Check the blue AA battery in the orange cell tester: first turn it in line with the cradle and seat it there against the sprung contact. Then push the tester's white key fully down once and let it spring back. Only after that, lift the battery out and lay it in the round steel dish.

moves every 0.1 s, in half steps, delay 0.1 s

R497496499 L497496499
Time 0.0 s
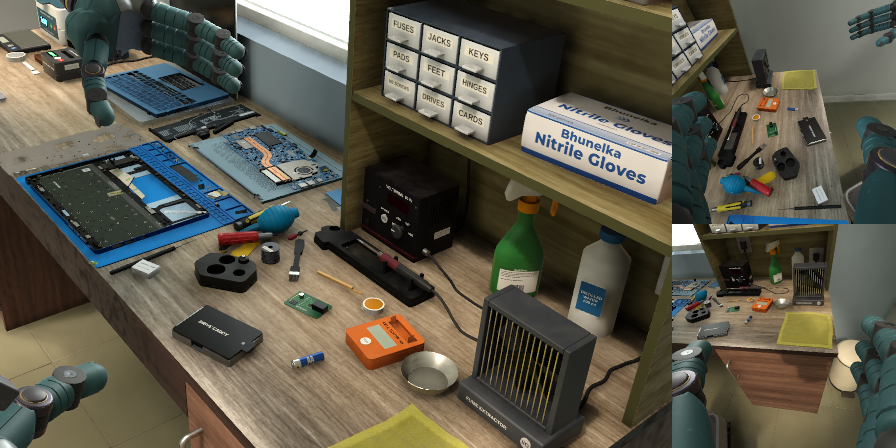C530 R467633374563535570572507431201t500381732i537616735m500616735r463616735e356507302 L440610542565535432425511434202t500620732i537383734m500383734r463383734e381469587

Li500497499r500497499
Li500483493r500483493
Li500472487r500472487
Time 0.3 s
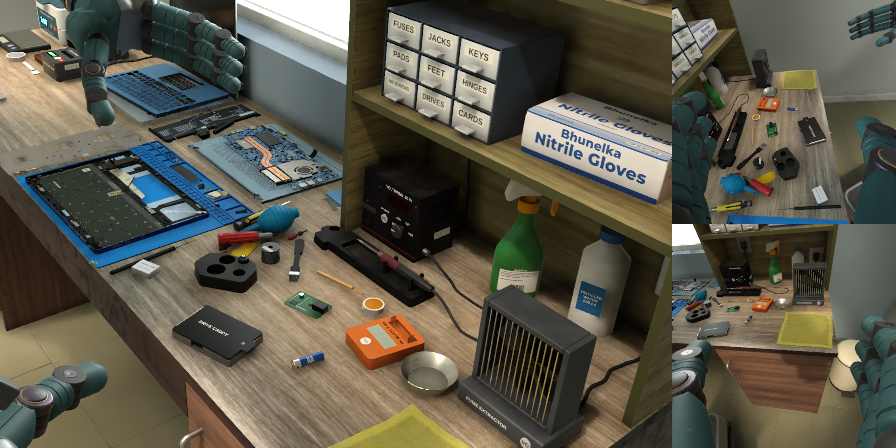C530 R467633374562535570572507432201t500381732i537616735m500616735r463616735e356507302 L440610542565535432425510434202t500620732i537382734m500383734r463382734e381469587

Li500462478r500462478
Li500473482r500473482
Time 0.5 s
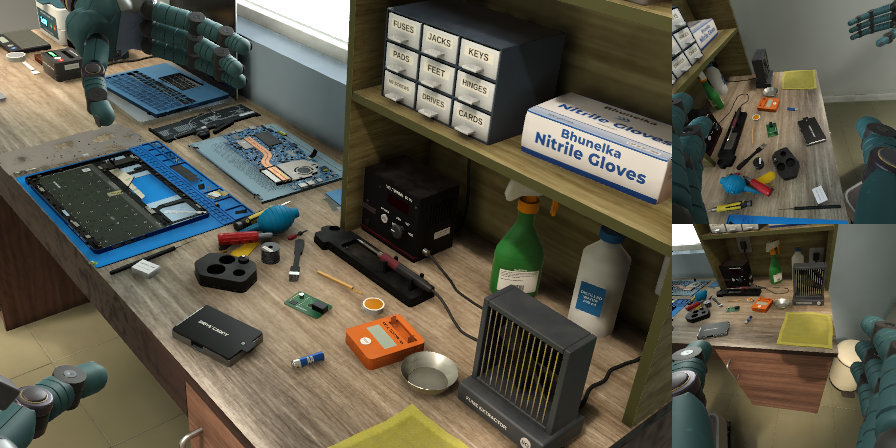C530 R467633374562535570572507432201t500381732i537616735m500616735r463616735e356507302 L440610542565535432425510434202t500620732i537362726m500383734r463362726e381469587

Li500481485r500481485
Li500490491r500490491
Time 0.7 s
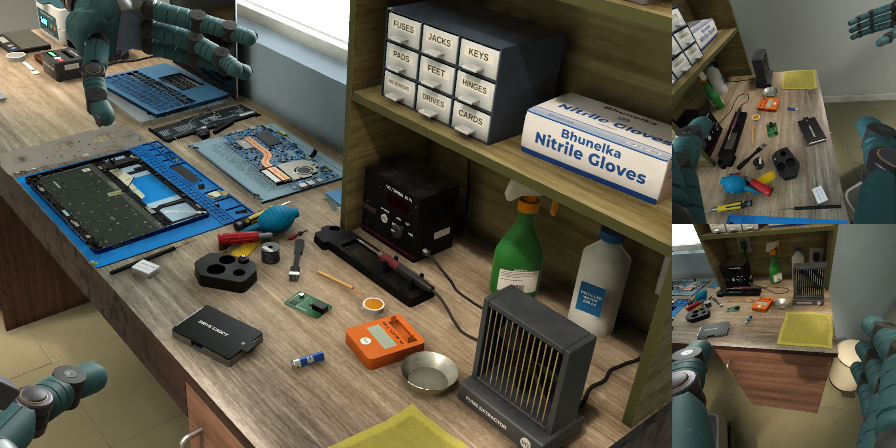C530 R467633374562535570572507432201t500381732i537616735m500616735r463616735e356507302 L440610542565535432425510434202t500619732i537344713m500383734r463344713e381469587

hold
Lt500499500m500501500
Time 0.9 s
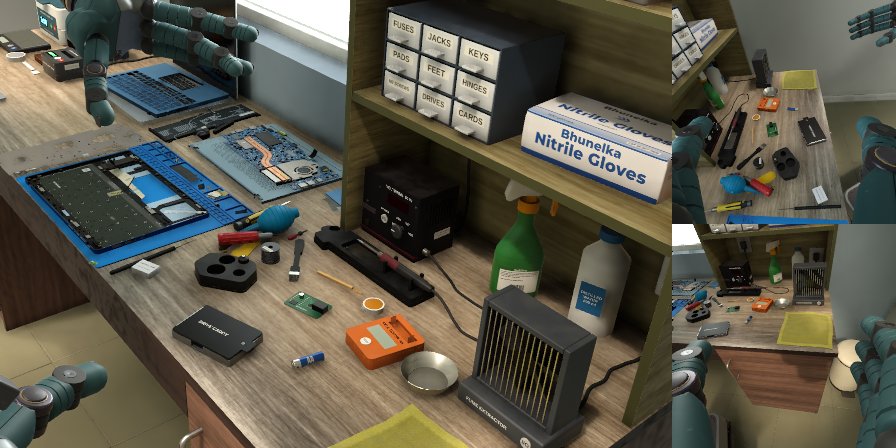C530 R467633374562535570572507432201t500381732i537616735m500616735r463616735e356507302 L440610542565535432425510434202t500620732i537338708m500383734r463338708e381469587

L502500495496498505500t500494500m500506500
L508504486491494512500t500488500m500512500
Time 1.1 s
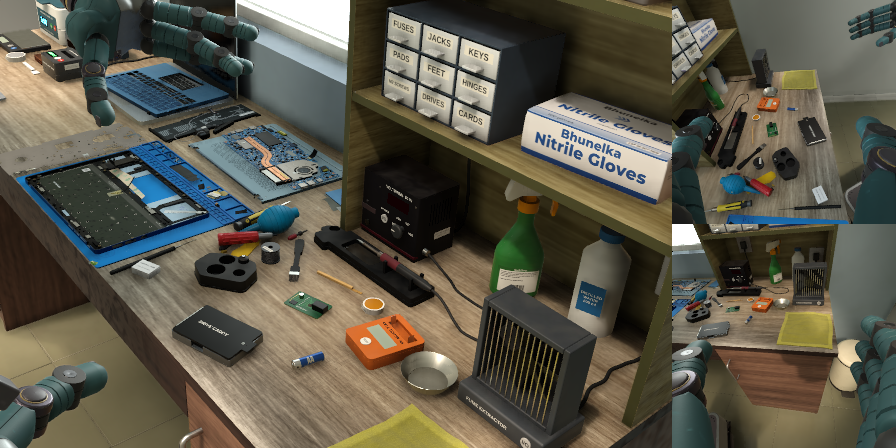C530 R467632374562535570572507432201t500381732i537616735m500616735r463616735e356507302 L440610542565535432425510434202t500619732i537336706m500384735r463336706e381469587

L515508478486490521500t500489500m500512500
L520512473484488529500t500490500m500511500
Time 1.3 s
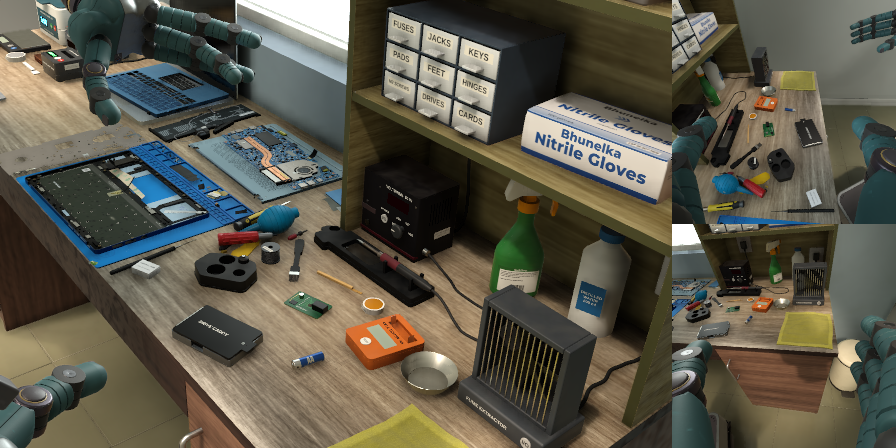C530 R467632374562535570572507431201t500381732i537616735m500616735r463616735e356507302 L442611540564536432427502432191t500611732i537336706m500392735r463336706e382469587

L523514467481486533500t500493500m500511500
L528516464482486537500t500494500m500511500
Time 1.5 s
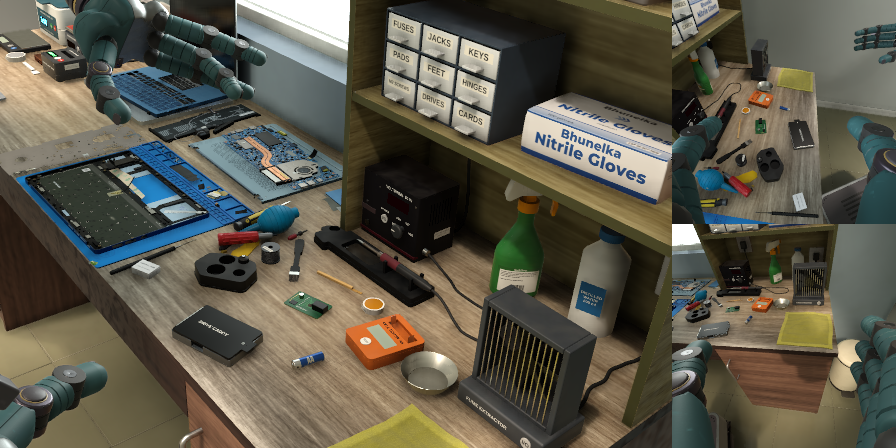C530 R467633374562535570572507431201t500381732i537616735m500616735r463616735e356507302 L444613537563539433431488429179t500606732i537336706m500399735r463336706e384468585

L530518463483486539500t500494500m500511500
L533516464483486541500t500493499m500511500
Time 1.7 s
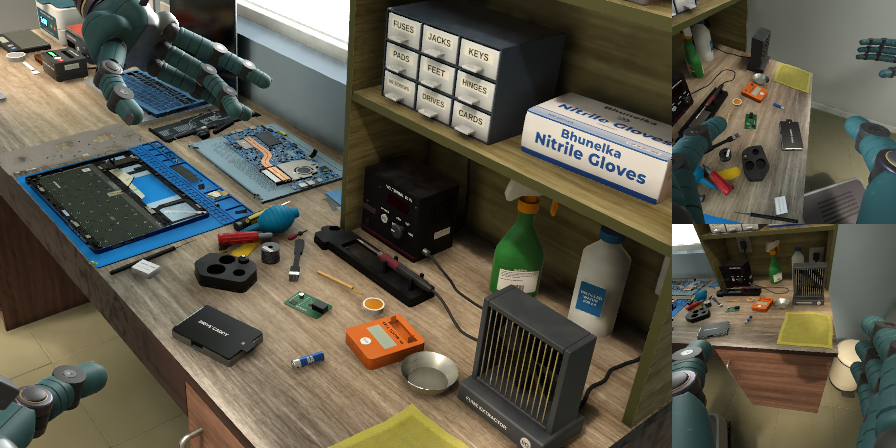C530 R467633374562535570572507431201t500381732i537616735m500616735r463616735e356507302 L448616533560543433438472427168t500602733i537336706m500406735r463336706e388468583

L530516463485488540500t500492499m500511500
L531516465489488538500t500492499m500511500
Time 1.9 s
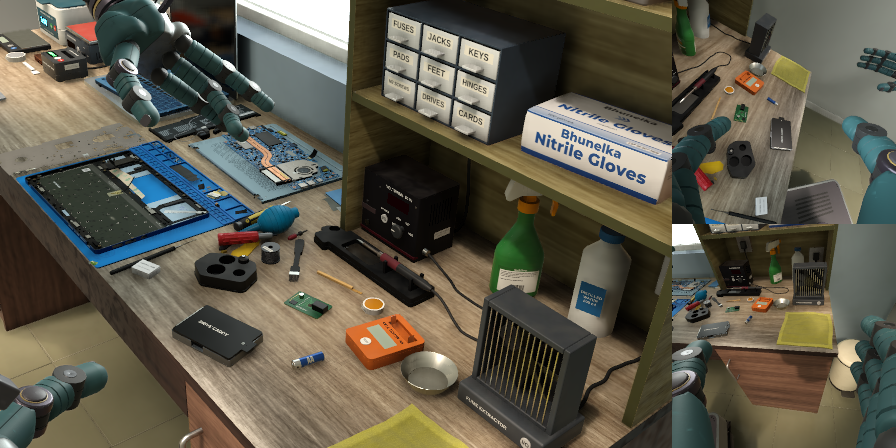C530 R467633374562535570572507431201t500381732i537616735m500616735r463616735e356507302 L451618529556547432448457426158t500598732i537336706m500412735r463336706e391467580

L533516464491490537500t500492500m500512500
L533516464491490537500t500491500m500512500
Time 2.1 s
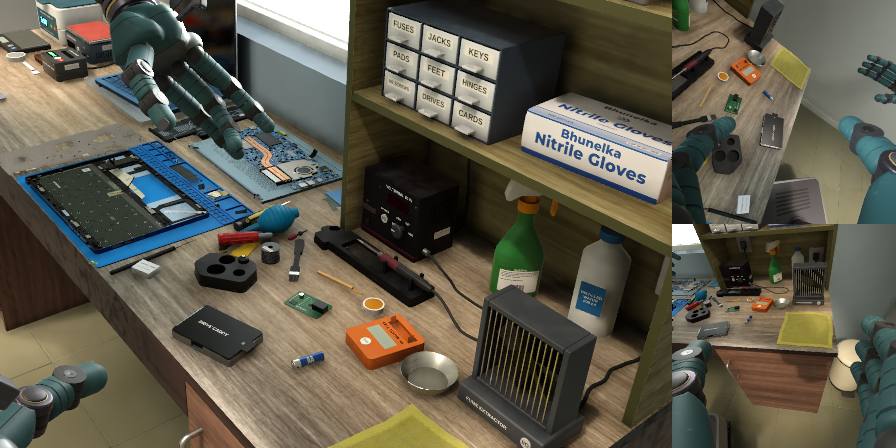C530 R467633374563535570572507431201t500381732i537616735m500616735r463616735e356507302 L455621525552552432458446427146t500593732i537336706m500419735r463336706e395465576

L533518464493492533500t500491500m500512500
L532518462495492532500t500490500m500512500
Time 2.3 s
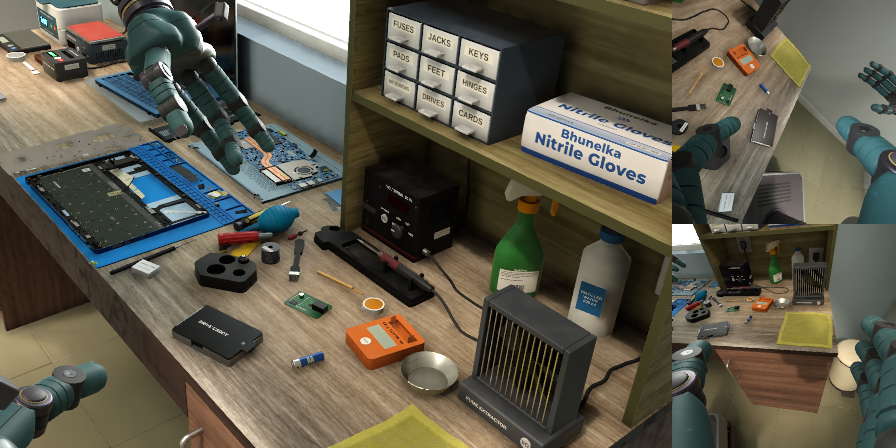C530 R467633374563535570572507431201t500381732i537616735m500616735r463616735e356507302 L459624521546556431470437428135t500589732i537336706m500426735r463336706e399465573

L533516464497492531500t500490500m500512500
L530516463500494530500t500490500m500512500
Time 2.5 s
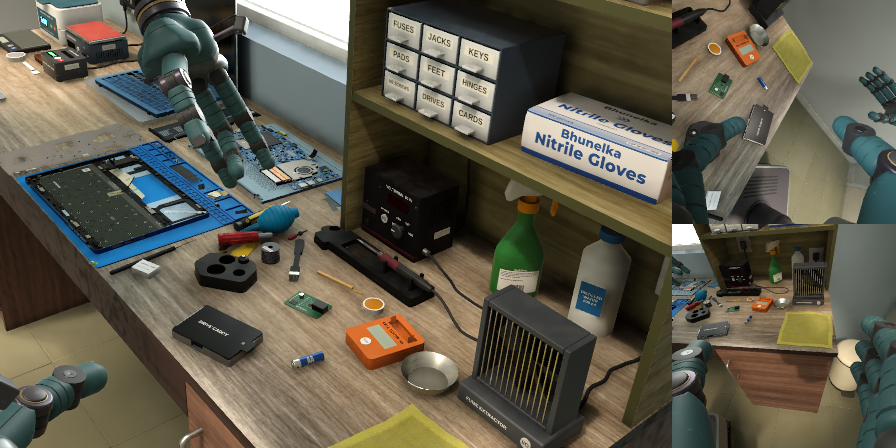C530 R467633374563535570572507431201t500381732i537616735m500616735r463616735e356507302 L462626517540560431480432430122t500584732i537336706m500433735r463336706e404465570

L533518464501496527500t500490500m500512500
L534518461503496526500t500490500m500512500
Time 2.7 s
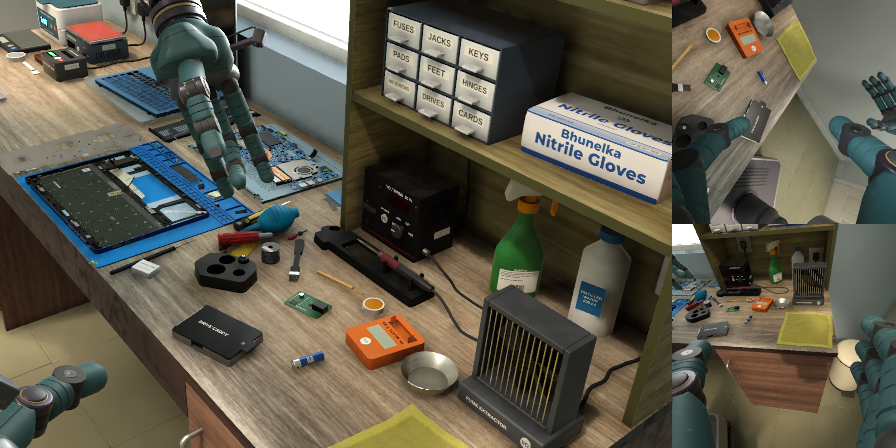C530 R467633374563535570572507431201t500381732i537616735m500616735r463616735e356507302 L466629513534564431490429430110t500578732i537336706m500441735r463336706e408465566

L532518462506496524500t500490500m500512493
L532516462509496520500t500489500m500512486
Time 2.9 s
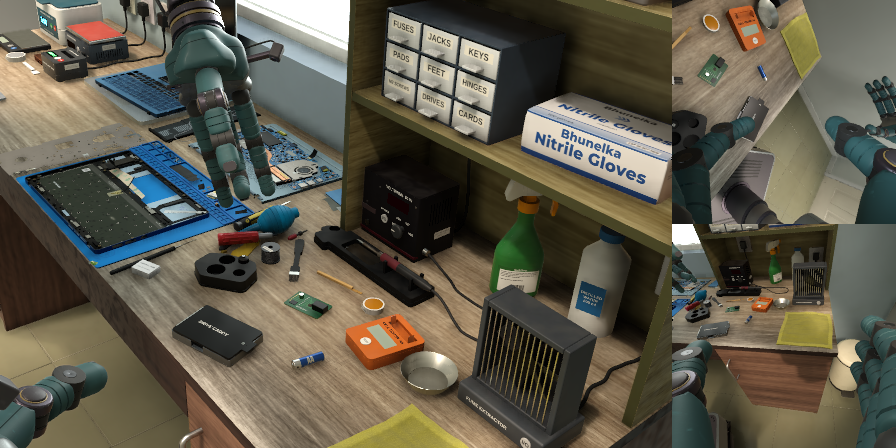C530 R467633374563535570572507431201t500381732i537616735m500616735r463616735e356507302 L469631509528567432498429430097t500573732i537336706m500448735r463336706e412466562

L532516462510496518500t500488500m500511481
L532518462510498515500t500488500m500511482
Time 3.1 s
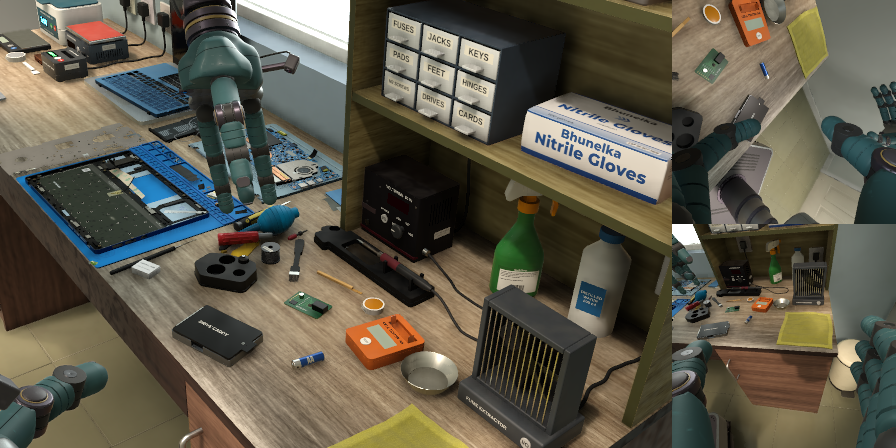C530 R467633374563535570572507431201t500381732i537616735m500616735r463616735e356507302 L473634505523571434505431428082t500567732i537336706m500457725r463336706e417466557

L531518460514498513500t500488500m500511489
L531518460517496511500t500488496m500510495
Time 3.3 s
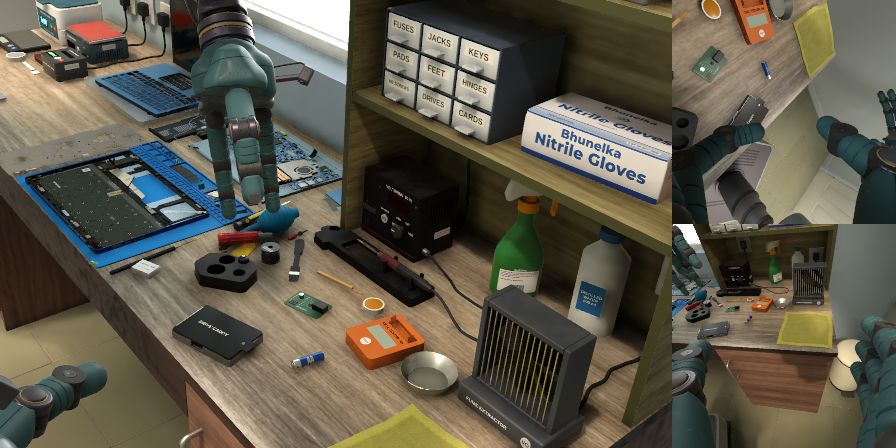C530 R467633374563535570572507431201t500381732i537616735m500616735r463616735e356507302 L476637502519575436510434425068t500560732i537336706m500464713r463336706e421466552

L530518459518496508500t500488490
L529520461522496506500t500488484m500506499
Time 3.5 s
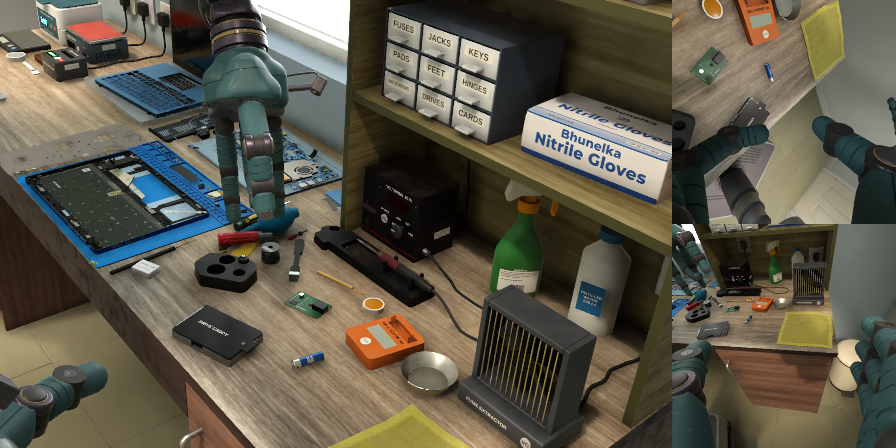C530 R467633374563535570572507431201t500381732i537616735m500616735r463616735e356507302 L480639497516579441514439422055t500553730i537336706m500470711r463336706e424466546

L529520461523496504500t500488480m500505500
L528520460525496500500t500489484m500503500
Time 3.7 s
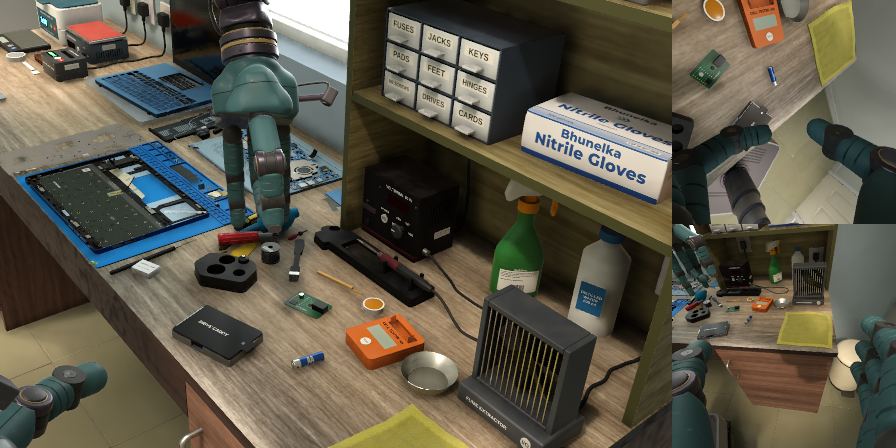C530 R467633374563535570572507431201t500381732i537616735m500616735r463616735e356507302 L483642493515584448516446418043t500544721i537336706m500473710r463336706e428466540

L528522460527496499500t500491491
L528522460528494496500t500494497
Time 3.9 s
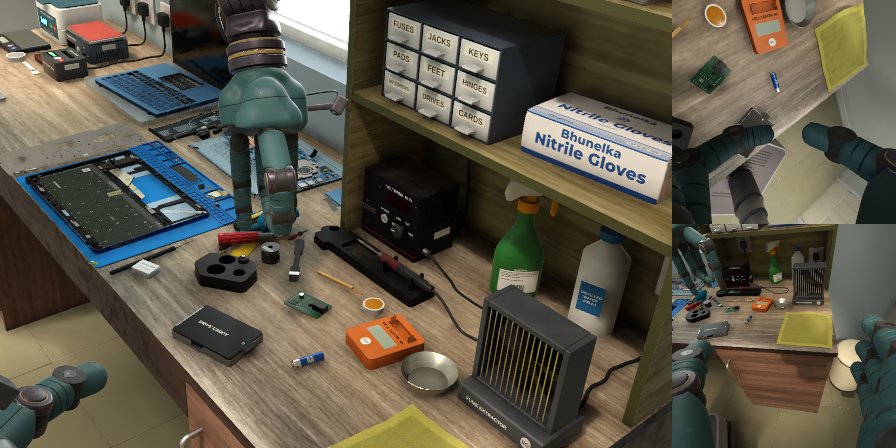C530 R467633374563535570572507431201t500381732i537616735m500616735r463616735e356507302 L487646490515588456518454413034t500537709i537336706m500475710r463336706e431465533

L526524461531492494500t500495500
L525524462532492492500t500496501
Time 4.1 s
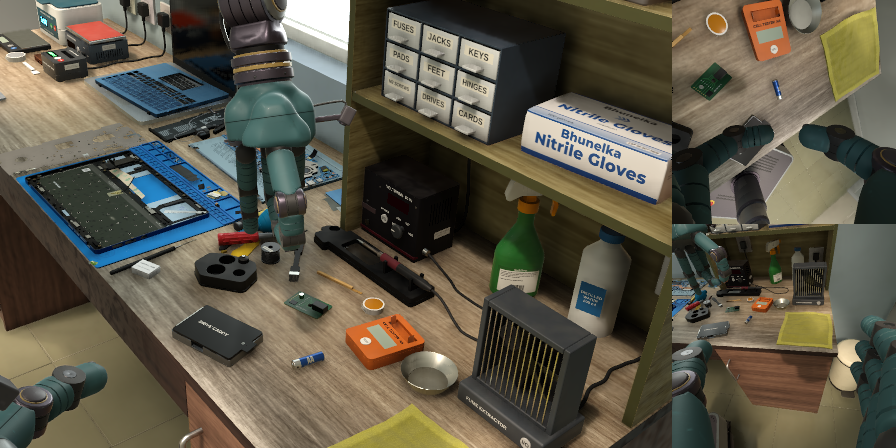C530 R467633374563535570572507431201t500381732i537616735m500616735r463616735e356507302 L490649486516592465520463409030t500533707i537336706m500475710r463336706e433465525

L522526461533492489500t500496501
L520530462534490488500t500497500i500500501m500502499r500500501
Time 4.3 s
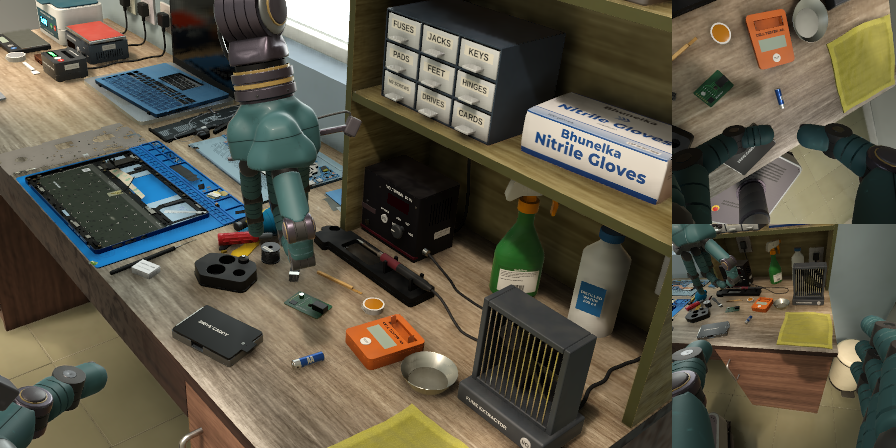C530 R467633374563535570572507431201t500381732i537616735m500616735r463616735e356507302 L493652482520595477521473406028t500531708i537336706m500475710r463336706e436465516

L517536464535488485500t500496499i500504504m500506498r500504504
L516540466536486483500t500499500i500500501m500501500r500500501e539552433
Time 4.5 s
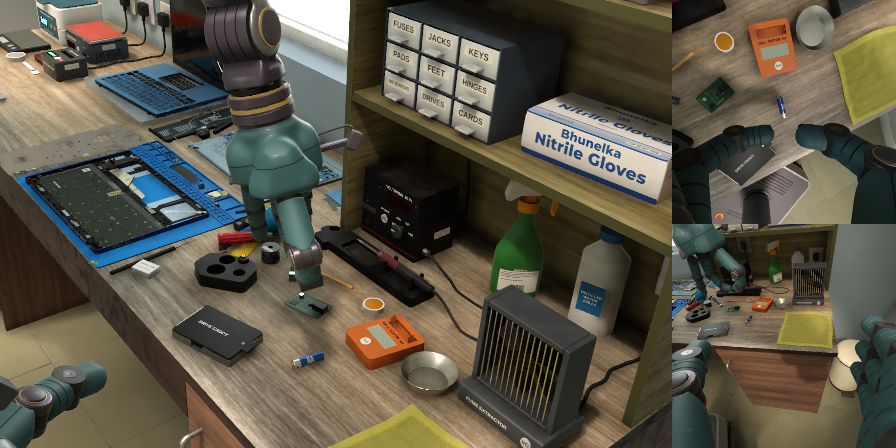C530 R467632374563535570572507431201t500381732i537616735m500616735r463616735e355507302 L496656478524596490524484404026t500529708i537335706m500476710r463335706e439467508

L512544473535486481500t500497499i500505504m500504499r500505504e542564418
L508548477535486481500t500499500i500498498m500497501r500498498e542576402
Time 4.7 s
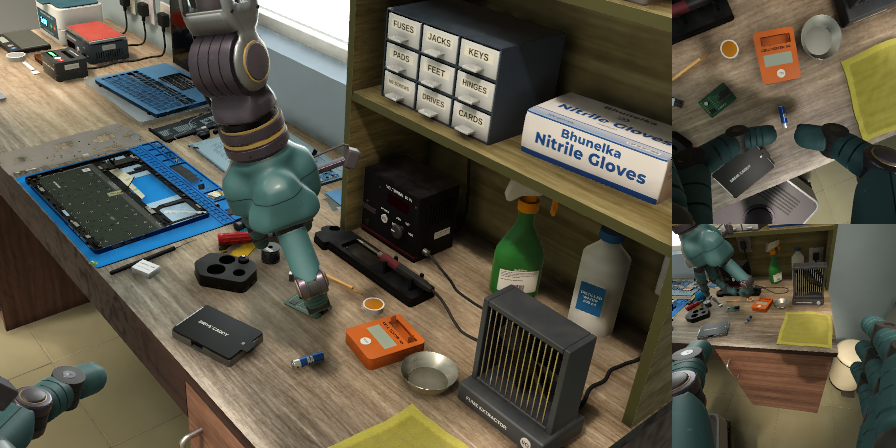C530 R467633374563535570572507431201t500381732i537616735m500616735r463616735e355507302 L498661476530595504528495404022t500528708i537337708m500478710r463337708e442472501

L501552481536486478500
L497554486535484476500
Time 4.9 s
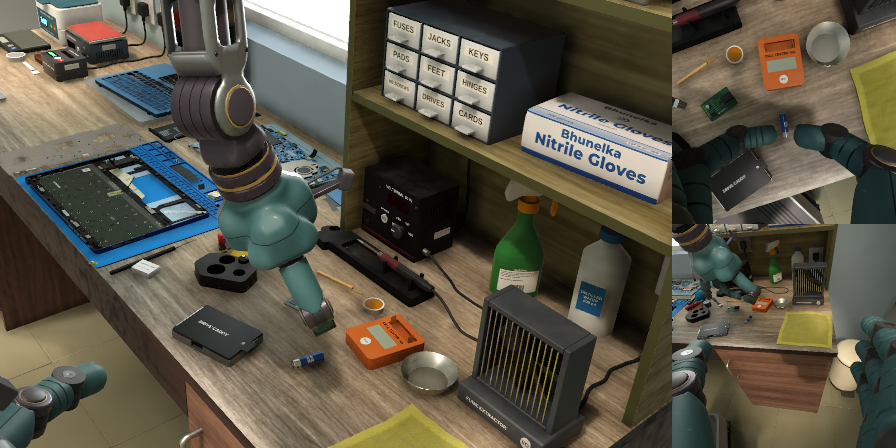C530 R467633374563535570572507431201t500381732i537616735m500616735r463616735e355507302 L499667474536592518533506406021t500527707i537338709m500478710r463338709e447479491

L494552489533484477500
L494548494528486480500
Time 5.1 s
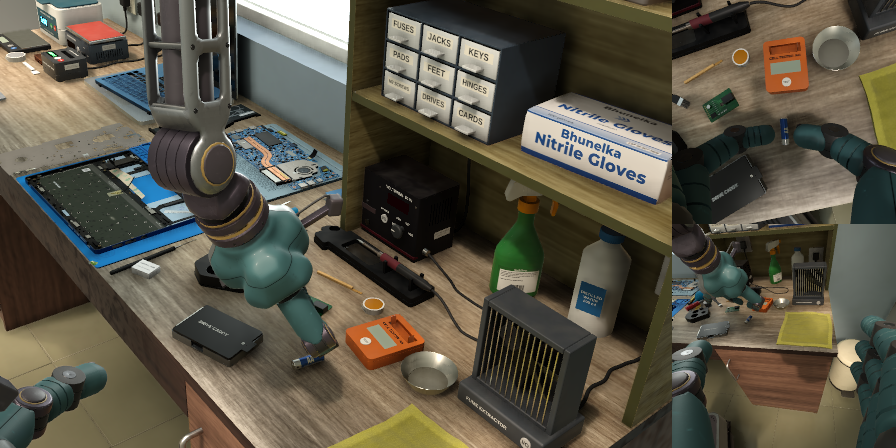C530 R467633374563535570572507431201t500381732i537616735m500616735r463616735e355507302 L500672473541585532540515410023t500527708i537336707m500476710r463336707e450488479

L495540498519492485500
L495532503
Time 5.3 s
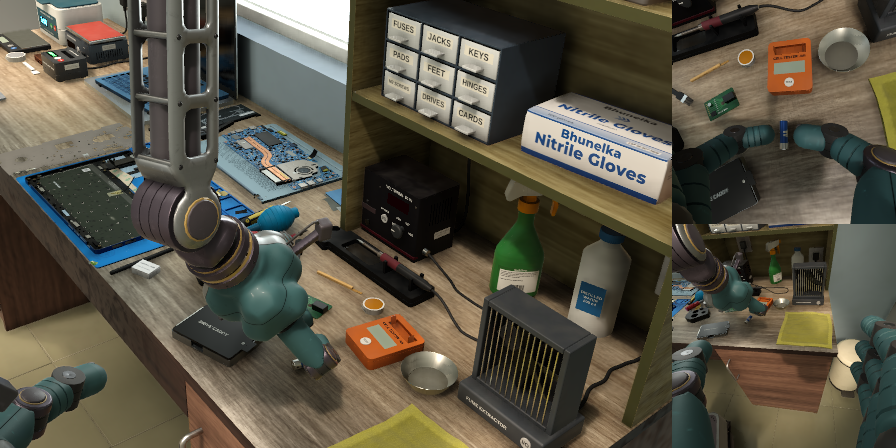C530 R467633374563535570572507431201t500381732i537616735m500616735r463616735e355507302 L500677473545579542545521413024t500527708i537336707m500476710r463336707e451499467

L496520505501500497500
hold
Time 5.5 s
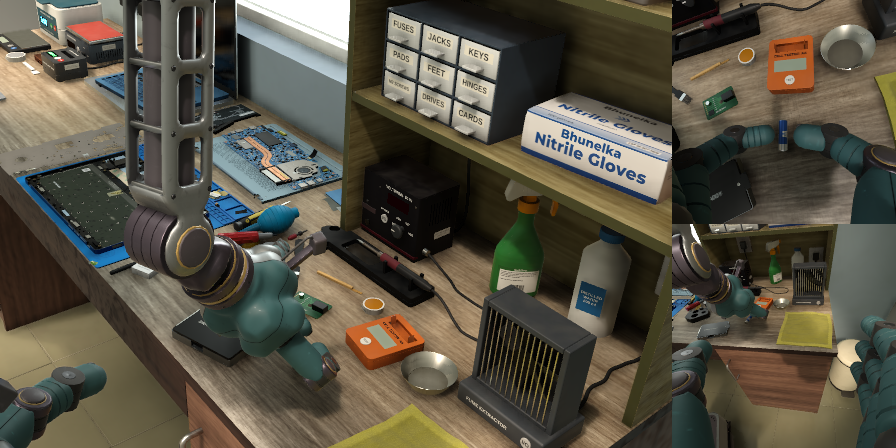C530 R467633374563535570572508431201t500381732i537616735m500616735r463616735e355507302 L500680473546577544546522414024t500527708i537336707m500476710r463336707e452505463

R499498503 L496500502
hold
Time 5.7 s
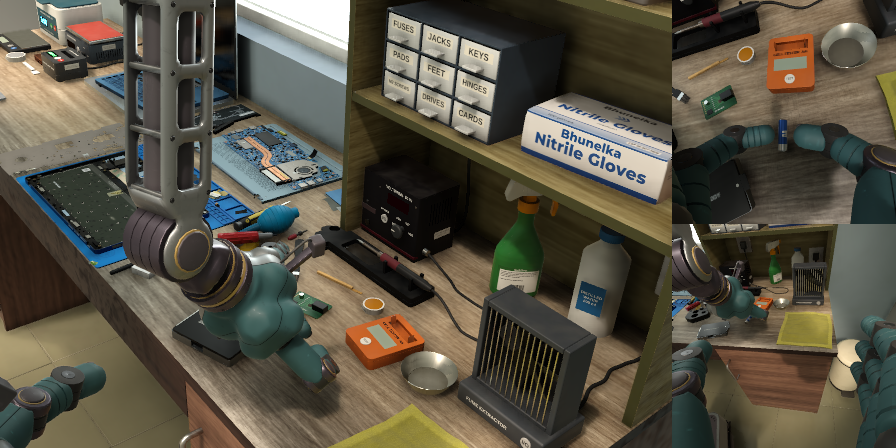C530 R466632374563535570572507431201t500381732i537616735m500616735r463616735e355507302 L499681473546577544546521414024t500527708i537336707m500476710r463336707e452506462

hold
hold
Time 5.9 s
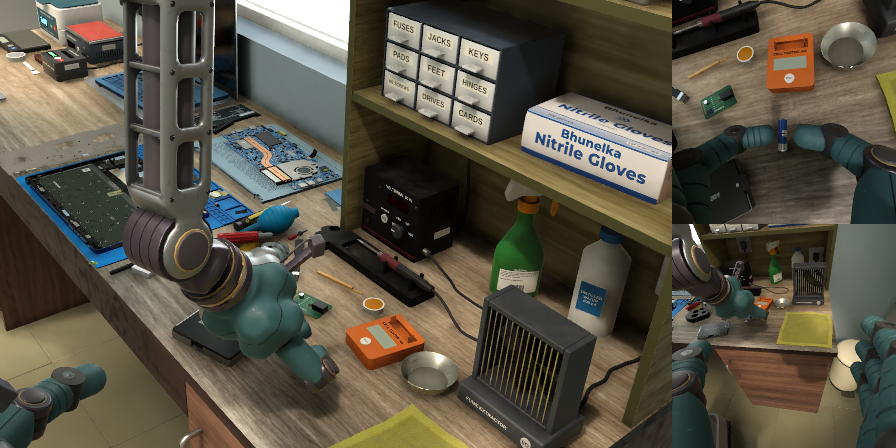C530 R467633374563535570572508431201t500381732i537616735m500616735r463616735e356507302 L499681473546577544546521414024t500527708i537336707m500476710r463336707e452506462

hold
L497496504
L497494504
L497496504
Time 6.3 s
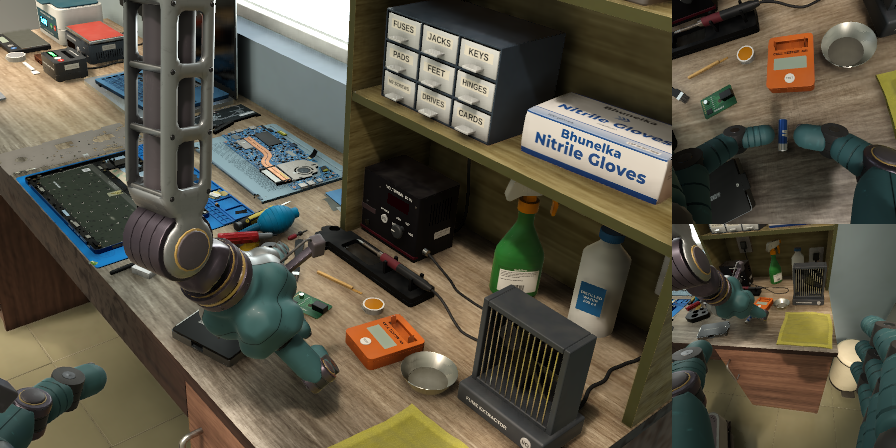C530 R467633374562535570572508432201t500381732i537616735m500616735r463616735e356507302 L499681473546577544546521414024t500527708i537336707m500476710r463336707e452505463

hold
R498496501
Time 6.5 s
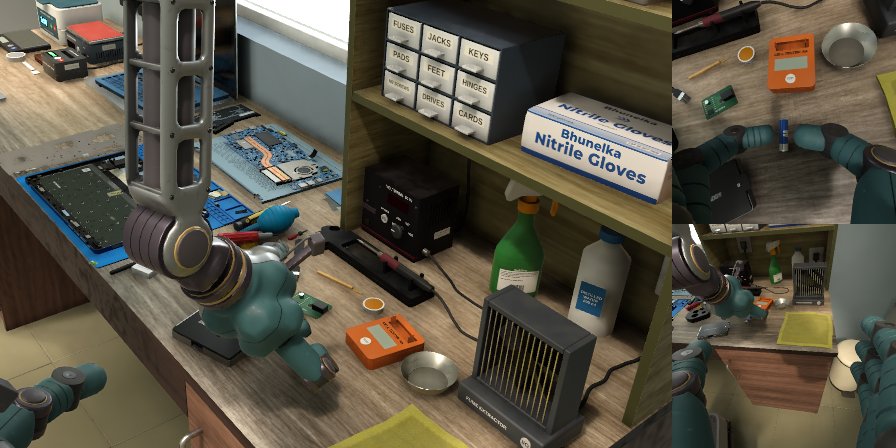C530 R467633374562535570573508432201t500381732i537616735m500616735r463616735e356507302 L499681473546577544546521414024t500527708i537336707m500476710r463336707e452505463

hold
L497500504
L496504505
L494508506
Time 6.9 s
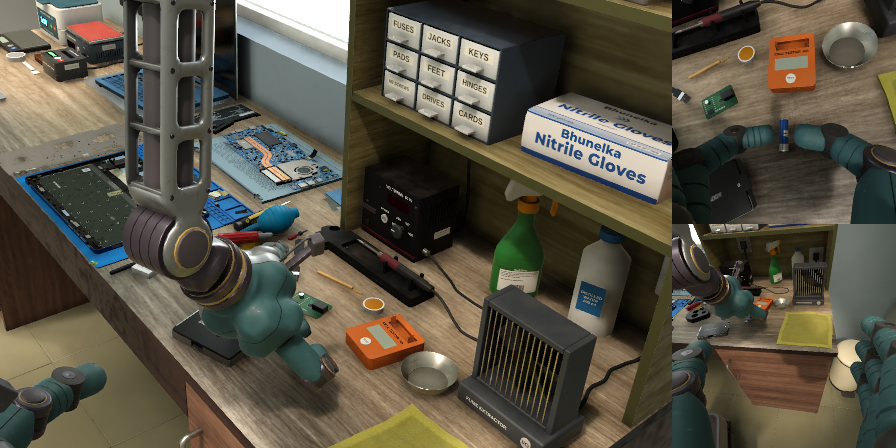C530 R467633374562535570572508432201t500381732i537616735m500616735r463616735e356507302 L499681474546577544546521414024t500527708i537336707m500476710r463336707e452505463

L494508506
L495506507499502498500
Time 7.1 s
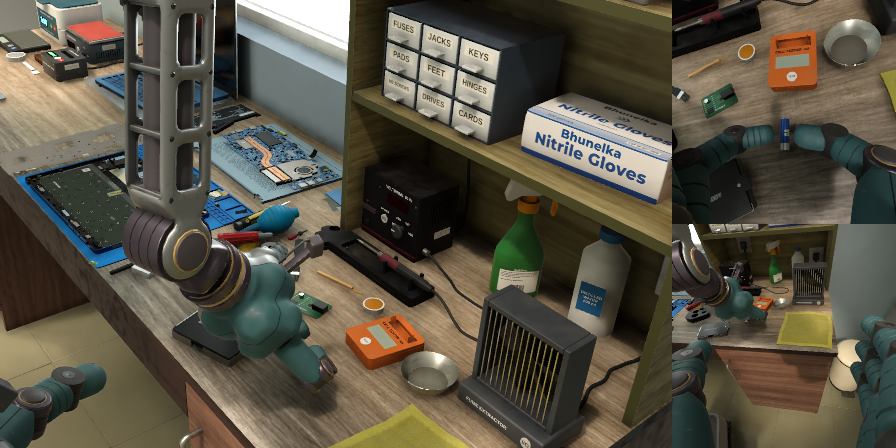C530 R467633374562535570572508432201t500381732i537616735m500616735r463616735e356507302 L499682474546577544546521414024t500527708i537336707m500476710r463336707e452507463

L495506507
L494506506
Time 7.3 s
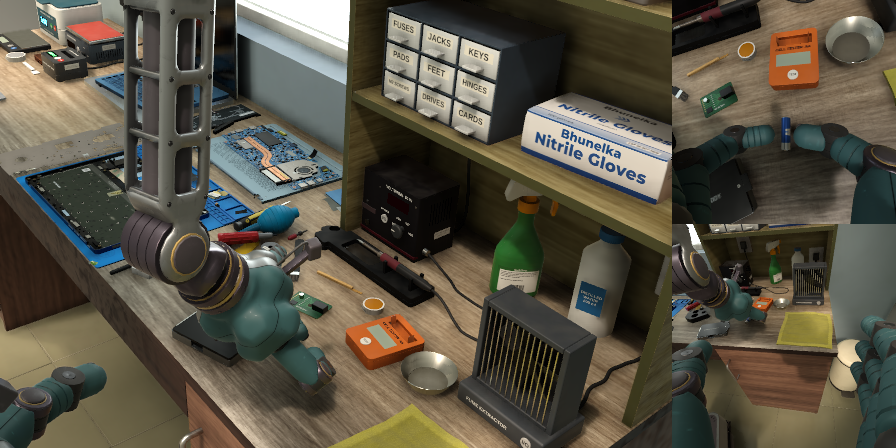C530 R467633374562535570572508432201t500381732i537616735m500616735r463616735e356507302 L498683475547577544546521414024t500527708i537336707m500476710r463336707e453507463

L497506504
L499508503
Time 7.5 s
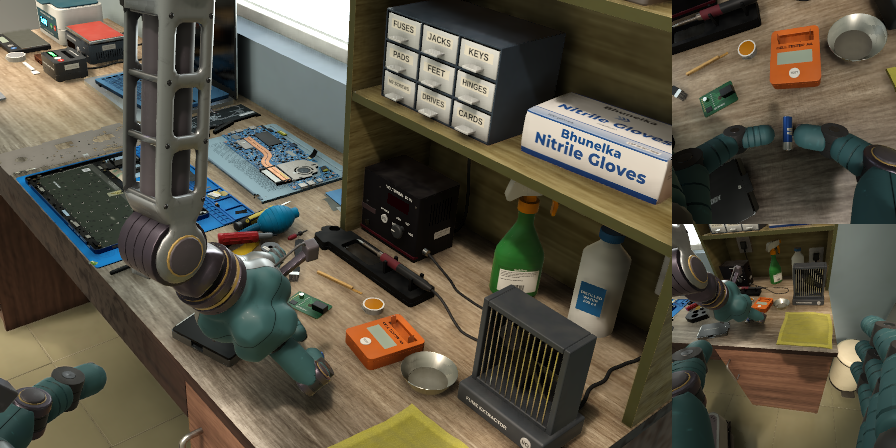C530 R467633374562535570572508432201t500381732i537616735m500616735r463616735e356507302 L498684475547577543546521414024t500527708i537336707m500476710r463336707e453508463

L498510501
L498508501
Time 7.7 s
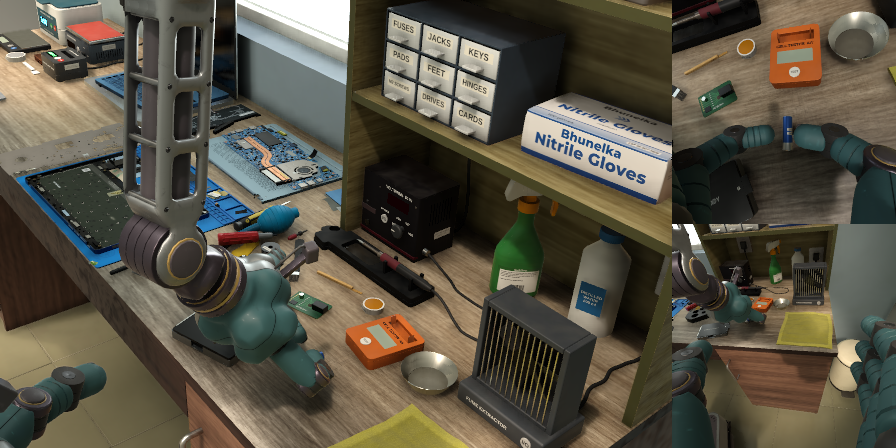C530 R467633374562535570572508432201t500381732i537616735m500616735r463616735e356507302 L498685475547577543546521414024t500527708i537336707m500476710r463336707e453510463

L498508501
L498508501
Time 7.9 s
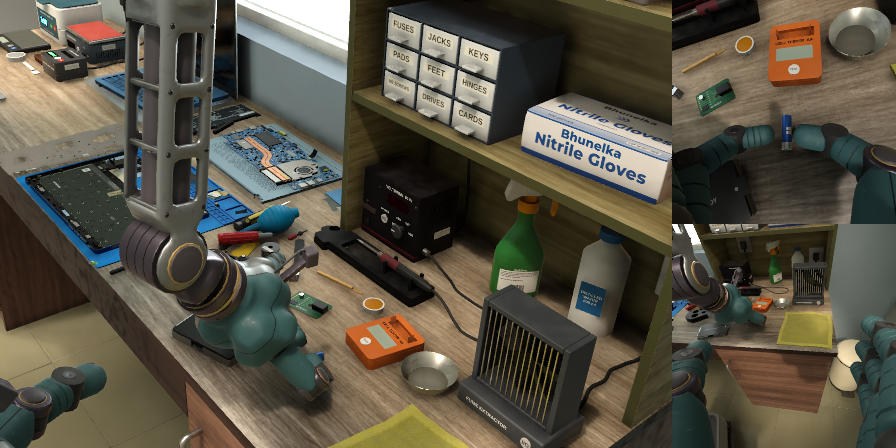C530 R467633374562535570572508432201t500381732i537616735m500616735r463616735e356507302 L498687475547577543546521414024t500527708i537336707m500476710r463336707e453511463

L498508501
L500506500
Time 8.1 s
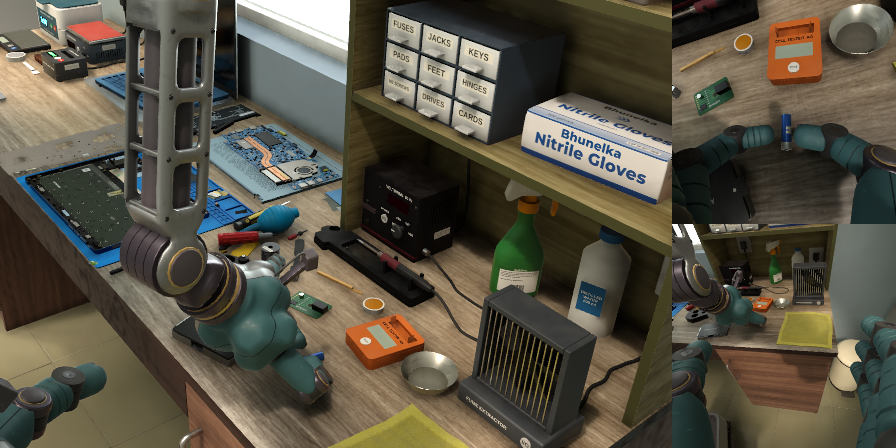C530 R467633374562535570572508432201t500381732i537616735m500616735r463616735e356507302 L498688475547577543546521414024t500527708i537336707m500476710r463336707e454512462

L498508501
L498496501t500501501
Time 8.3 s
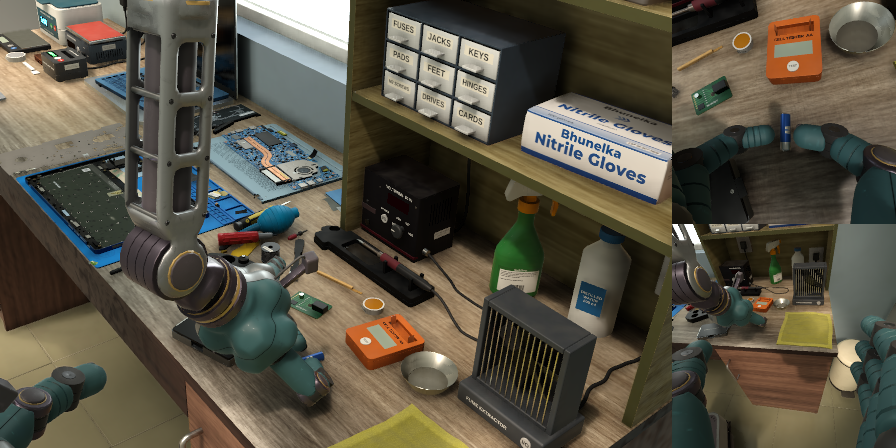C530 R467633374562535570572508432201t500381732i537616735m500616735r463616735e356507302 L498689475547577543546521414023t500527707i537336707m500476710r463336707e454513462

hold
L499496503
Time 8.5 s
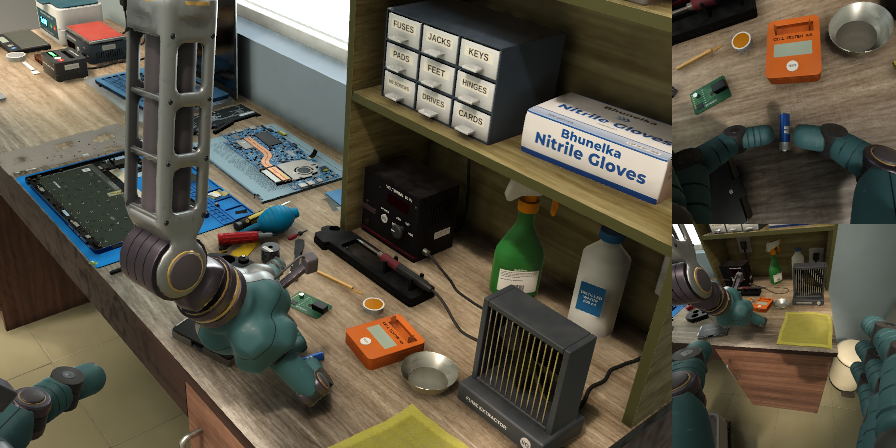C530 R467633374562535570572507432201t500381732i537616735m500616735r463616735e356507302 L498689475547577543546520413023t500526707i537336707m500476710r463336707e454513463

hold
hold
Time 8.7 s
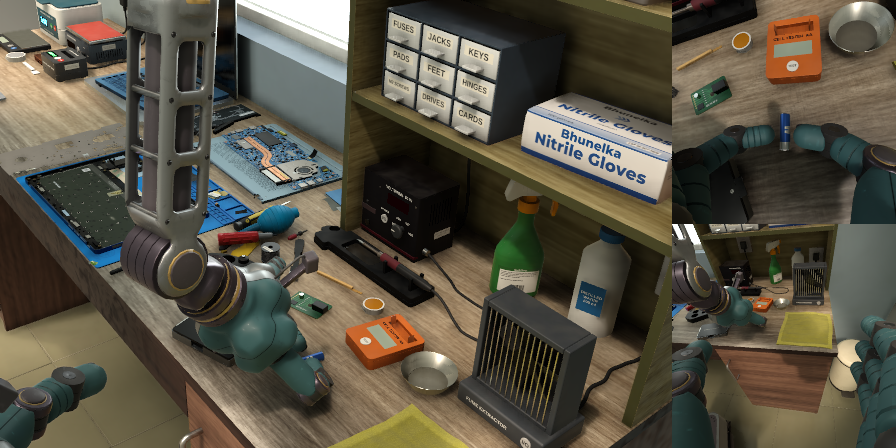C530 R467633374562535570573508432201t500381732i537616735m500616735r463616735e356507302 L498689475547577543546521413023t500527708i537336707m500476710r463336707e454513463

hold
Lt500496500m500503500
Lt500495500m500504500
Lm500505500
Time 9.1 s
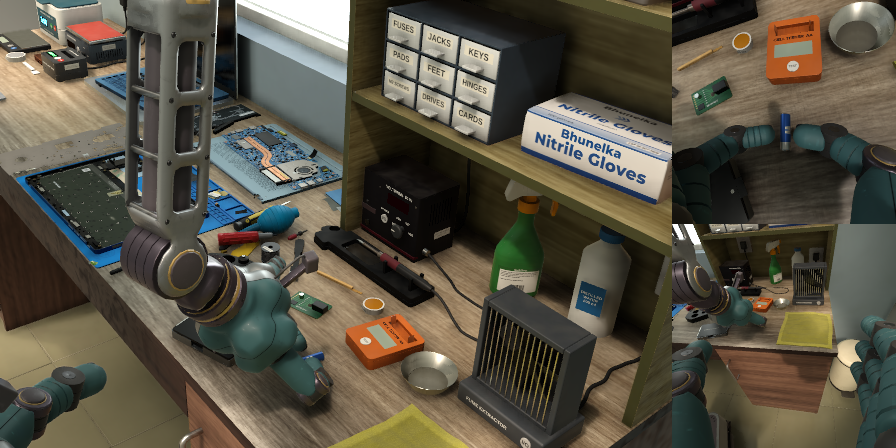C530 R467633374562535570572508432201t500381732i537616735m500616735r463616735e356507302 L498689475547577543546521414021t500526708i537336707m500477710r463336707e454513462

Lt500496500m500505500
Lt500497500m500504500
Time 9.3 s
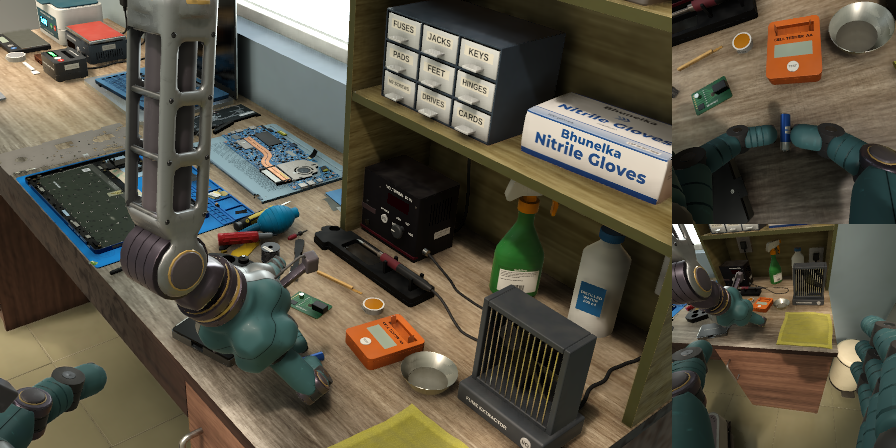C530 R467633374562535570572508432201t500381732i537616735m500616735r463616735e356507302 L498689475547577543546521414015t500523708i537336707m500480710r463336707e454513462

Lt500497500m500505500
Lt500496500m500505500
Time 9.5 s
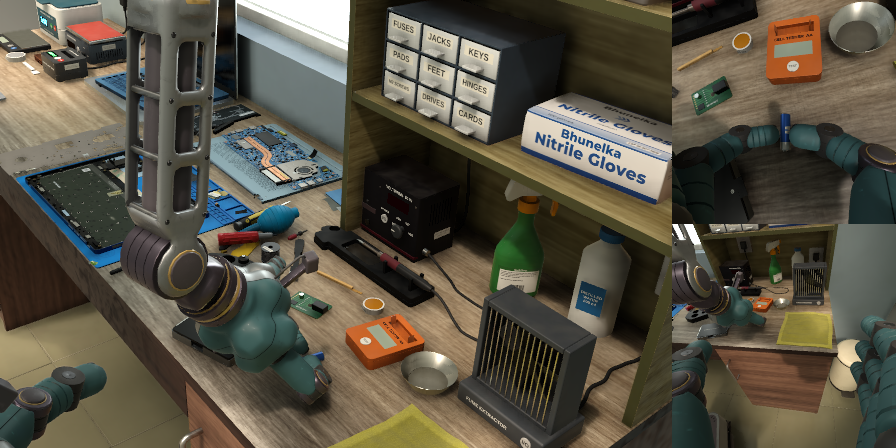C530 R467633374562535570572508432201t500381732i537616735m500616735r463616735e356507302 L498689475547577543546521414011t500521708i537336707m500482710r463336707e454513462

Lt500496500
Lt500496500m500505500
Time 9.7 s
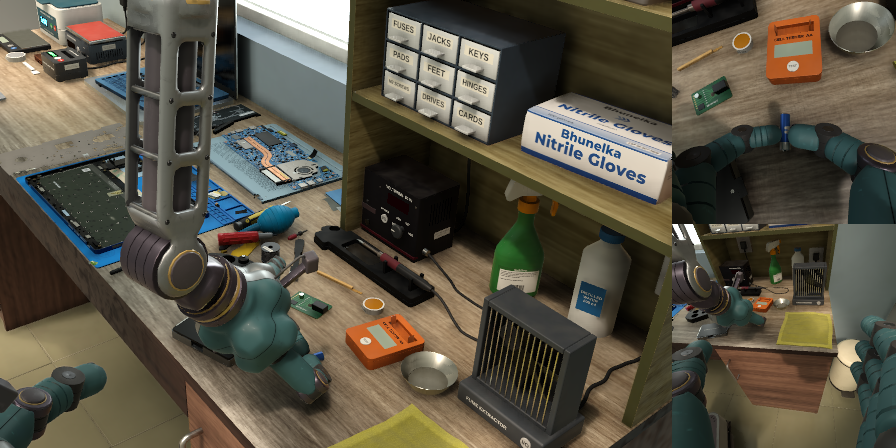C530 R467633374562535570572508432201t500381732i537616735m500616735r463616735e356507302 L498689475547577543546521414006t500519708i537336707m500485710r463336707e454513462

Lt500500499m500502499
Lt500499498i500505504m500504497r500505504
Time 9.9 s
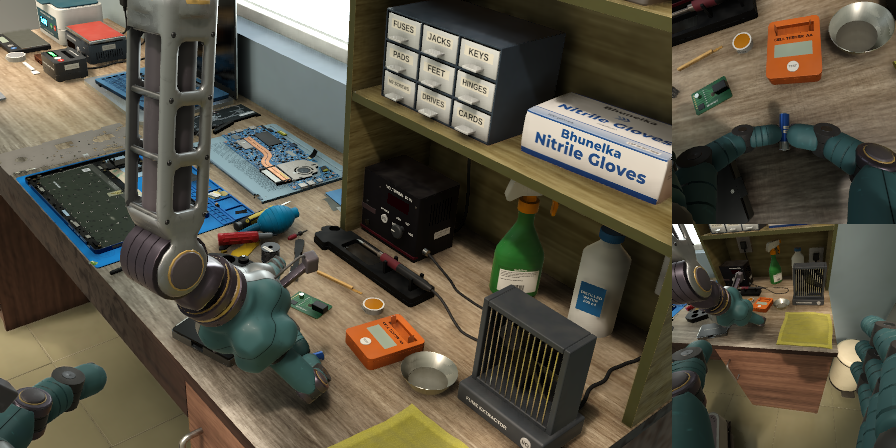C530 R467633374562535570572508432201t500381732i537616735m500616735r463616735e356507302 L498689475547577543546521414006t500519709i537336707m500485711r463336707e454513462

Lt500497497i500510508m500507495r500510508
L498494501i500510508r500510508
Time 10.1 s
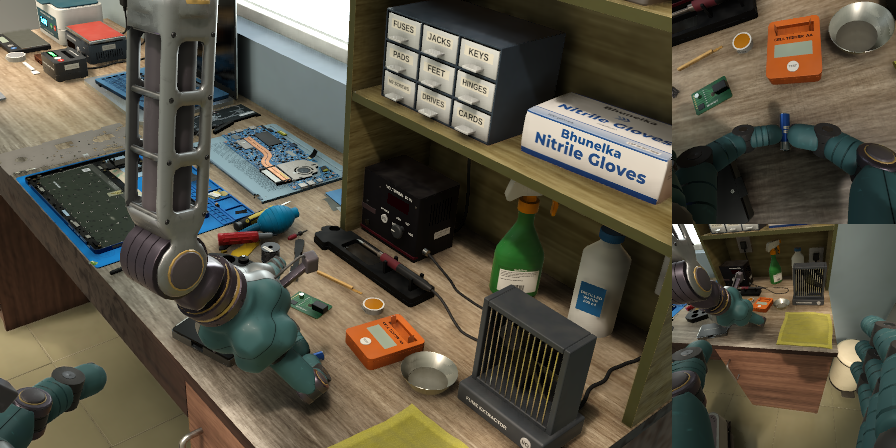C530 R467633374562535570572508432201t500381732i537616735m500616735r463616735e356507302 L498689475547577543546521414006t500520708i537338708m500486710r463338708e454513462

L498486501t500495498i500510508m500507497r500510508
L498474501500502500500i500510507r500510507
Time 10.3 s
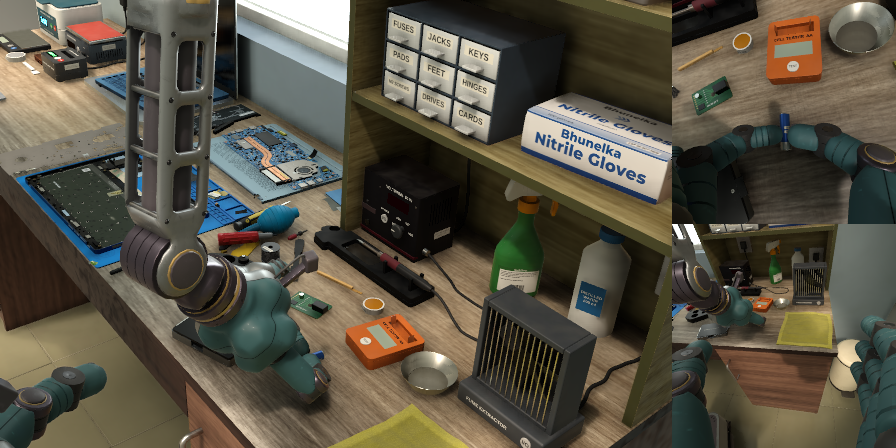C530 R467633374562535570572508432201t500381732i537616735m500616735r463616735e356507302 L498688475547577543546521414006t500520708i537345714m500486710r463345714e454512462

L499464503501508502500t500495497i500511507r500511507
L500458504502518504500i500511507r500511507
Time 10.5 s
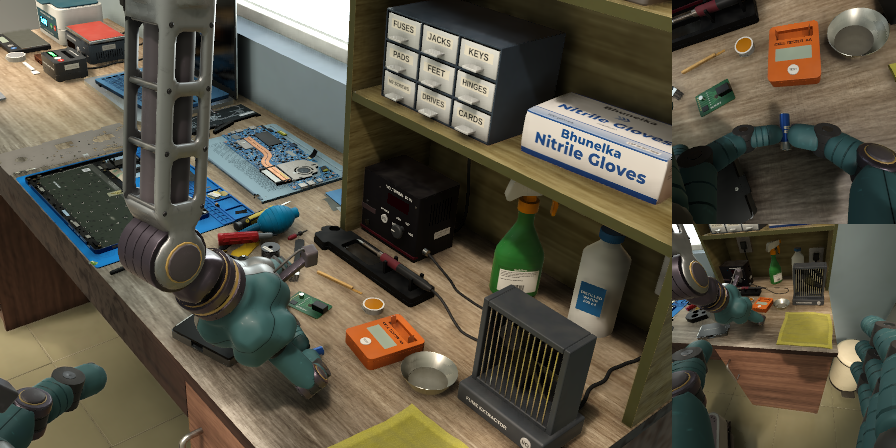C530 R467633374562535570573508432201t500381732i537616735m500616735r463616735e356507302 L498685475548577543544521413006t500519709i537351718m500486711r463351718e453510463

L505454509502534504500i500511507m500507496r500511507
L511454512502544504500i500511506r500511506
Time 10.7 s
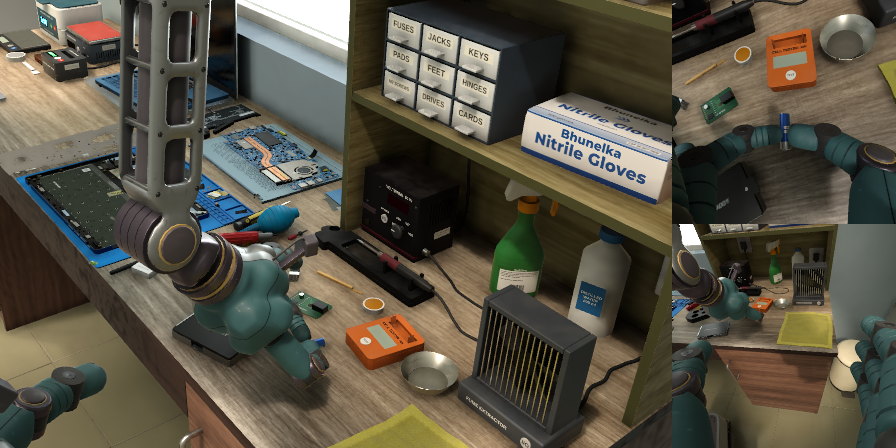C530 R467633374562535570573508432201t500381732i537616735m500616735r463616735e356507302 L498681475550577538536522409006t500519708i537358722m500486711r463358722e453505464

L523462517501548506500i500511506r500511506
L532470521501548506500i500511506r500511506
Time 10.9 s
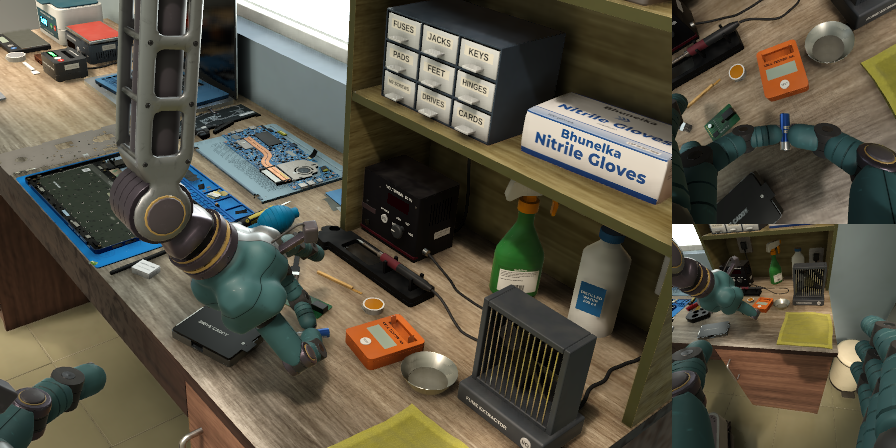C530 R467633374562535570573508432201t500381732i537616735m500616735r463616735e356507302 L500676476555578529518523404006t500519708i537365726m500486711r463365726e452499468

L540480524501548506500
L544486526503548505500i500507503r500507503
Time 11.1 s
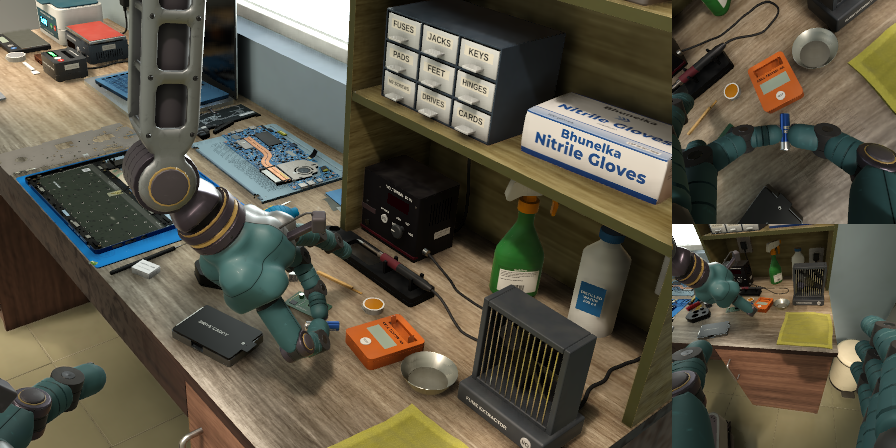C530 R467633374562535570573508432201t500381732i537616735m500616735r463616735e356507302 L504674478558579519499524403006t500519708i537371730m500486711r463371730e452495475

L544490526501548506500
L544492526501548506500
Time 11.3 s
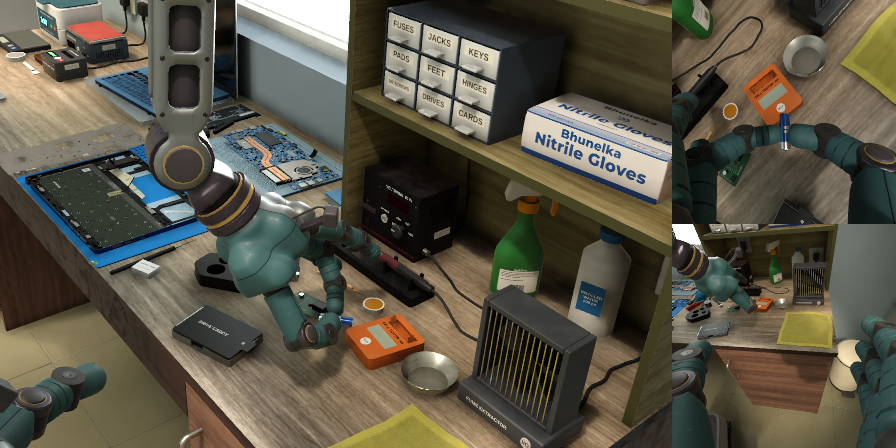C530 R467633374562535570573508432201t500381732i537616735m500616735r463616735e356507302 L509673480558581510481525405006t500519708i537375732m500486711r463375732e452492483

L547494527500548504500
L546496525500548504500
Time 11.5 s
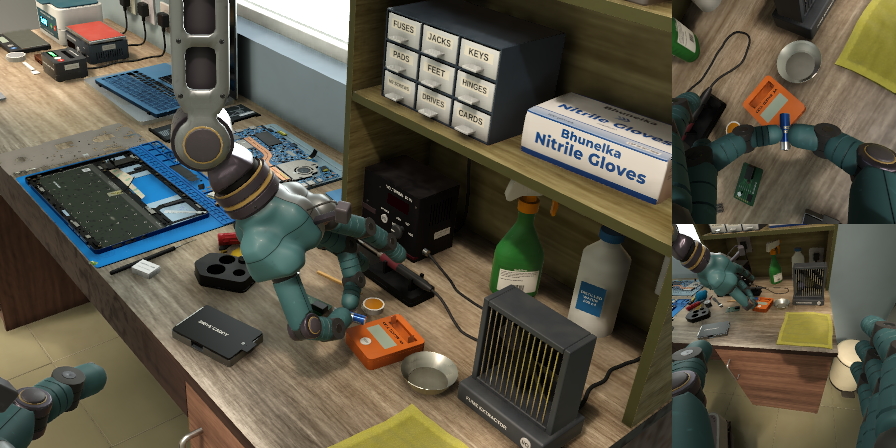C530 R467633374562535570573508432201t500381732i537616735m500616735r463616735e356507302 L514673482557582499463525411006t500519708i537376732m500486711r463376732e452491492

L547496527500548504500
L546498525499548507500
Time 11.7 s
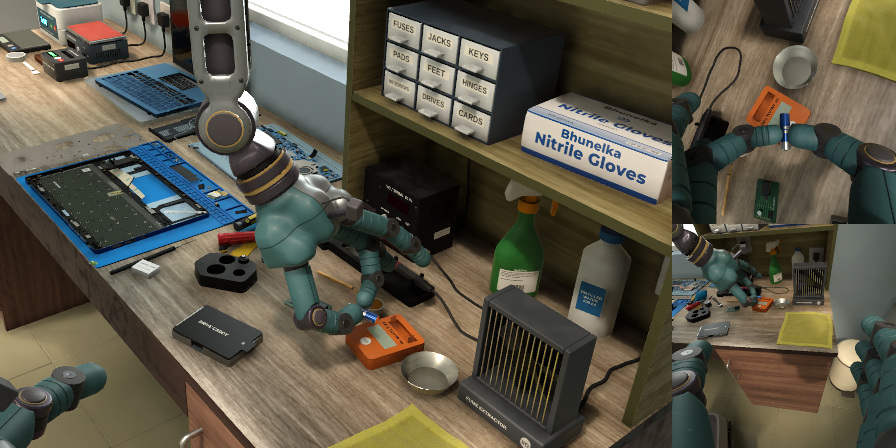C530 R467633374562535570573508432201t500381732i537616735m500616735r463616735e356507302 L519673483554583490447525419006t500519708i537376732m500486711r463376732e452491503

L544498526498544505500
L540500524499540503500
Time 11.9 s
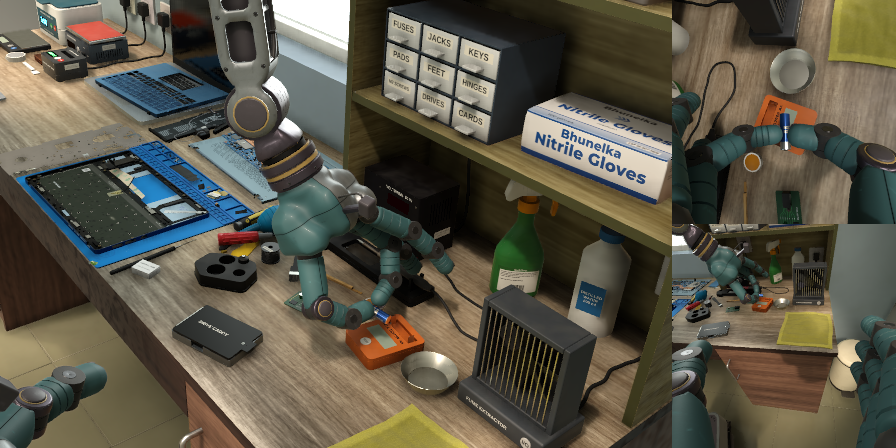C530 R467633374562535570573508432201t500381732i537616735m500616735r463616735e356507302 L523674485549585481432523430006t500519708i537376732m500486711r463376732e451492515

L534502520499536503500
L528504519499530503500
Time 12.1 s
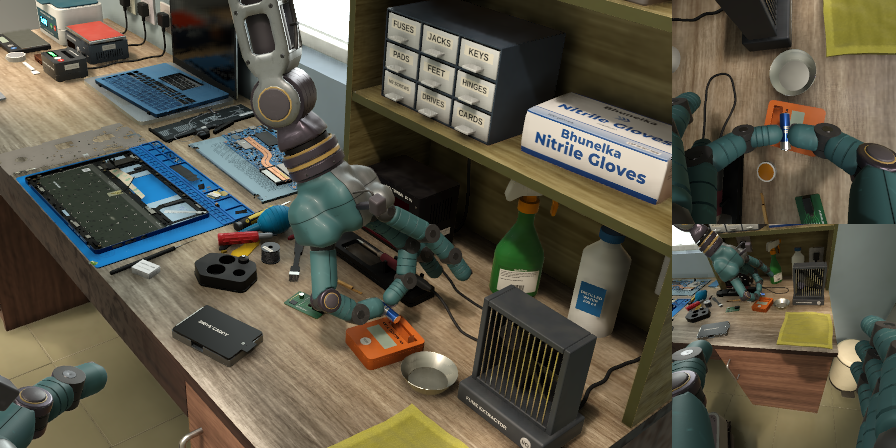C530 R467633374562535570573507432201t500381732i537616735m500616735r463616735e356507302 L527674487544586474422523442006t500519708i537376732m500486711r463376732e449496527

L526506518498526501500
L523508513497520499500
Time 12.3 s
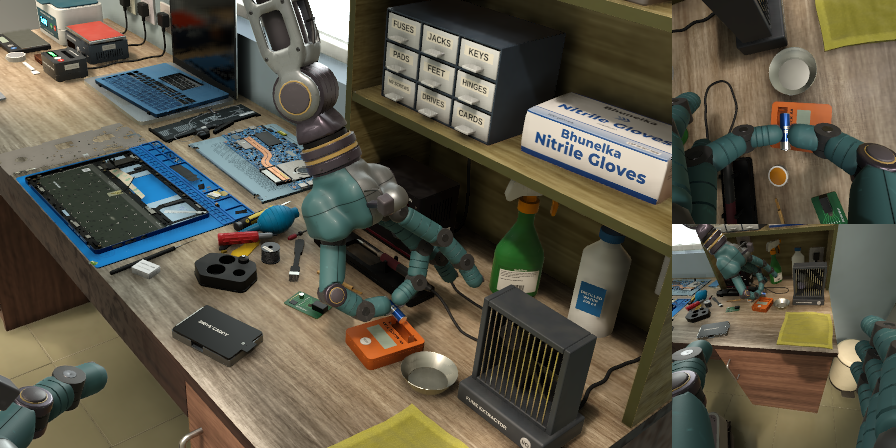C530 R467633374562535570573507432201t500381732i537616735m500616735r463616735e356507302 L530675488539587470415521451006t500519708i537376732m500486711r463376732e446501539

L521508514497512499500
L513504507
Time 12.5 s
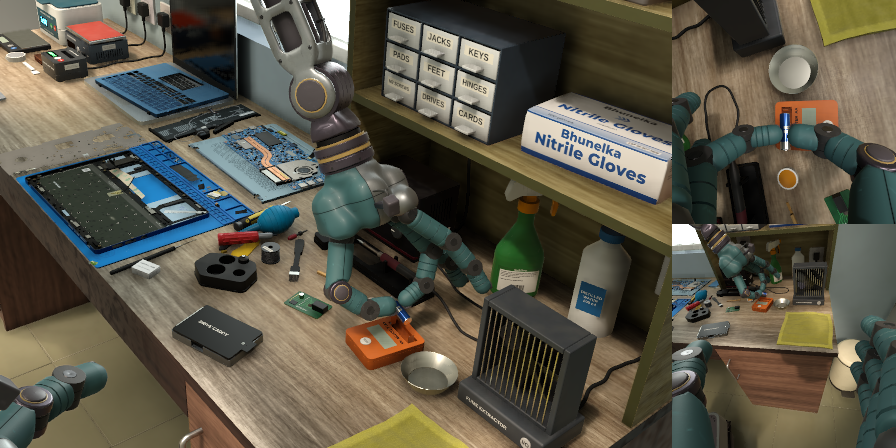C530 R467633374562535570573507432201t500381732i537616735m500616735r463616735e356507302 L532677489536587467412521458006t500519708i537376732m500486711r463376732e443509549

L504498503496500497500
hold
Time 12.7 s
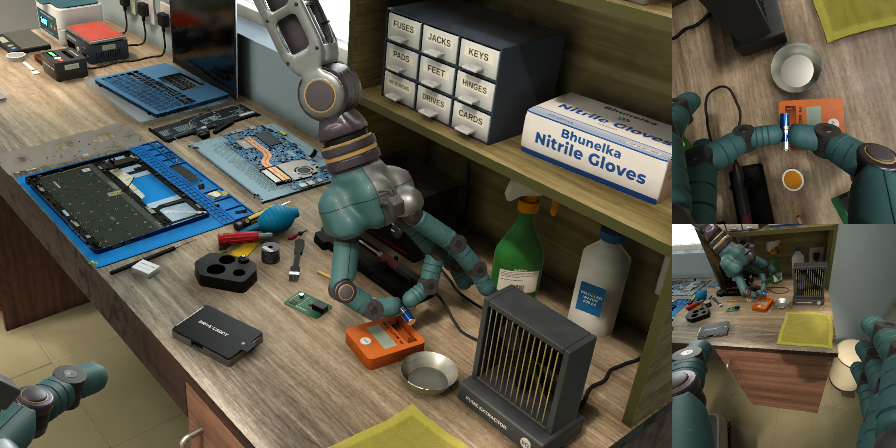C530 R467633374562535570573507432201t500381732i537616735m500616735r463616735e356507302 L534677490535587466411520459006t500519708i537376732m500486711r463376732e442513554

hold
hold
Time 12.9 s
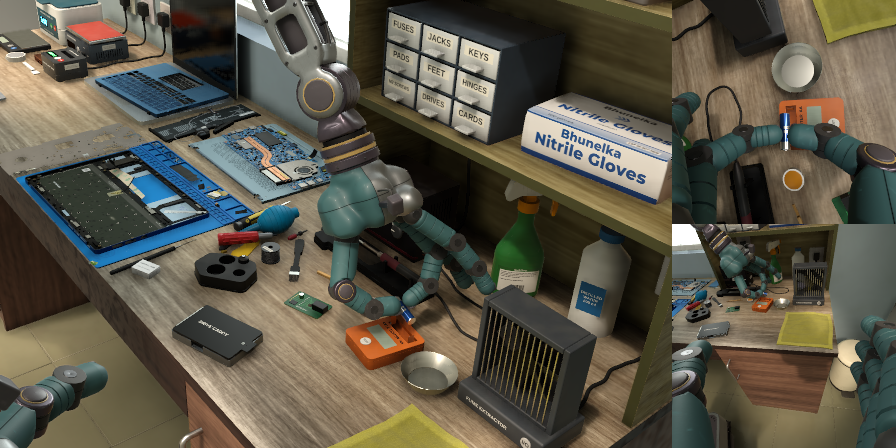C530 R467633374562535570573507432201t500381732i537616735m500616735r463616735e356507302 L534677491536587466411520458006t500519708i537376732m500486711r463376732e441514555

hold
L498496496
L499494494
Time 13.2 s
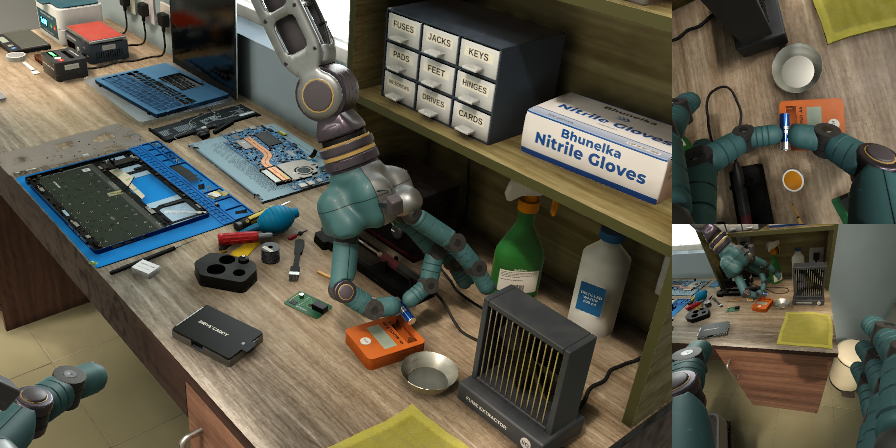C530 R467633374562535570573507432201t500381732i537616735m500616735r463616735e356507302 L534677491536587466412520458006t500519708i537376732m500486711r463376732e441514555

L499494494
hold
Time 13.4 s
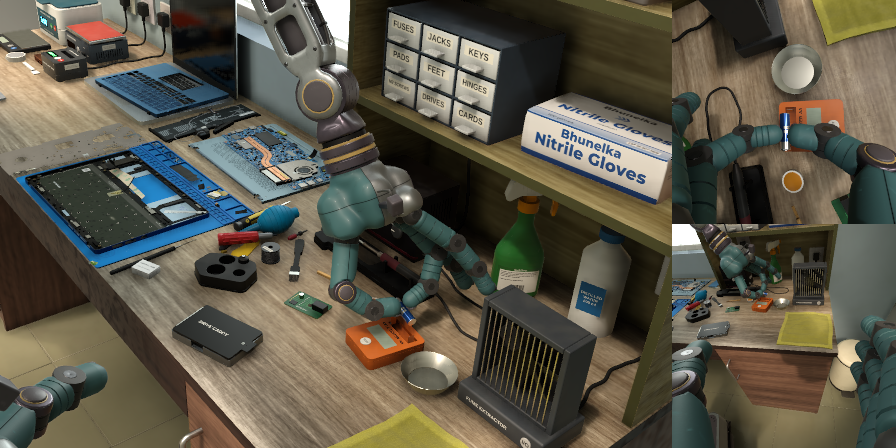C530 R467633374562535570572507431201t500381732i537616735m500616735r463616735e356507302 L534677490536587466412520458006t500519708i537376732m500486711r463376732e442514555

hold
L496504497500504500500
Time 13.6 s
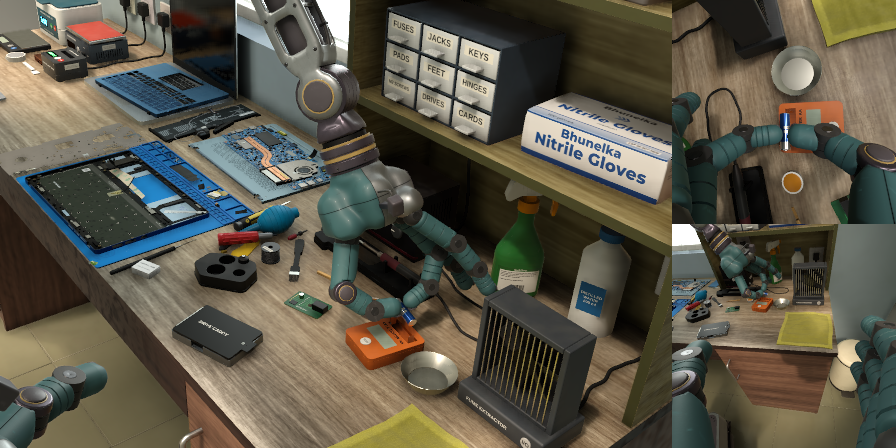C530 R467633374562535570572507432201t500381732i537616735m500616735r463616735e356507302 L534677490536587466412520458006t500519708i537376732m500486711r463376732e442514554

L495512496500508500500
L495514498
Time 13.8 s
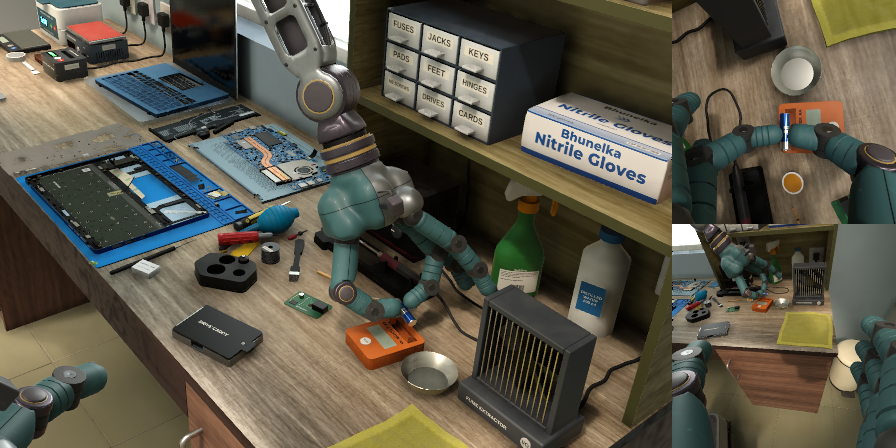C530 R467633374562535570572507432201t500381732i537616735m500616735r463616735e356507302 L534678489536587465411520459006t500519708i537376732m500486711r463376732e442515555

L497510499
L500504496
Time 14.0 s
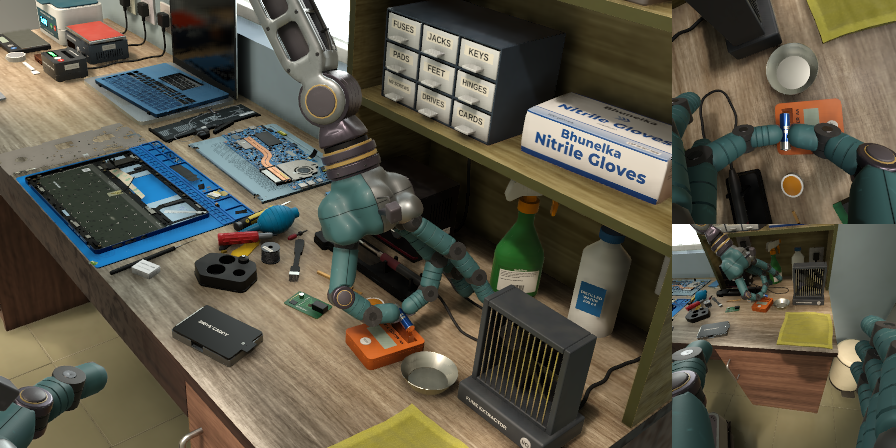C530 R467633374562535570572507432201t500381732i537616735m500616735r463616735e356507302 L533680489535587464410520461006t500519708i537376732m500486711r463376732e441518556

L499500494
L500498496499500498500
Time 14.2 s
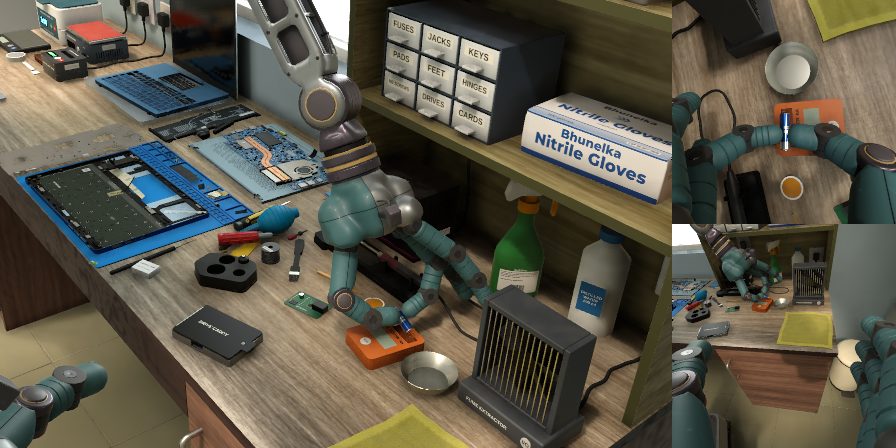C530 R467633374562535570572507431201t500381732i537616735m500616735r463616735e356507302 L534681489535587464410520461006t500519708i537376732m500486711r463376732e441519556

L499498498496500497500
L496502500488500495500
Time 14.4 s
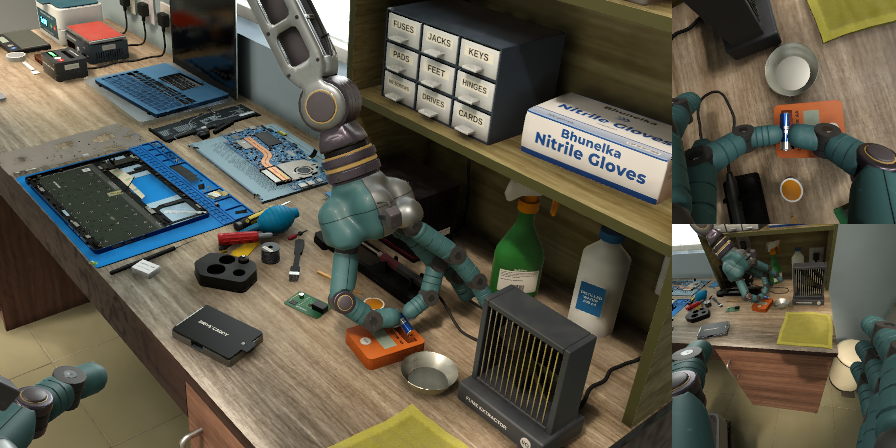C530 R467633374562535570572507432201t500381732i537616735m500616735r463616735e356507302 L534681488535586464410520461006t500519708i537376732m500486711r463376732e442520556

L495504503484500491500
L497504506483500489500
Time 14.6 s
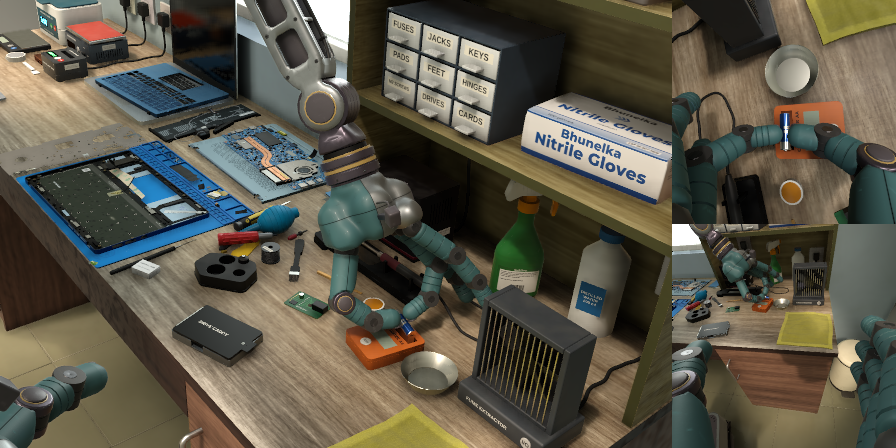C530 R467633374562535570573508432201t500381732i537616735m500616735r463616735e356507302 L534682488536585461410520461006t500519708i537376732m500486711r463376732e439523561

R497496499 L498500505484500491500
L497500504487500493500
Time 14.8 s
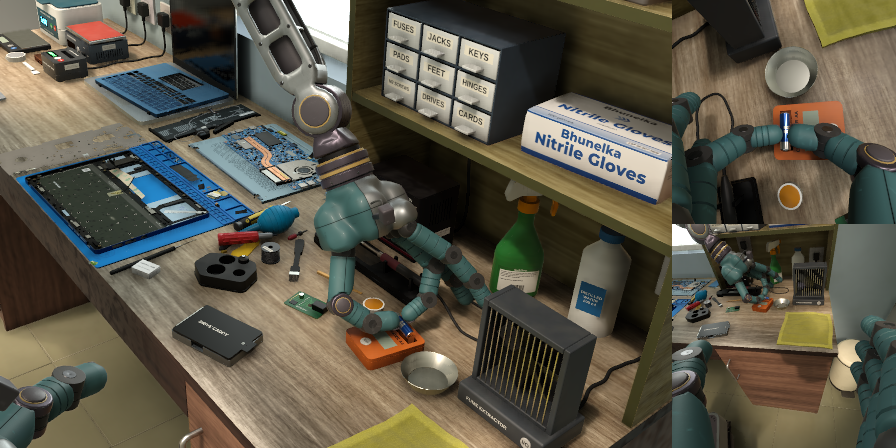C530 R467633374562535570572507432201t500381732i537616735m500616735r463616735e355507302 L534683488539581456411521460006t500519708i537376732m500486711r463376732e434531568

L497500504
L496500502496498497500
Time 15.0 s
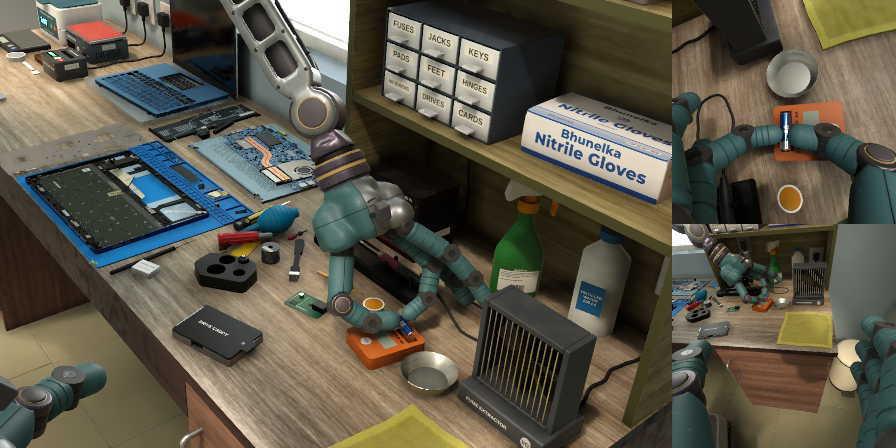C530 R467632374562535570572507431201t500381732i537616735m500616735r463616735e355507302 L534683488541578453411521459006t500519708i537376732m500486711r463376732e430537573

hold
hold
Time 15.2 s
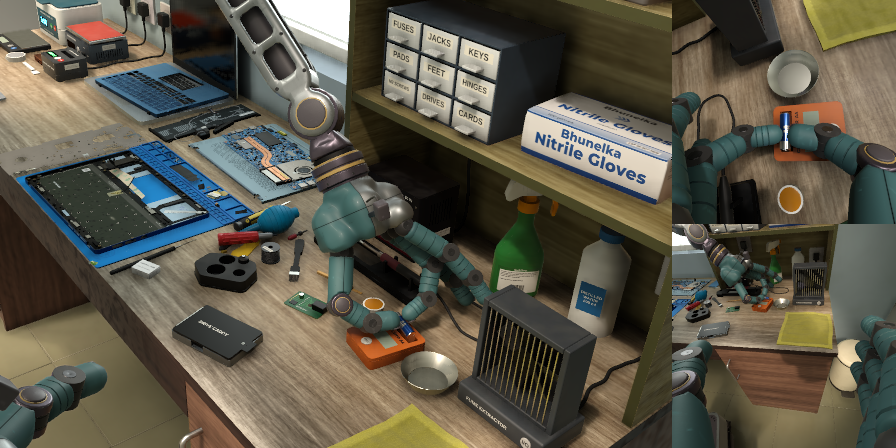C530 R467633374562535570573507432201t500381732i537616735m500616735r463616735e356507302 L534683489541577452412521458006t500519708i537376732m500486711r463376732e429539575

hold
Lt500498499m500504498
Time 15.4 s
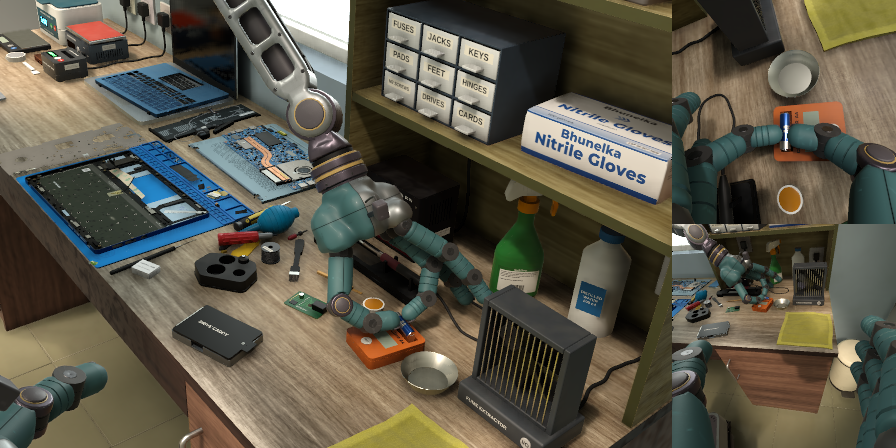C530 R467633374562535570573507432201t500381732i537616735m500616735r463616735e356507302 L534683489542577452412521458006t500519708i537376732m500485711r463376732e428539575

Lt500500501m500501500
Lt500501500m500499500
Lt500502500m500498500
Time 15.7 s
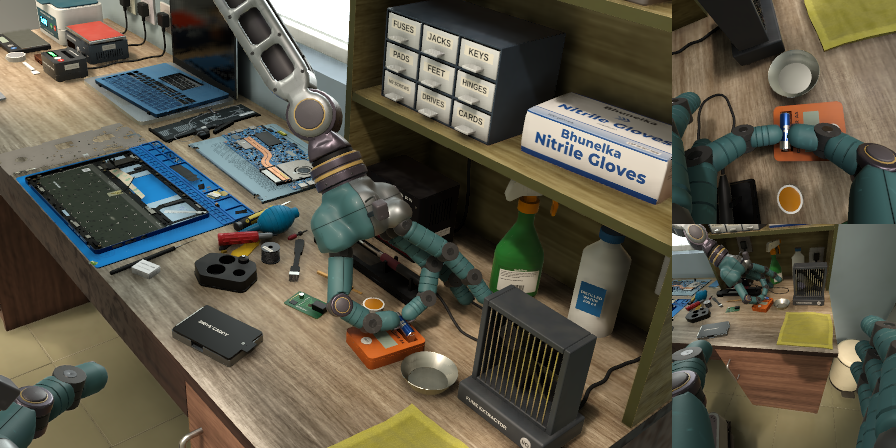C530 R467633374562535570573507432201t500381732i537616735m500616735r463616735e356507302 L534683489542577452412521458006t500519708i537376732m500486711r463376732e428539575

L496496497t500503500m500497500
Lt500504500i500497499m500496500r500497499
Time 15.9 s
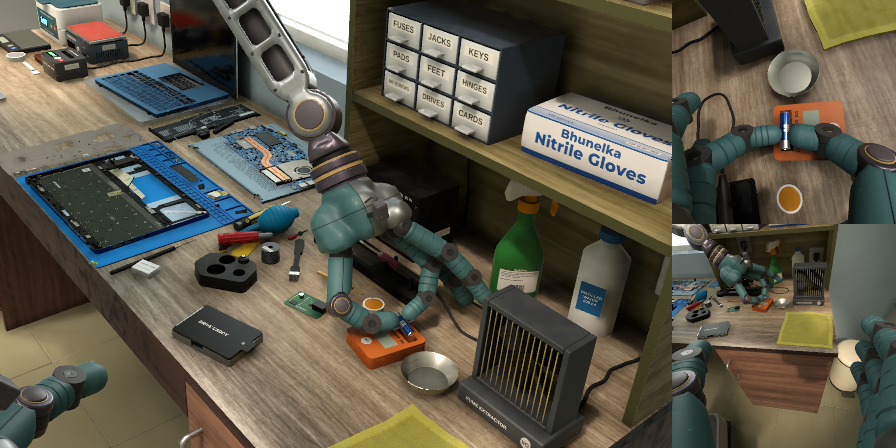C530 R467633374562535570573507432201t500381732i537616735m500616735r463616735e356507302 L534683489542577452412521458008t500520708i537376732m500484711r463376732e428539575

Lt500508500i500482491m500491500r500482491
Lt500506500i500478488r500478488
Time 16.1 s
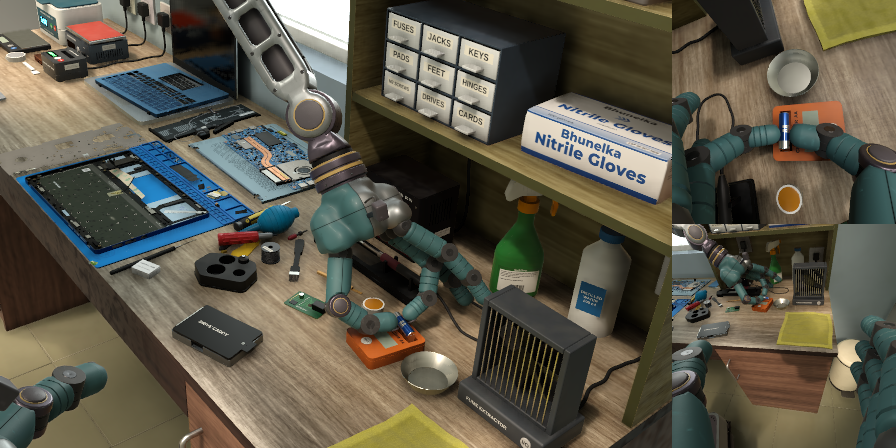C530 R467633374562535570572507431201t500381732i537616735m500616735r463616735e356507302 L534683489542577452412521458012t500522708i537375731m500482711r463375731e428539575

Li500478487r500478487
Li500480487r500480487
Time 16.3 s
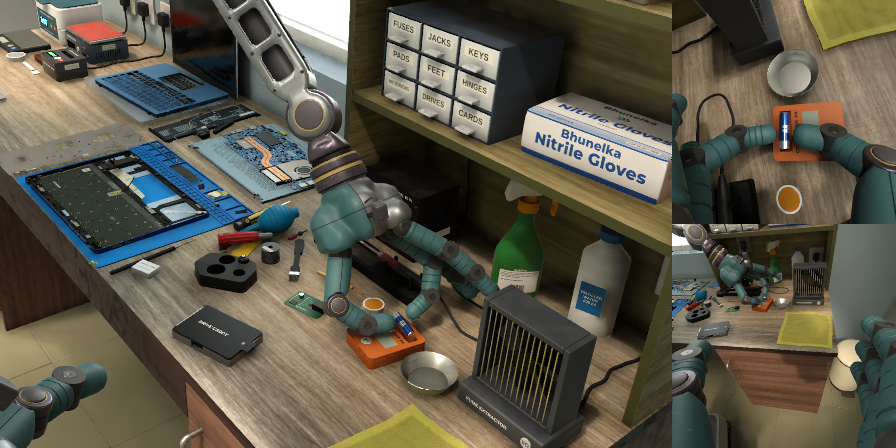C530 R467633374562535570572507431201t500381732i537616735m500616735r463616735e356507302 L534683489542577452412521458022t500527708i537359723m500476711r463359723e428539575

Lt500501500i500485489r500485489
Li500487490r500487490
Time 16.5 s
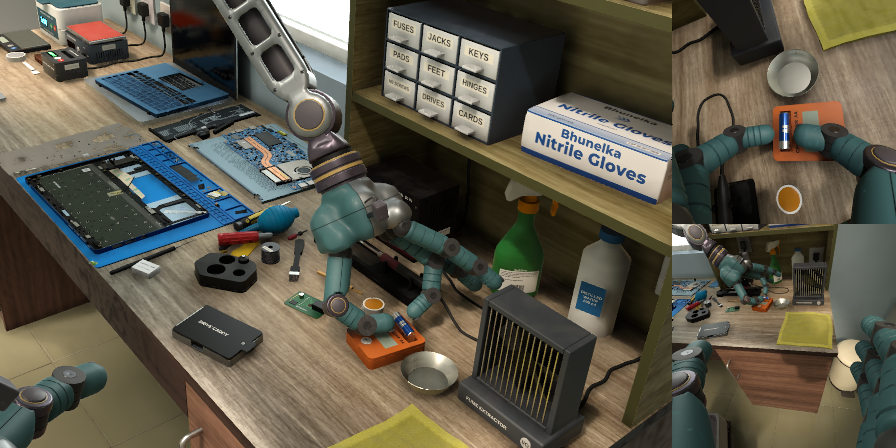C530 R467633374562535570572507432201t500381732i537616735m500616735r463616735e356507302 L534683489542577452412521458024t500527708i537347716m500475711r463347716e428539575

L497488499i500492493r500492493
L500476500499500503500i500494495r500494495
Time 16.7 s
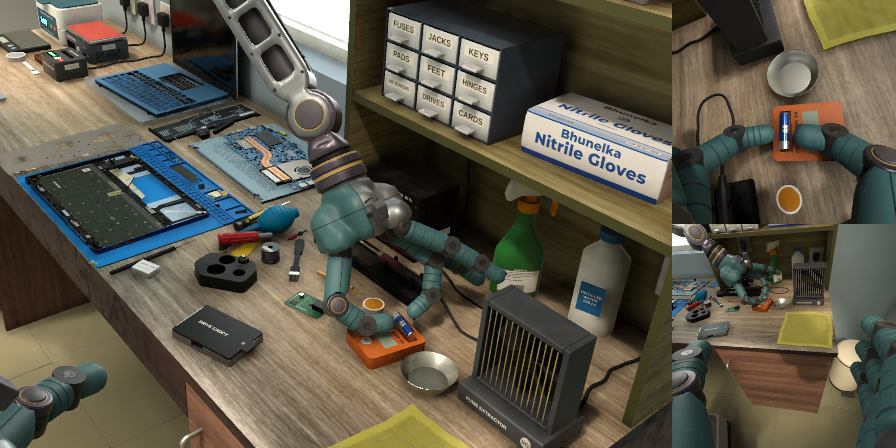C530 R467633374562535570572507432201t500381732i537616735m500616735r463616735e356507302 L534683489542577452412521458025t500528708i537340710m500475711r463340710e428539575

L510470506499498503500
L526474513499496503500
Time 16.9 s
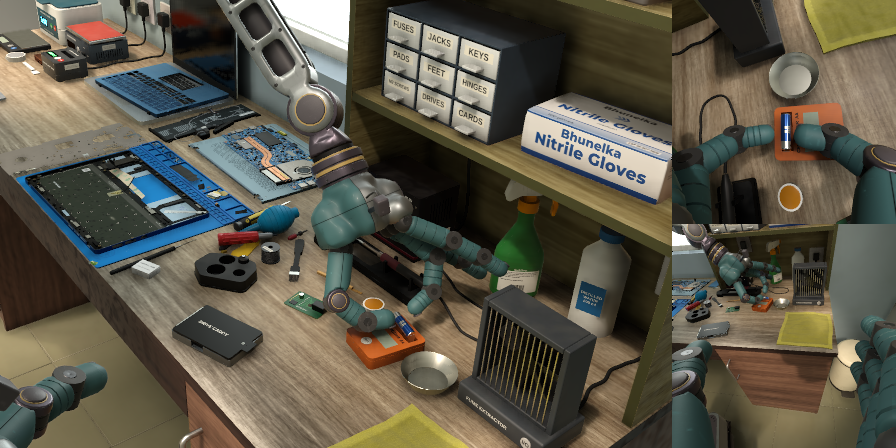C530 R467633374562535570573507432201t500381732i537616735m500616735r463616735e356507302 L534680489541577452412520457025t500528708i537337707m500475711r463337707e428538575

L534484516497496504500
L531494515
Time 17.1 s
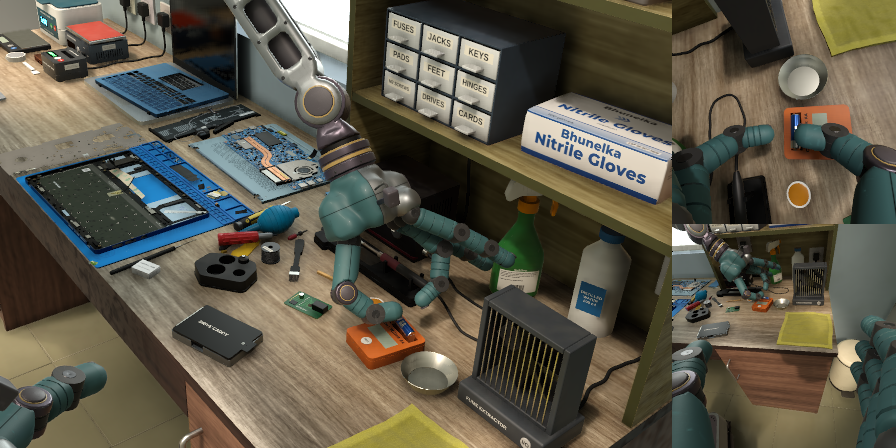C530 R467633374562535570572507432201t500381732i537616735m500616735r463616735e356507302 L538678491541578452412519456025t500528708i537336706m500475711r463336706e429537575

L520498512498498501500
L509496504
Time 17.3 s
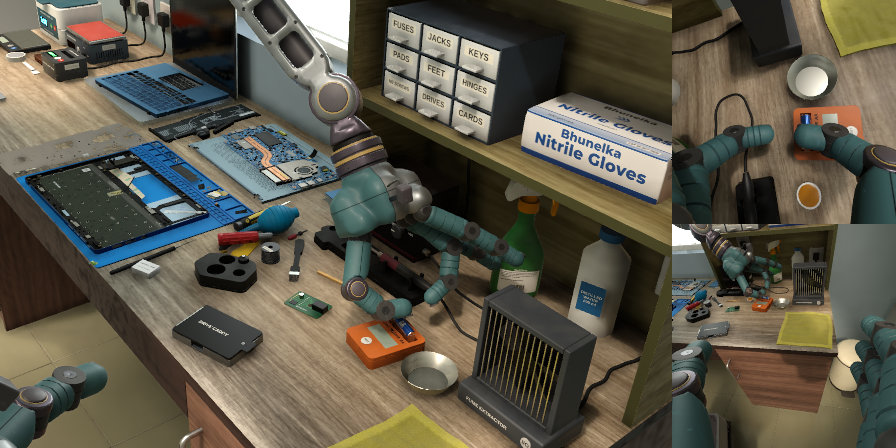C530 R467633374562535570572507431201t500381732i537616735m500616735r463616735e356507302 L541678492540578451412517456025t500528708i537336706m500475711r463336707e428540575

Le501508497
hold
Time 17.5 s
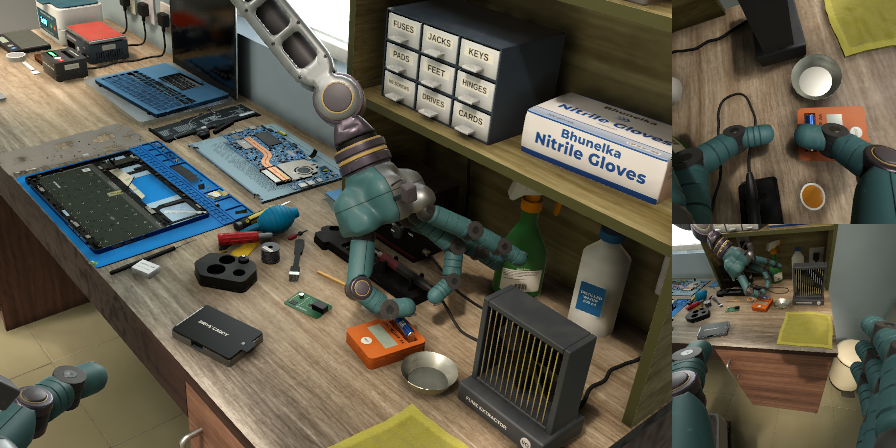C530 R467633374562535570572507432201t500381732i537616735m500616735r463616735e356507302 L542678493540578451412517455025t500528708i537336706m500475711r463336707e428541575

hold
hold
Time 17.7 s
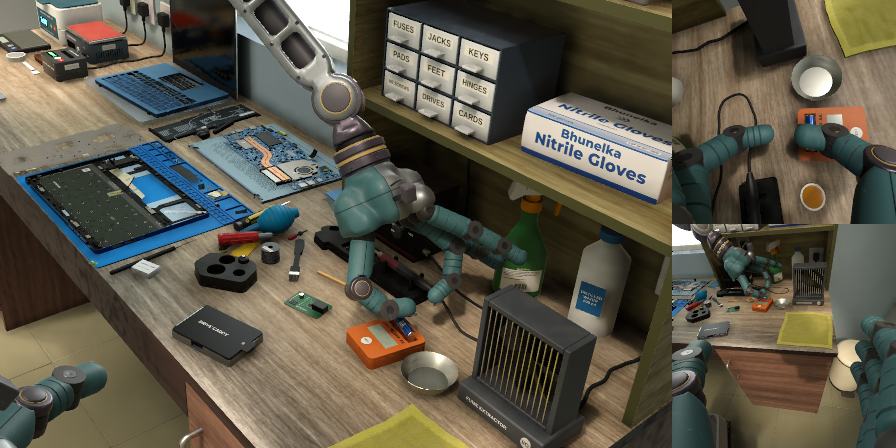C530 R467633374562535570572507432201t500381732i537616735m500616735r463616735e356507302 L542678493540577451412517455025t500528708i537336706m500475711r463336707e428541575

hold
L498494501
L496494502
hold
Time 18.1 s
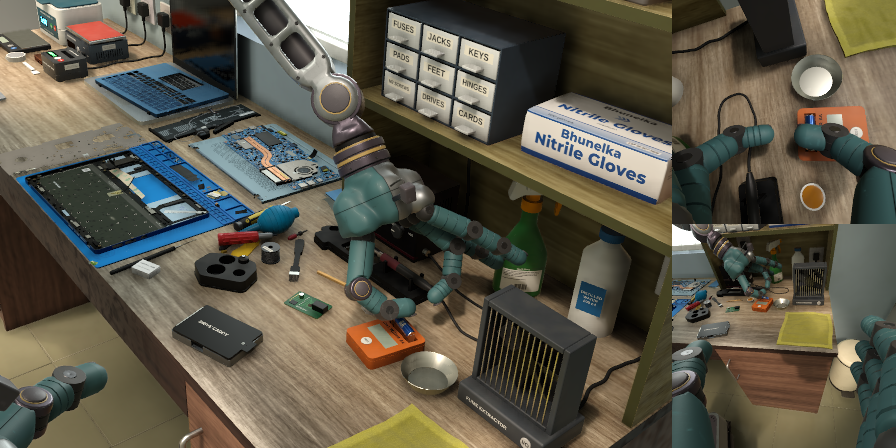C530 R467633374562535570573507432201t500381732i537616735m500616735r463616735e356507302 L542678493541577451413517455025t500528708i537336706m500475711r463336707e428541575

hold
hold
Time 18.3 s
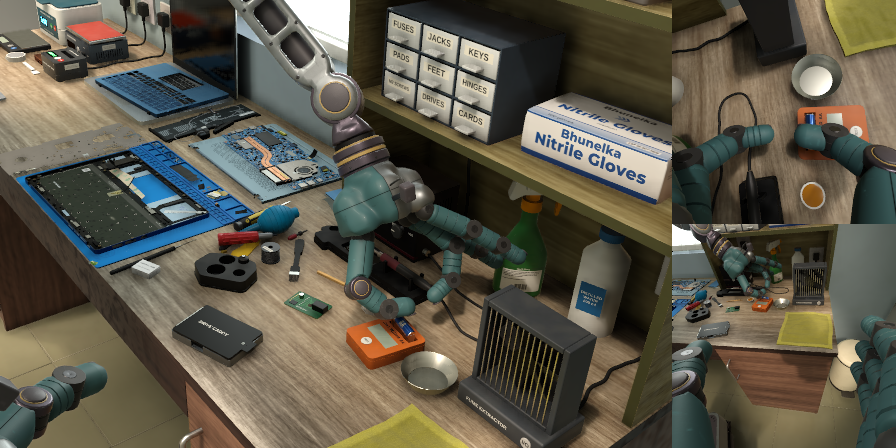C530 R467633374562535570572507432201t500381732i537616735m500616735r463616735e356507302 L542678493541577451413518455025t500528708i537336706m500475711r463336707e428541575

L500498500
L504500498
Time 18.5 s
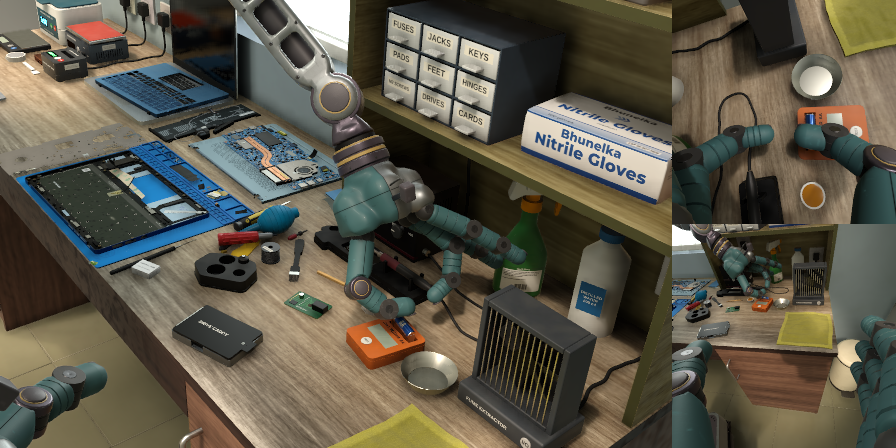C530 R467633374562535570572507432201t500381732i537616735m500616735r463616735e356507302 L542678493541577451413517455025t500528708i537336706m500475711r463336707e428541575

L504502498
L501504497
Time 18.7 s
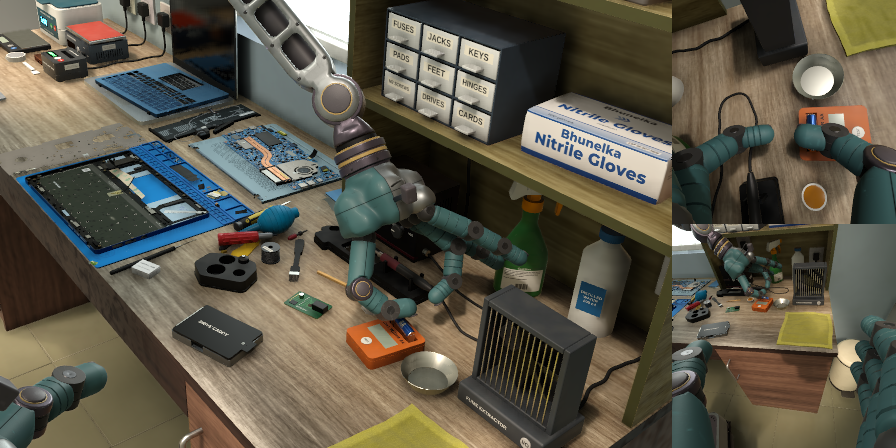C530 R467633374562535570572507432201t500381732i537616735m500616735r463616735e356507302 L542679493541577451413517455025t500528708i537336706m500475711r463336707e428542575

L497508499
L496508500
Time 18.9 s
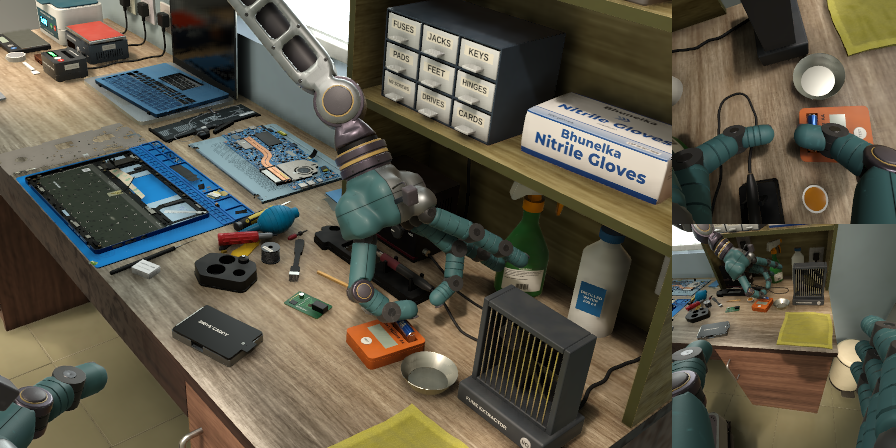C530 R467633374562535570572507432201t500381732i537616735m500616735r463616735e356507302 L543680493541577451413517455025t500528708i537336706m500475711r463336707e428543575

L496510500
L497510499
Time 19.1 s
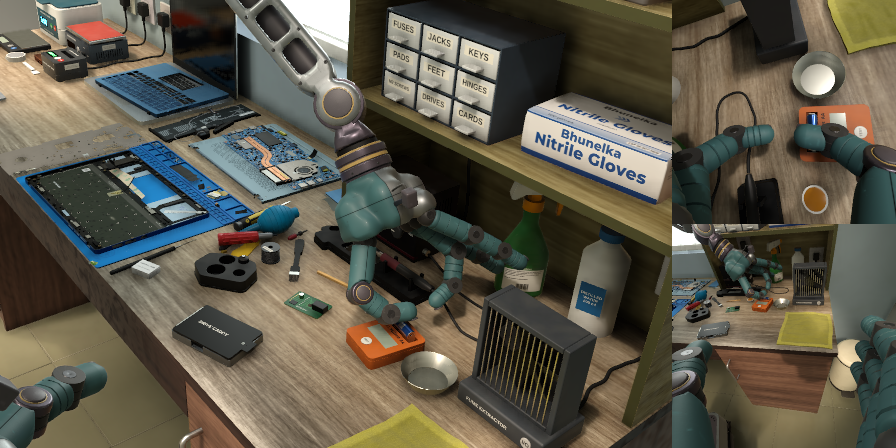C530 R467633374562535570572507432201t500381732i537616735m500616735r463616735e356507302 L542681493540577451412517455024t500527708i537336706m500475711r463336707e428544574

L499510498
L497512499
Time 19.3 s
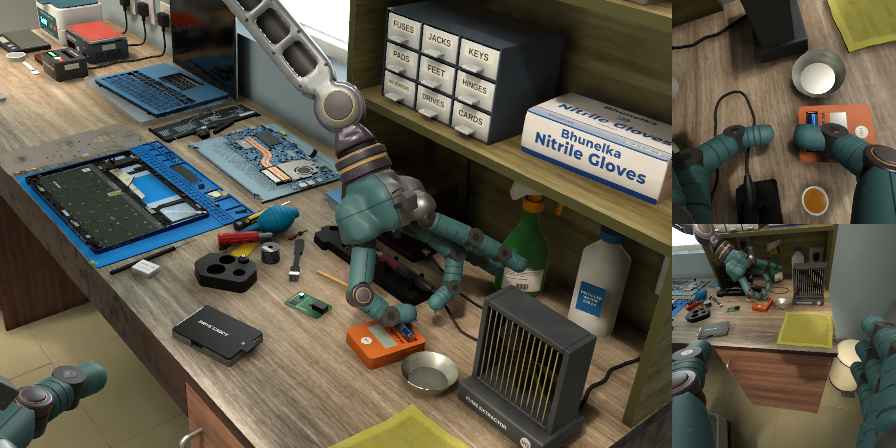C530 R467632374562535570572507432201t500381732i537616735m500616735r463616735e356507302 L543682493540577451412517455024t500527707i537336706m500475711r463336707e428545574

L497514499
L498518501
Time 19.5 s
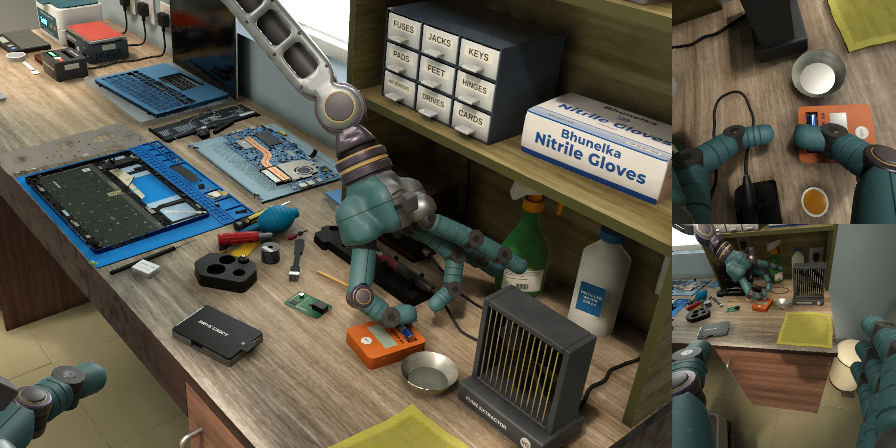C530 R467632374562535570572507432201t500381732i537616735m500616735r463616735e356507302 L542682492540578451412517455023t500526706i537336706m500475711r463336707e428546574

L498522501
L498496501502500499500t500502503
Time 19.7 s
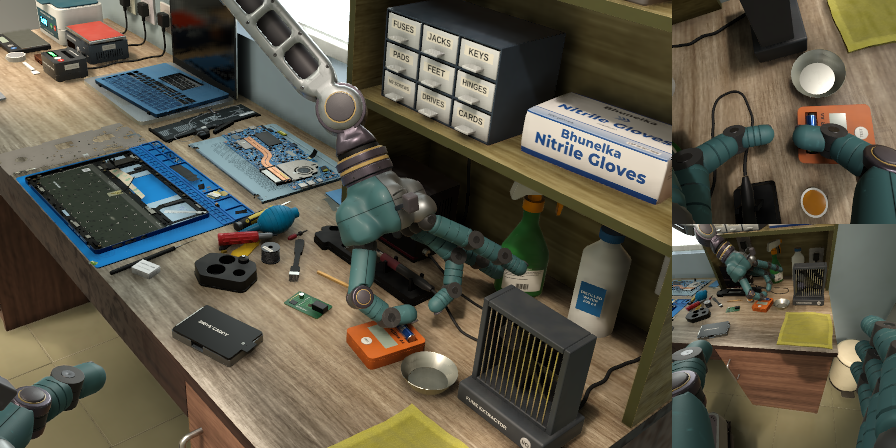C530 R466632374562535570573507432201t500381732i537616735m500616735r463616735e356507302 L542683492539578451412516455023t500526705i537336706m500475711r463336707e428547574

Lt500503504
Lt500503504
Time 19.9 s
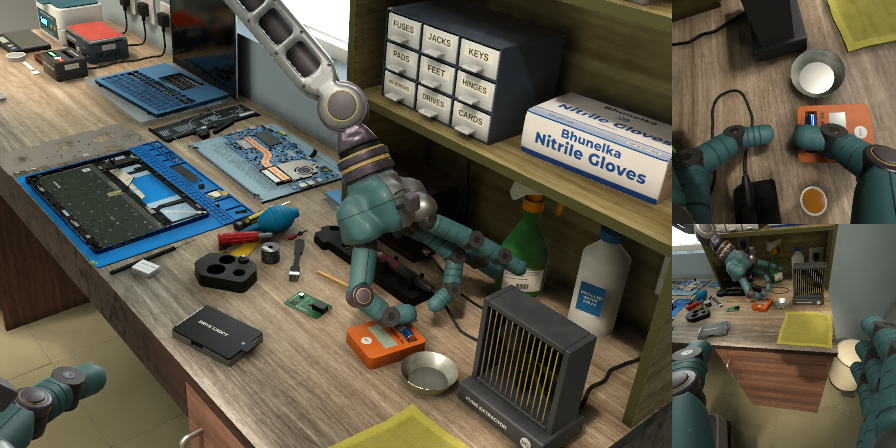C530 R467633374562535570572508431201t500381732i537616735m500616735r463616735e356507302 L543682493539578451412515455024t500527707i537336706m500475711r463336707e429546573

L497498499500500496500t500502502
hold
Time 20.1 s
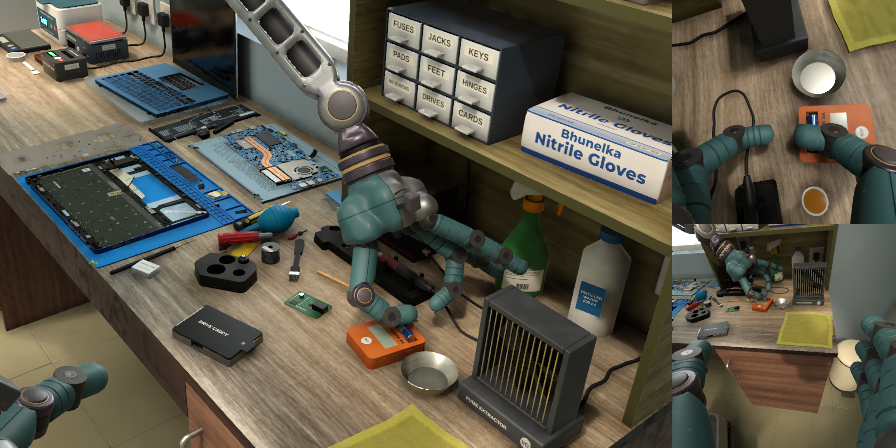C530 R467633374562535570573507432201t500381732i537616735m500616735r463616735e356507302 L543682493539578451412516455024t500527708i537336706m500475711r463336707e429545574

hold
L497494499503500496500
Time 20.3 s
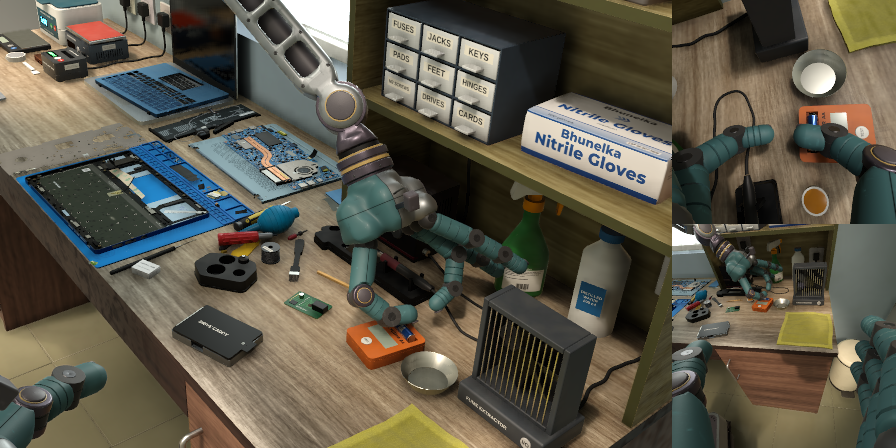C530 R467632374562535570572507431201t500381732i537616735m500616735r463616735e356507302 L543682493540578451412516455024t500527708i537336706m500475711r463336707e429545574

L495486498
L487480493
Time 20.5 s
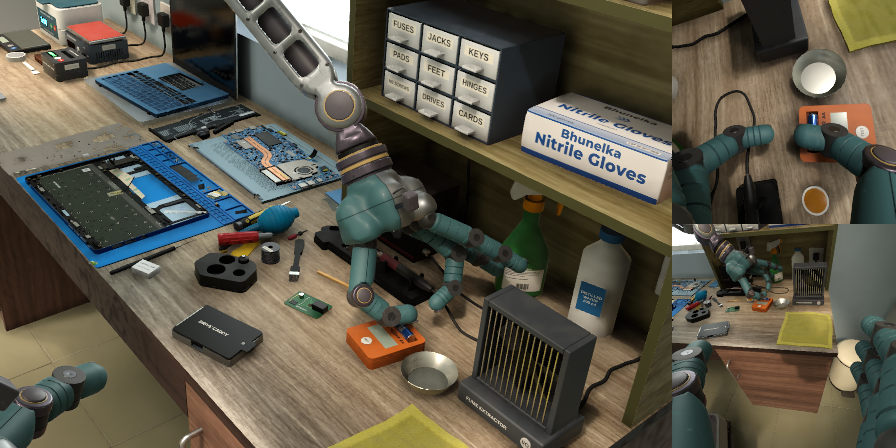C530 R467633374562535570572507431201t500381732i537616735m500616735r463616735e356507302 L543682493540578452412517455025t500528709i537336706m500475711r463336707e429545574

L479478486t500500499
L464482476504500503500
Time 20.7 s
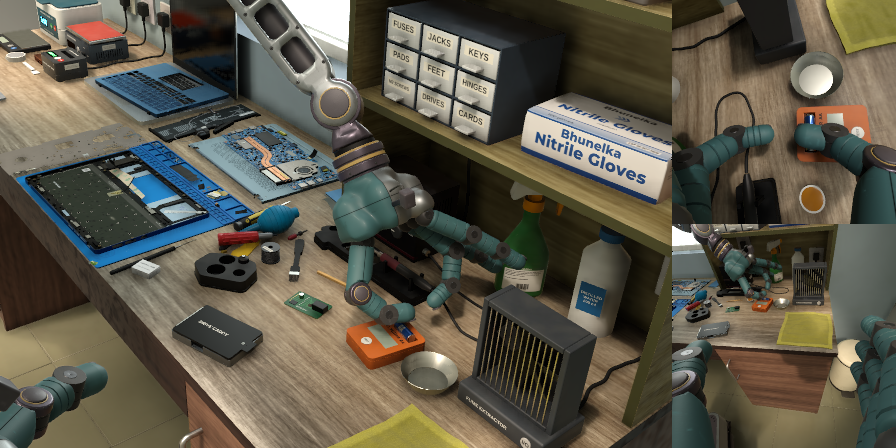C530 R467633374562535570573508432201t500381732i537616735m500616735r463616735e356507302 L541680492541578452413518455025t500528709i537336706m500475711r463336707e429542574

L453488468507498505500
L451494465509498504500
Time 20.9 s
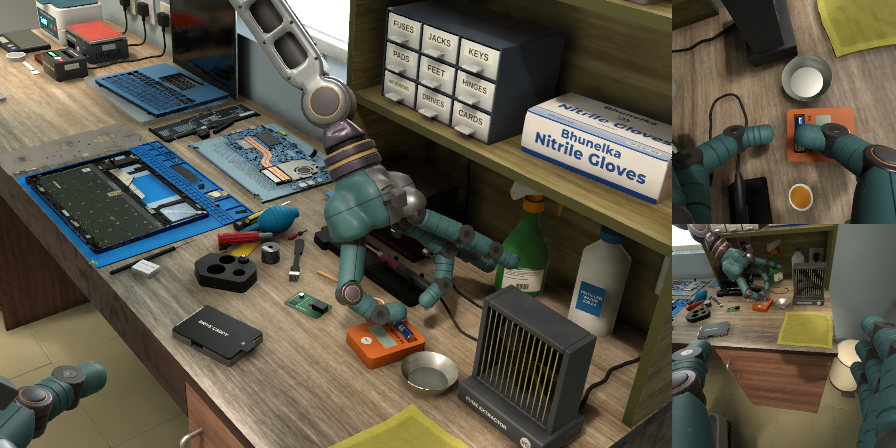C530 R467632374562535570572507431201t500381732i537616735m500616735r463616735e356507302 L537679489540579453413518454025t500528708i537336706m500475711r463336707e430536573

L452498467510500506500
L458504473508502507500
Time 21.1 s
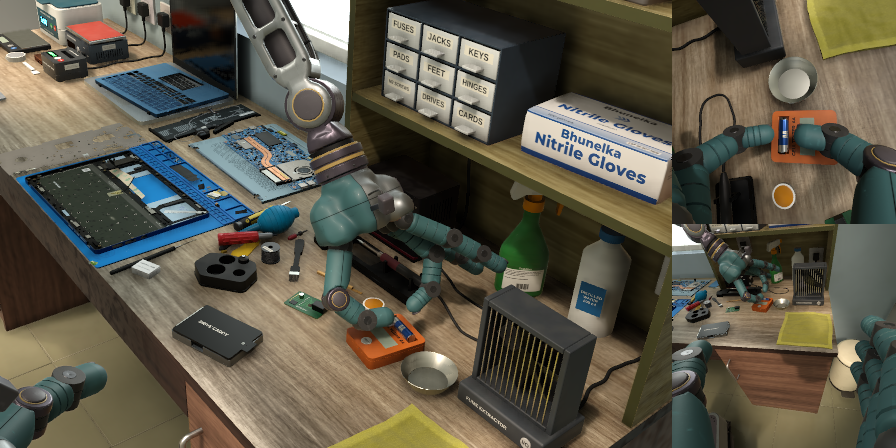C530 R467633374562535570572508432201t500381732i537616735m500616735r463616735e356507302 L532679486540580456413519454025t500528708i537336706m500475711r463336707e435526567

L469506480506502506500
L481506490
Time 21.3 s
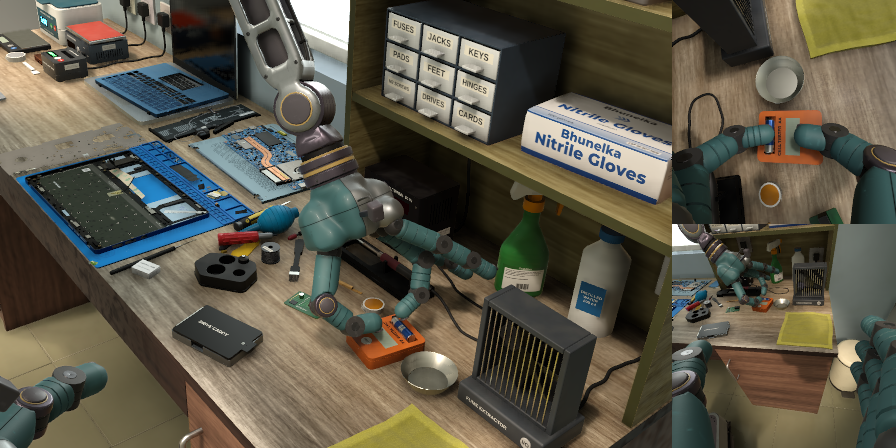C530 R467633374562535570573508432201t500381732i537616735m500616735r463616735e356507302 L527680484539582459413518454025t500528708i537336706m500475711r463336707e438520561

hold
L497496499501500502500
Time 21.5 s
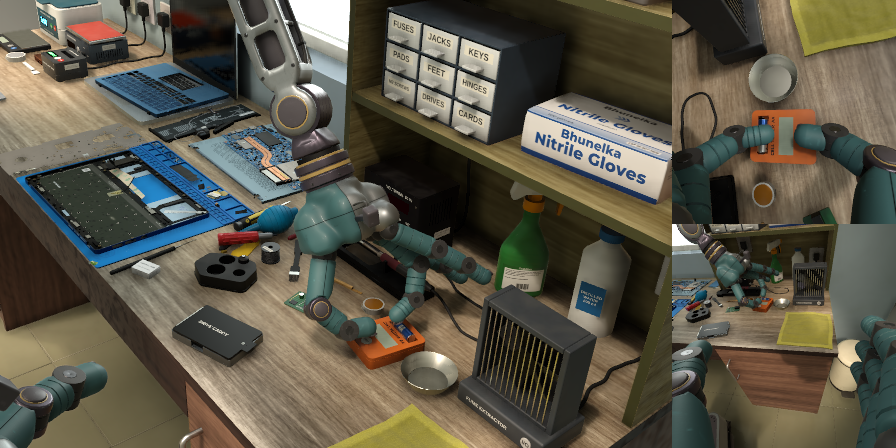C530 R467633374562535570573507432201t500381732i537616735m500616735r463616735e356507302 L526681483538583459413518454025t500528708i537336706m500475711r463336707e440518559

hold
hold
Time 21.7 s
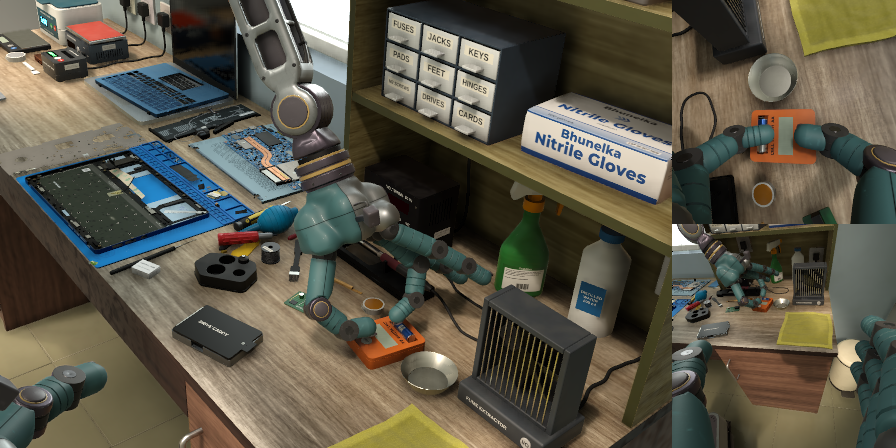C530 R467633374563535570572507431201t500381732i537616735m500616735r463616735e356507302 L526681483538583459413517454025t500528708i537336706m500475711r463336707e440518558

L497500499501502502500
L498506501499502503500
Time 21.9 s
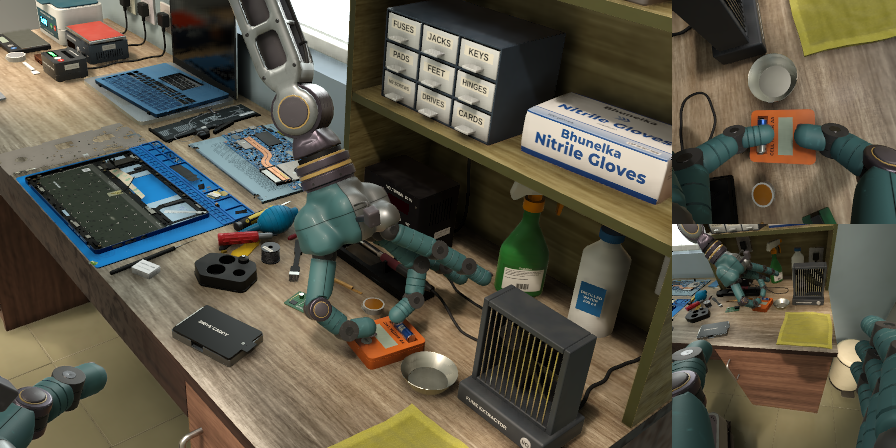C530 R467633374563535570572507431201t500381732i537616735m500616735r463616735e355507302 L526681483538583459413517454025t500528708i537336706m500475711r463336707e440518558

L498510501499500503500
L497510499
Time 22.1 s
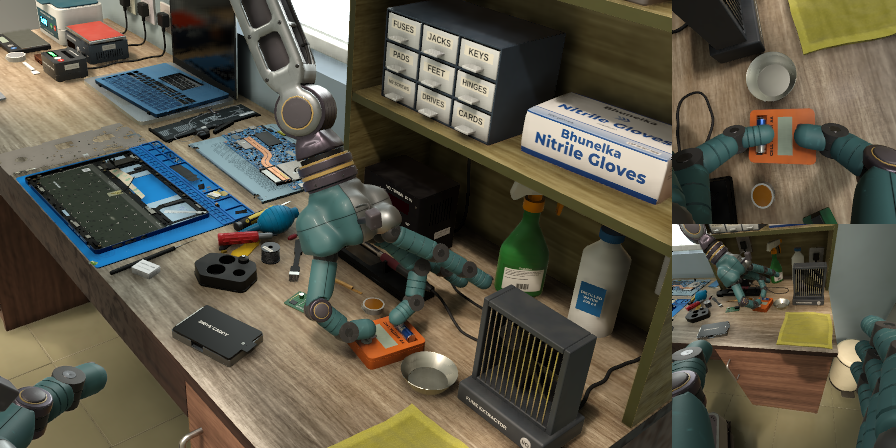C530 R467633374562535570572507432201t500381732i537616735m500616735r463616735e356507302 L526682483536584459412516455025t500528708i537336706m500475711r463336707e440520559

L497508499
L497508499
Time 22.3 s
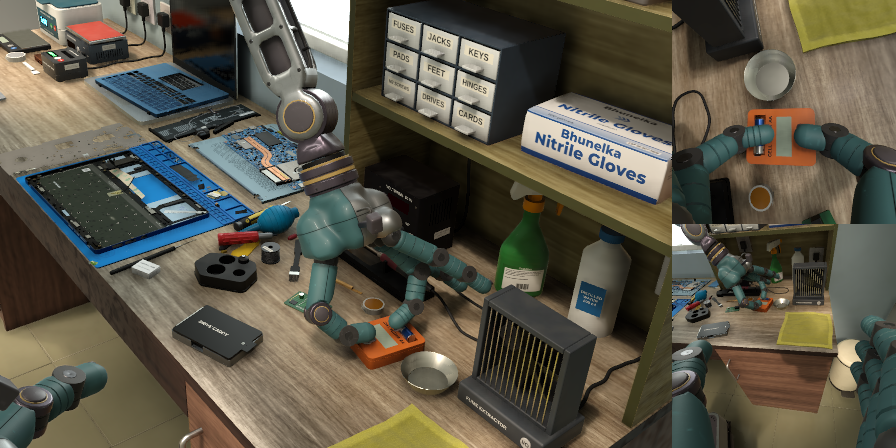C530 R467633374562535570572507432201t500381732i537616735m500616735r463616735e356507302 L526684483536584459412515455025t500528708i537336706m500475711r463336707e440521559

L498510501
L496512502
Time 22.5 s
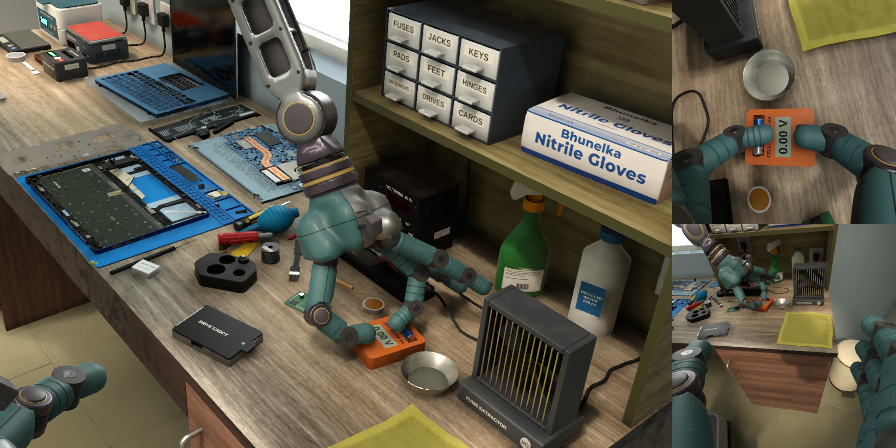C530 R467632374562535570573507432201t500381732i537616735m500616735r463616735e356507302 L526684483536584459412515455024t500527706i537336706m500475711r463336707e440522559

Lt500501502
Lt500502503
L497510504t500502504
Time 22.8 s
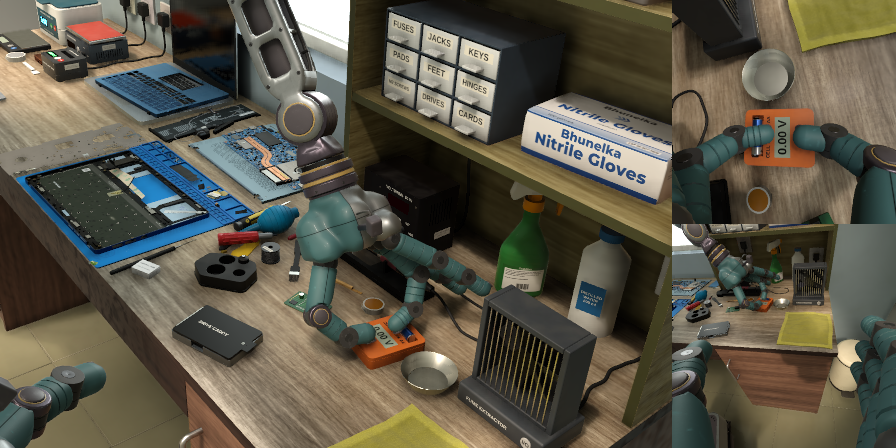C530 R467633374562535570572507432201t500381732i537616735m500616735r463616735e356507302 L526684482535584459412515455023t500526705i537336706m500475711r463336707e440523559

hold
Lt500503505
hold
Lt500504505
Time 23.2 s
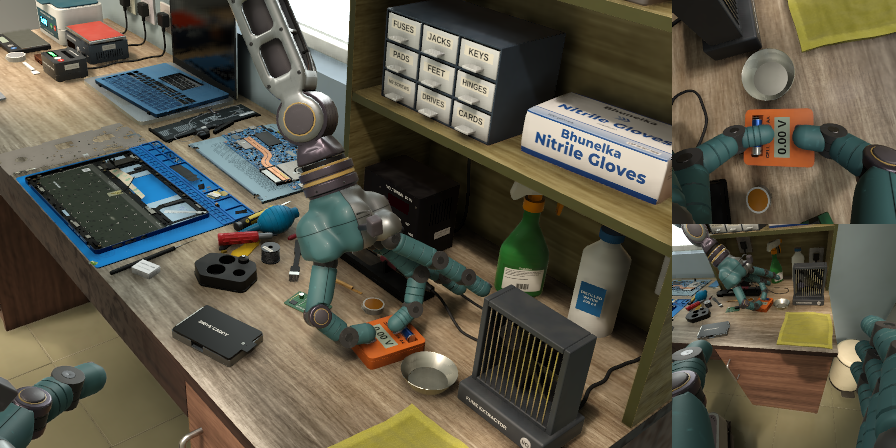C530 R467632374562535570573507432201t500381732i537616735m500616735r463616735e356507302 L526684482535584459412514455023t500526706i537336706m500475711r463336707e440523559

Lt500504505
hold
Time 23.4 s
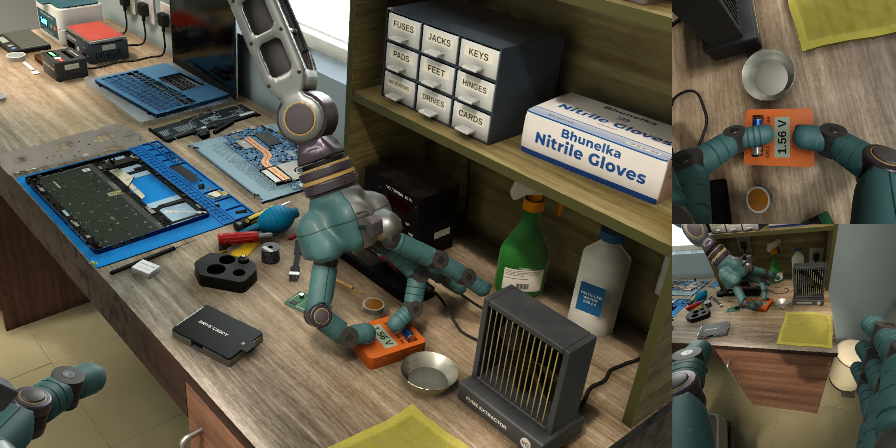C530 R467632374562535570573507432201t500381732i537616735m500616735r463616735e356507302 L526684483535584459412514455023t500526707i537336706m500475711r463336707e440523559

Lt500505506
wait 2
L501502502t500506505
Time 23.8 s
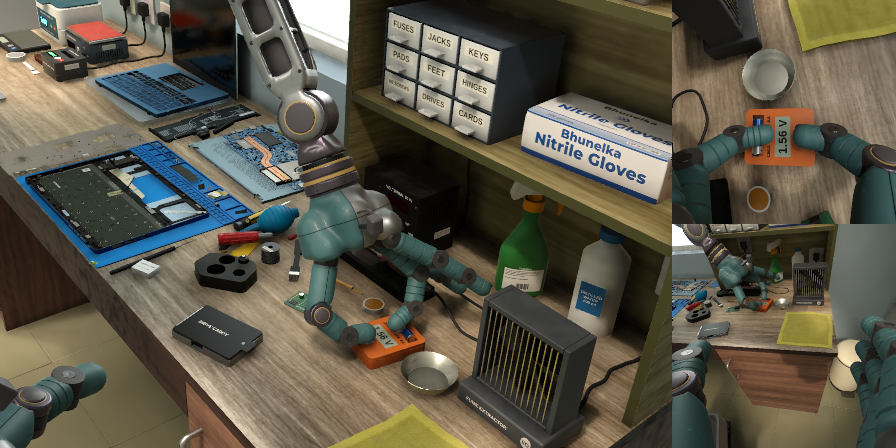C530 R467632374562535570573507432201t500381732i537616735m500616735r463616735e356507302 L526684483535584459412514455023t500526707i537336706m500475711r463336707e440523559

L503492501500500500500t500506505
L504486500
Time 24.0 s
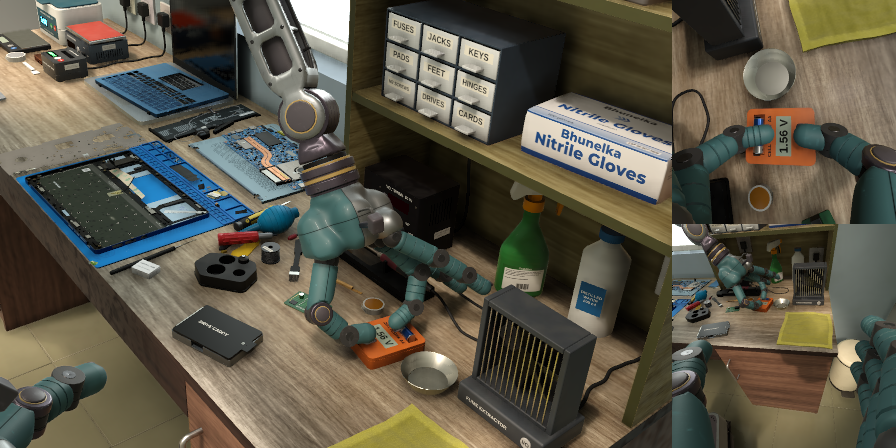C530 R467633374562535570572507432201t500381732i537616735m500616735r463616735e356507302 L526684483535584459412514455025t500528709i537336706m500475711r463336707e440522560

L504478500502502499500
L502470499509500504500t500501501
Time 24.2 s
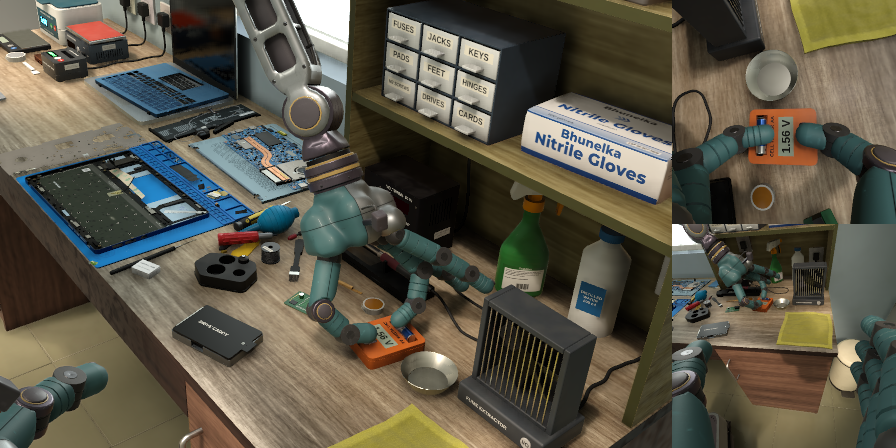C530 R467633374562535570572508432201t500381732i537616735m500616735r463616735e356507302 L527683483534584459412513455028t500531712i537336706m500475711r463336707e439522560

L504468495516498512500t500497497
L518470495525498521500t500496496e547446397
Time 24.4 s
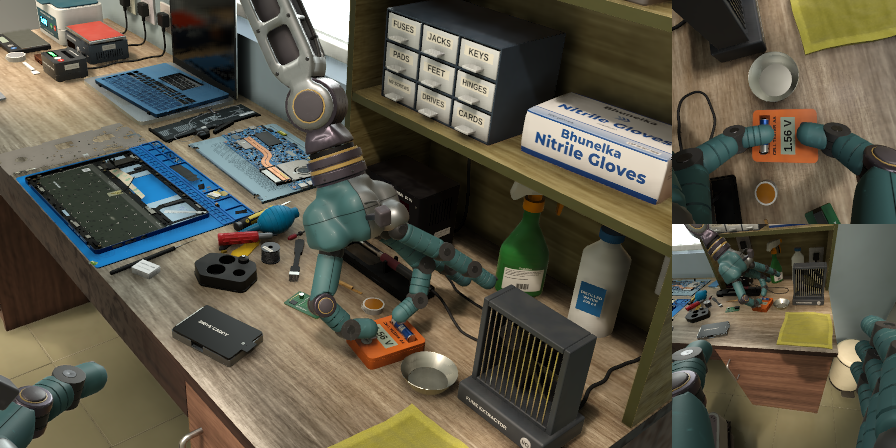C530 R467632374563535570572507431201t500381732i537616735m500616735r463616735e355507302 L527680483532587461412513455028t500531712i537336706m500475711r463336707e441518557

R499498498 L530478502533498528500e552466378
L537492505538496532500e557496362
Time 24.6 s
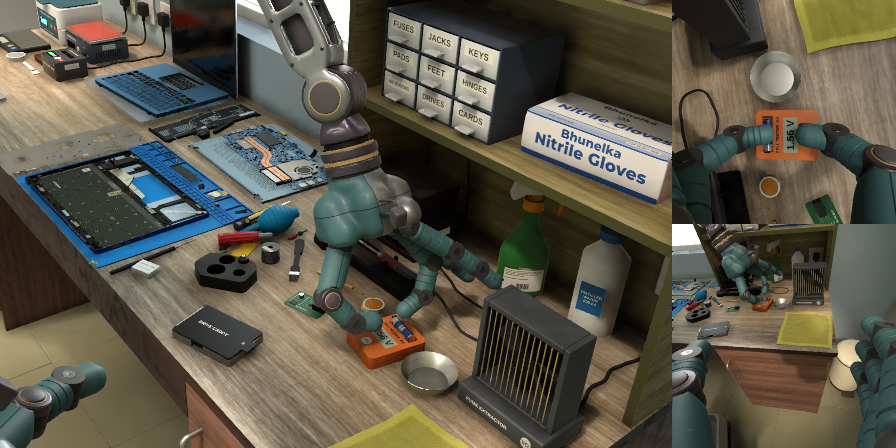C530 R467633374563535570572507431201t500381732i537616735m500616735r463616735e356507302 L529678483525592470411509456026t500529709i537336706m500475711r463336707e445512548

L535506501540496533500t500499499e556530356
L526516497538496527500
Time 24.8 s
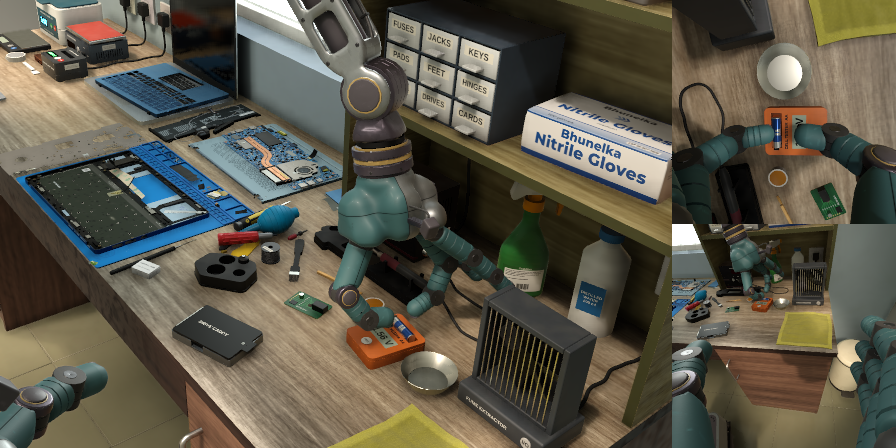C530 R467633374563535570572507431201t500381732i537616735m500616735r463616735e356507302 L533678485513598482411503455025t500528708i537336706m500475711r463336707e450511536

L514516497531498520500
R496496500 L504510498519498510500
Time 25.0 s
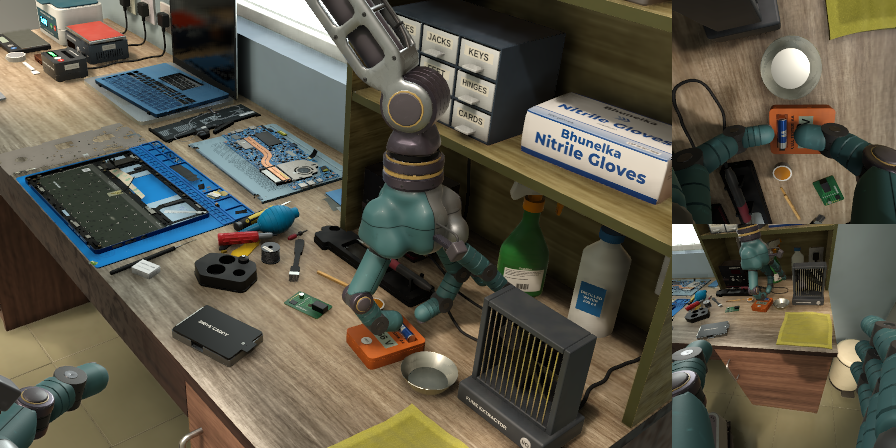C530 R467633374563535570572507431201t500381732i537616735m500616735r463616735e356507302 L535681485502600494411499454025t500528708i537336706m500475711r463336707e455516524

L499500498510500501500
L497496499
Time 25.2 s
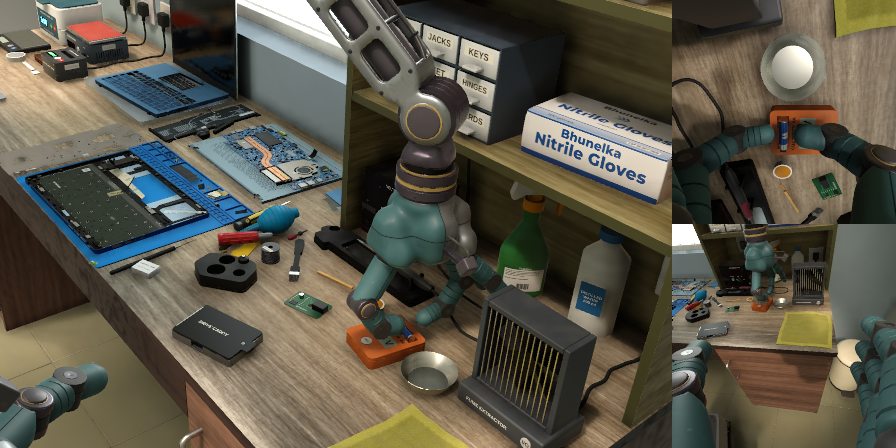C530 R467633374563535570572508431201t500381732i537616735m500616735r463616735e355507302 L536682486498600499411498454024t500527708i537336706m500475711r463336707e457521517

L497496499
hold
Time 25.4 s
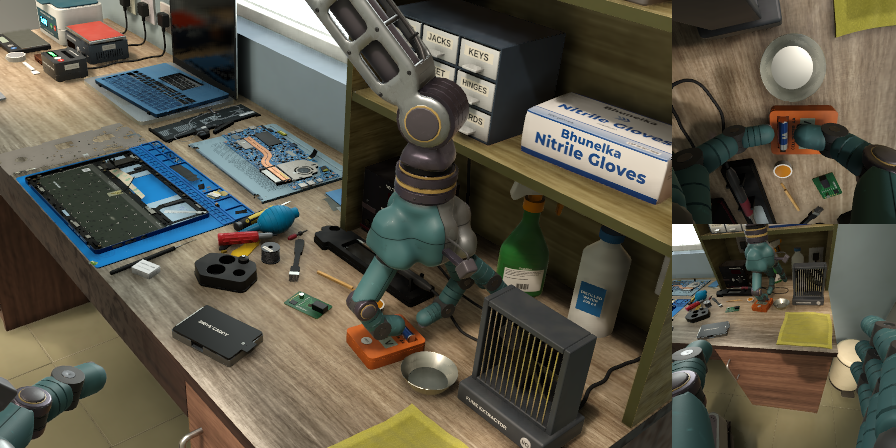C530 R466632374563535570572507431201t500381732i537616735m500616735r463616735e355507302 L536681485499600500411499454024t500527708i537336706m500475711r463336707e457520515

L498498501
L498498501
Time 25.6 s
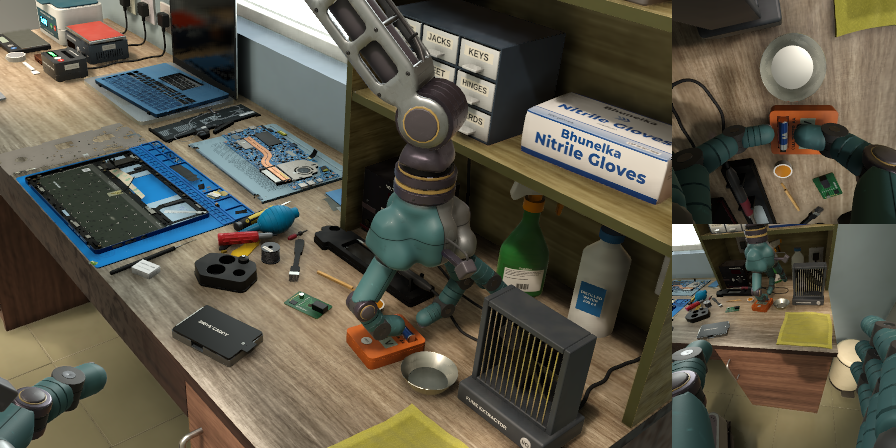C530 R467633374563535570572507431201t500381732i537616735m500616735r463616735e355507302 L536682485499600500411499454024t500527708i537336706m500475711r463336707e457520515

R497496499
hold
L498496501
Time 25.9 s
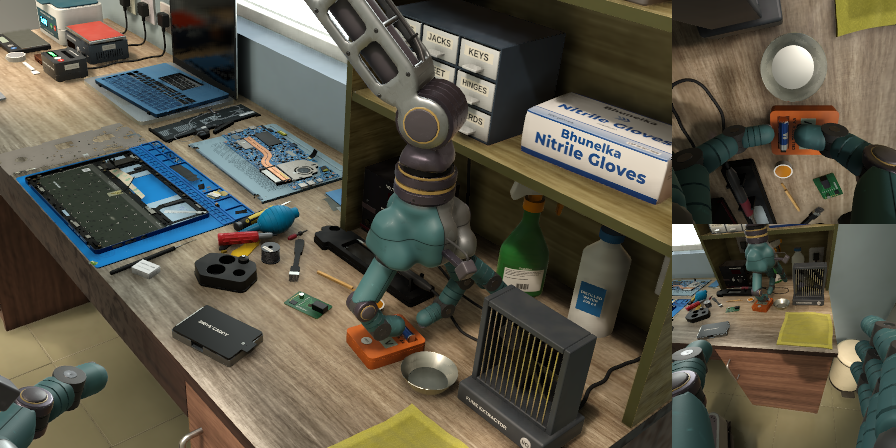C530 R467632374562535570573507432201t500381732i537616735m500616735r463616735e355507302 L536682485499600500411500454024t500527708i537336706m500475711r463336707e457520515

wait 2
L498498501
L497502504499498498500
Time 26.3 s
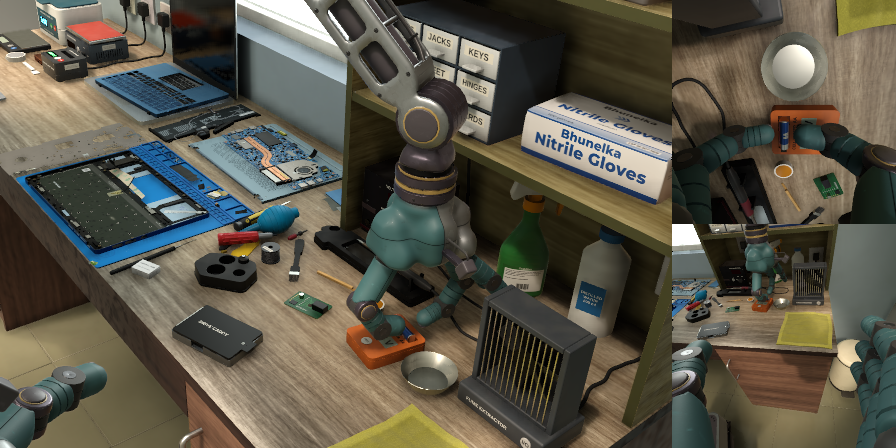C530 R467632374562535570573507432201t500381732i537616735m500616735r463616735e355507302 L536682485499600500411500454024t500527708i537336706m500475711r463336707e457520515

L497506504
L497506504
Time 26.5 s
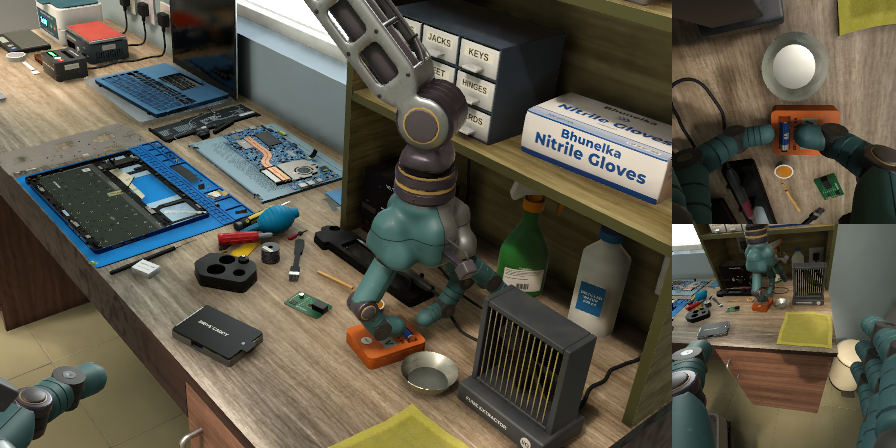C530 R467633374562535570572507432201t500381732i537616735m500616735r463616735e355507302 L536683486500600500411500454024t500527708i537336706m500475711r463336707e457521515

R498498501 L498506501
L497506499
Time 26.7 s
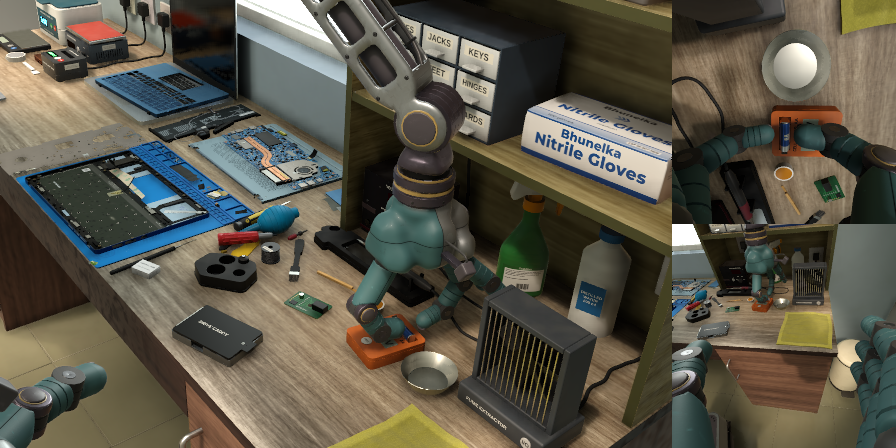C530 R467632374562535570572507432201t500381732i537616735m500616735r463616735e355507302 L536684486500600500412500453024t500527708i537336706m500475711r463336707e457521515

L497508499
L497508499
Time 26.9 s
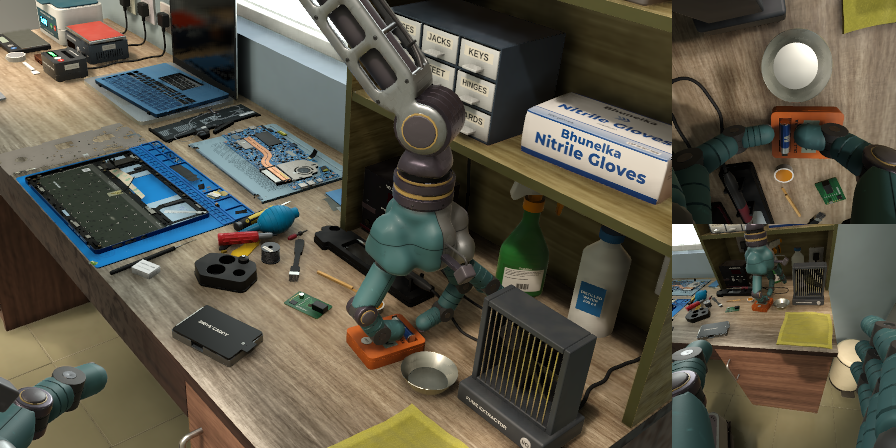C530 R467633374562535570572508432201t500381732i537616735m500616735r463616735e355507302 L536685486500600500412500453024t500527708i537336706m500475711r463336707e457522515

L497508499
L497496499
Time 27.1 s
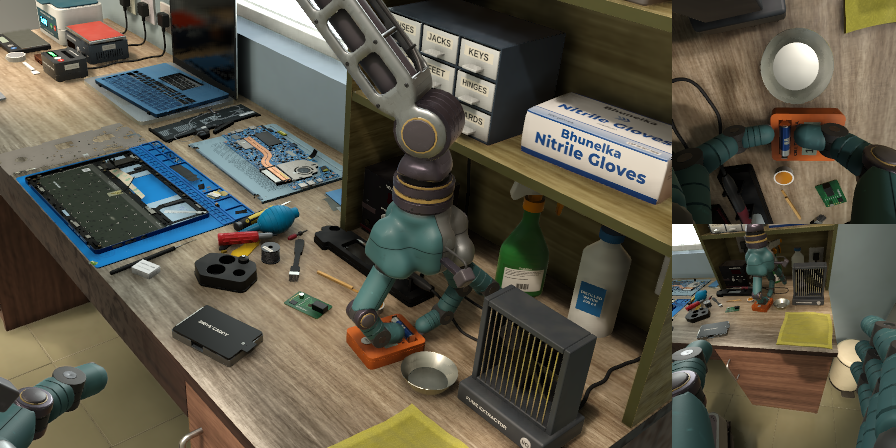C530 R467633374562535570572507432201t500381732i537616735m500616735r463616735e355507302 L536686486500600500412500453024t500527708i537336706m500475710r463336707e457523515

hold
hold
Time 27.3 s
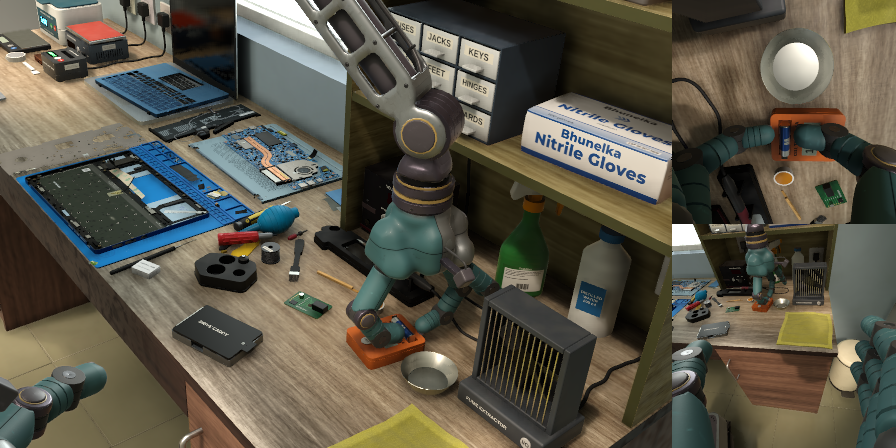C530 R467633374562535570572507432201t500381732i537616735m500616735r463616735e355507302 L536686486500600500412500453024t500527708i537336706m500475711r463336707e457523515

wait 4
L498500501
hold
hold
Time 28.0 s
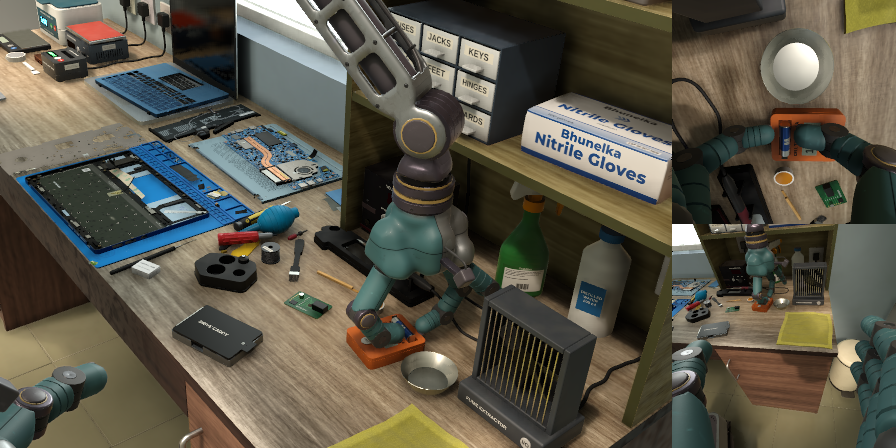C530 R467633374562535570572507432201t500381732i537616735m500616735r463616735e355507302 L536686486500600500412500453024t500527708i537336706m500475710r463336707e458523515

Lt500498500m500503500
Lt500496500m500505500
hold
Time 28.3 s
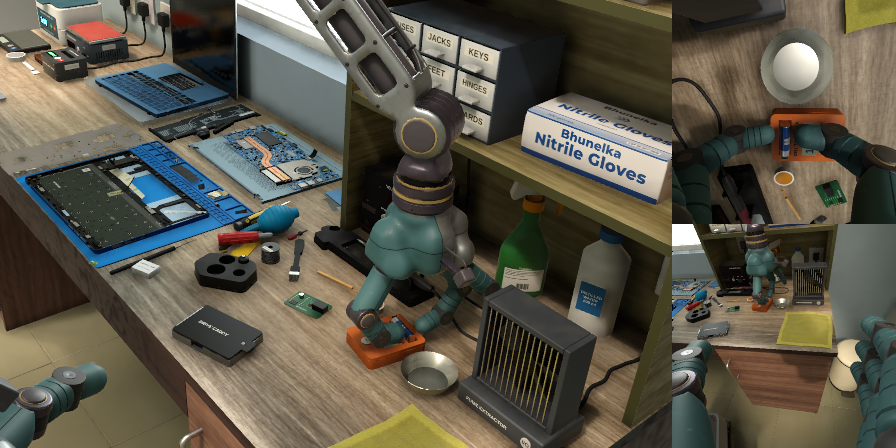C530 R467633374562535570572507432201t500381732i537616735m500616735r463616735e355507302 L536686486500600500412500453022t500527708i537336706m500476710r463336707e458523515

Lt500496500m500505500
Lm500505500
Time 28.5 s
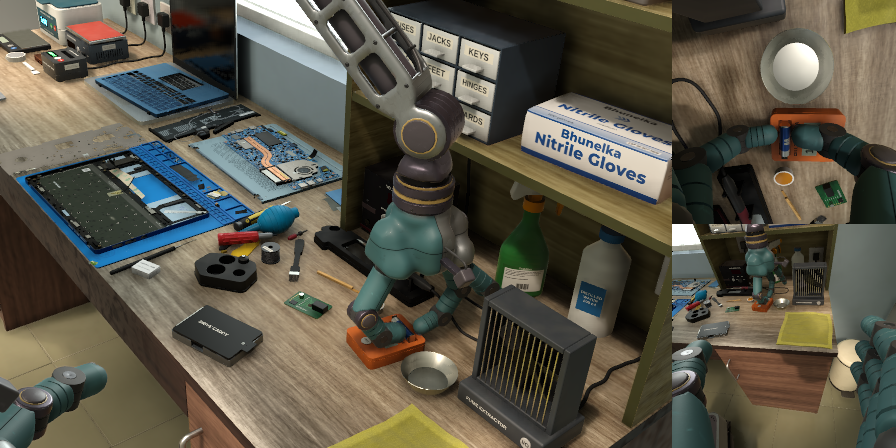C530 R467633374562535570572507432201t500381732i537616735m500616735r463616735e356507302 L536686486500600500412500453017t500524707i537336706m500480710r463336707e458523515

Lt500497500
Lt500497501m500504501
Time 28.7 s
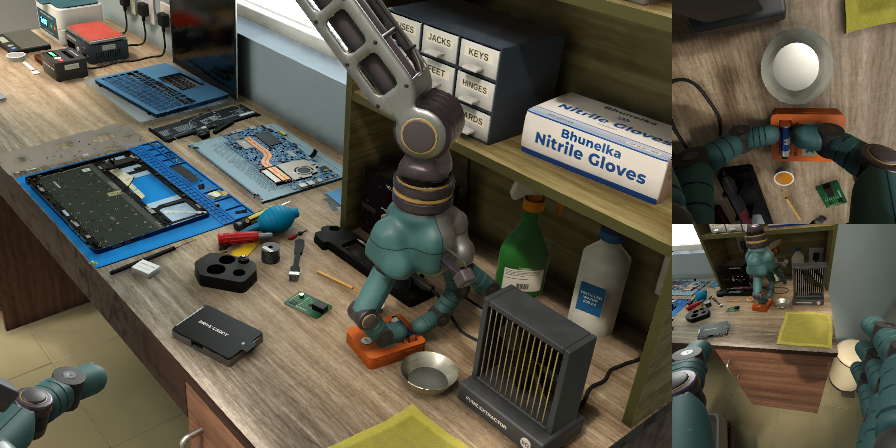C530 R467633374562535570572507432201t500381732i537616735m500616735r463616735e356507302 L536686486500600500412500453012t500523707i537336706m500483710r463336707e458523515

Lt500496501m500504501
Lm500504501
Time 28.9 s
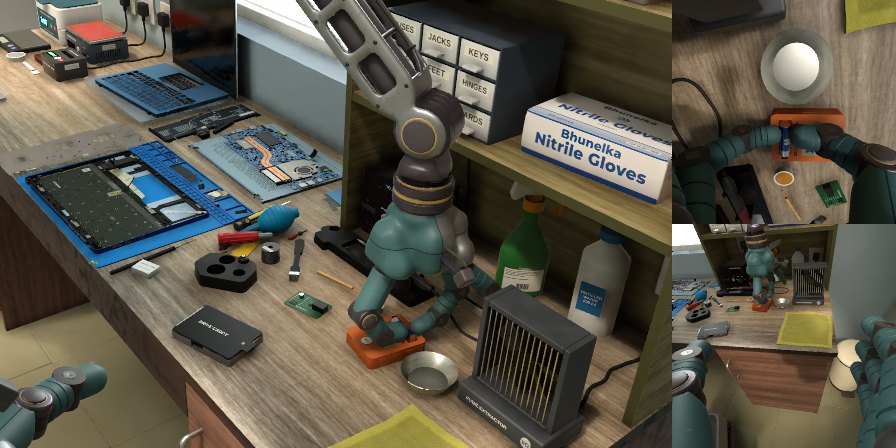C530 R467633374562535570572507432201t500381732i537616735m500616735r463616735e356507302 L536686486500600500412500453009t500521707i537336706m500485710r463336707e458523515

Lt500496500m500505500
Lt500498499i500501501m500504498r500501501
Lt500494496i500508507m500511493r500508507
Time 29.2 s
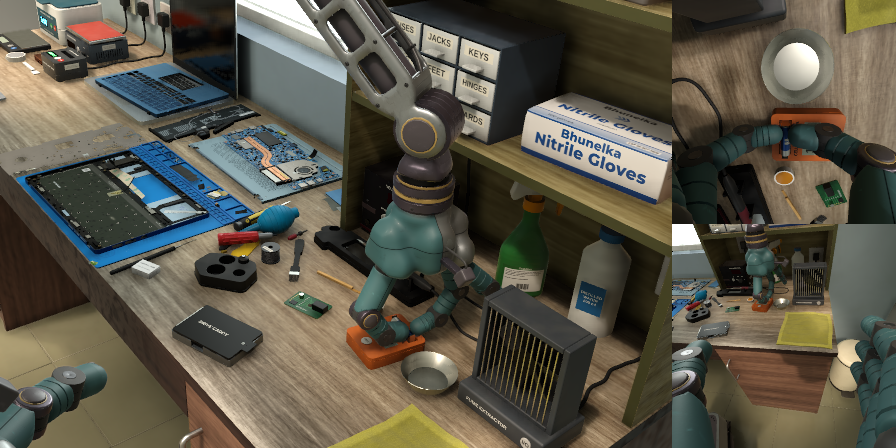C530 R467633374562535570572507432201t500381732i537616735m500616735r463616735e356507302 L536686486500600500412500453006t500520708i537336706m500486711r463336707e457523515

Lt500489493i500510508m500518488r500510508
Lt500488492i500510508m500520487r500510508
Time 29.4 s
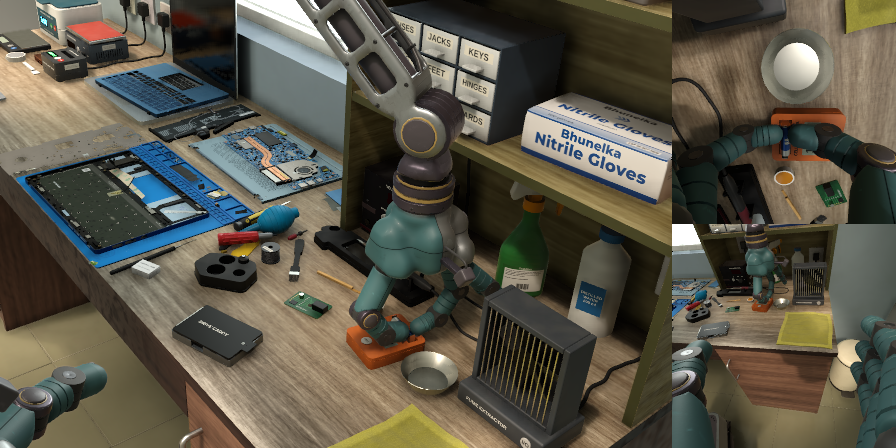C530 R467633374562535570572507432201t500381732i537616735m500616735r463616735e356507302 L536686486500600500412500453006t500520708i537337708m500486711r463338708e458523515

L496500500502500499500t500487492i500510508m500521487r500510508
L495500498505500493500i500510507r500510507
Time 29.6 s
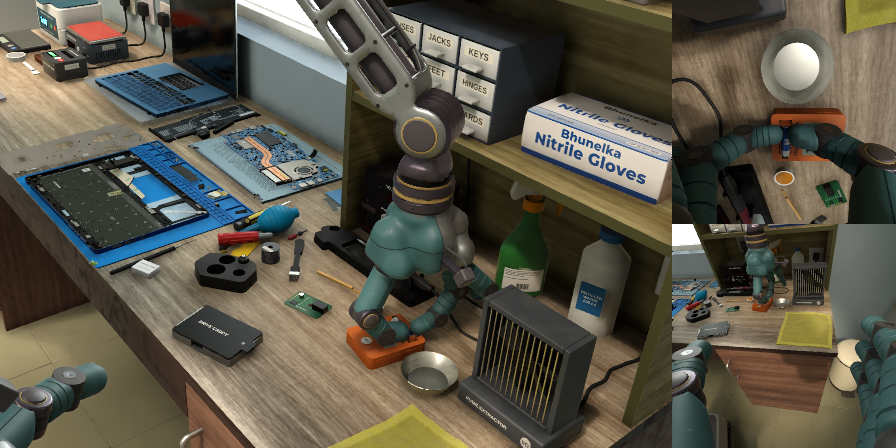C530 R467633374562535570572507432201t500381732i537616735m500616735r463616735e356507302 L536686486500600500412500453006t500520708i537345714m500486711r463345714e457523515

L494502497511500487500i500511507r500511507
L495502496515500485500t500487493i500511507r500511507
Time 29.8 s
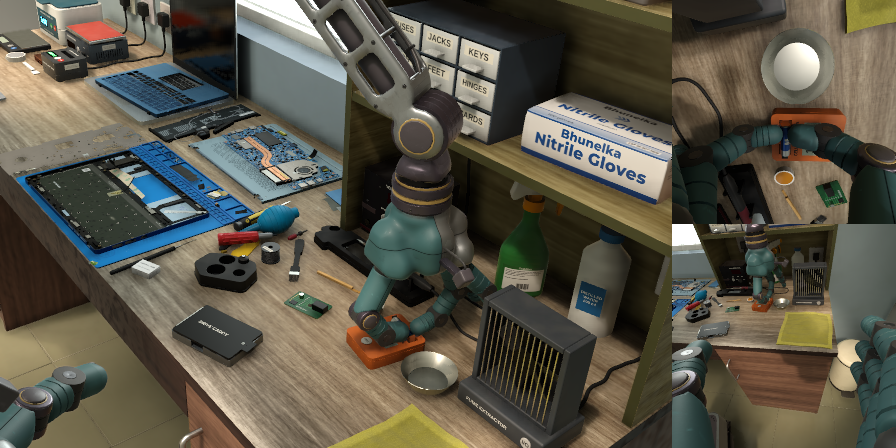C530 R467633374562535570572507432201t500381732i537616735m500616735r463616735e355507302 L536686486502600501412502453006t500519708i537350718m500486711r463350718e458521514

L495504496516500484500i500511507m500522486r500511507
L495504496516498482500i500511506m500523485r500511506
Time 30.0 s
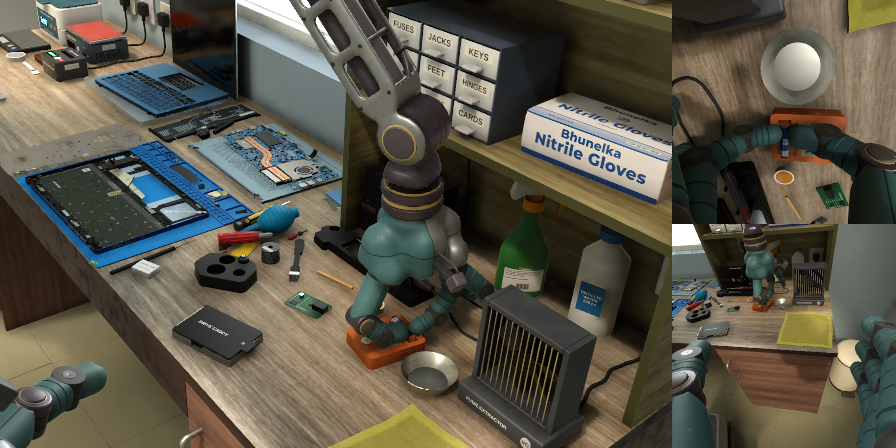C530 R467633374562535570573507432201t500381732i537616735m500616735r463616735e356507302 L536686486507600506412509454006t500519707i537357722m500485712r463357722e458517509

L495504496514498483500t500489495i500511506r500511506
L495502496514500483500i500510505r500509505
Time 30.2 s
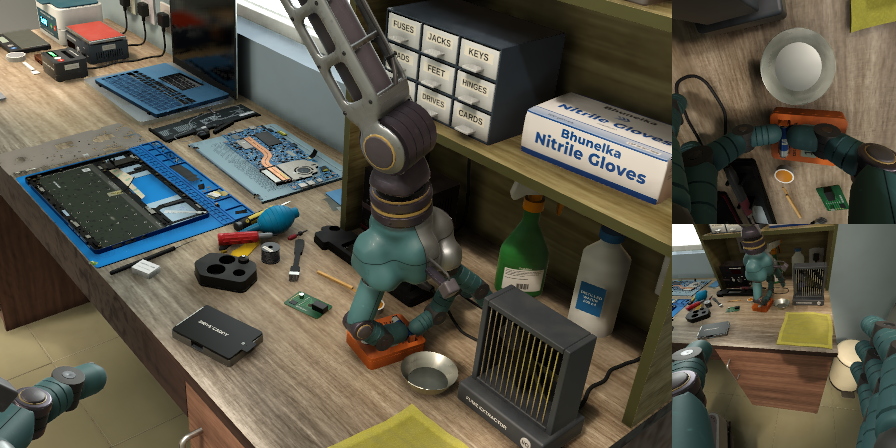C530 R467633374562535570573507432201t500381732i537616735m500616735r463616735e356507302 L535686486514598511413517454005t500518706i537364727m500485712r463364727e458513502

L495502496513500482500i500509504r500508504
L494502494512500480500
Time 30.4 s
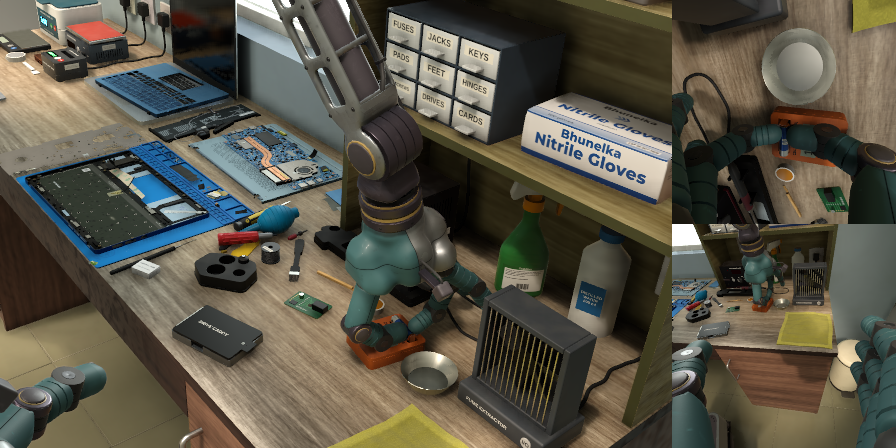C530 R467633374562535570573507432201t500381732i537616735m500616735r463616735e356507302 L535685486519597515414523455005t500518706i537370730m500485712r463370730e457509495

L493502495514498479500
L492502493515498478500
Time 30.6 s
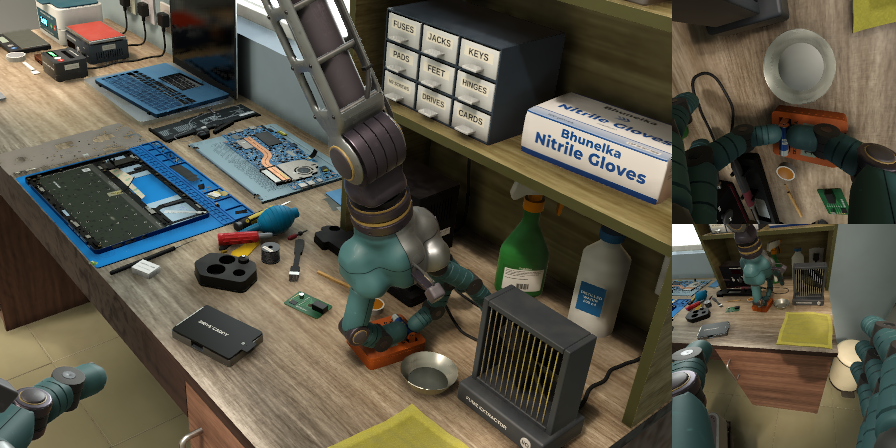C530 R467633374562535570573507432201t500381732i537616735m500616735r463616735e356507302 L535684486525595517416530456005t500518706i537375732m500485713r463374732e456506486

L493498492515498481500e466520325
L496492493511498487500e473522376
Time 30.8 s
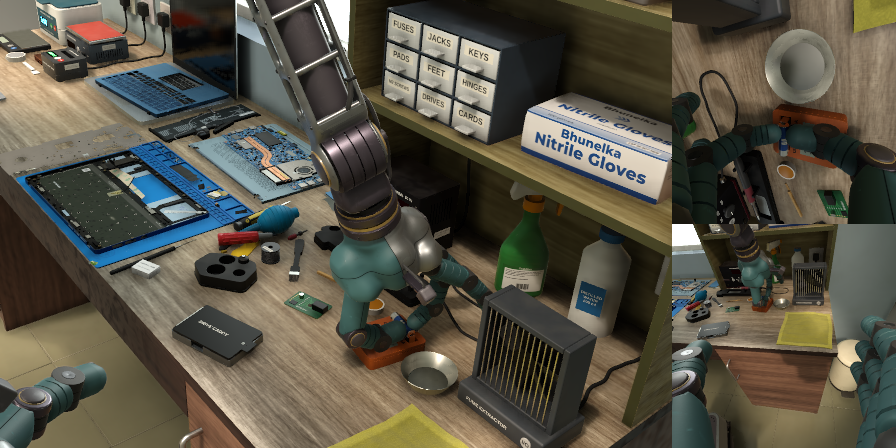C530 R467633374563535570572507431201t500381732i537616735m500616735r463616735e356507302 L535683486531593520418537456005t500517706i537376732m500484713r463375732e454504473

L499484498e481510428
L498472501506500494500e489494467
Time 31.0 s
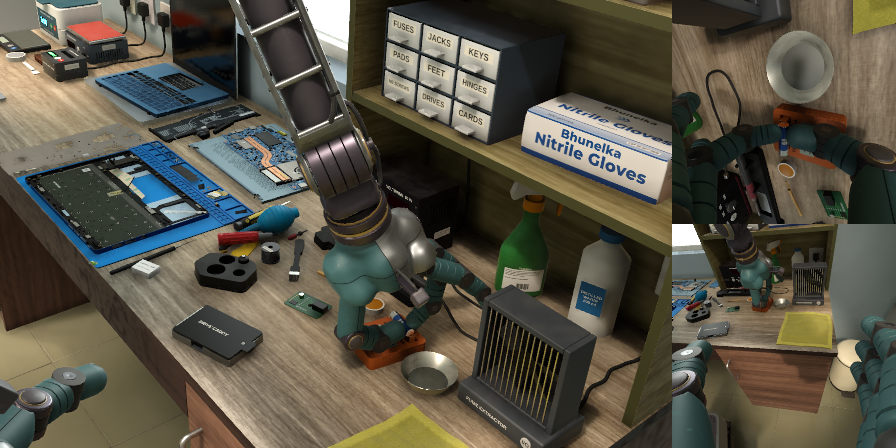C530 R467633374562535570573508432201t500381732i537616735m500616735r463616735e356507302 L535682486534591523420541457005t500518707i537376732m500485713r463375732e452504462

R497494504 L498466501t500488493m500522486r500501500e493484492
L498476501e498492501
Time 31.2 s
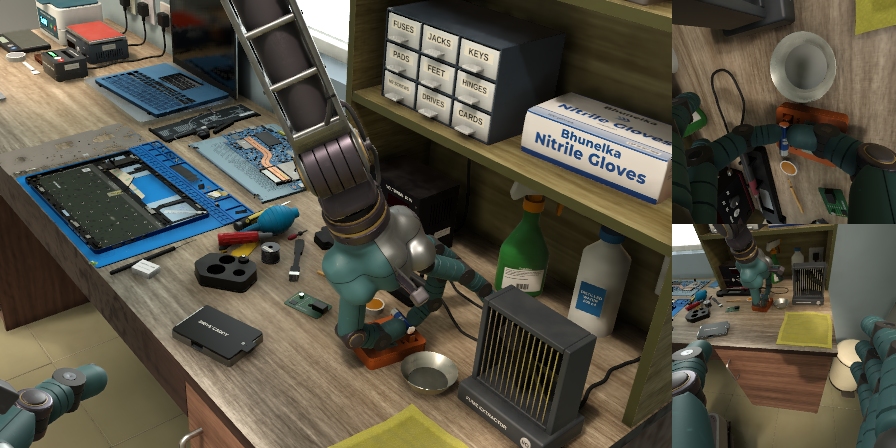C530 R467633373563535570572508431201t500381732i537616735m500616735r463616735e355507302 L535680486536590524420543457005t500518708i537376732m500485713r463375732e450503458

R498498501 Le505506509
L498498501
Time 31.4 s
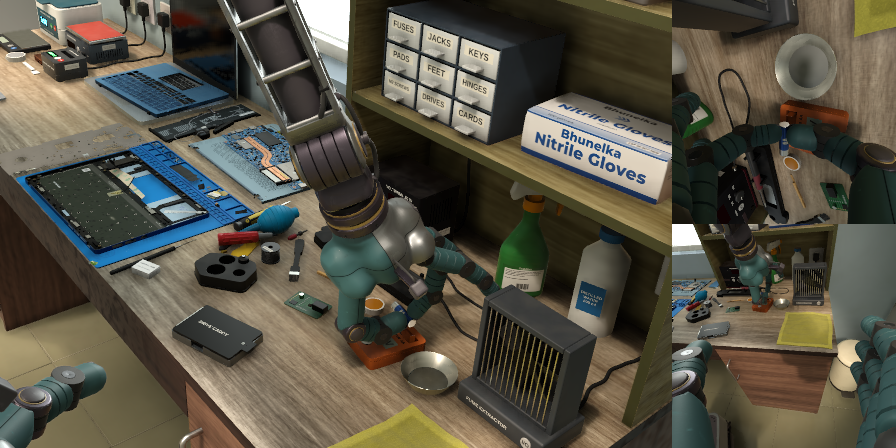C530 R467632374563535570572508431201t500381732i537616735m500616735r463616735e355507302 L535677485537590524421544458005t500518708i537376732m500485713r463376732e449501457

hold
hold
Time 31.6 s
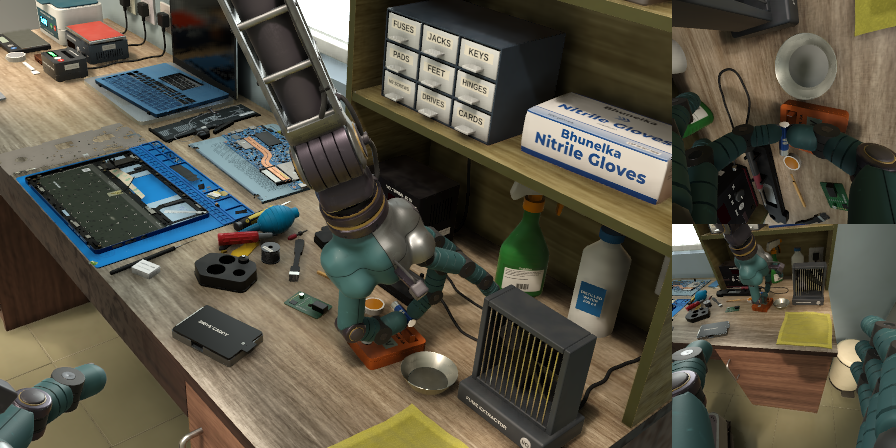C530 R467633374562535570572508431201t500381732i537616735m500616735r463616735e355507302 L535677485537590525421544458005t500518708i537376732m500485713r463376732e449501457

hold
L496496502
hold
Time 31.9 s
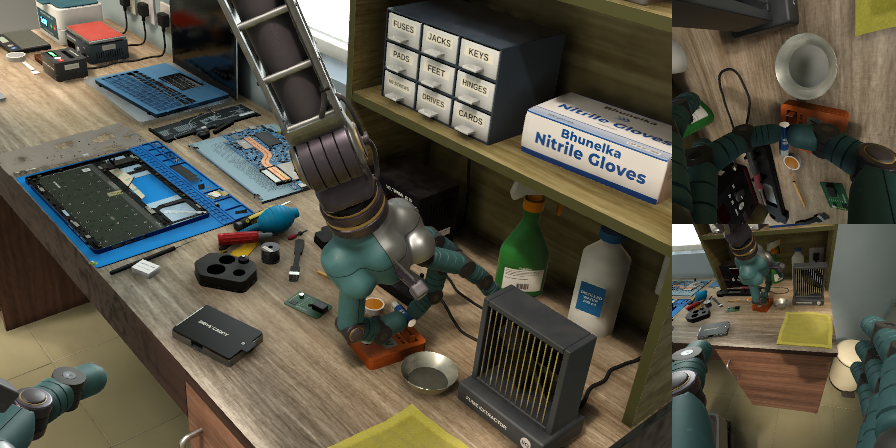C530 R467633374562535570573508432201t500381732i537616735m500616735r463616735e356507302 L535677485537590525421544458005t500518708i537376732m500485713r463376732e449501457

hold
hold
L505480488491498500500t500490493m500519488
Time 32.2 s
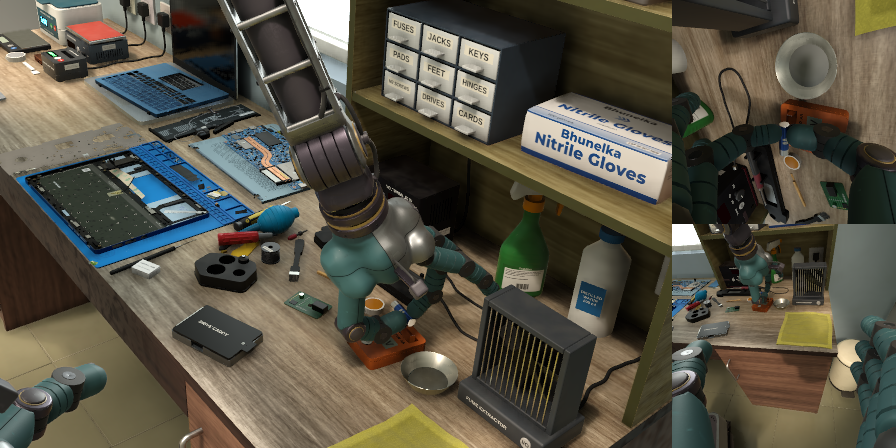C530 R467633374562535570572508432201t500381732i537616735m500616735r463616735e355507302 L535677485537590525421544458005t500518708i537376732m500485713r463376732e449501457

L512464471482496501500t500491494m500517489
L524466453471494502500t500492495m500516491
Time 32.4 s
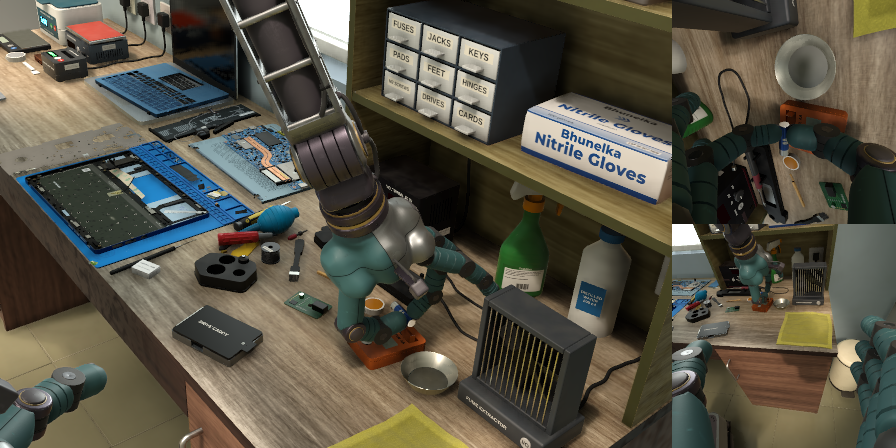C530 R467633374562535570573508432201t500381732i537616735m500616735r463616735e356507302 L535676484536590523421543456005t500518708i537376732m500485713r463376732e449499459

R497496504 L532484437462490502500m500515491
R499498503 L539504438455490502500t500493496m500514492
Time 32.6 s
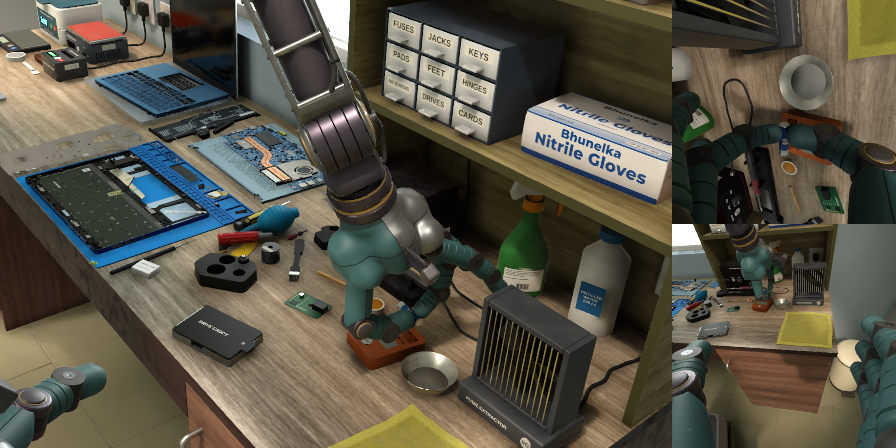C530 R467632373562535570573508432201t500381732i537616735m500616735r463616735e355507302 L537673478536592516422539451005t500518707i537376732m500485713r463376732e451495470

L536524444454492500500m500513492e528558644
L522540470461494499500e521570618
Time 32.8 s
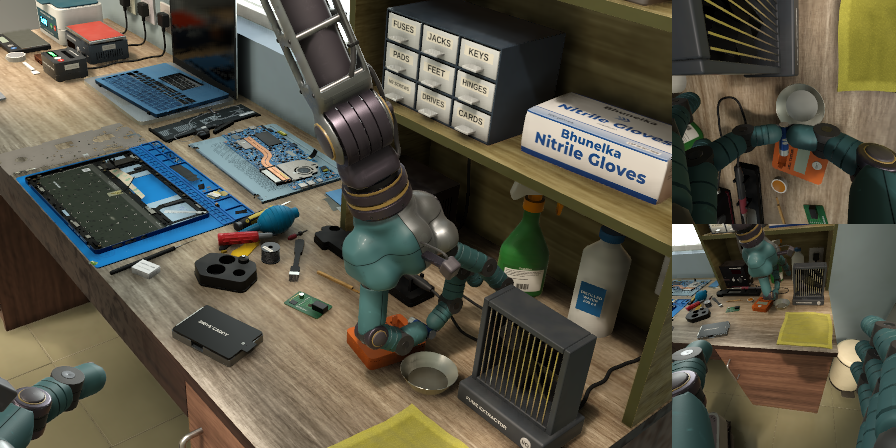C530 R467633374562535570572507431201t500381732i537616735m500616735r463616735e355507302 L542674470534594504424530442005t500518707i537376732m500485713r463376732e454497484

L506544490471494497500t500494496m500512493e515568594
L499528503483498498500e508548564
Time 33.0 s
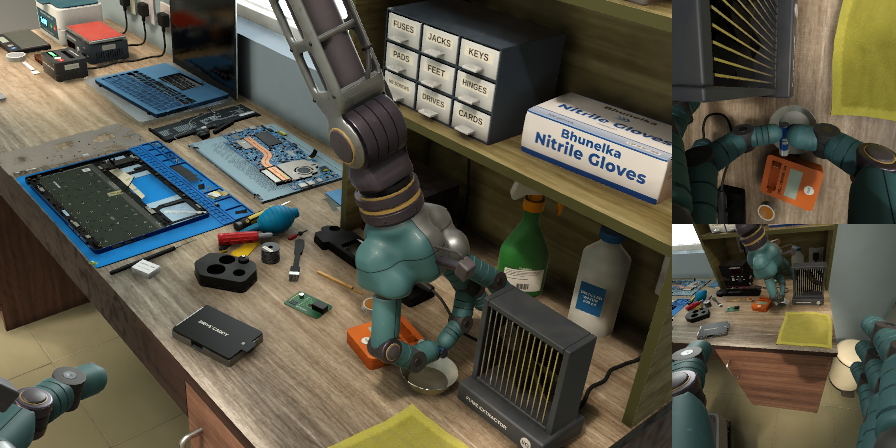C530 R467633374562535570572507431201t500381732i537616735m500616735r463616735e355507302 L545678466534594493426522437005t500518707i537376732m500485713r463376732e456504495

hold
hold
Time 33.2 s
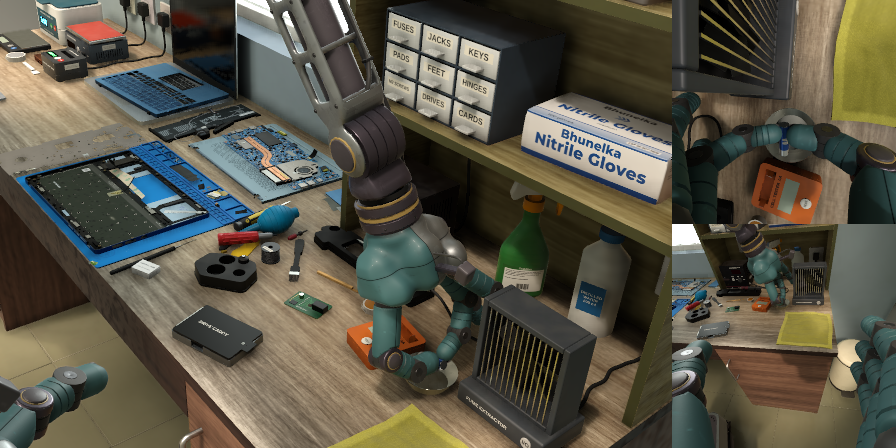C530 R467633374562535570572507432201t500381732i537616735m500616735r463616735e355507302 L545682466534593487427518434005t500518707i537376732m500485713r463376732e457508501

hold
hold
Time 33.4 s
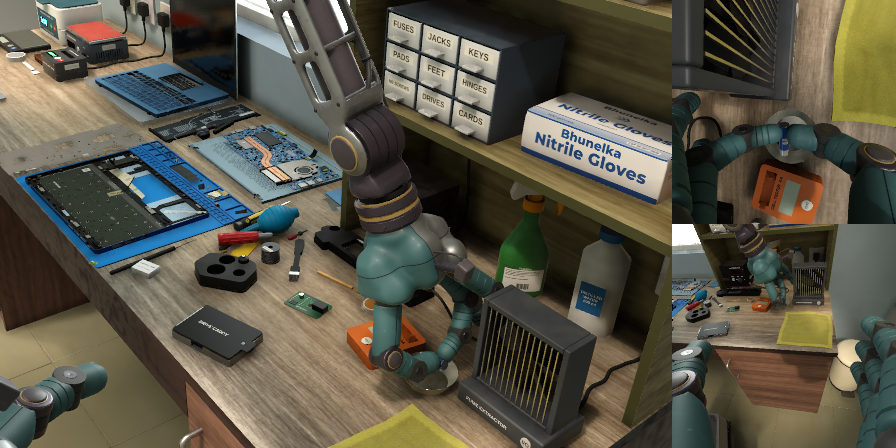C530 R467633374562535570573507432201t500381732i537616735m500616735r463616735e355507302 L545682466535593486427518434005t500518707i537376732m500485713r463376732e457508503

hold
L497498499
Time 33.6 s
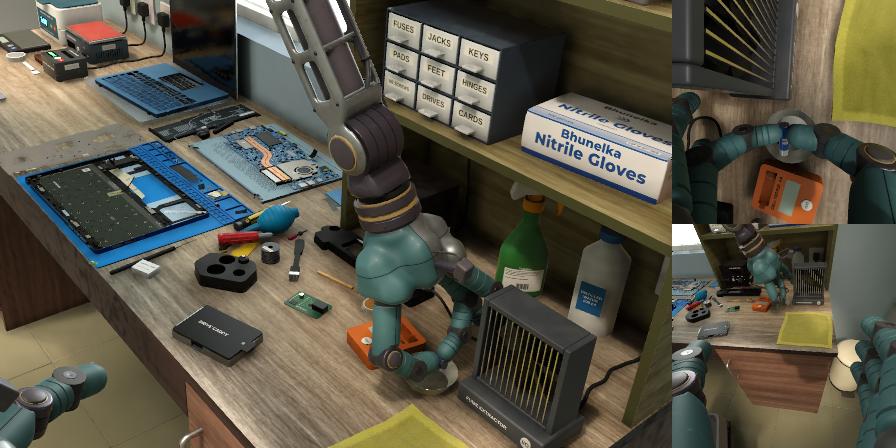C530 R467633374562535570573507432201t500381732i537616735m500616735r463616735e356507302 L545682466535593486427518434005t500518707i537376732m500485713r463376732e457508503

L496498497
L496498497
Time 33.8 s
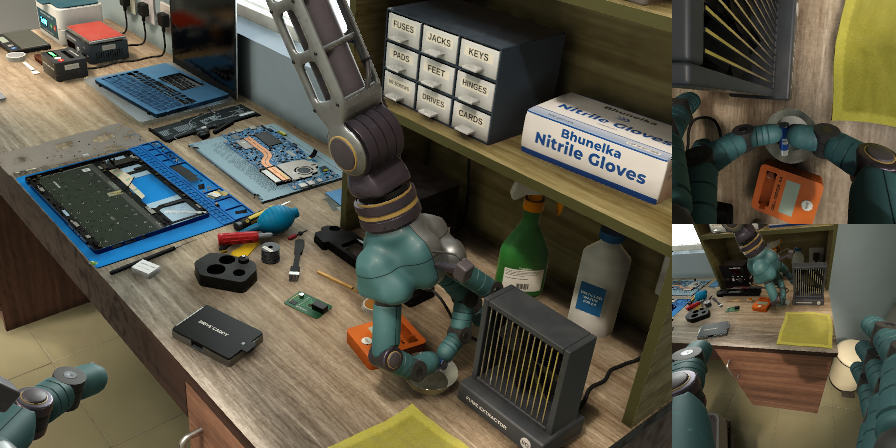C530 R467633374562535570573508432201t500381732i537616735m500616735r463616735e356507302 L545682466535593486427517434005t500518707i537376732m500485713r463376732e457508503

hold
hold
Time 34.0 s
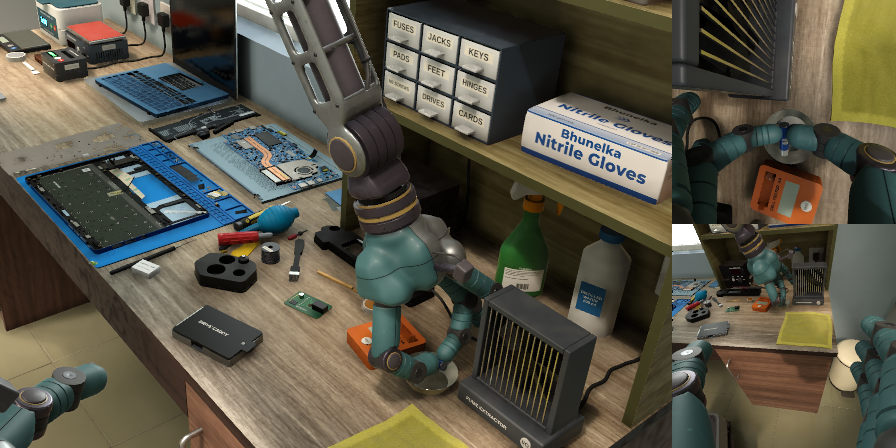C530 R467633374562535570572507432201t500381732i537616735m500616735r463616735e355507302 L545682465535593486426517434005t500518707i537376732m500485713r463376732e457508503

hold
L497498499
L498502496499498498500
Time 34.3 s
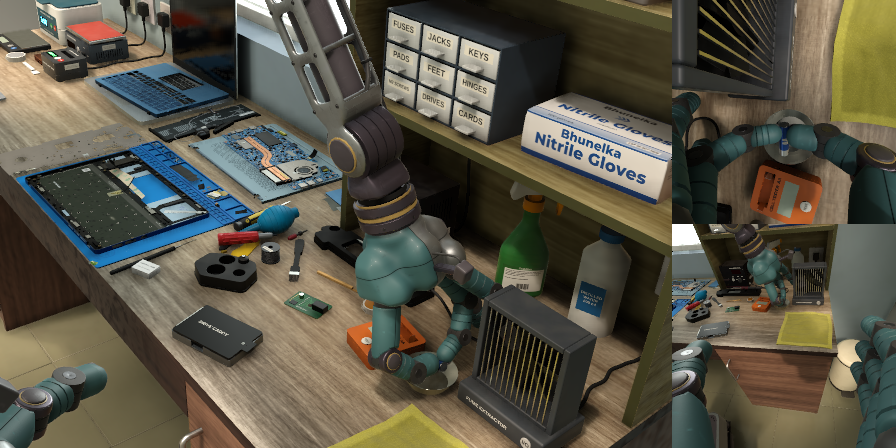C530 R467633374562535570572508432201t500381732i537616735m500616735r463616735e355507302 L545683465535593486427517434005t500518707i537376732m500485713r463376732e457508503

L498506496m500511494
L499508498
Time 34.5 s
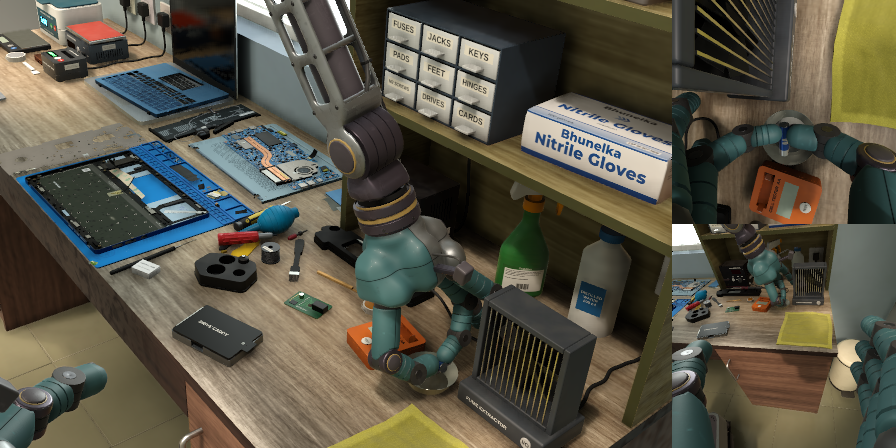C530 R467633374562535570572507431201t500381732i537616735m500616735r463616735e355507302 L545683465535593486427517434005t500518707i537376732m500485713r463376732e457509502

L499506498
L497506499
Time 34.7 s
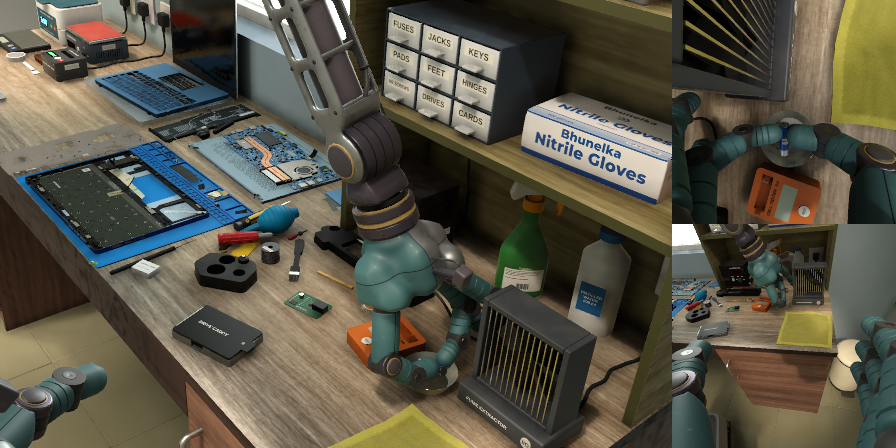C530 R467633374562535570572508432201t500381732i537616735m500616735r463616735e355507302 L545685465535592486427518434005t500518707i537376732m500485713r463376732e457510501

L497506499
L497506499
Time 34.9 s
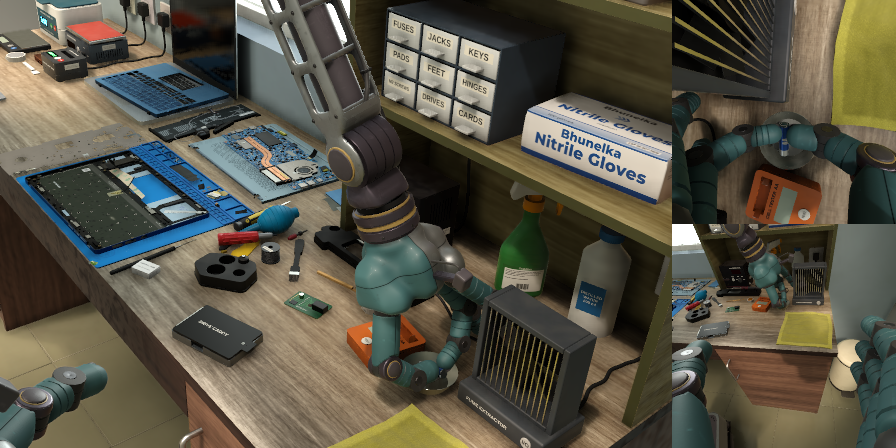C530 R467633374562535570572507432201t500381732i537616735m500616735r463616735e355507302 L545686465535592486427518434005t500518707i537376732m500485713r463376732e457511501

L496496502
hold
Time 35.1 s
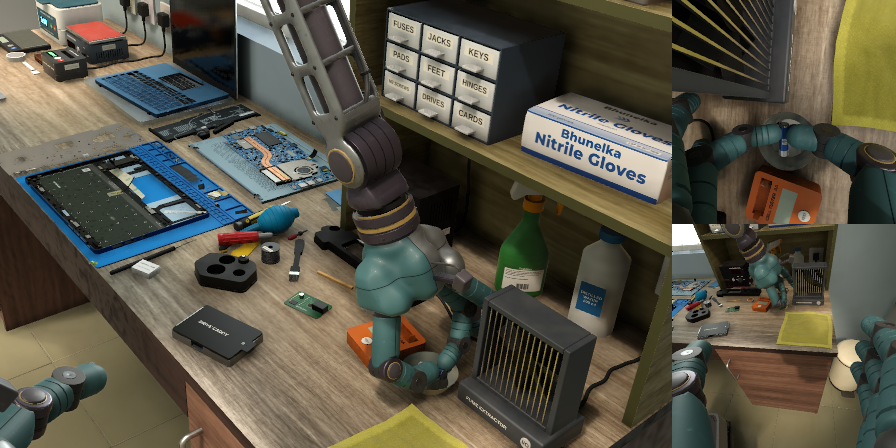C530 R467633374562535570572507432201t500381732i537616735m500616735r463616735e355507302 L545686465535592486427517434005t500518707i537376732m500485713r463376732e458511501

hold
hold
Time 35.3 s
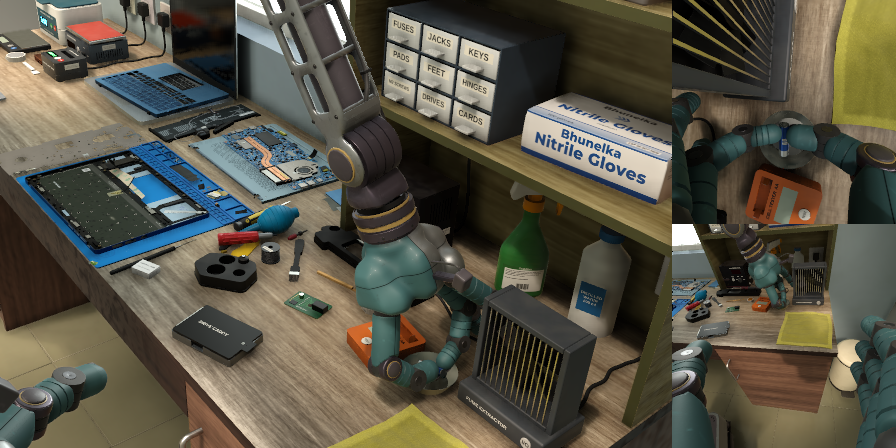C530 R467633374562535570572508432201t500381732i537616735m500616735r463616735e355507302 L545686465535592486427517434005t500518707i537376732m500485713r463376732e457511501

L497496499
hold
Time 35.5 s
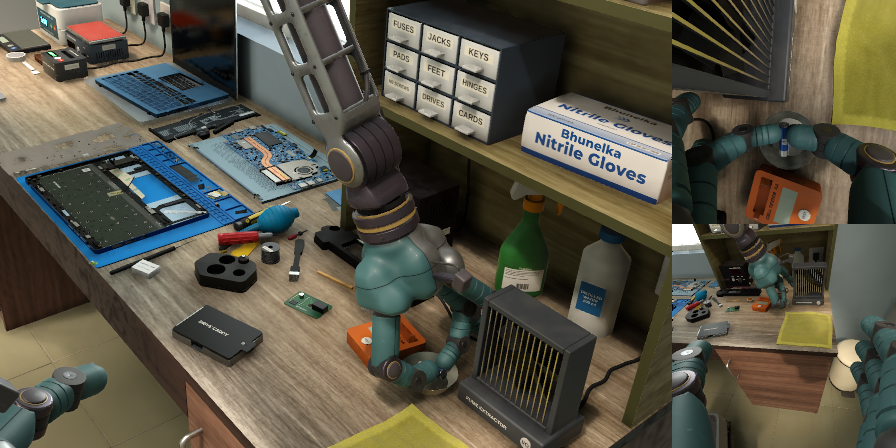C530 R467633374562535570573508432201t500381732i537616735m500616735r463616735e355507302 L545686465535592486427518434005t500518707i537376732m500485713r463376732e457511501

Lt500496497m500507496
L497496499t500499499m500502499
L497494499t500501500m500499500
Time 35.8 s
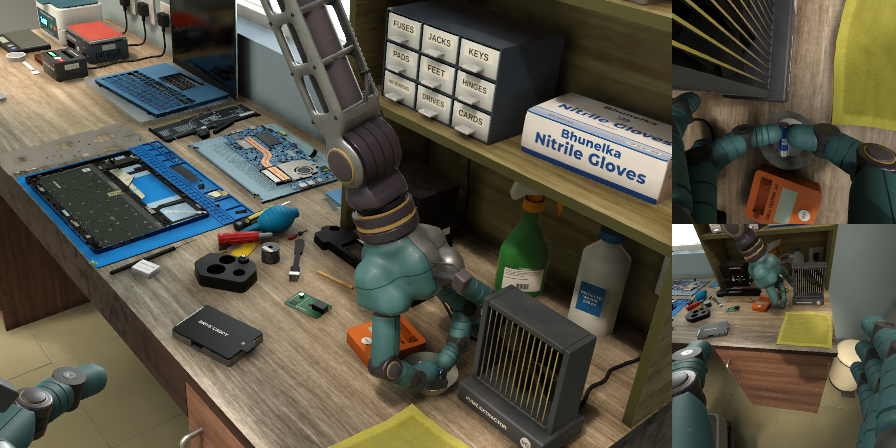C530 R467633374562535570572508432201t500381732i537616735m500616735r463616735e355507302 L545686465535592486427518434005t500518707i537376732m500485713r463376732e457511500

Lt500502500m500498500
Lt500503500m500497500
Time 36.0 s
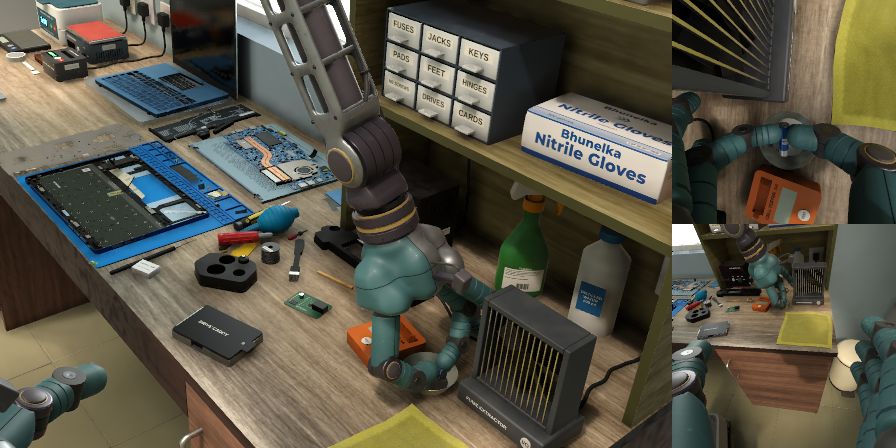C530 R467633374562535570572508432201t500381732i537616735m500616735r463616735e355507302 L545686465535592486427518434006t500518707i537376732m500485713r463376732e457511500

Lt500504500i500493497m500495499r500493497
Lt500506501i500477488m500494499r500479489
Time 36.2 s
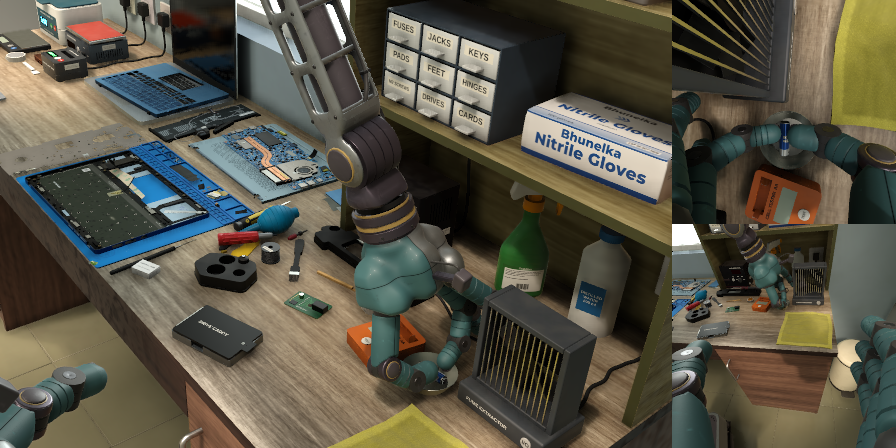C530 R467633374562535570572507432201t500381732i537616735m500616735r463616735e355507302 L545685465535592486427518434008t500520707i537376732m500483713r463376732e457511500

Lt500504501i500473485m500495499r500478488
Li500474484m500498499r500478487
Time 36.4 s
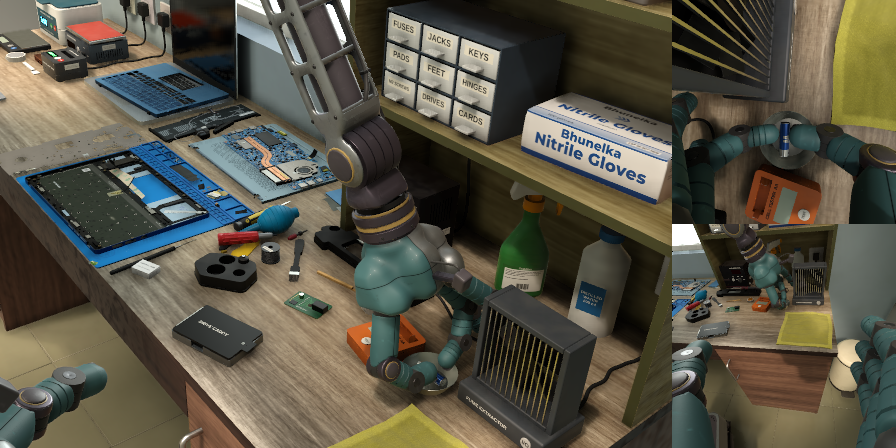C530 R467633374562535570572508432201t500381732i537616735m500616735r463616735e355507302 L545685465535592486427518434014t500522707i537368729m500480712r463369729e457511500

Li500481486r500480486
L497490499i500488490r500483487
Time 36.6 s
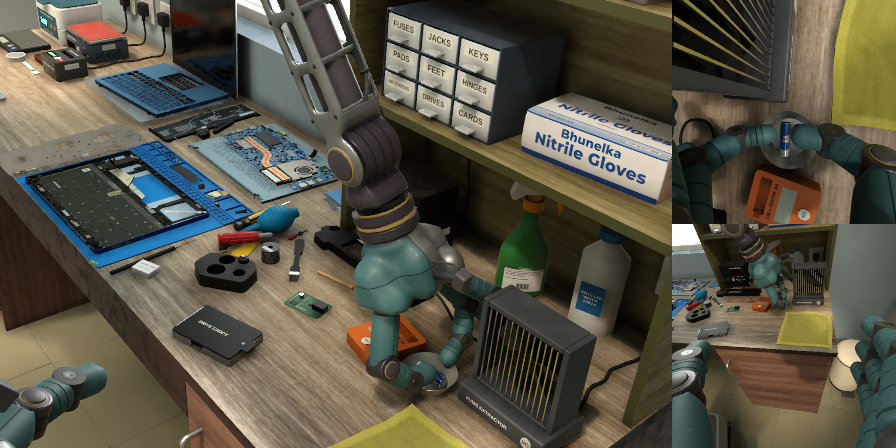C530 R467633374562535570572507432201t500381732i537616735m500616735r463616735e355507302 L545685465535592486427518434018t500524707i537350718m500478711r463354721e457510500

L497464499499500503500t500501501i500494494
L494436501500500504500i500494494r500494495
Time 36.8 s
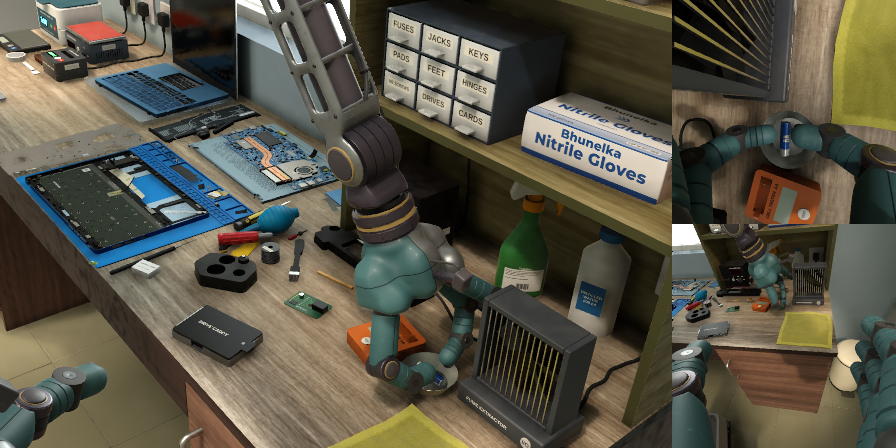C530 R467633374562535570572508432201t500381732i537616735m500616735r463616735e355507302 L545685465535592486427518434018t500524708i537342712m500478711r463342712e457510500

L478414505502500508500i500496496r500497497
L457414505502500512500i500496496
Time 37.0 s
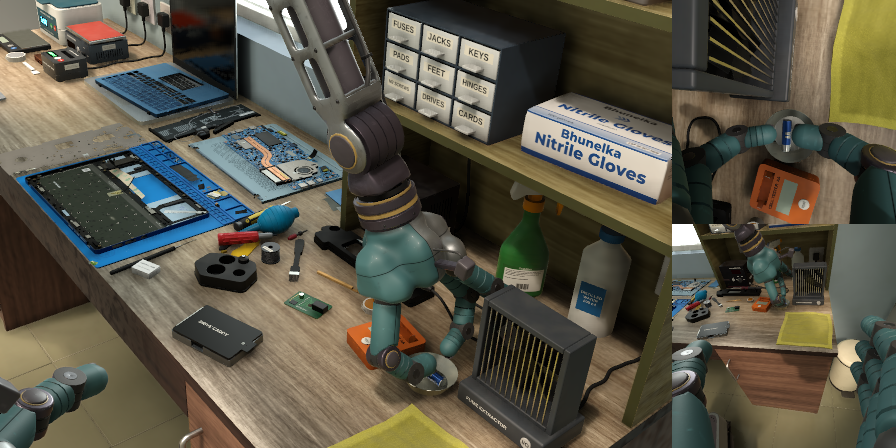C530 R467633374562535570573508432201t500381732i537616735m500616735r463616735e355507302 L545679465534593486427517434019t500525708i537343713m500478711r463337708e456505503

L449432507500502513500
L454458507500502513500i500492493r500495495
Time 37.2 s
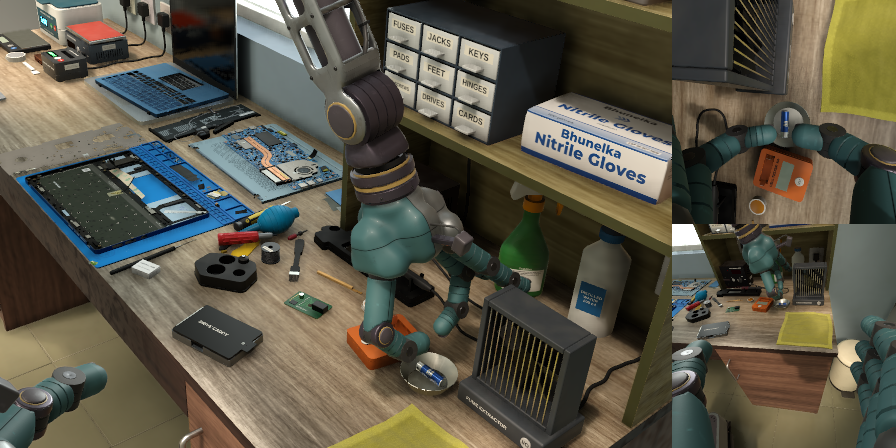C530 R467633374562535570573508432201t500381732i537616735m500616735r463616735e356507302 L540670466531594487427515434019t500525708i537344714m500478711r463339709e453497506

L473482505i500491492r500494494
L491492500
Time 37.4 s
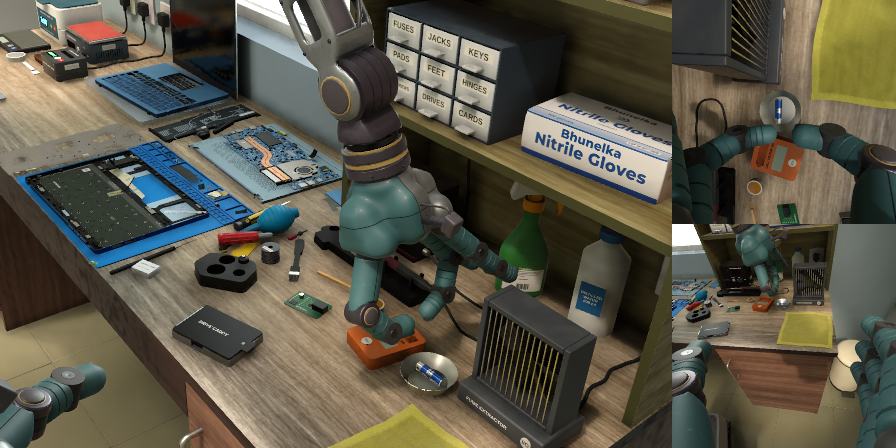C530 R467633374562535570573507432201t500381732i537616735m500616735r463616735e355507302 L535665466527595487426512434019t500525708i537344714m500478711r463341711e451492510

L497498499i500494494r500494494
Li500494494
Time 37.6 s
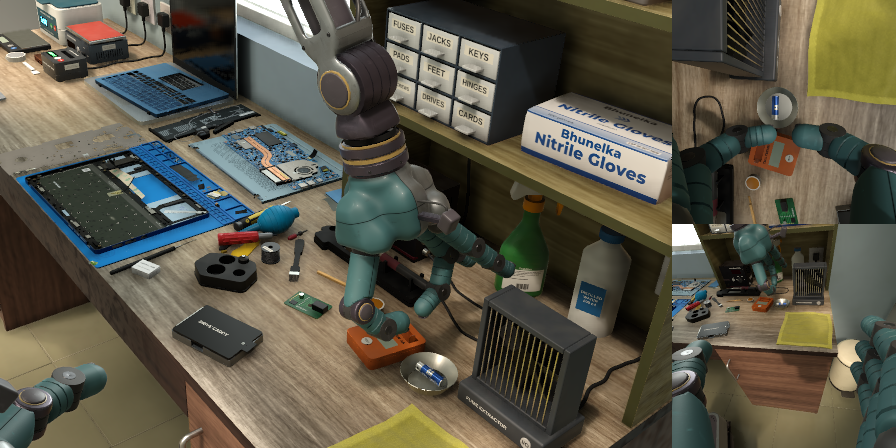C530 R467633374562535570573508432201t500381732i537616735m500616735r463616735e356507302 L534664466526596487426511434019t500525708i537341711m500478711r463341711e451492510

Li500494494r500494494
Li500496496
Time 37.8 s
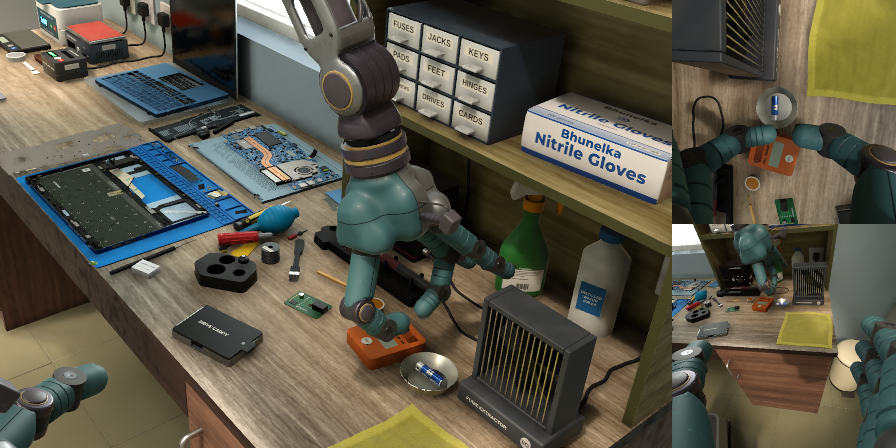C530 R467633374562535570573508432201t500381732i537616735m500616735r463616735e356507302 L534665466525596487425511434019t500525708i537341711m500478711r463341711e451492511

L498494501
L498494501
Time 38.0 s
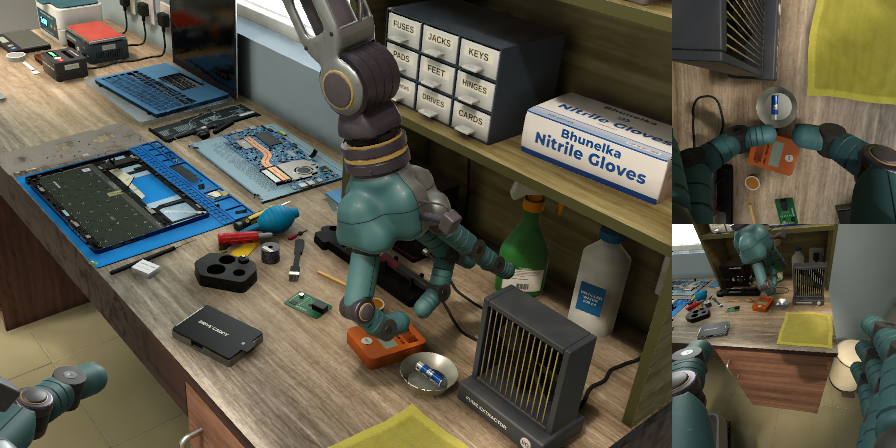C530 R467633374562535570573507432201t500381732i537616735m500616735r463616735e356507302 L534664466525596487425511434019t500525708i537341711m500478711r463341711e451492511

L498494501i500496496
Li500496496
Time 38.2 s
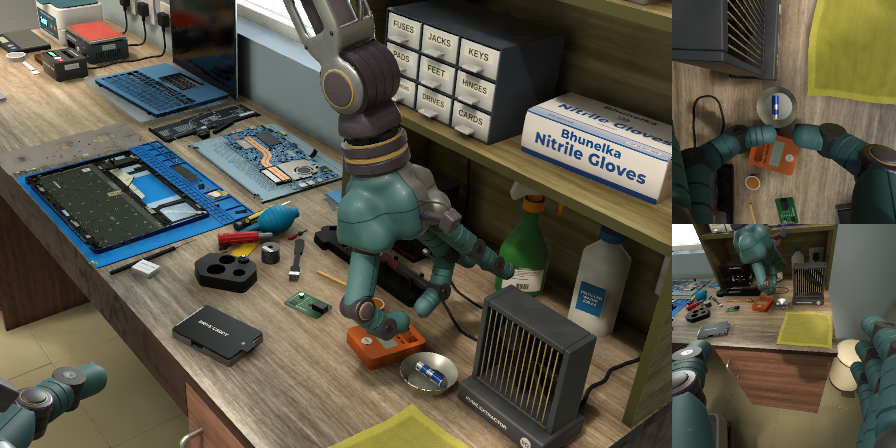C530 R467633374562535570572508432201t500381732i537616735m500616735r463616735e355507302 L534664467525596487425511434019t500525708i537342713m500478711r463341711e451492512

Li500496496
Li500492493
hold
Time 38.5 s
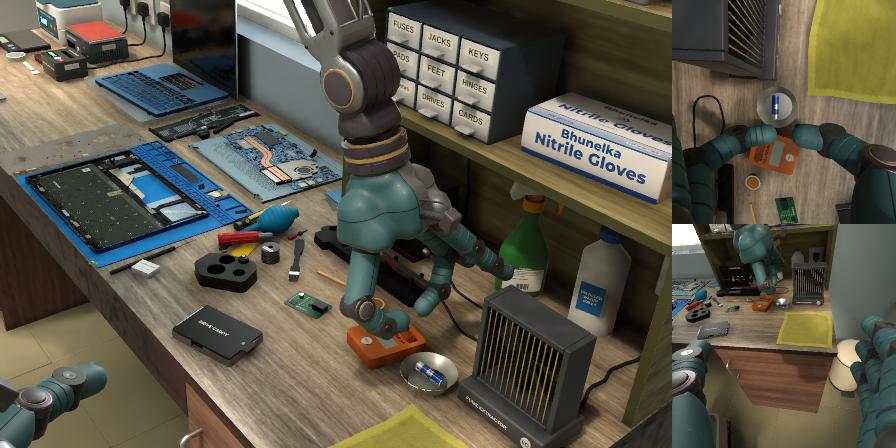C530 R467633374562535570572507432201t500381732i537616735m500616735r463616735e355507302 L534664467525596487425511434019t500525708i537345714m500478711r463341711e451492512

hold
Li500494494
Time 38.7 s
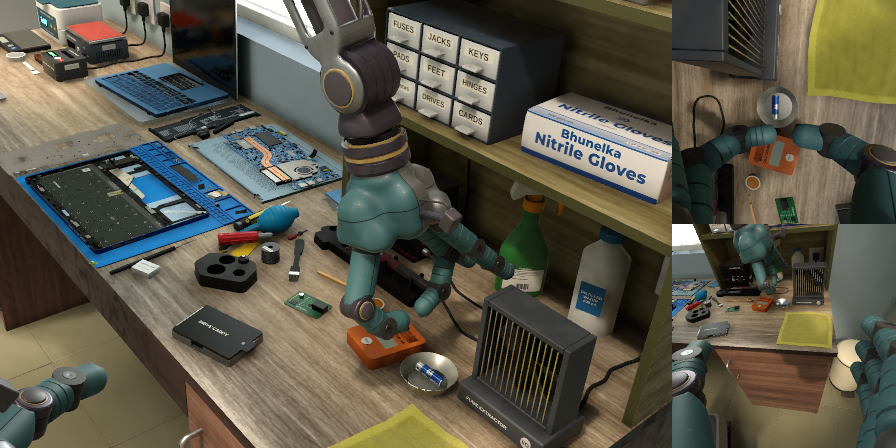C530 R467633374562535570572507432201t500381732i537616735m500616735r463616735e355507302 L534664467525596487425511434019t500525708i537341711m500478711r463341711e451492512

Li500496496
Li500496496
Li500494495
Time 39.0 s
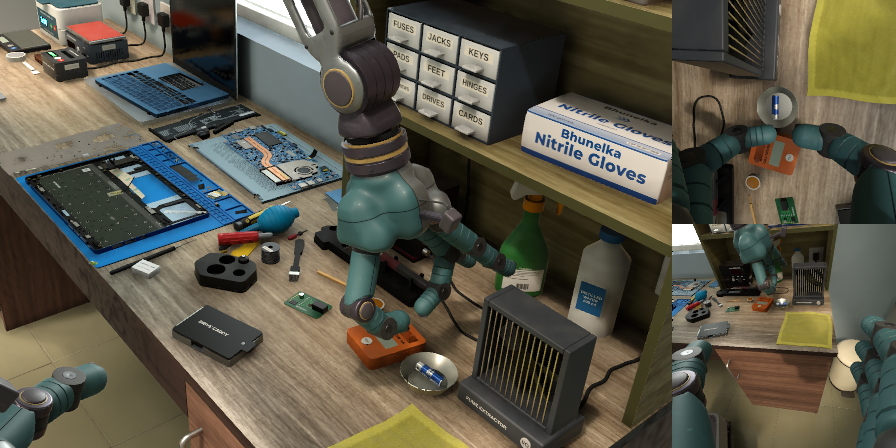C530 R467633374562535570572507432201t500381732i537616735m500616735r463616735e355507302 L534664467525596487425511434019t500525708i537340710m500478711r463341711e451492512

hold
Li500496496
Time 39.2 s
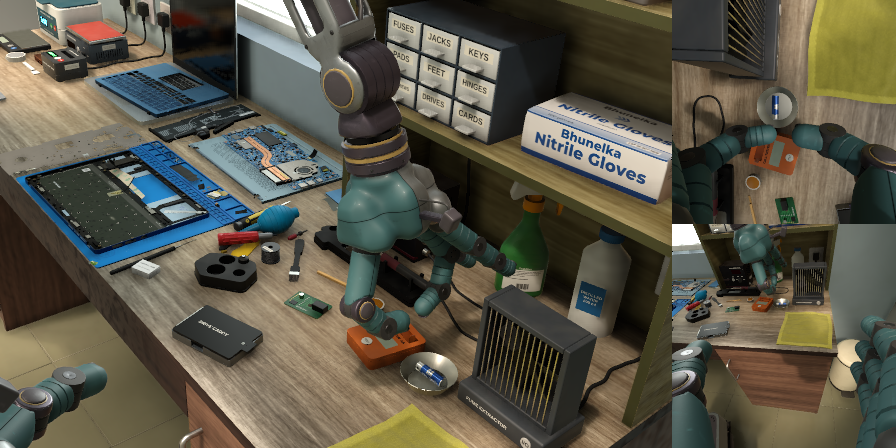C530 R467633374562535570572507432201t500381732i537616735m500616735r463616735e355507302 L534664467525596487425511434019t500525708i537337708m500478711r463341711e451492512

Li500500499
Li500501501
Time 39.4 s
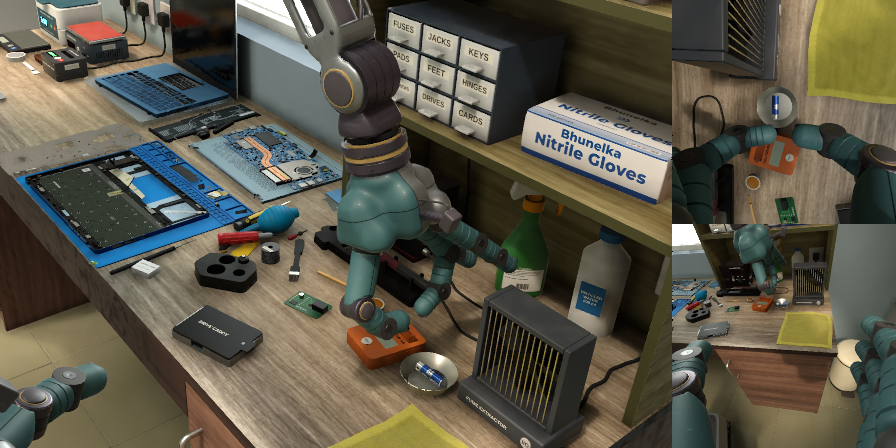C530 R467633374562535570572507432201t500381732i537616735m500616735r463616735e355507302 L534664467525596487425511434019t500525708i537335706m500478711r463341711e451492512

hold
hold
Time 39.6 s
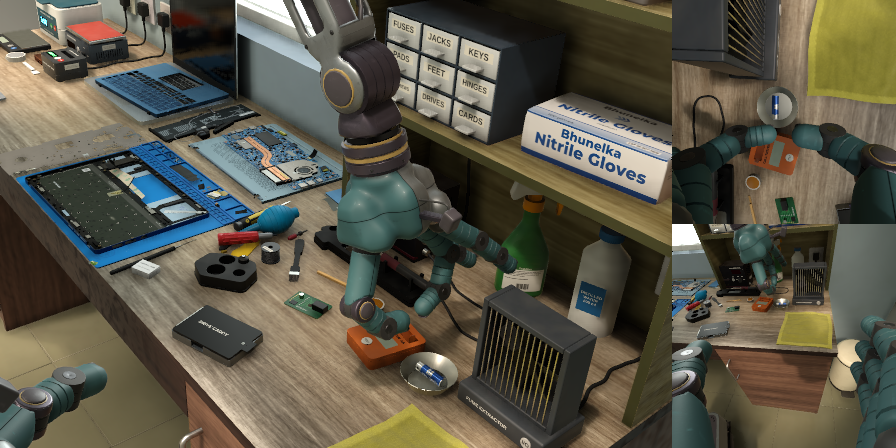C530 R467633374562535570572508432201t500381732i537616735m500616735r463616735e355507302 L534664467525596487425511434019t500525708i537335706m500478711r463341711e451492512

done
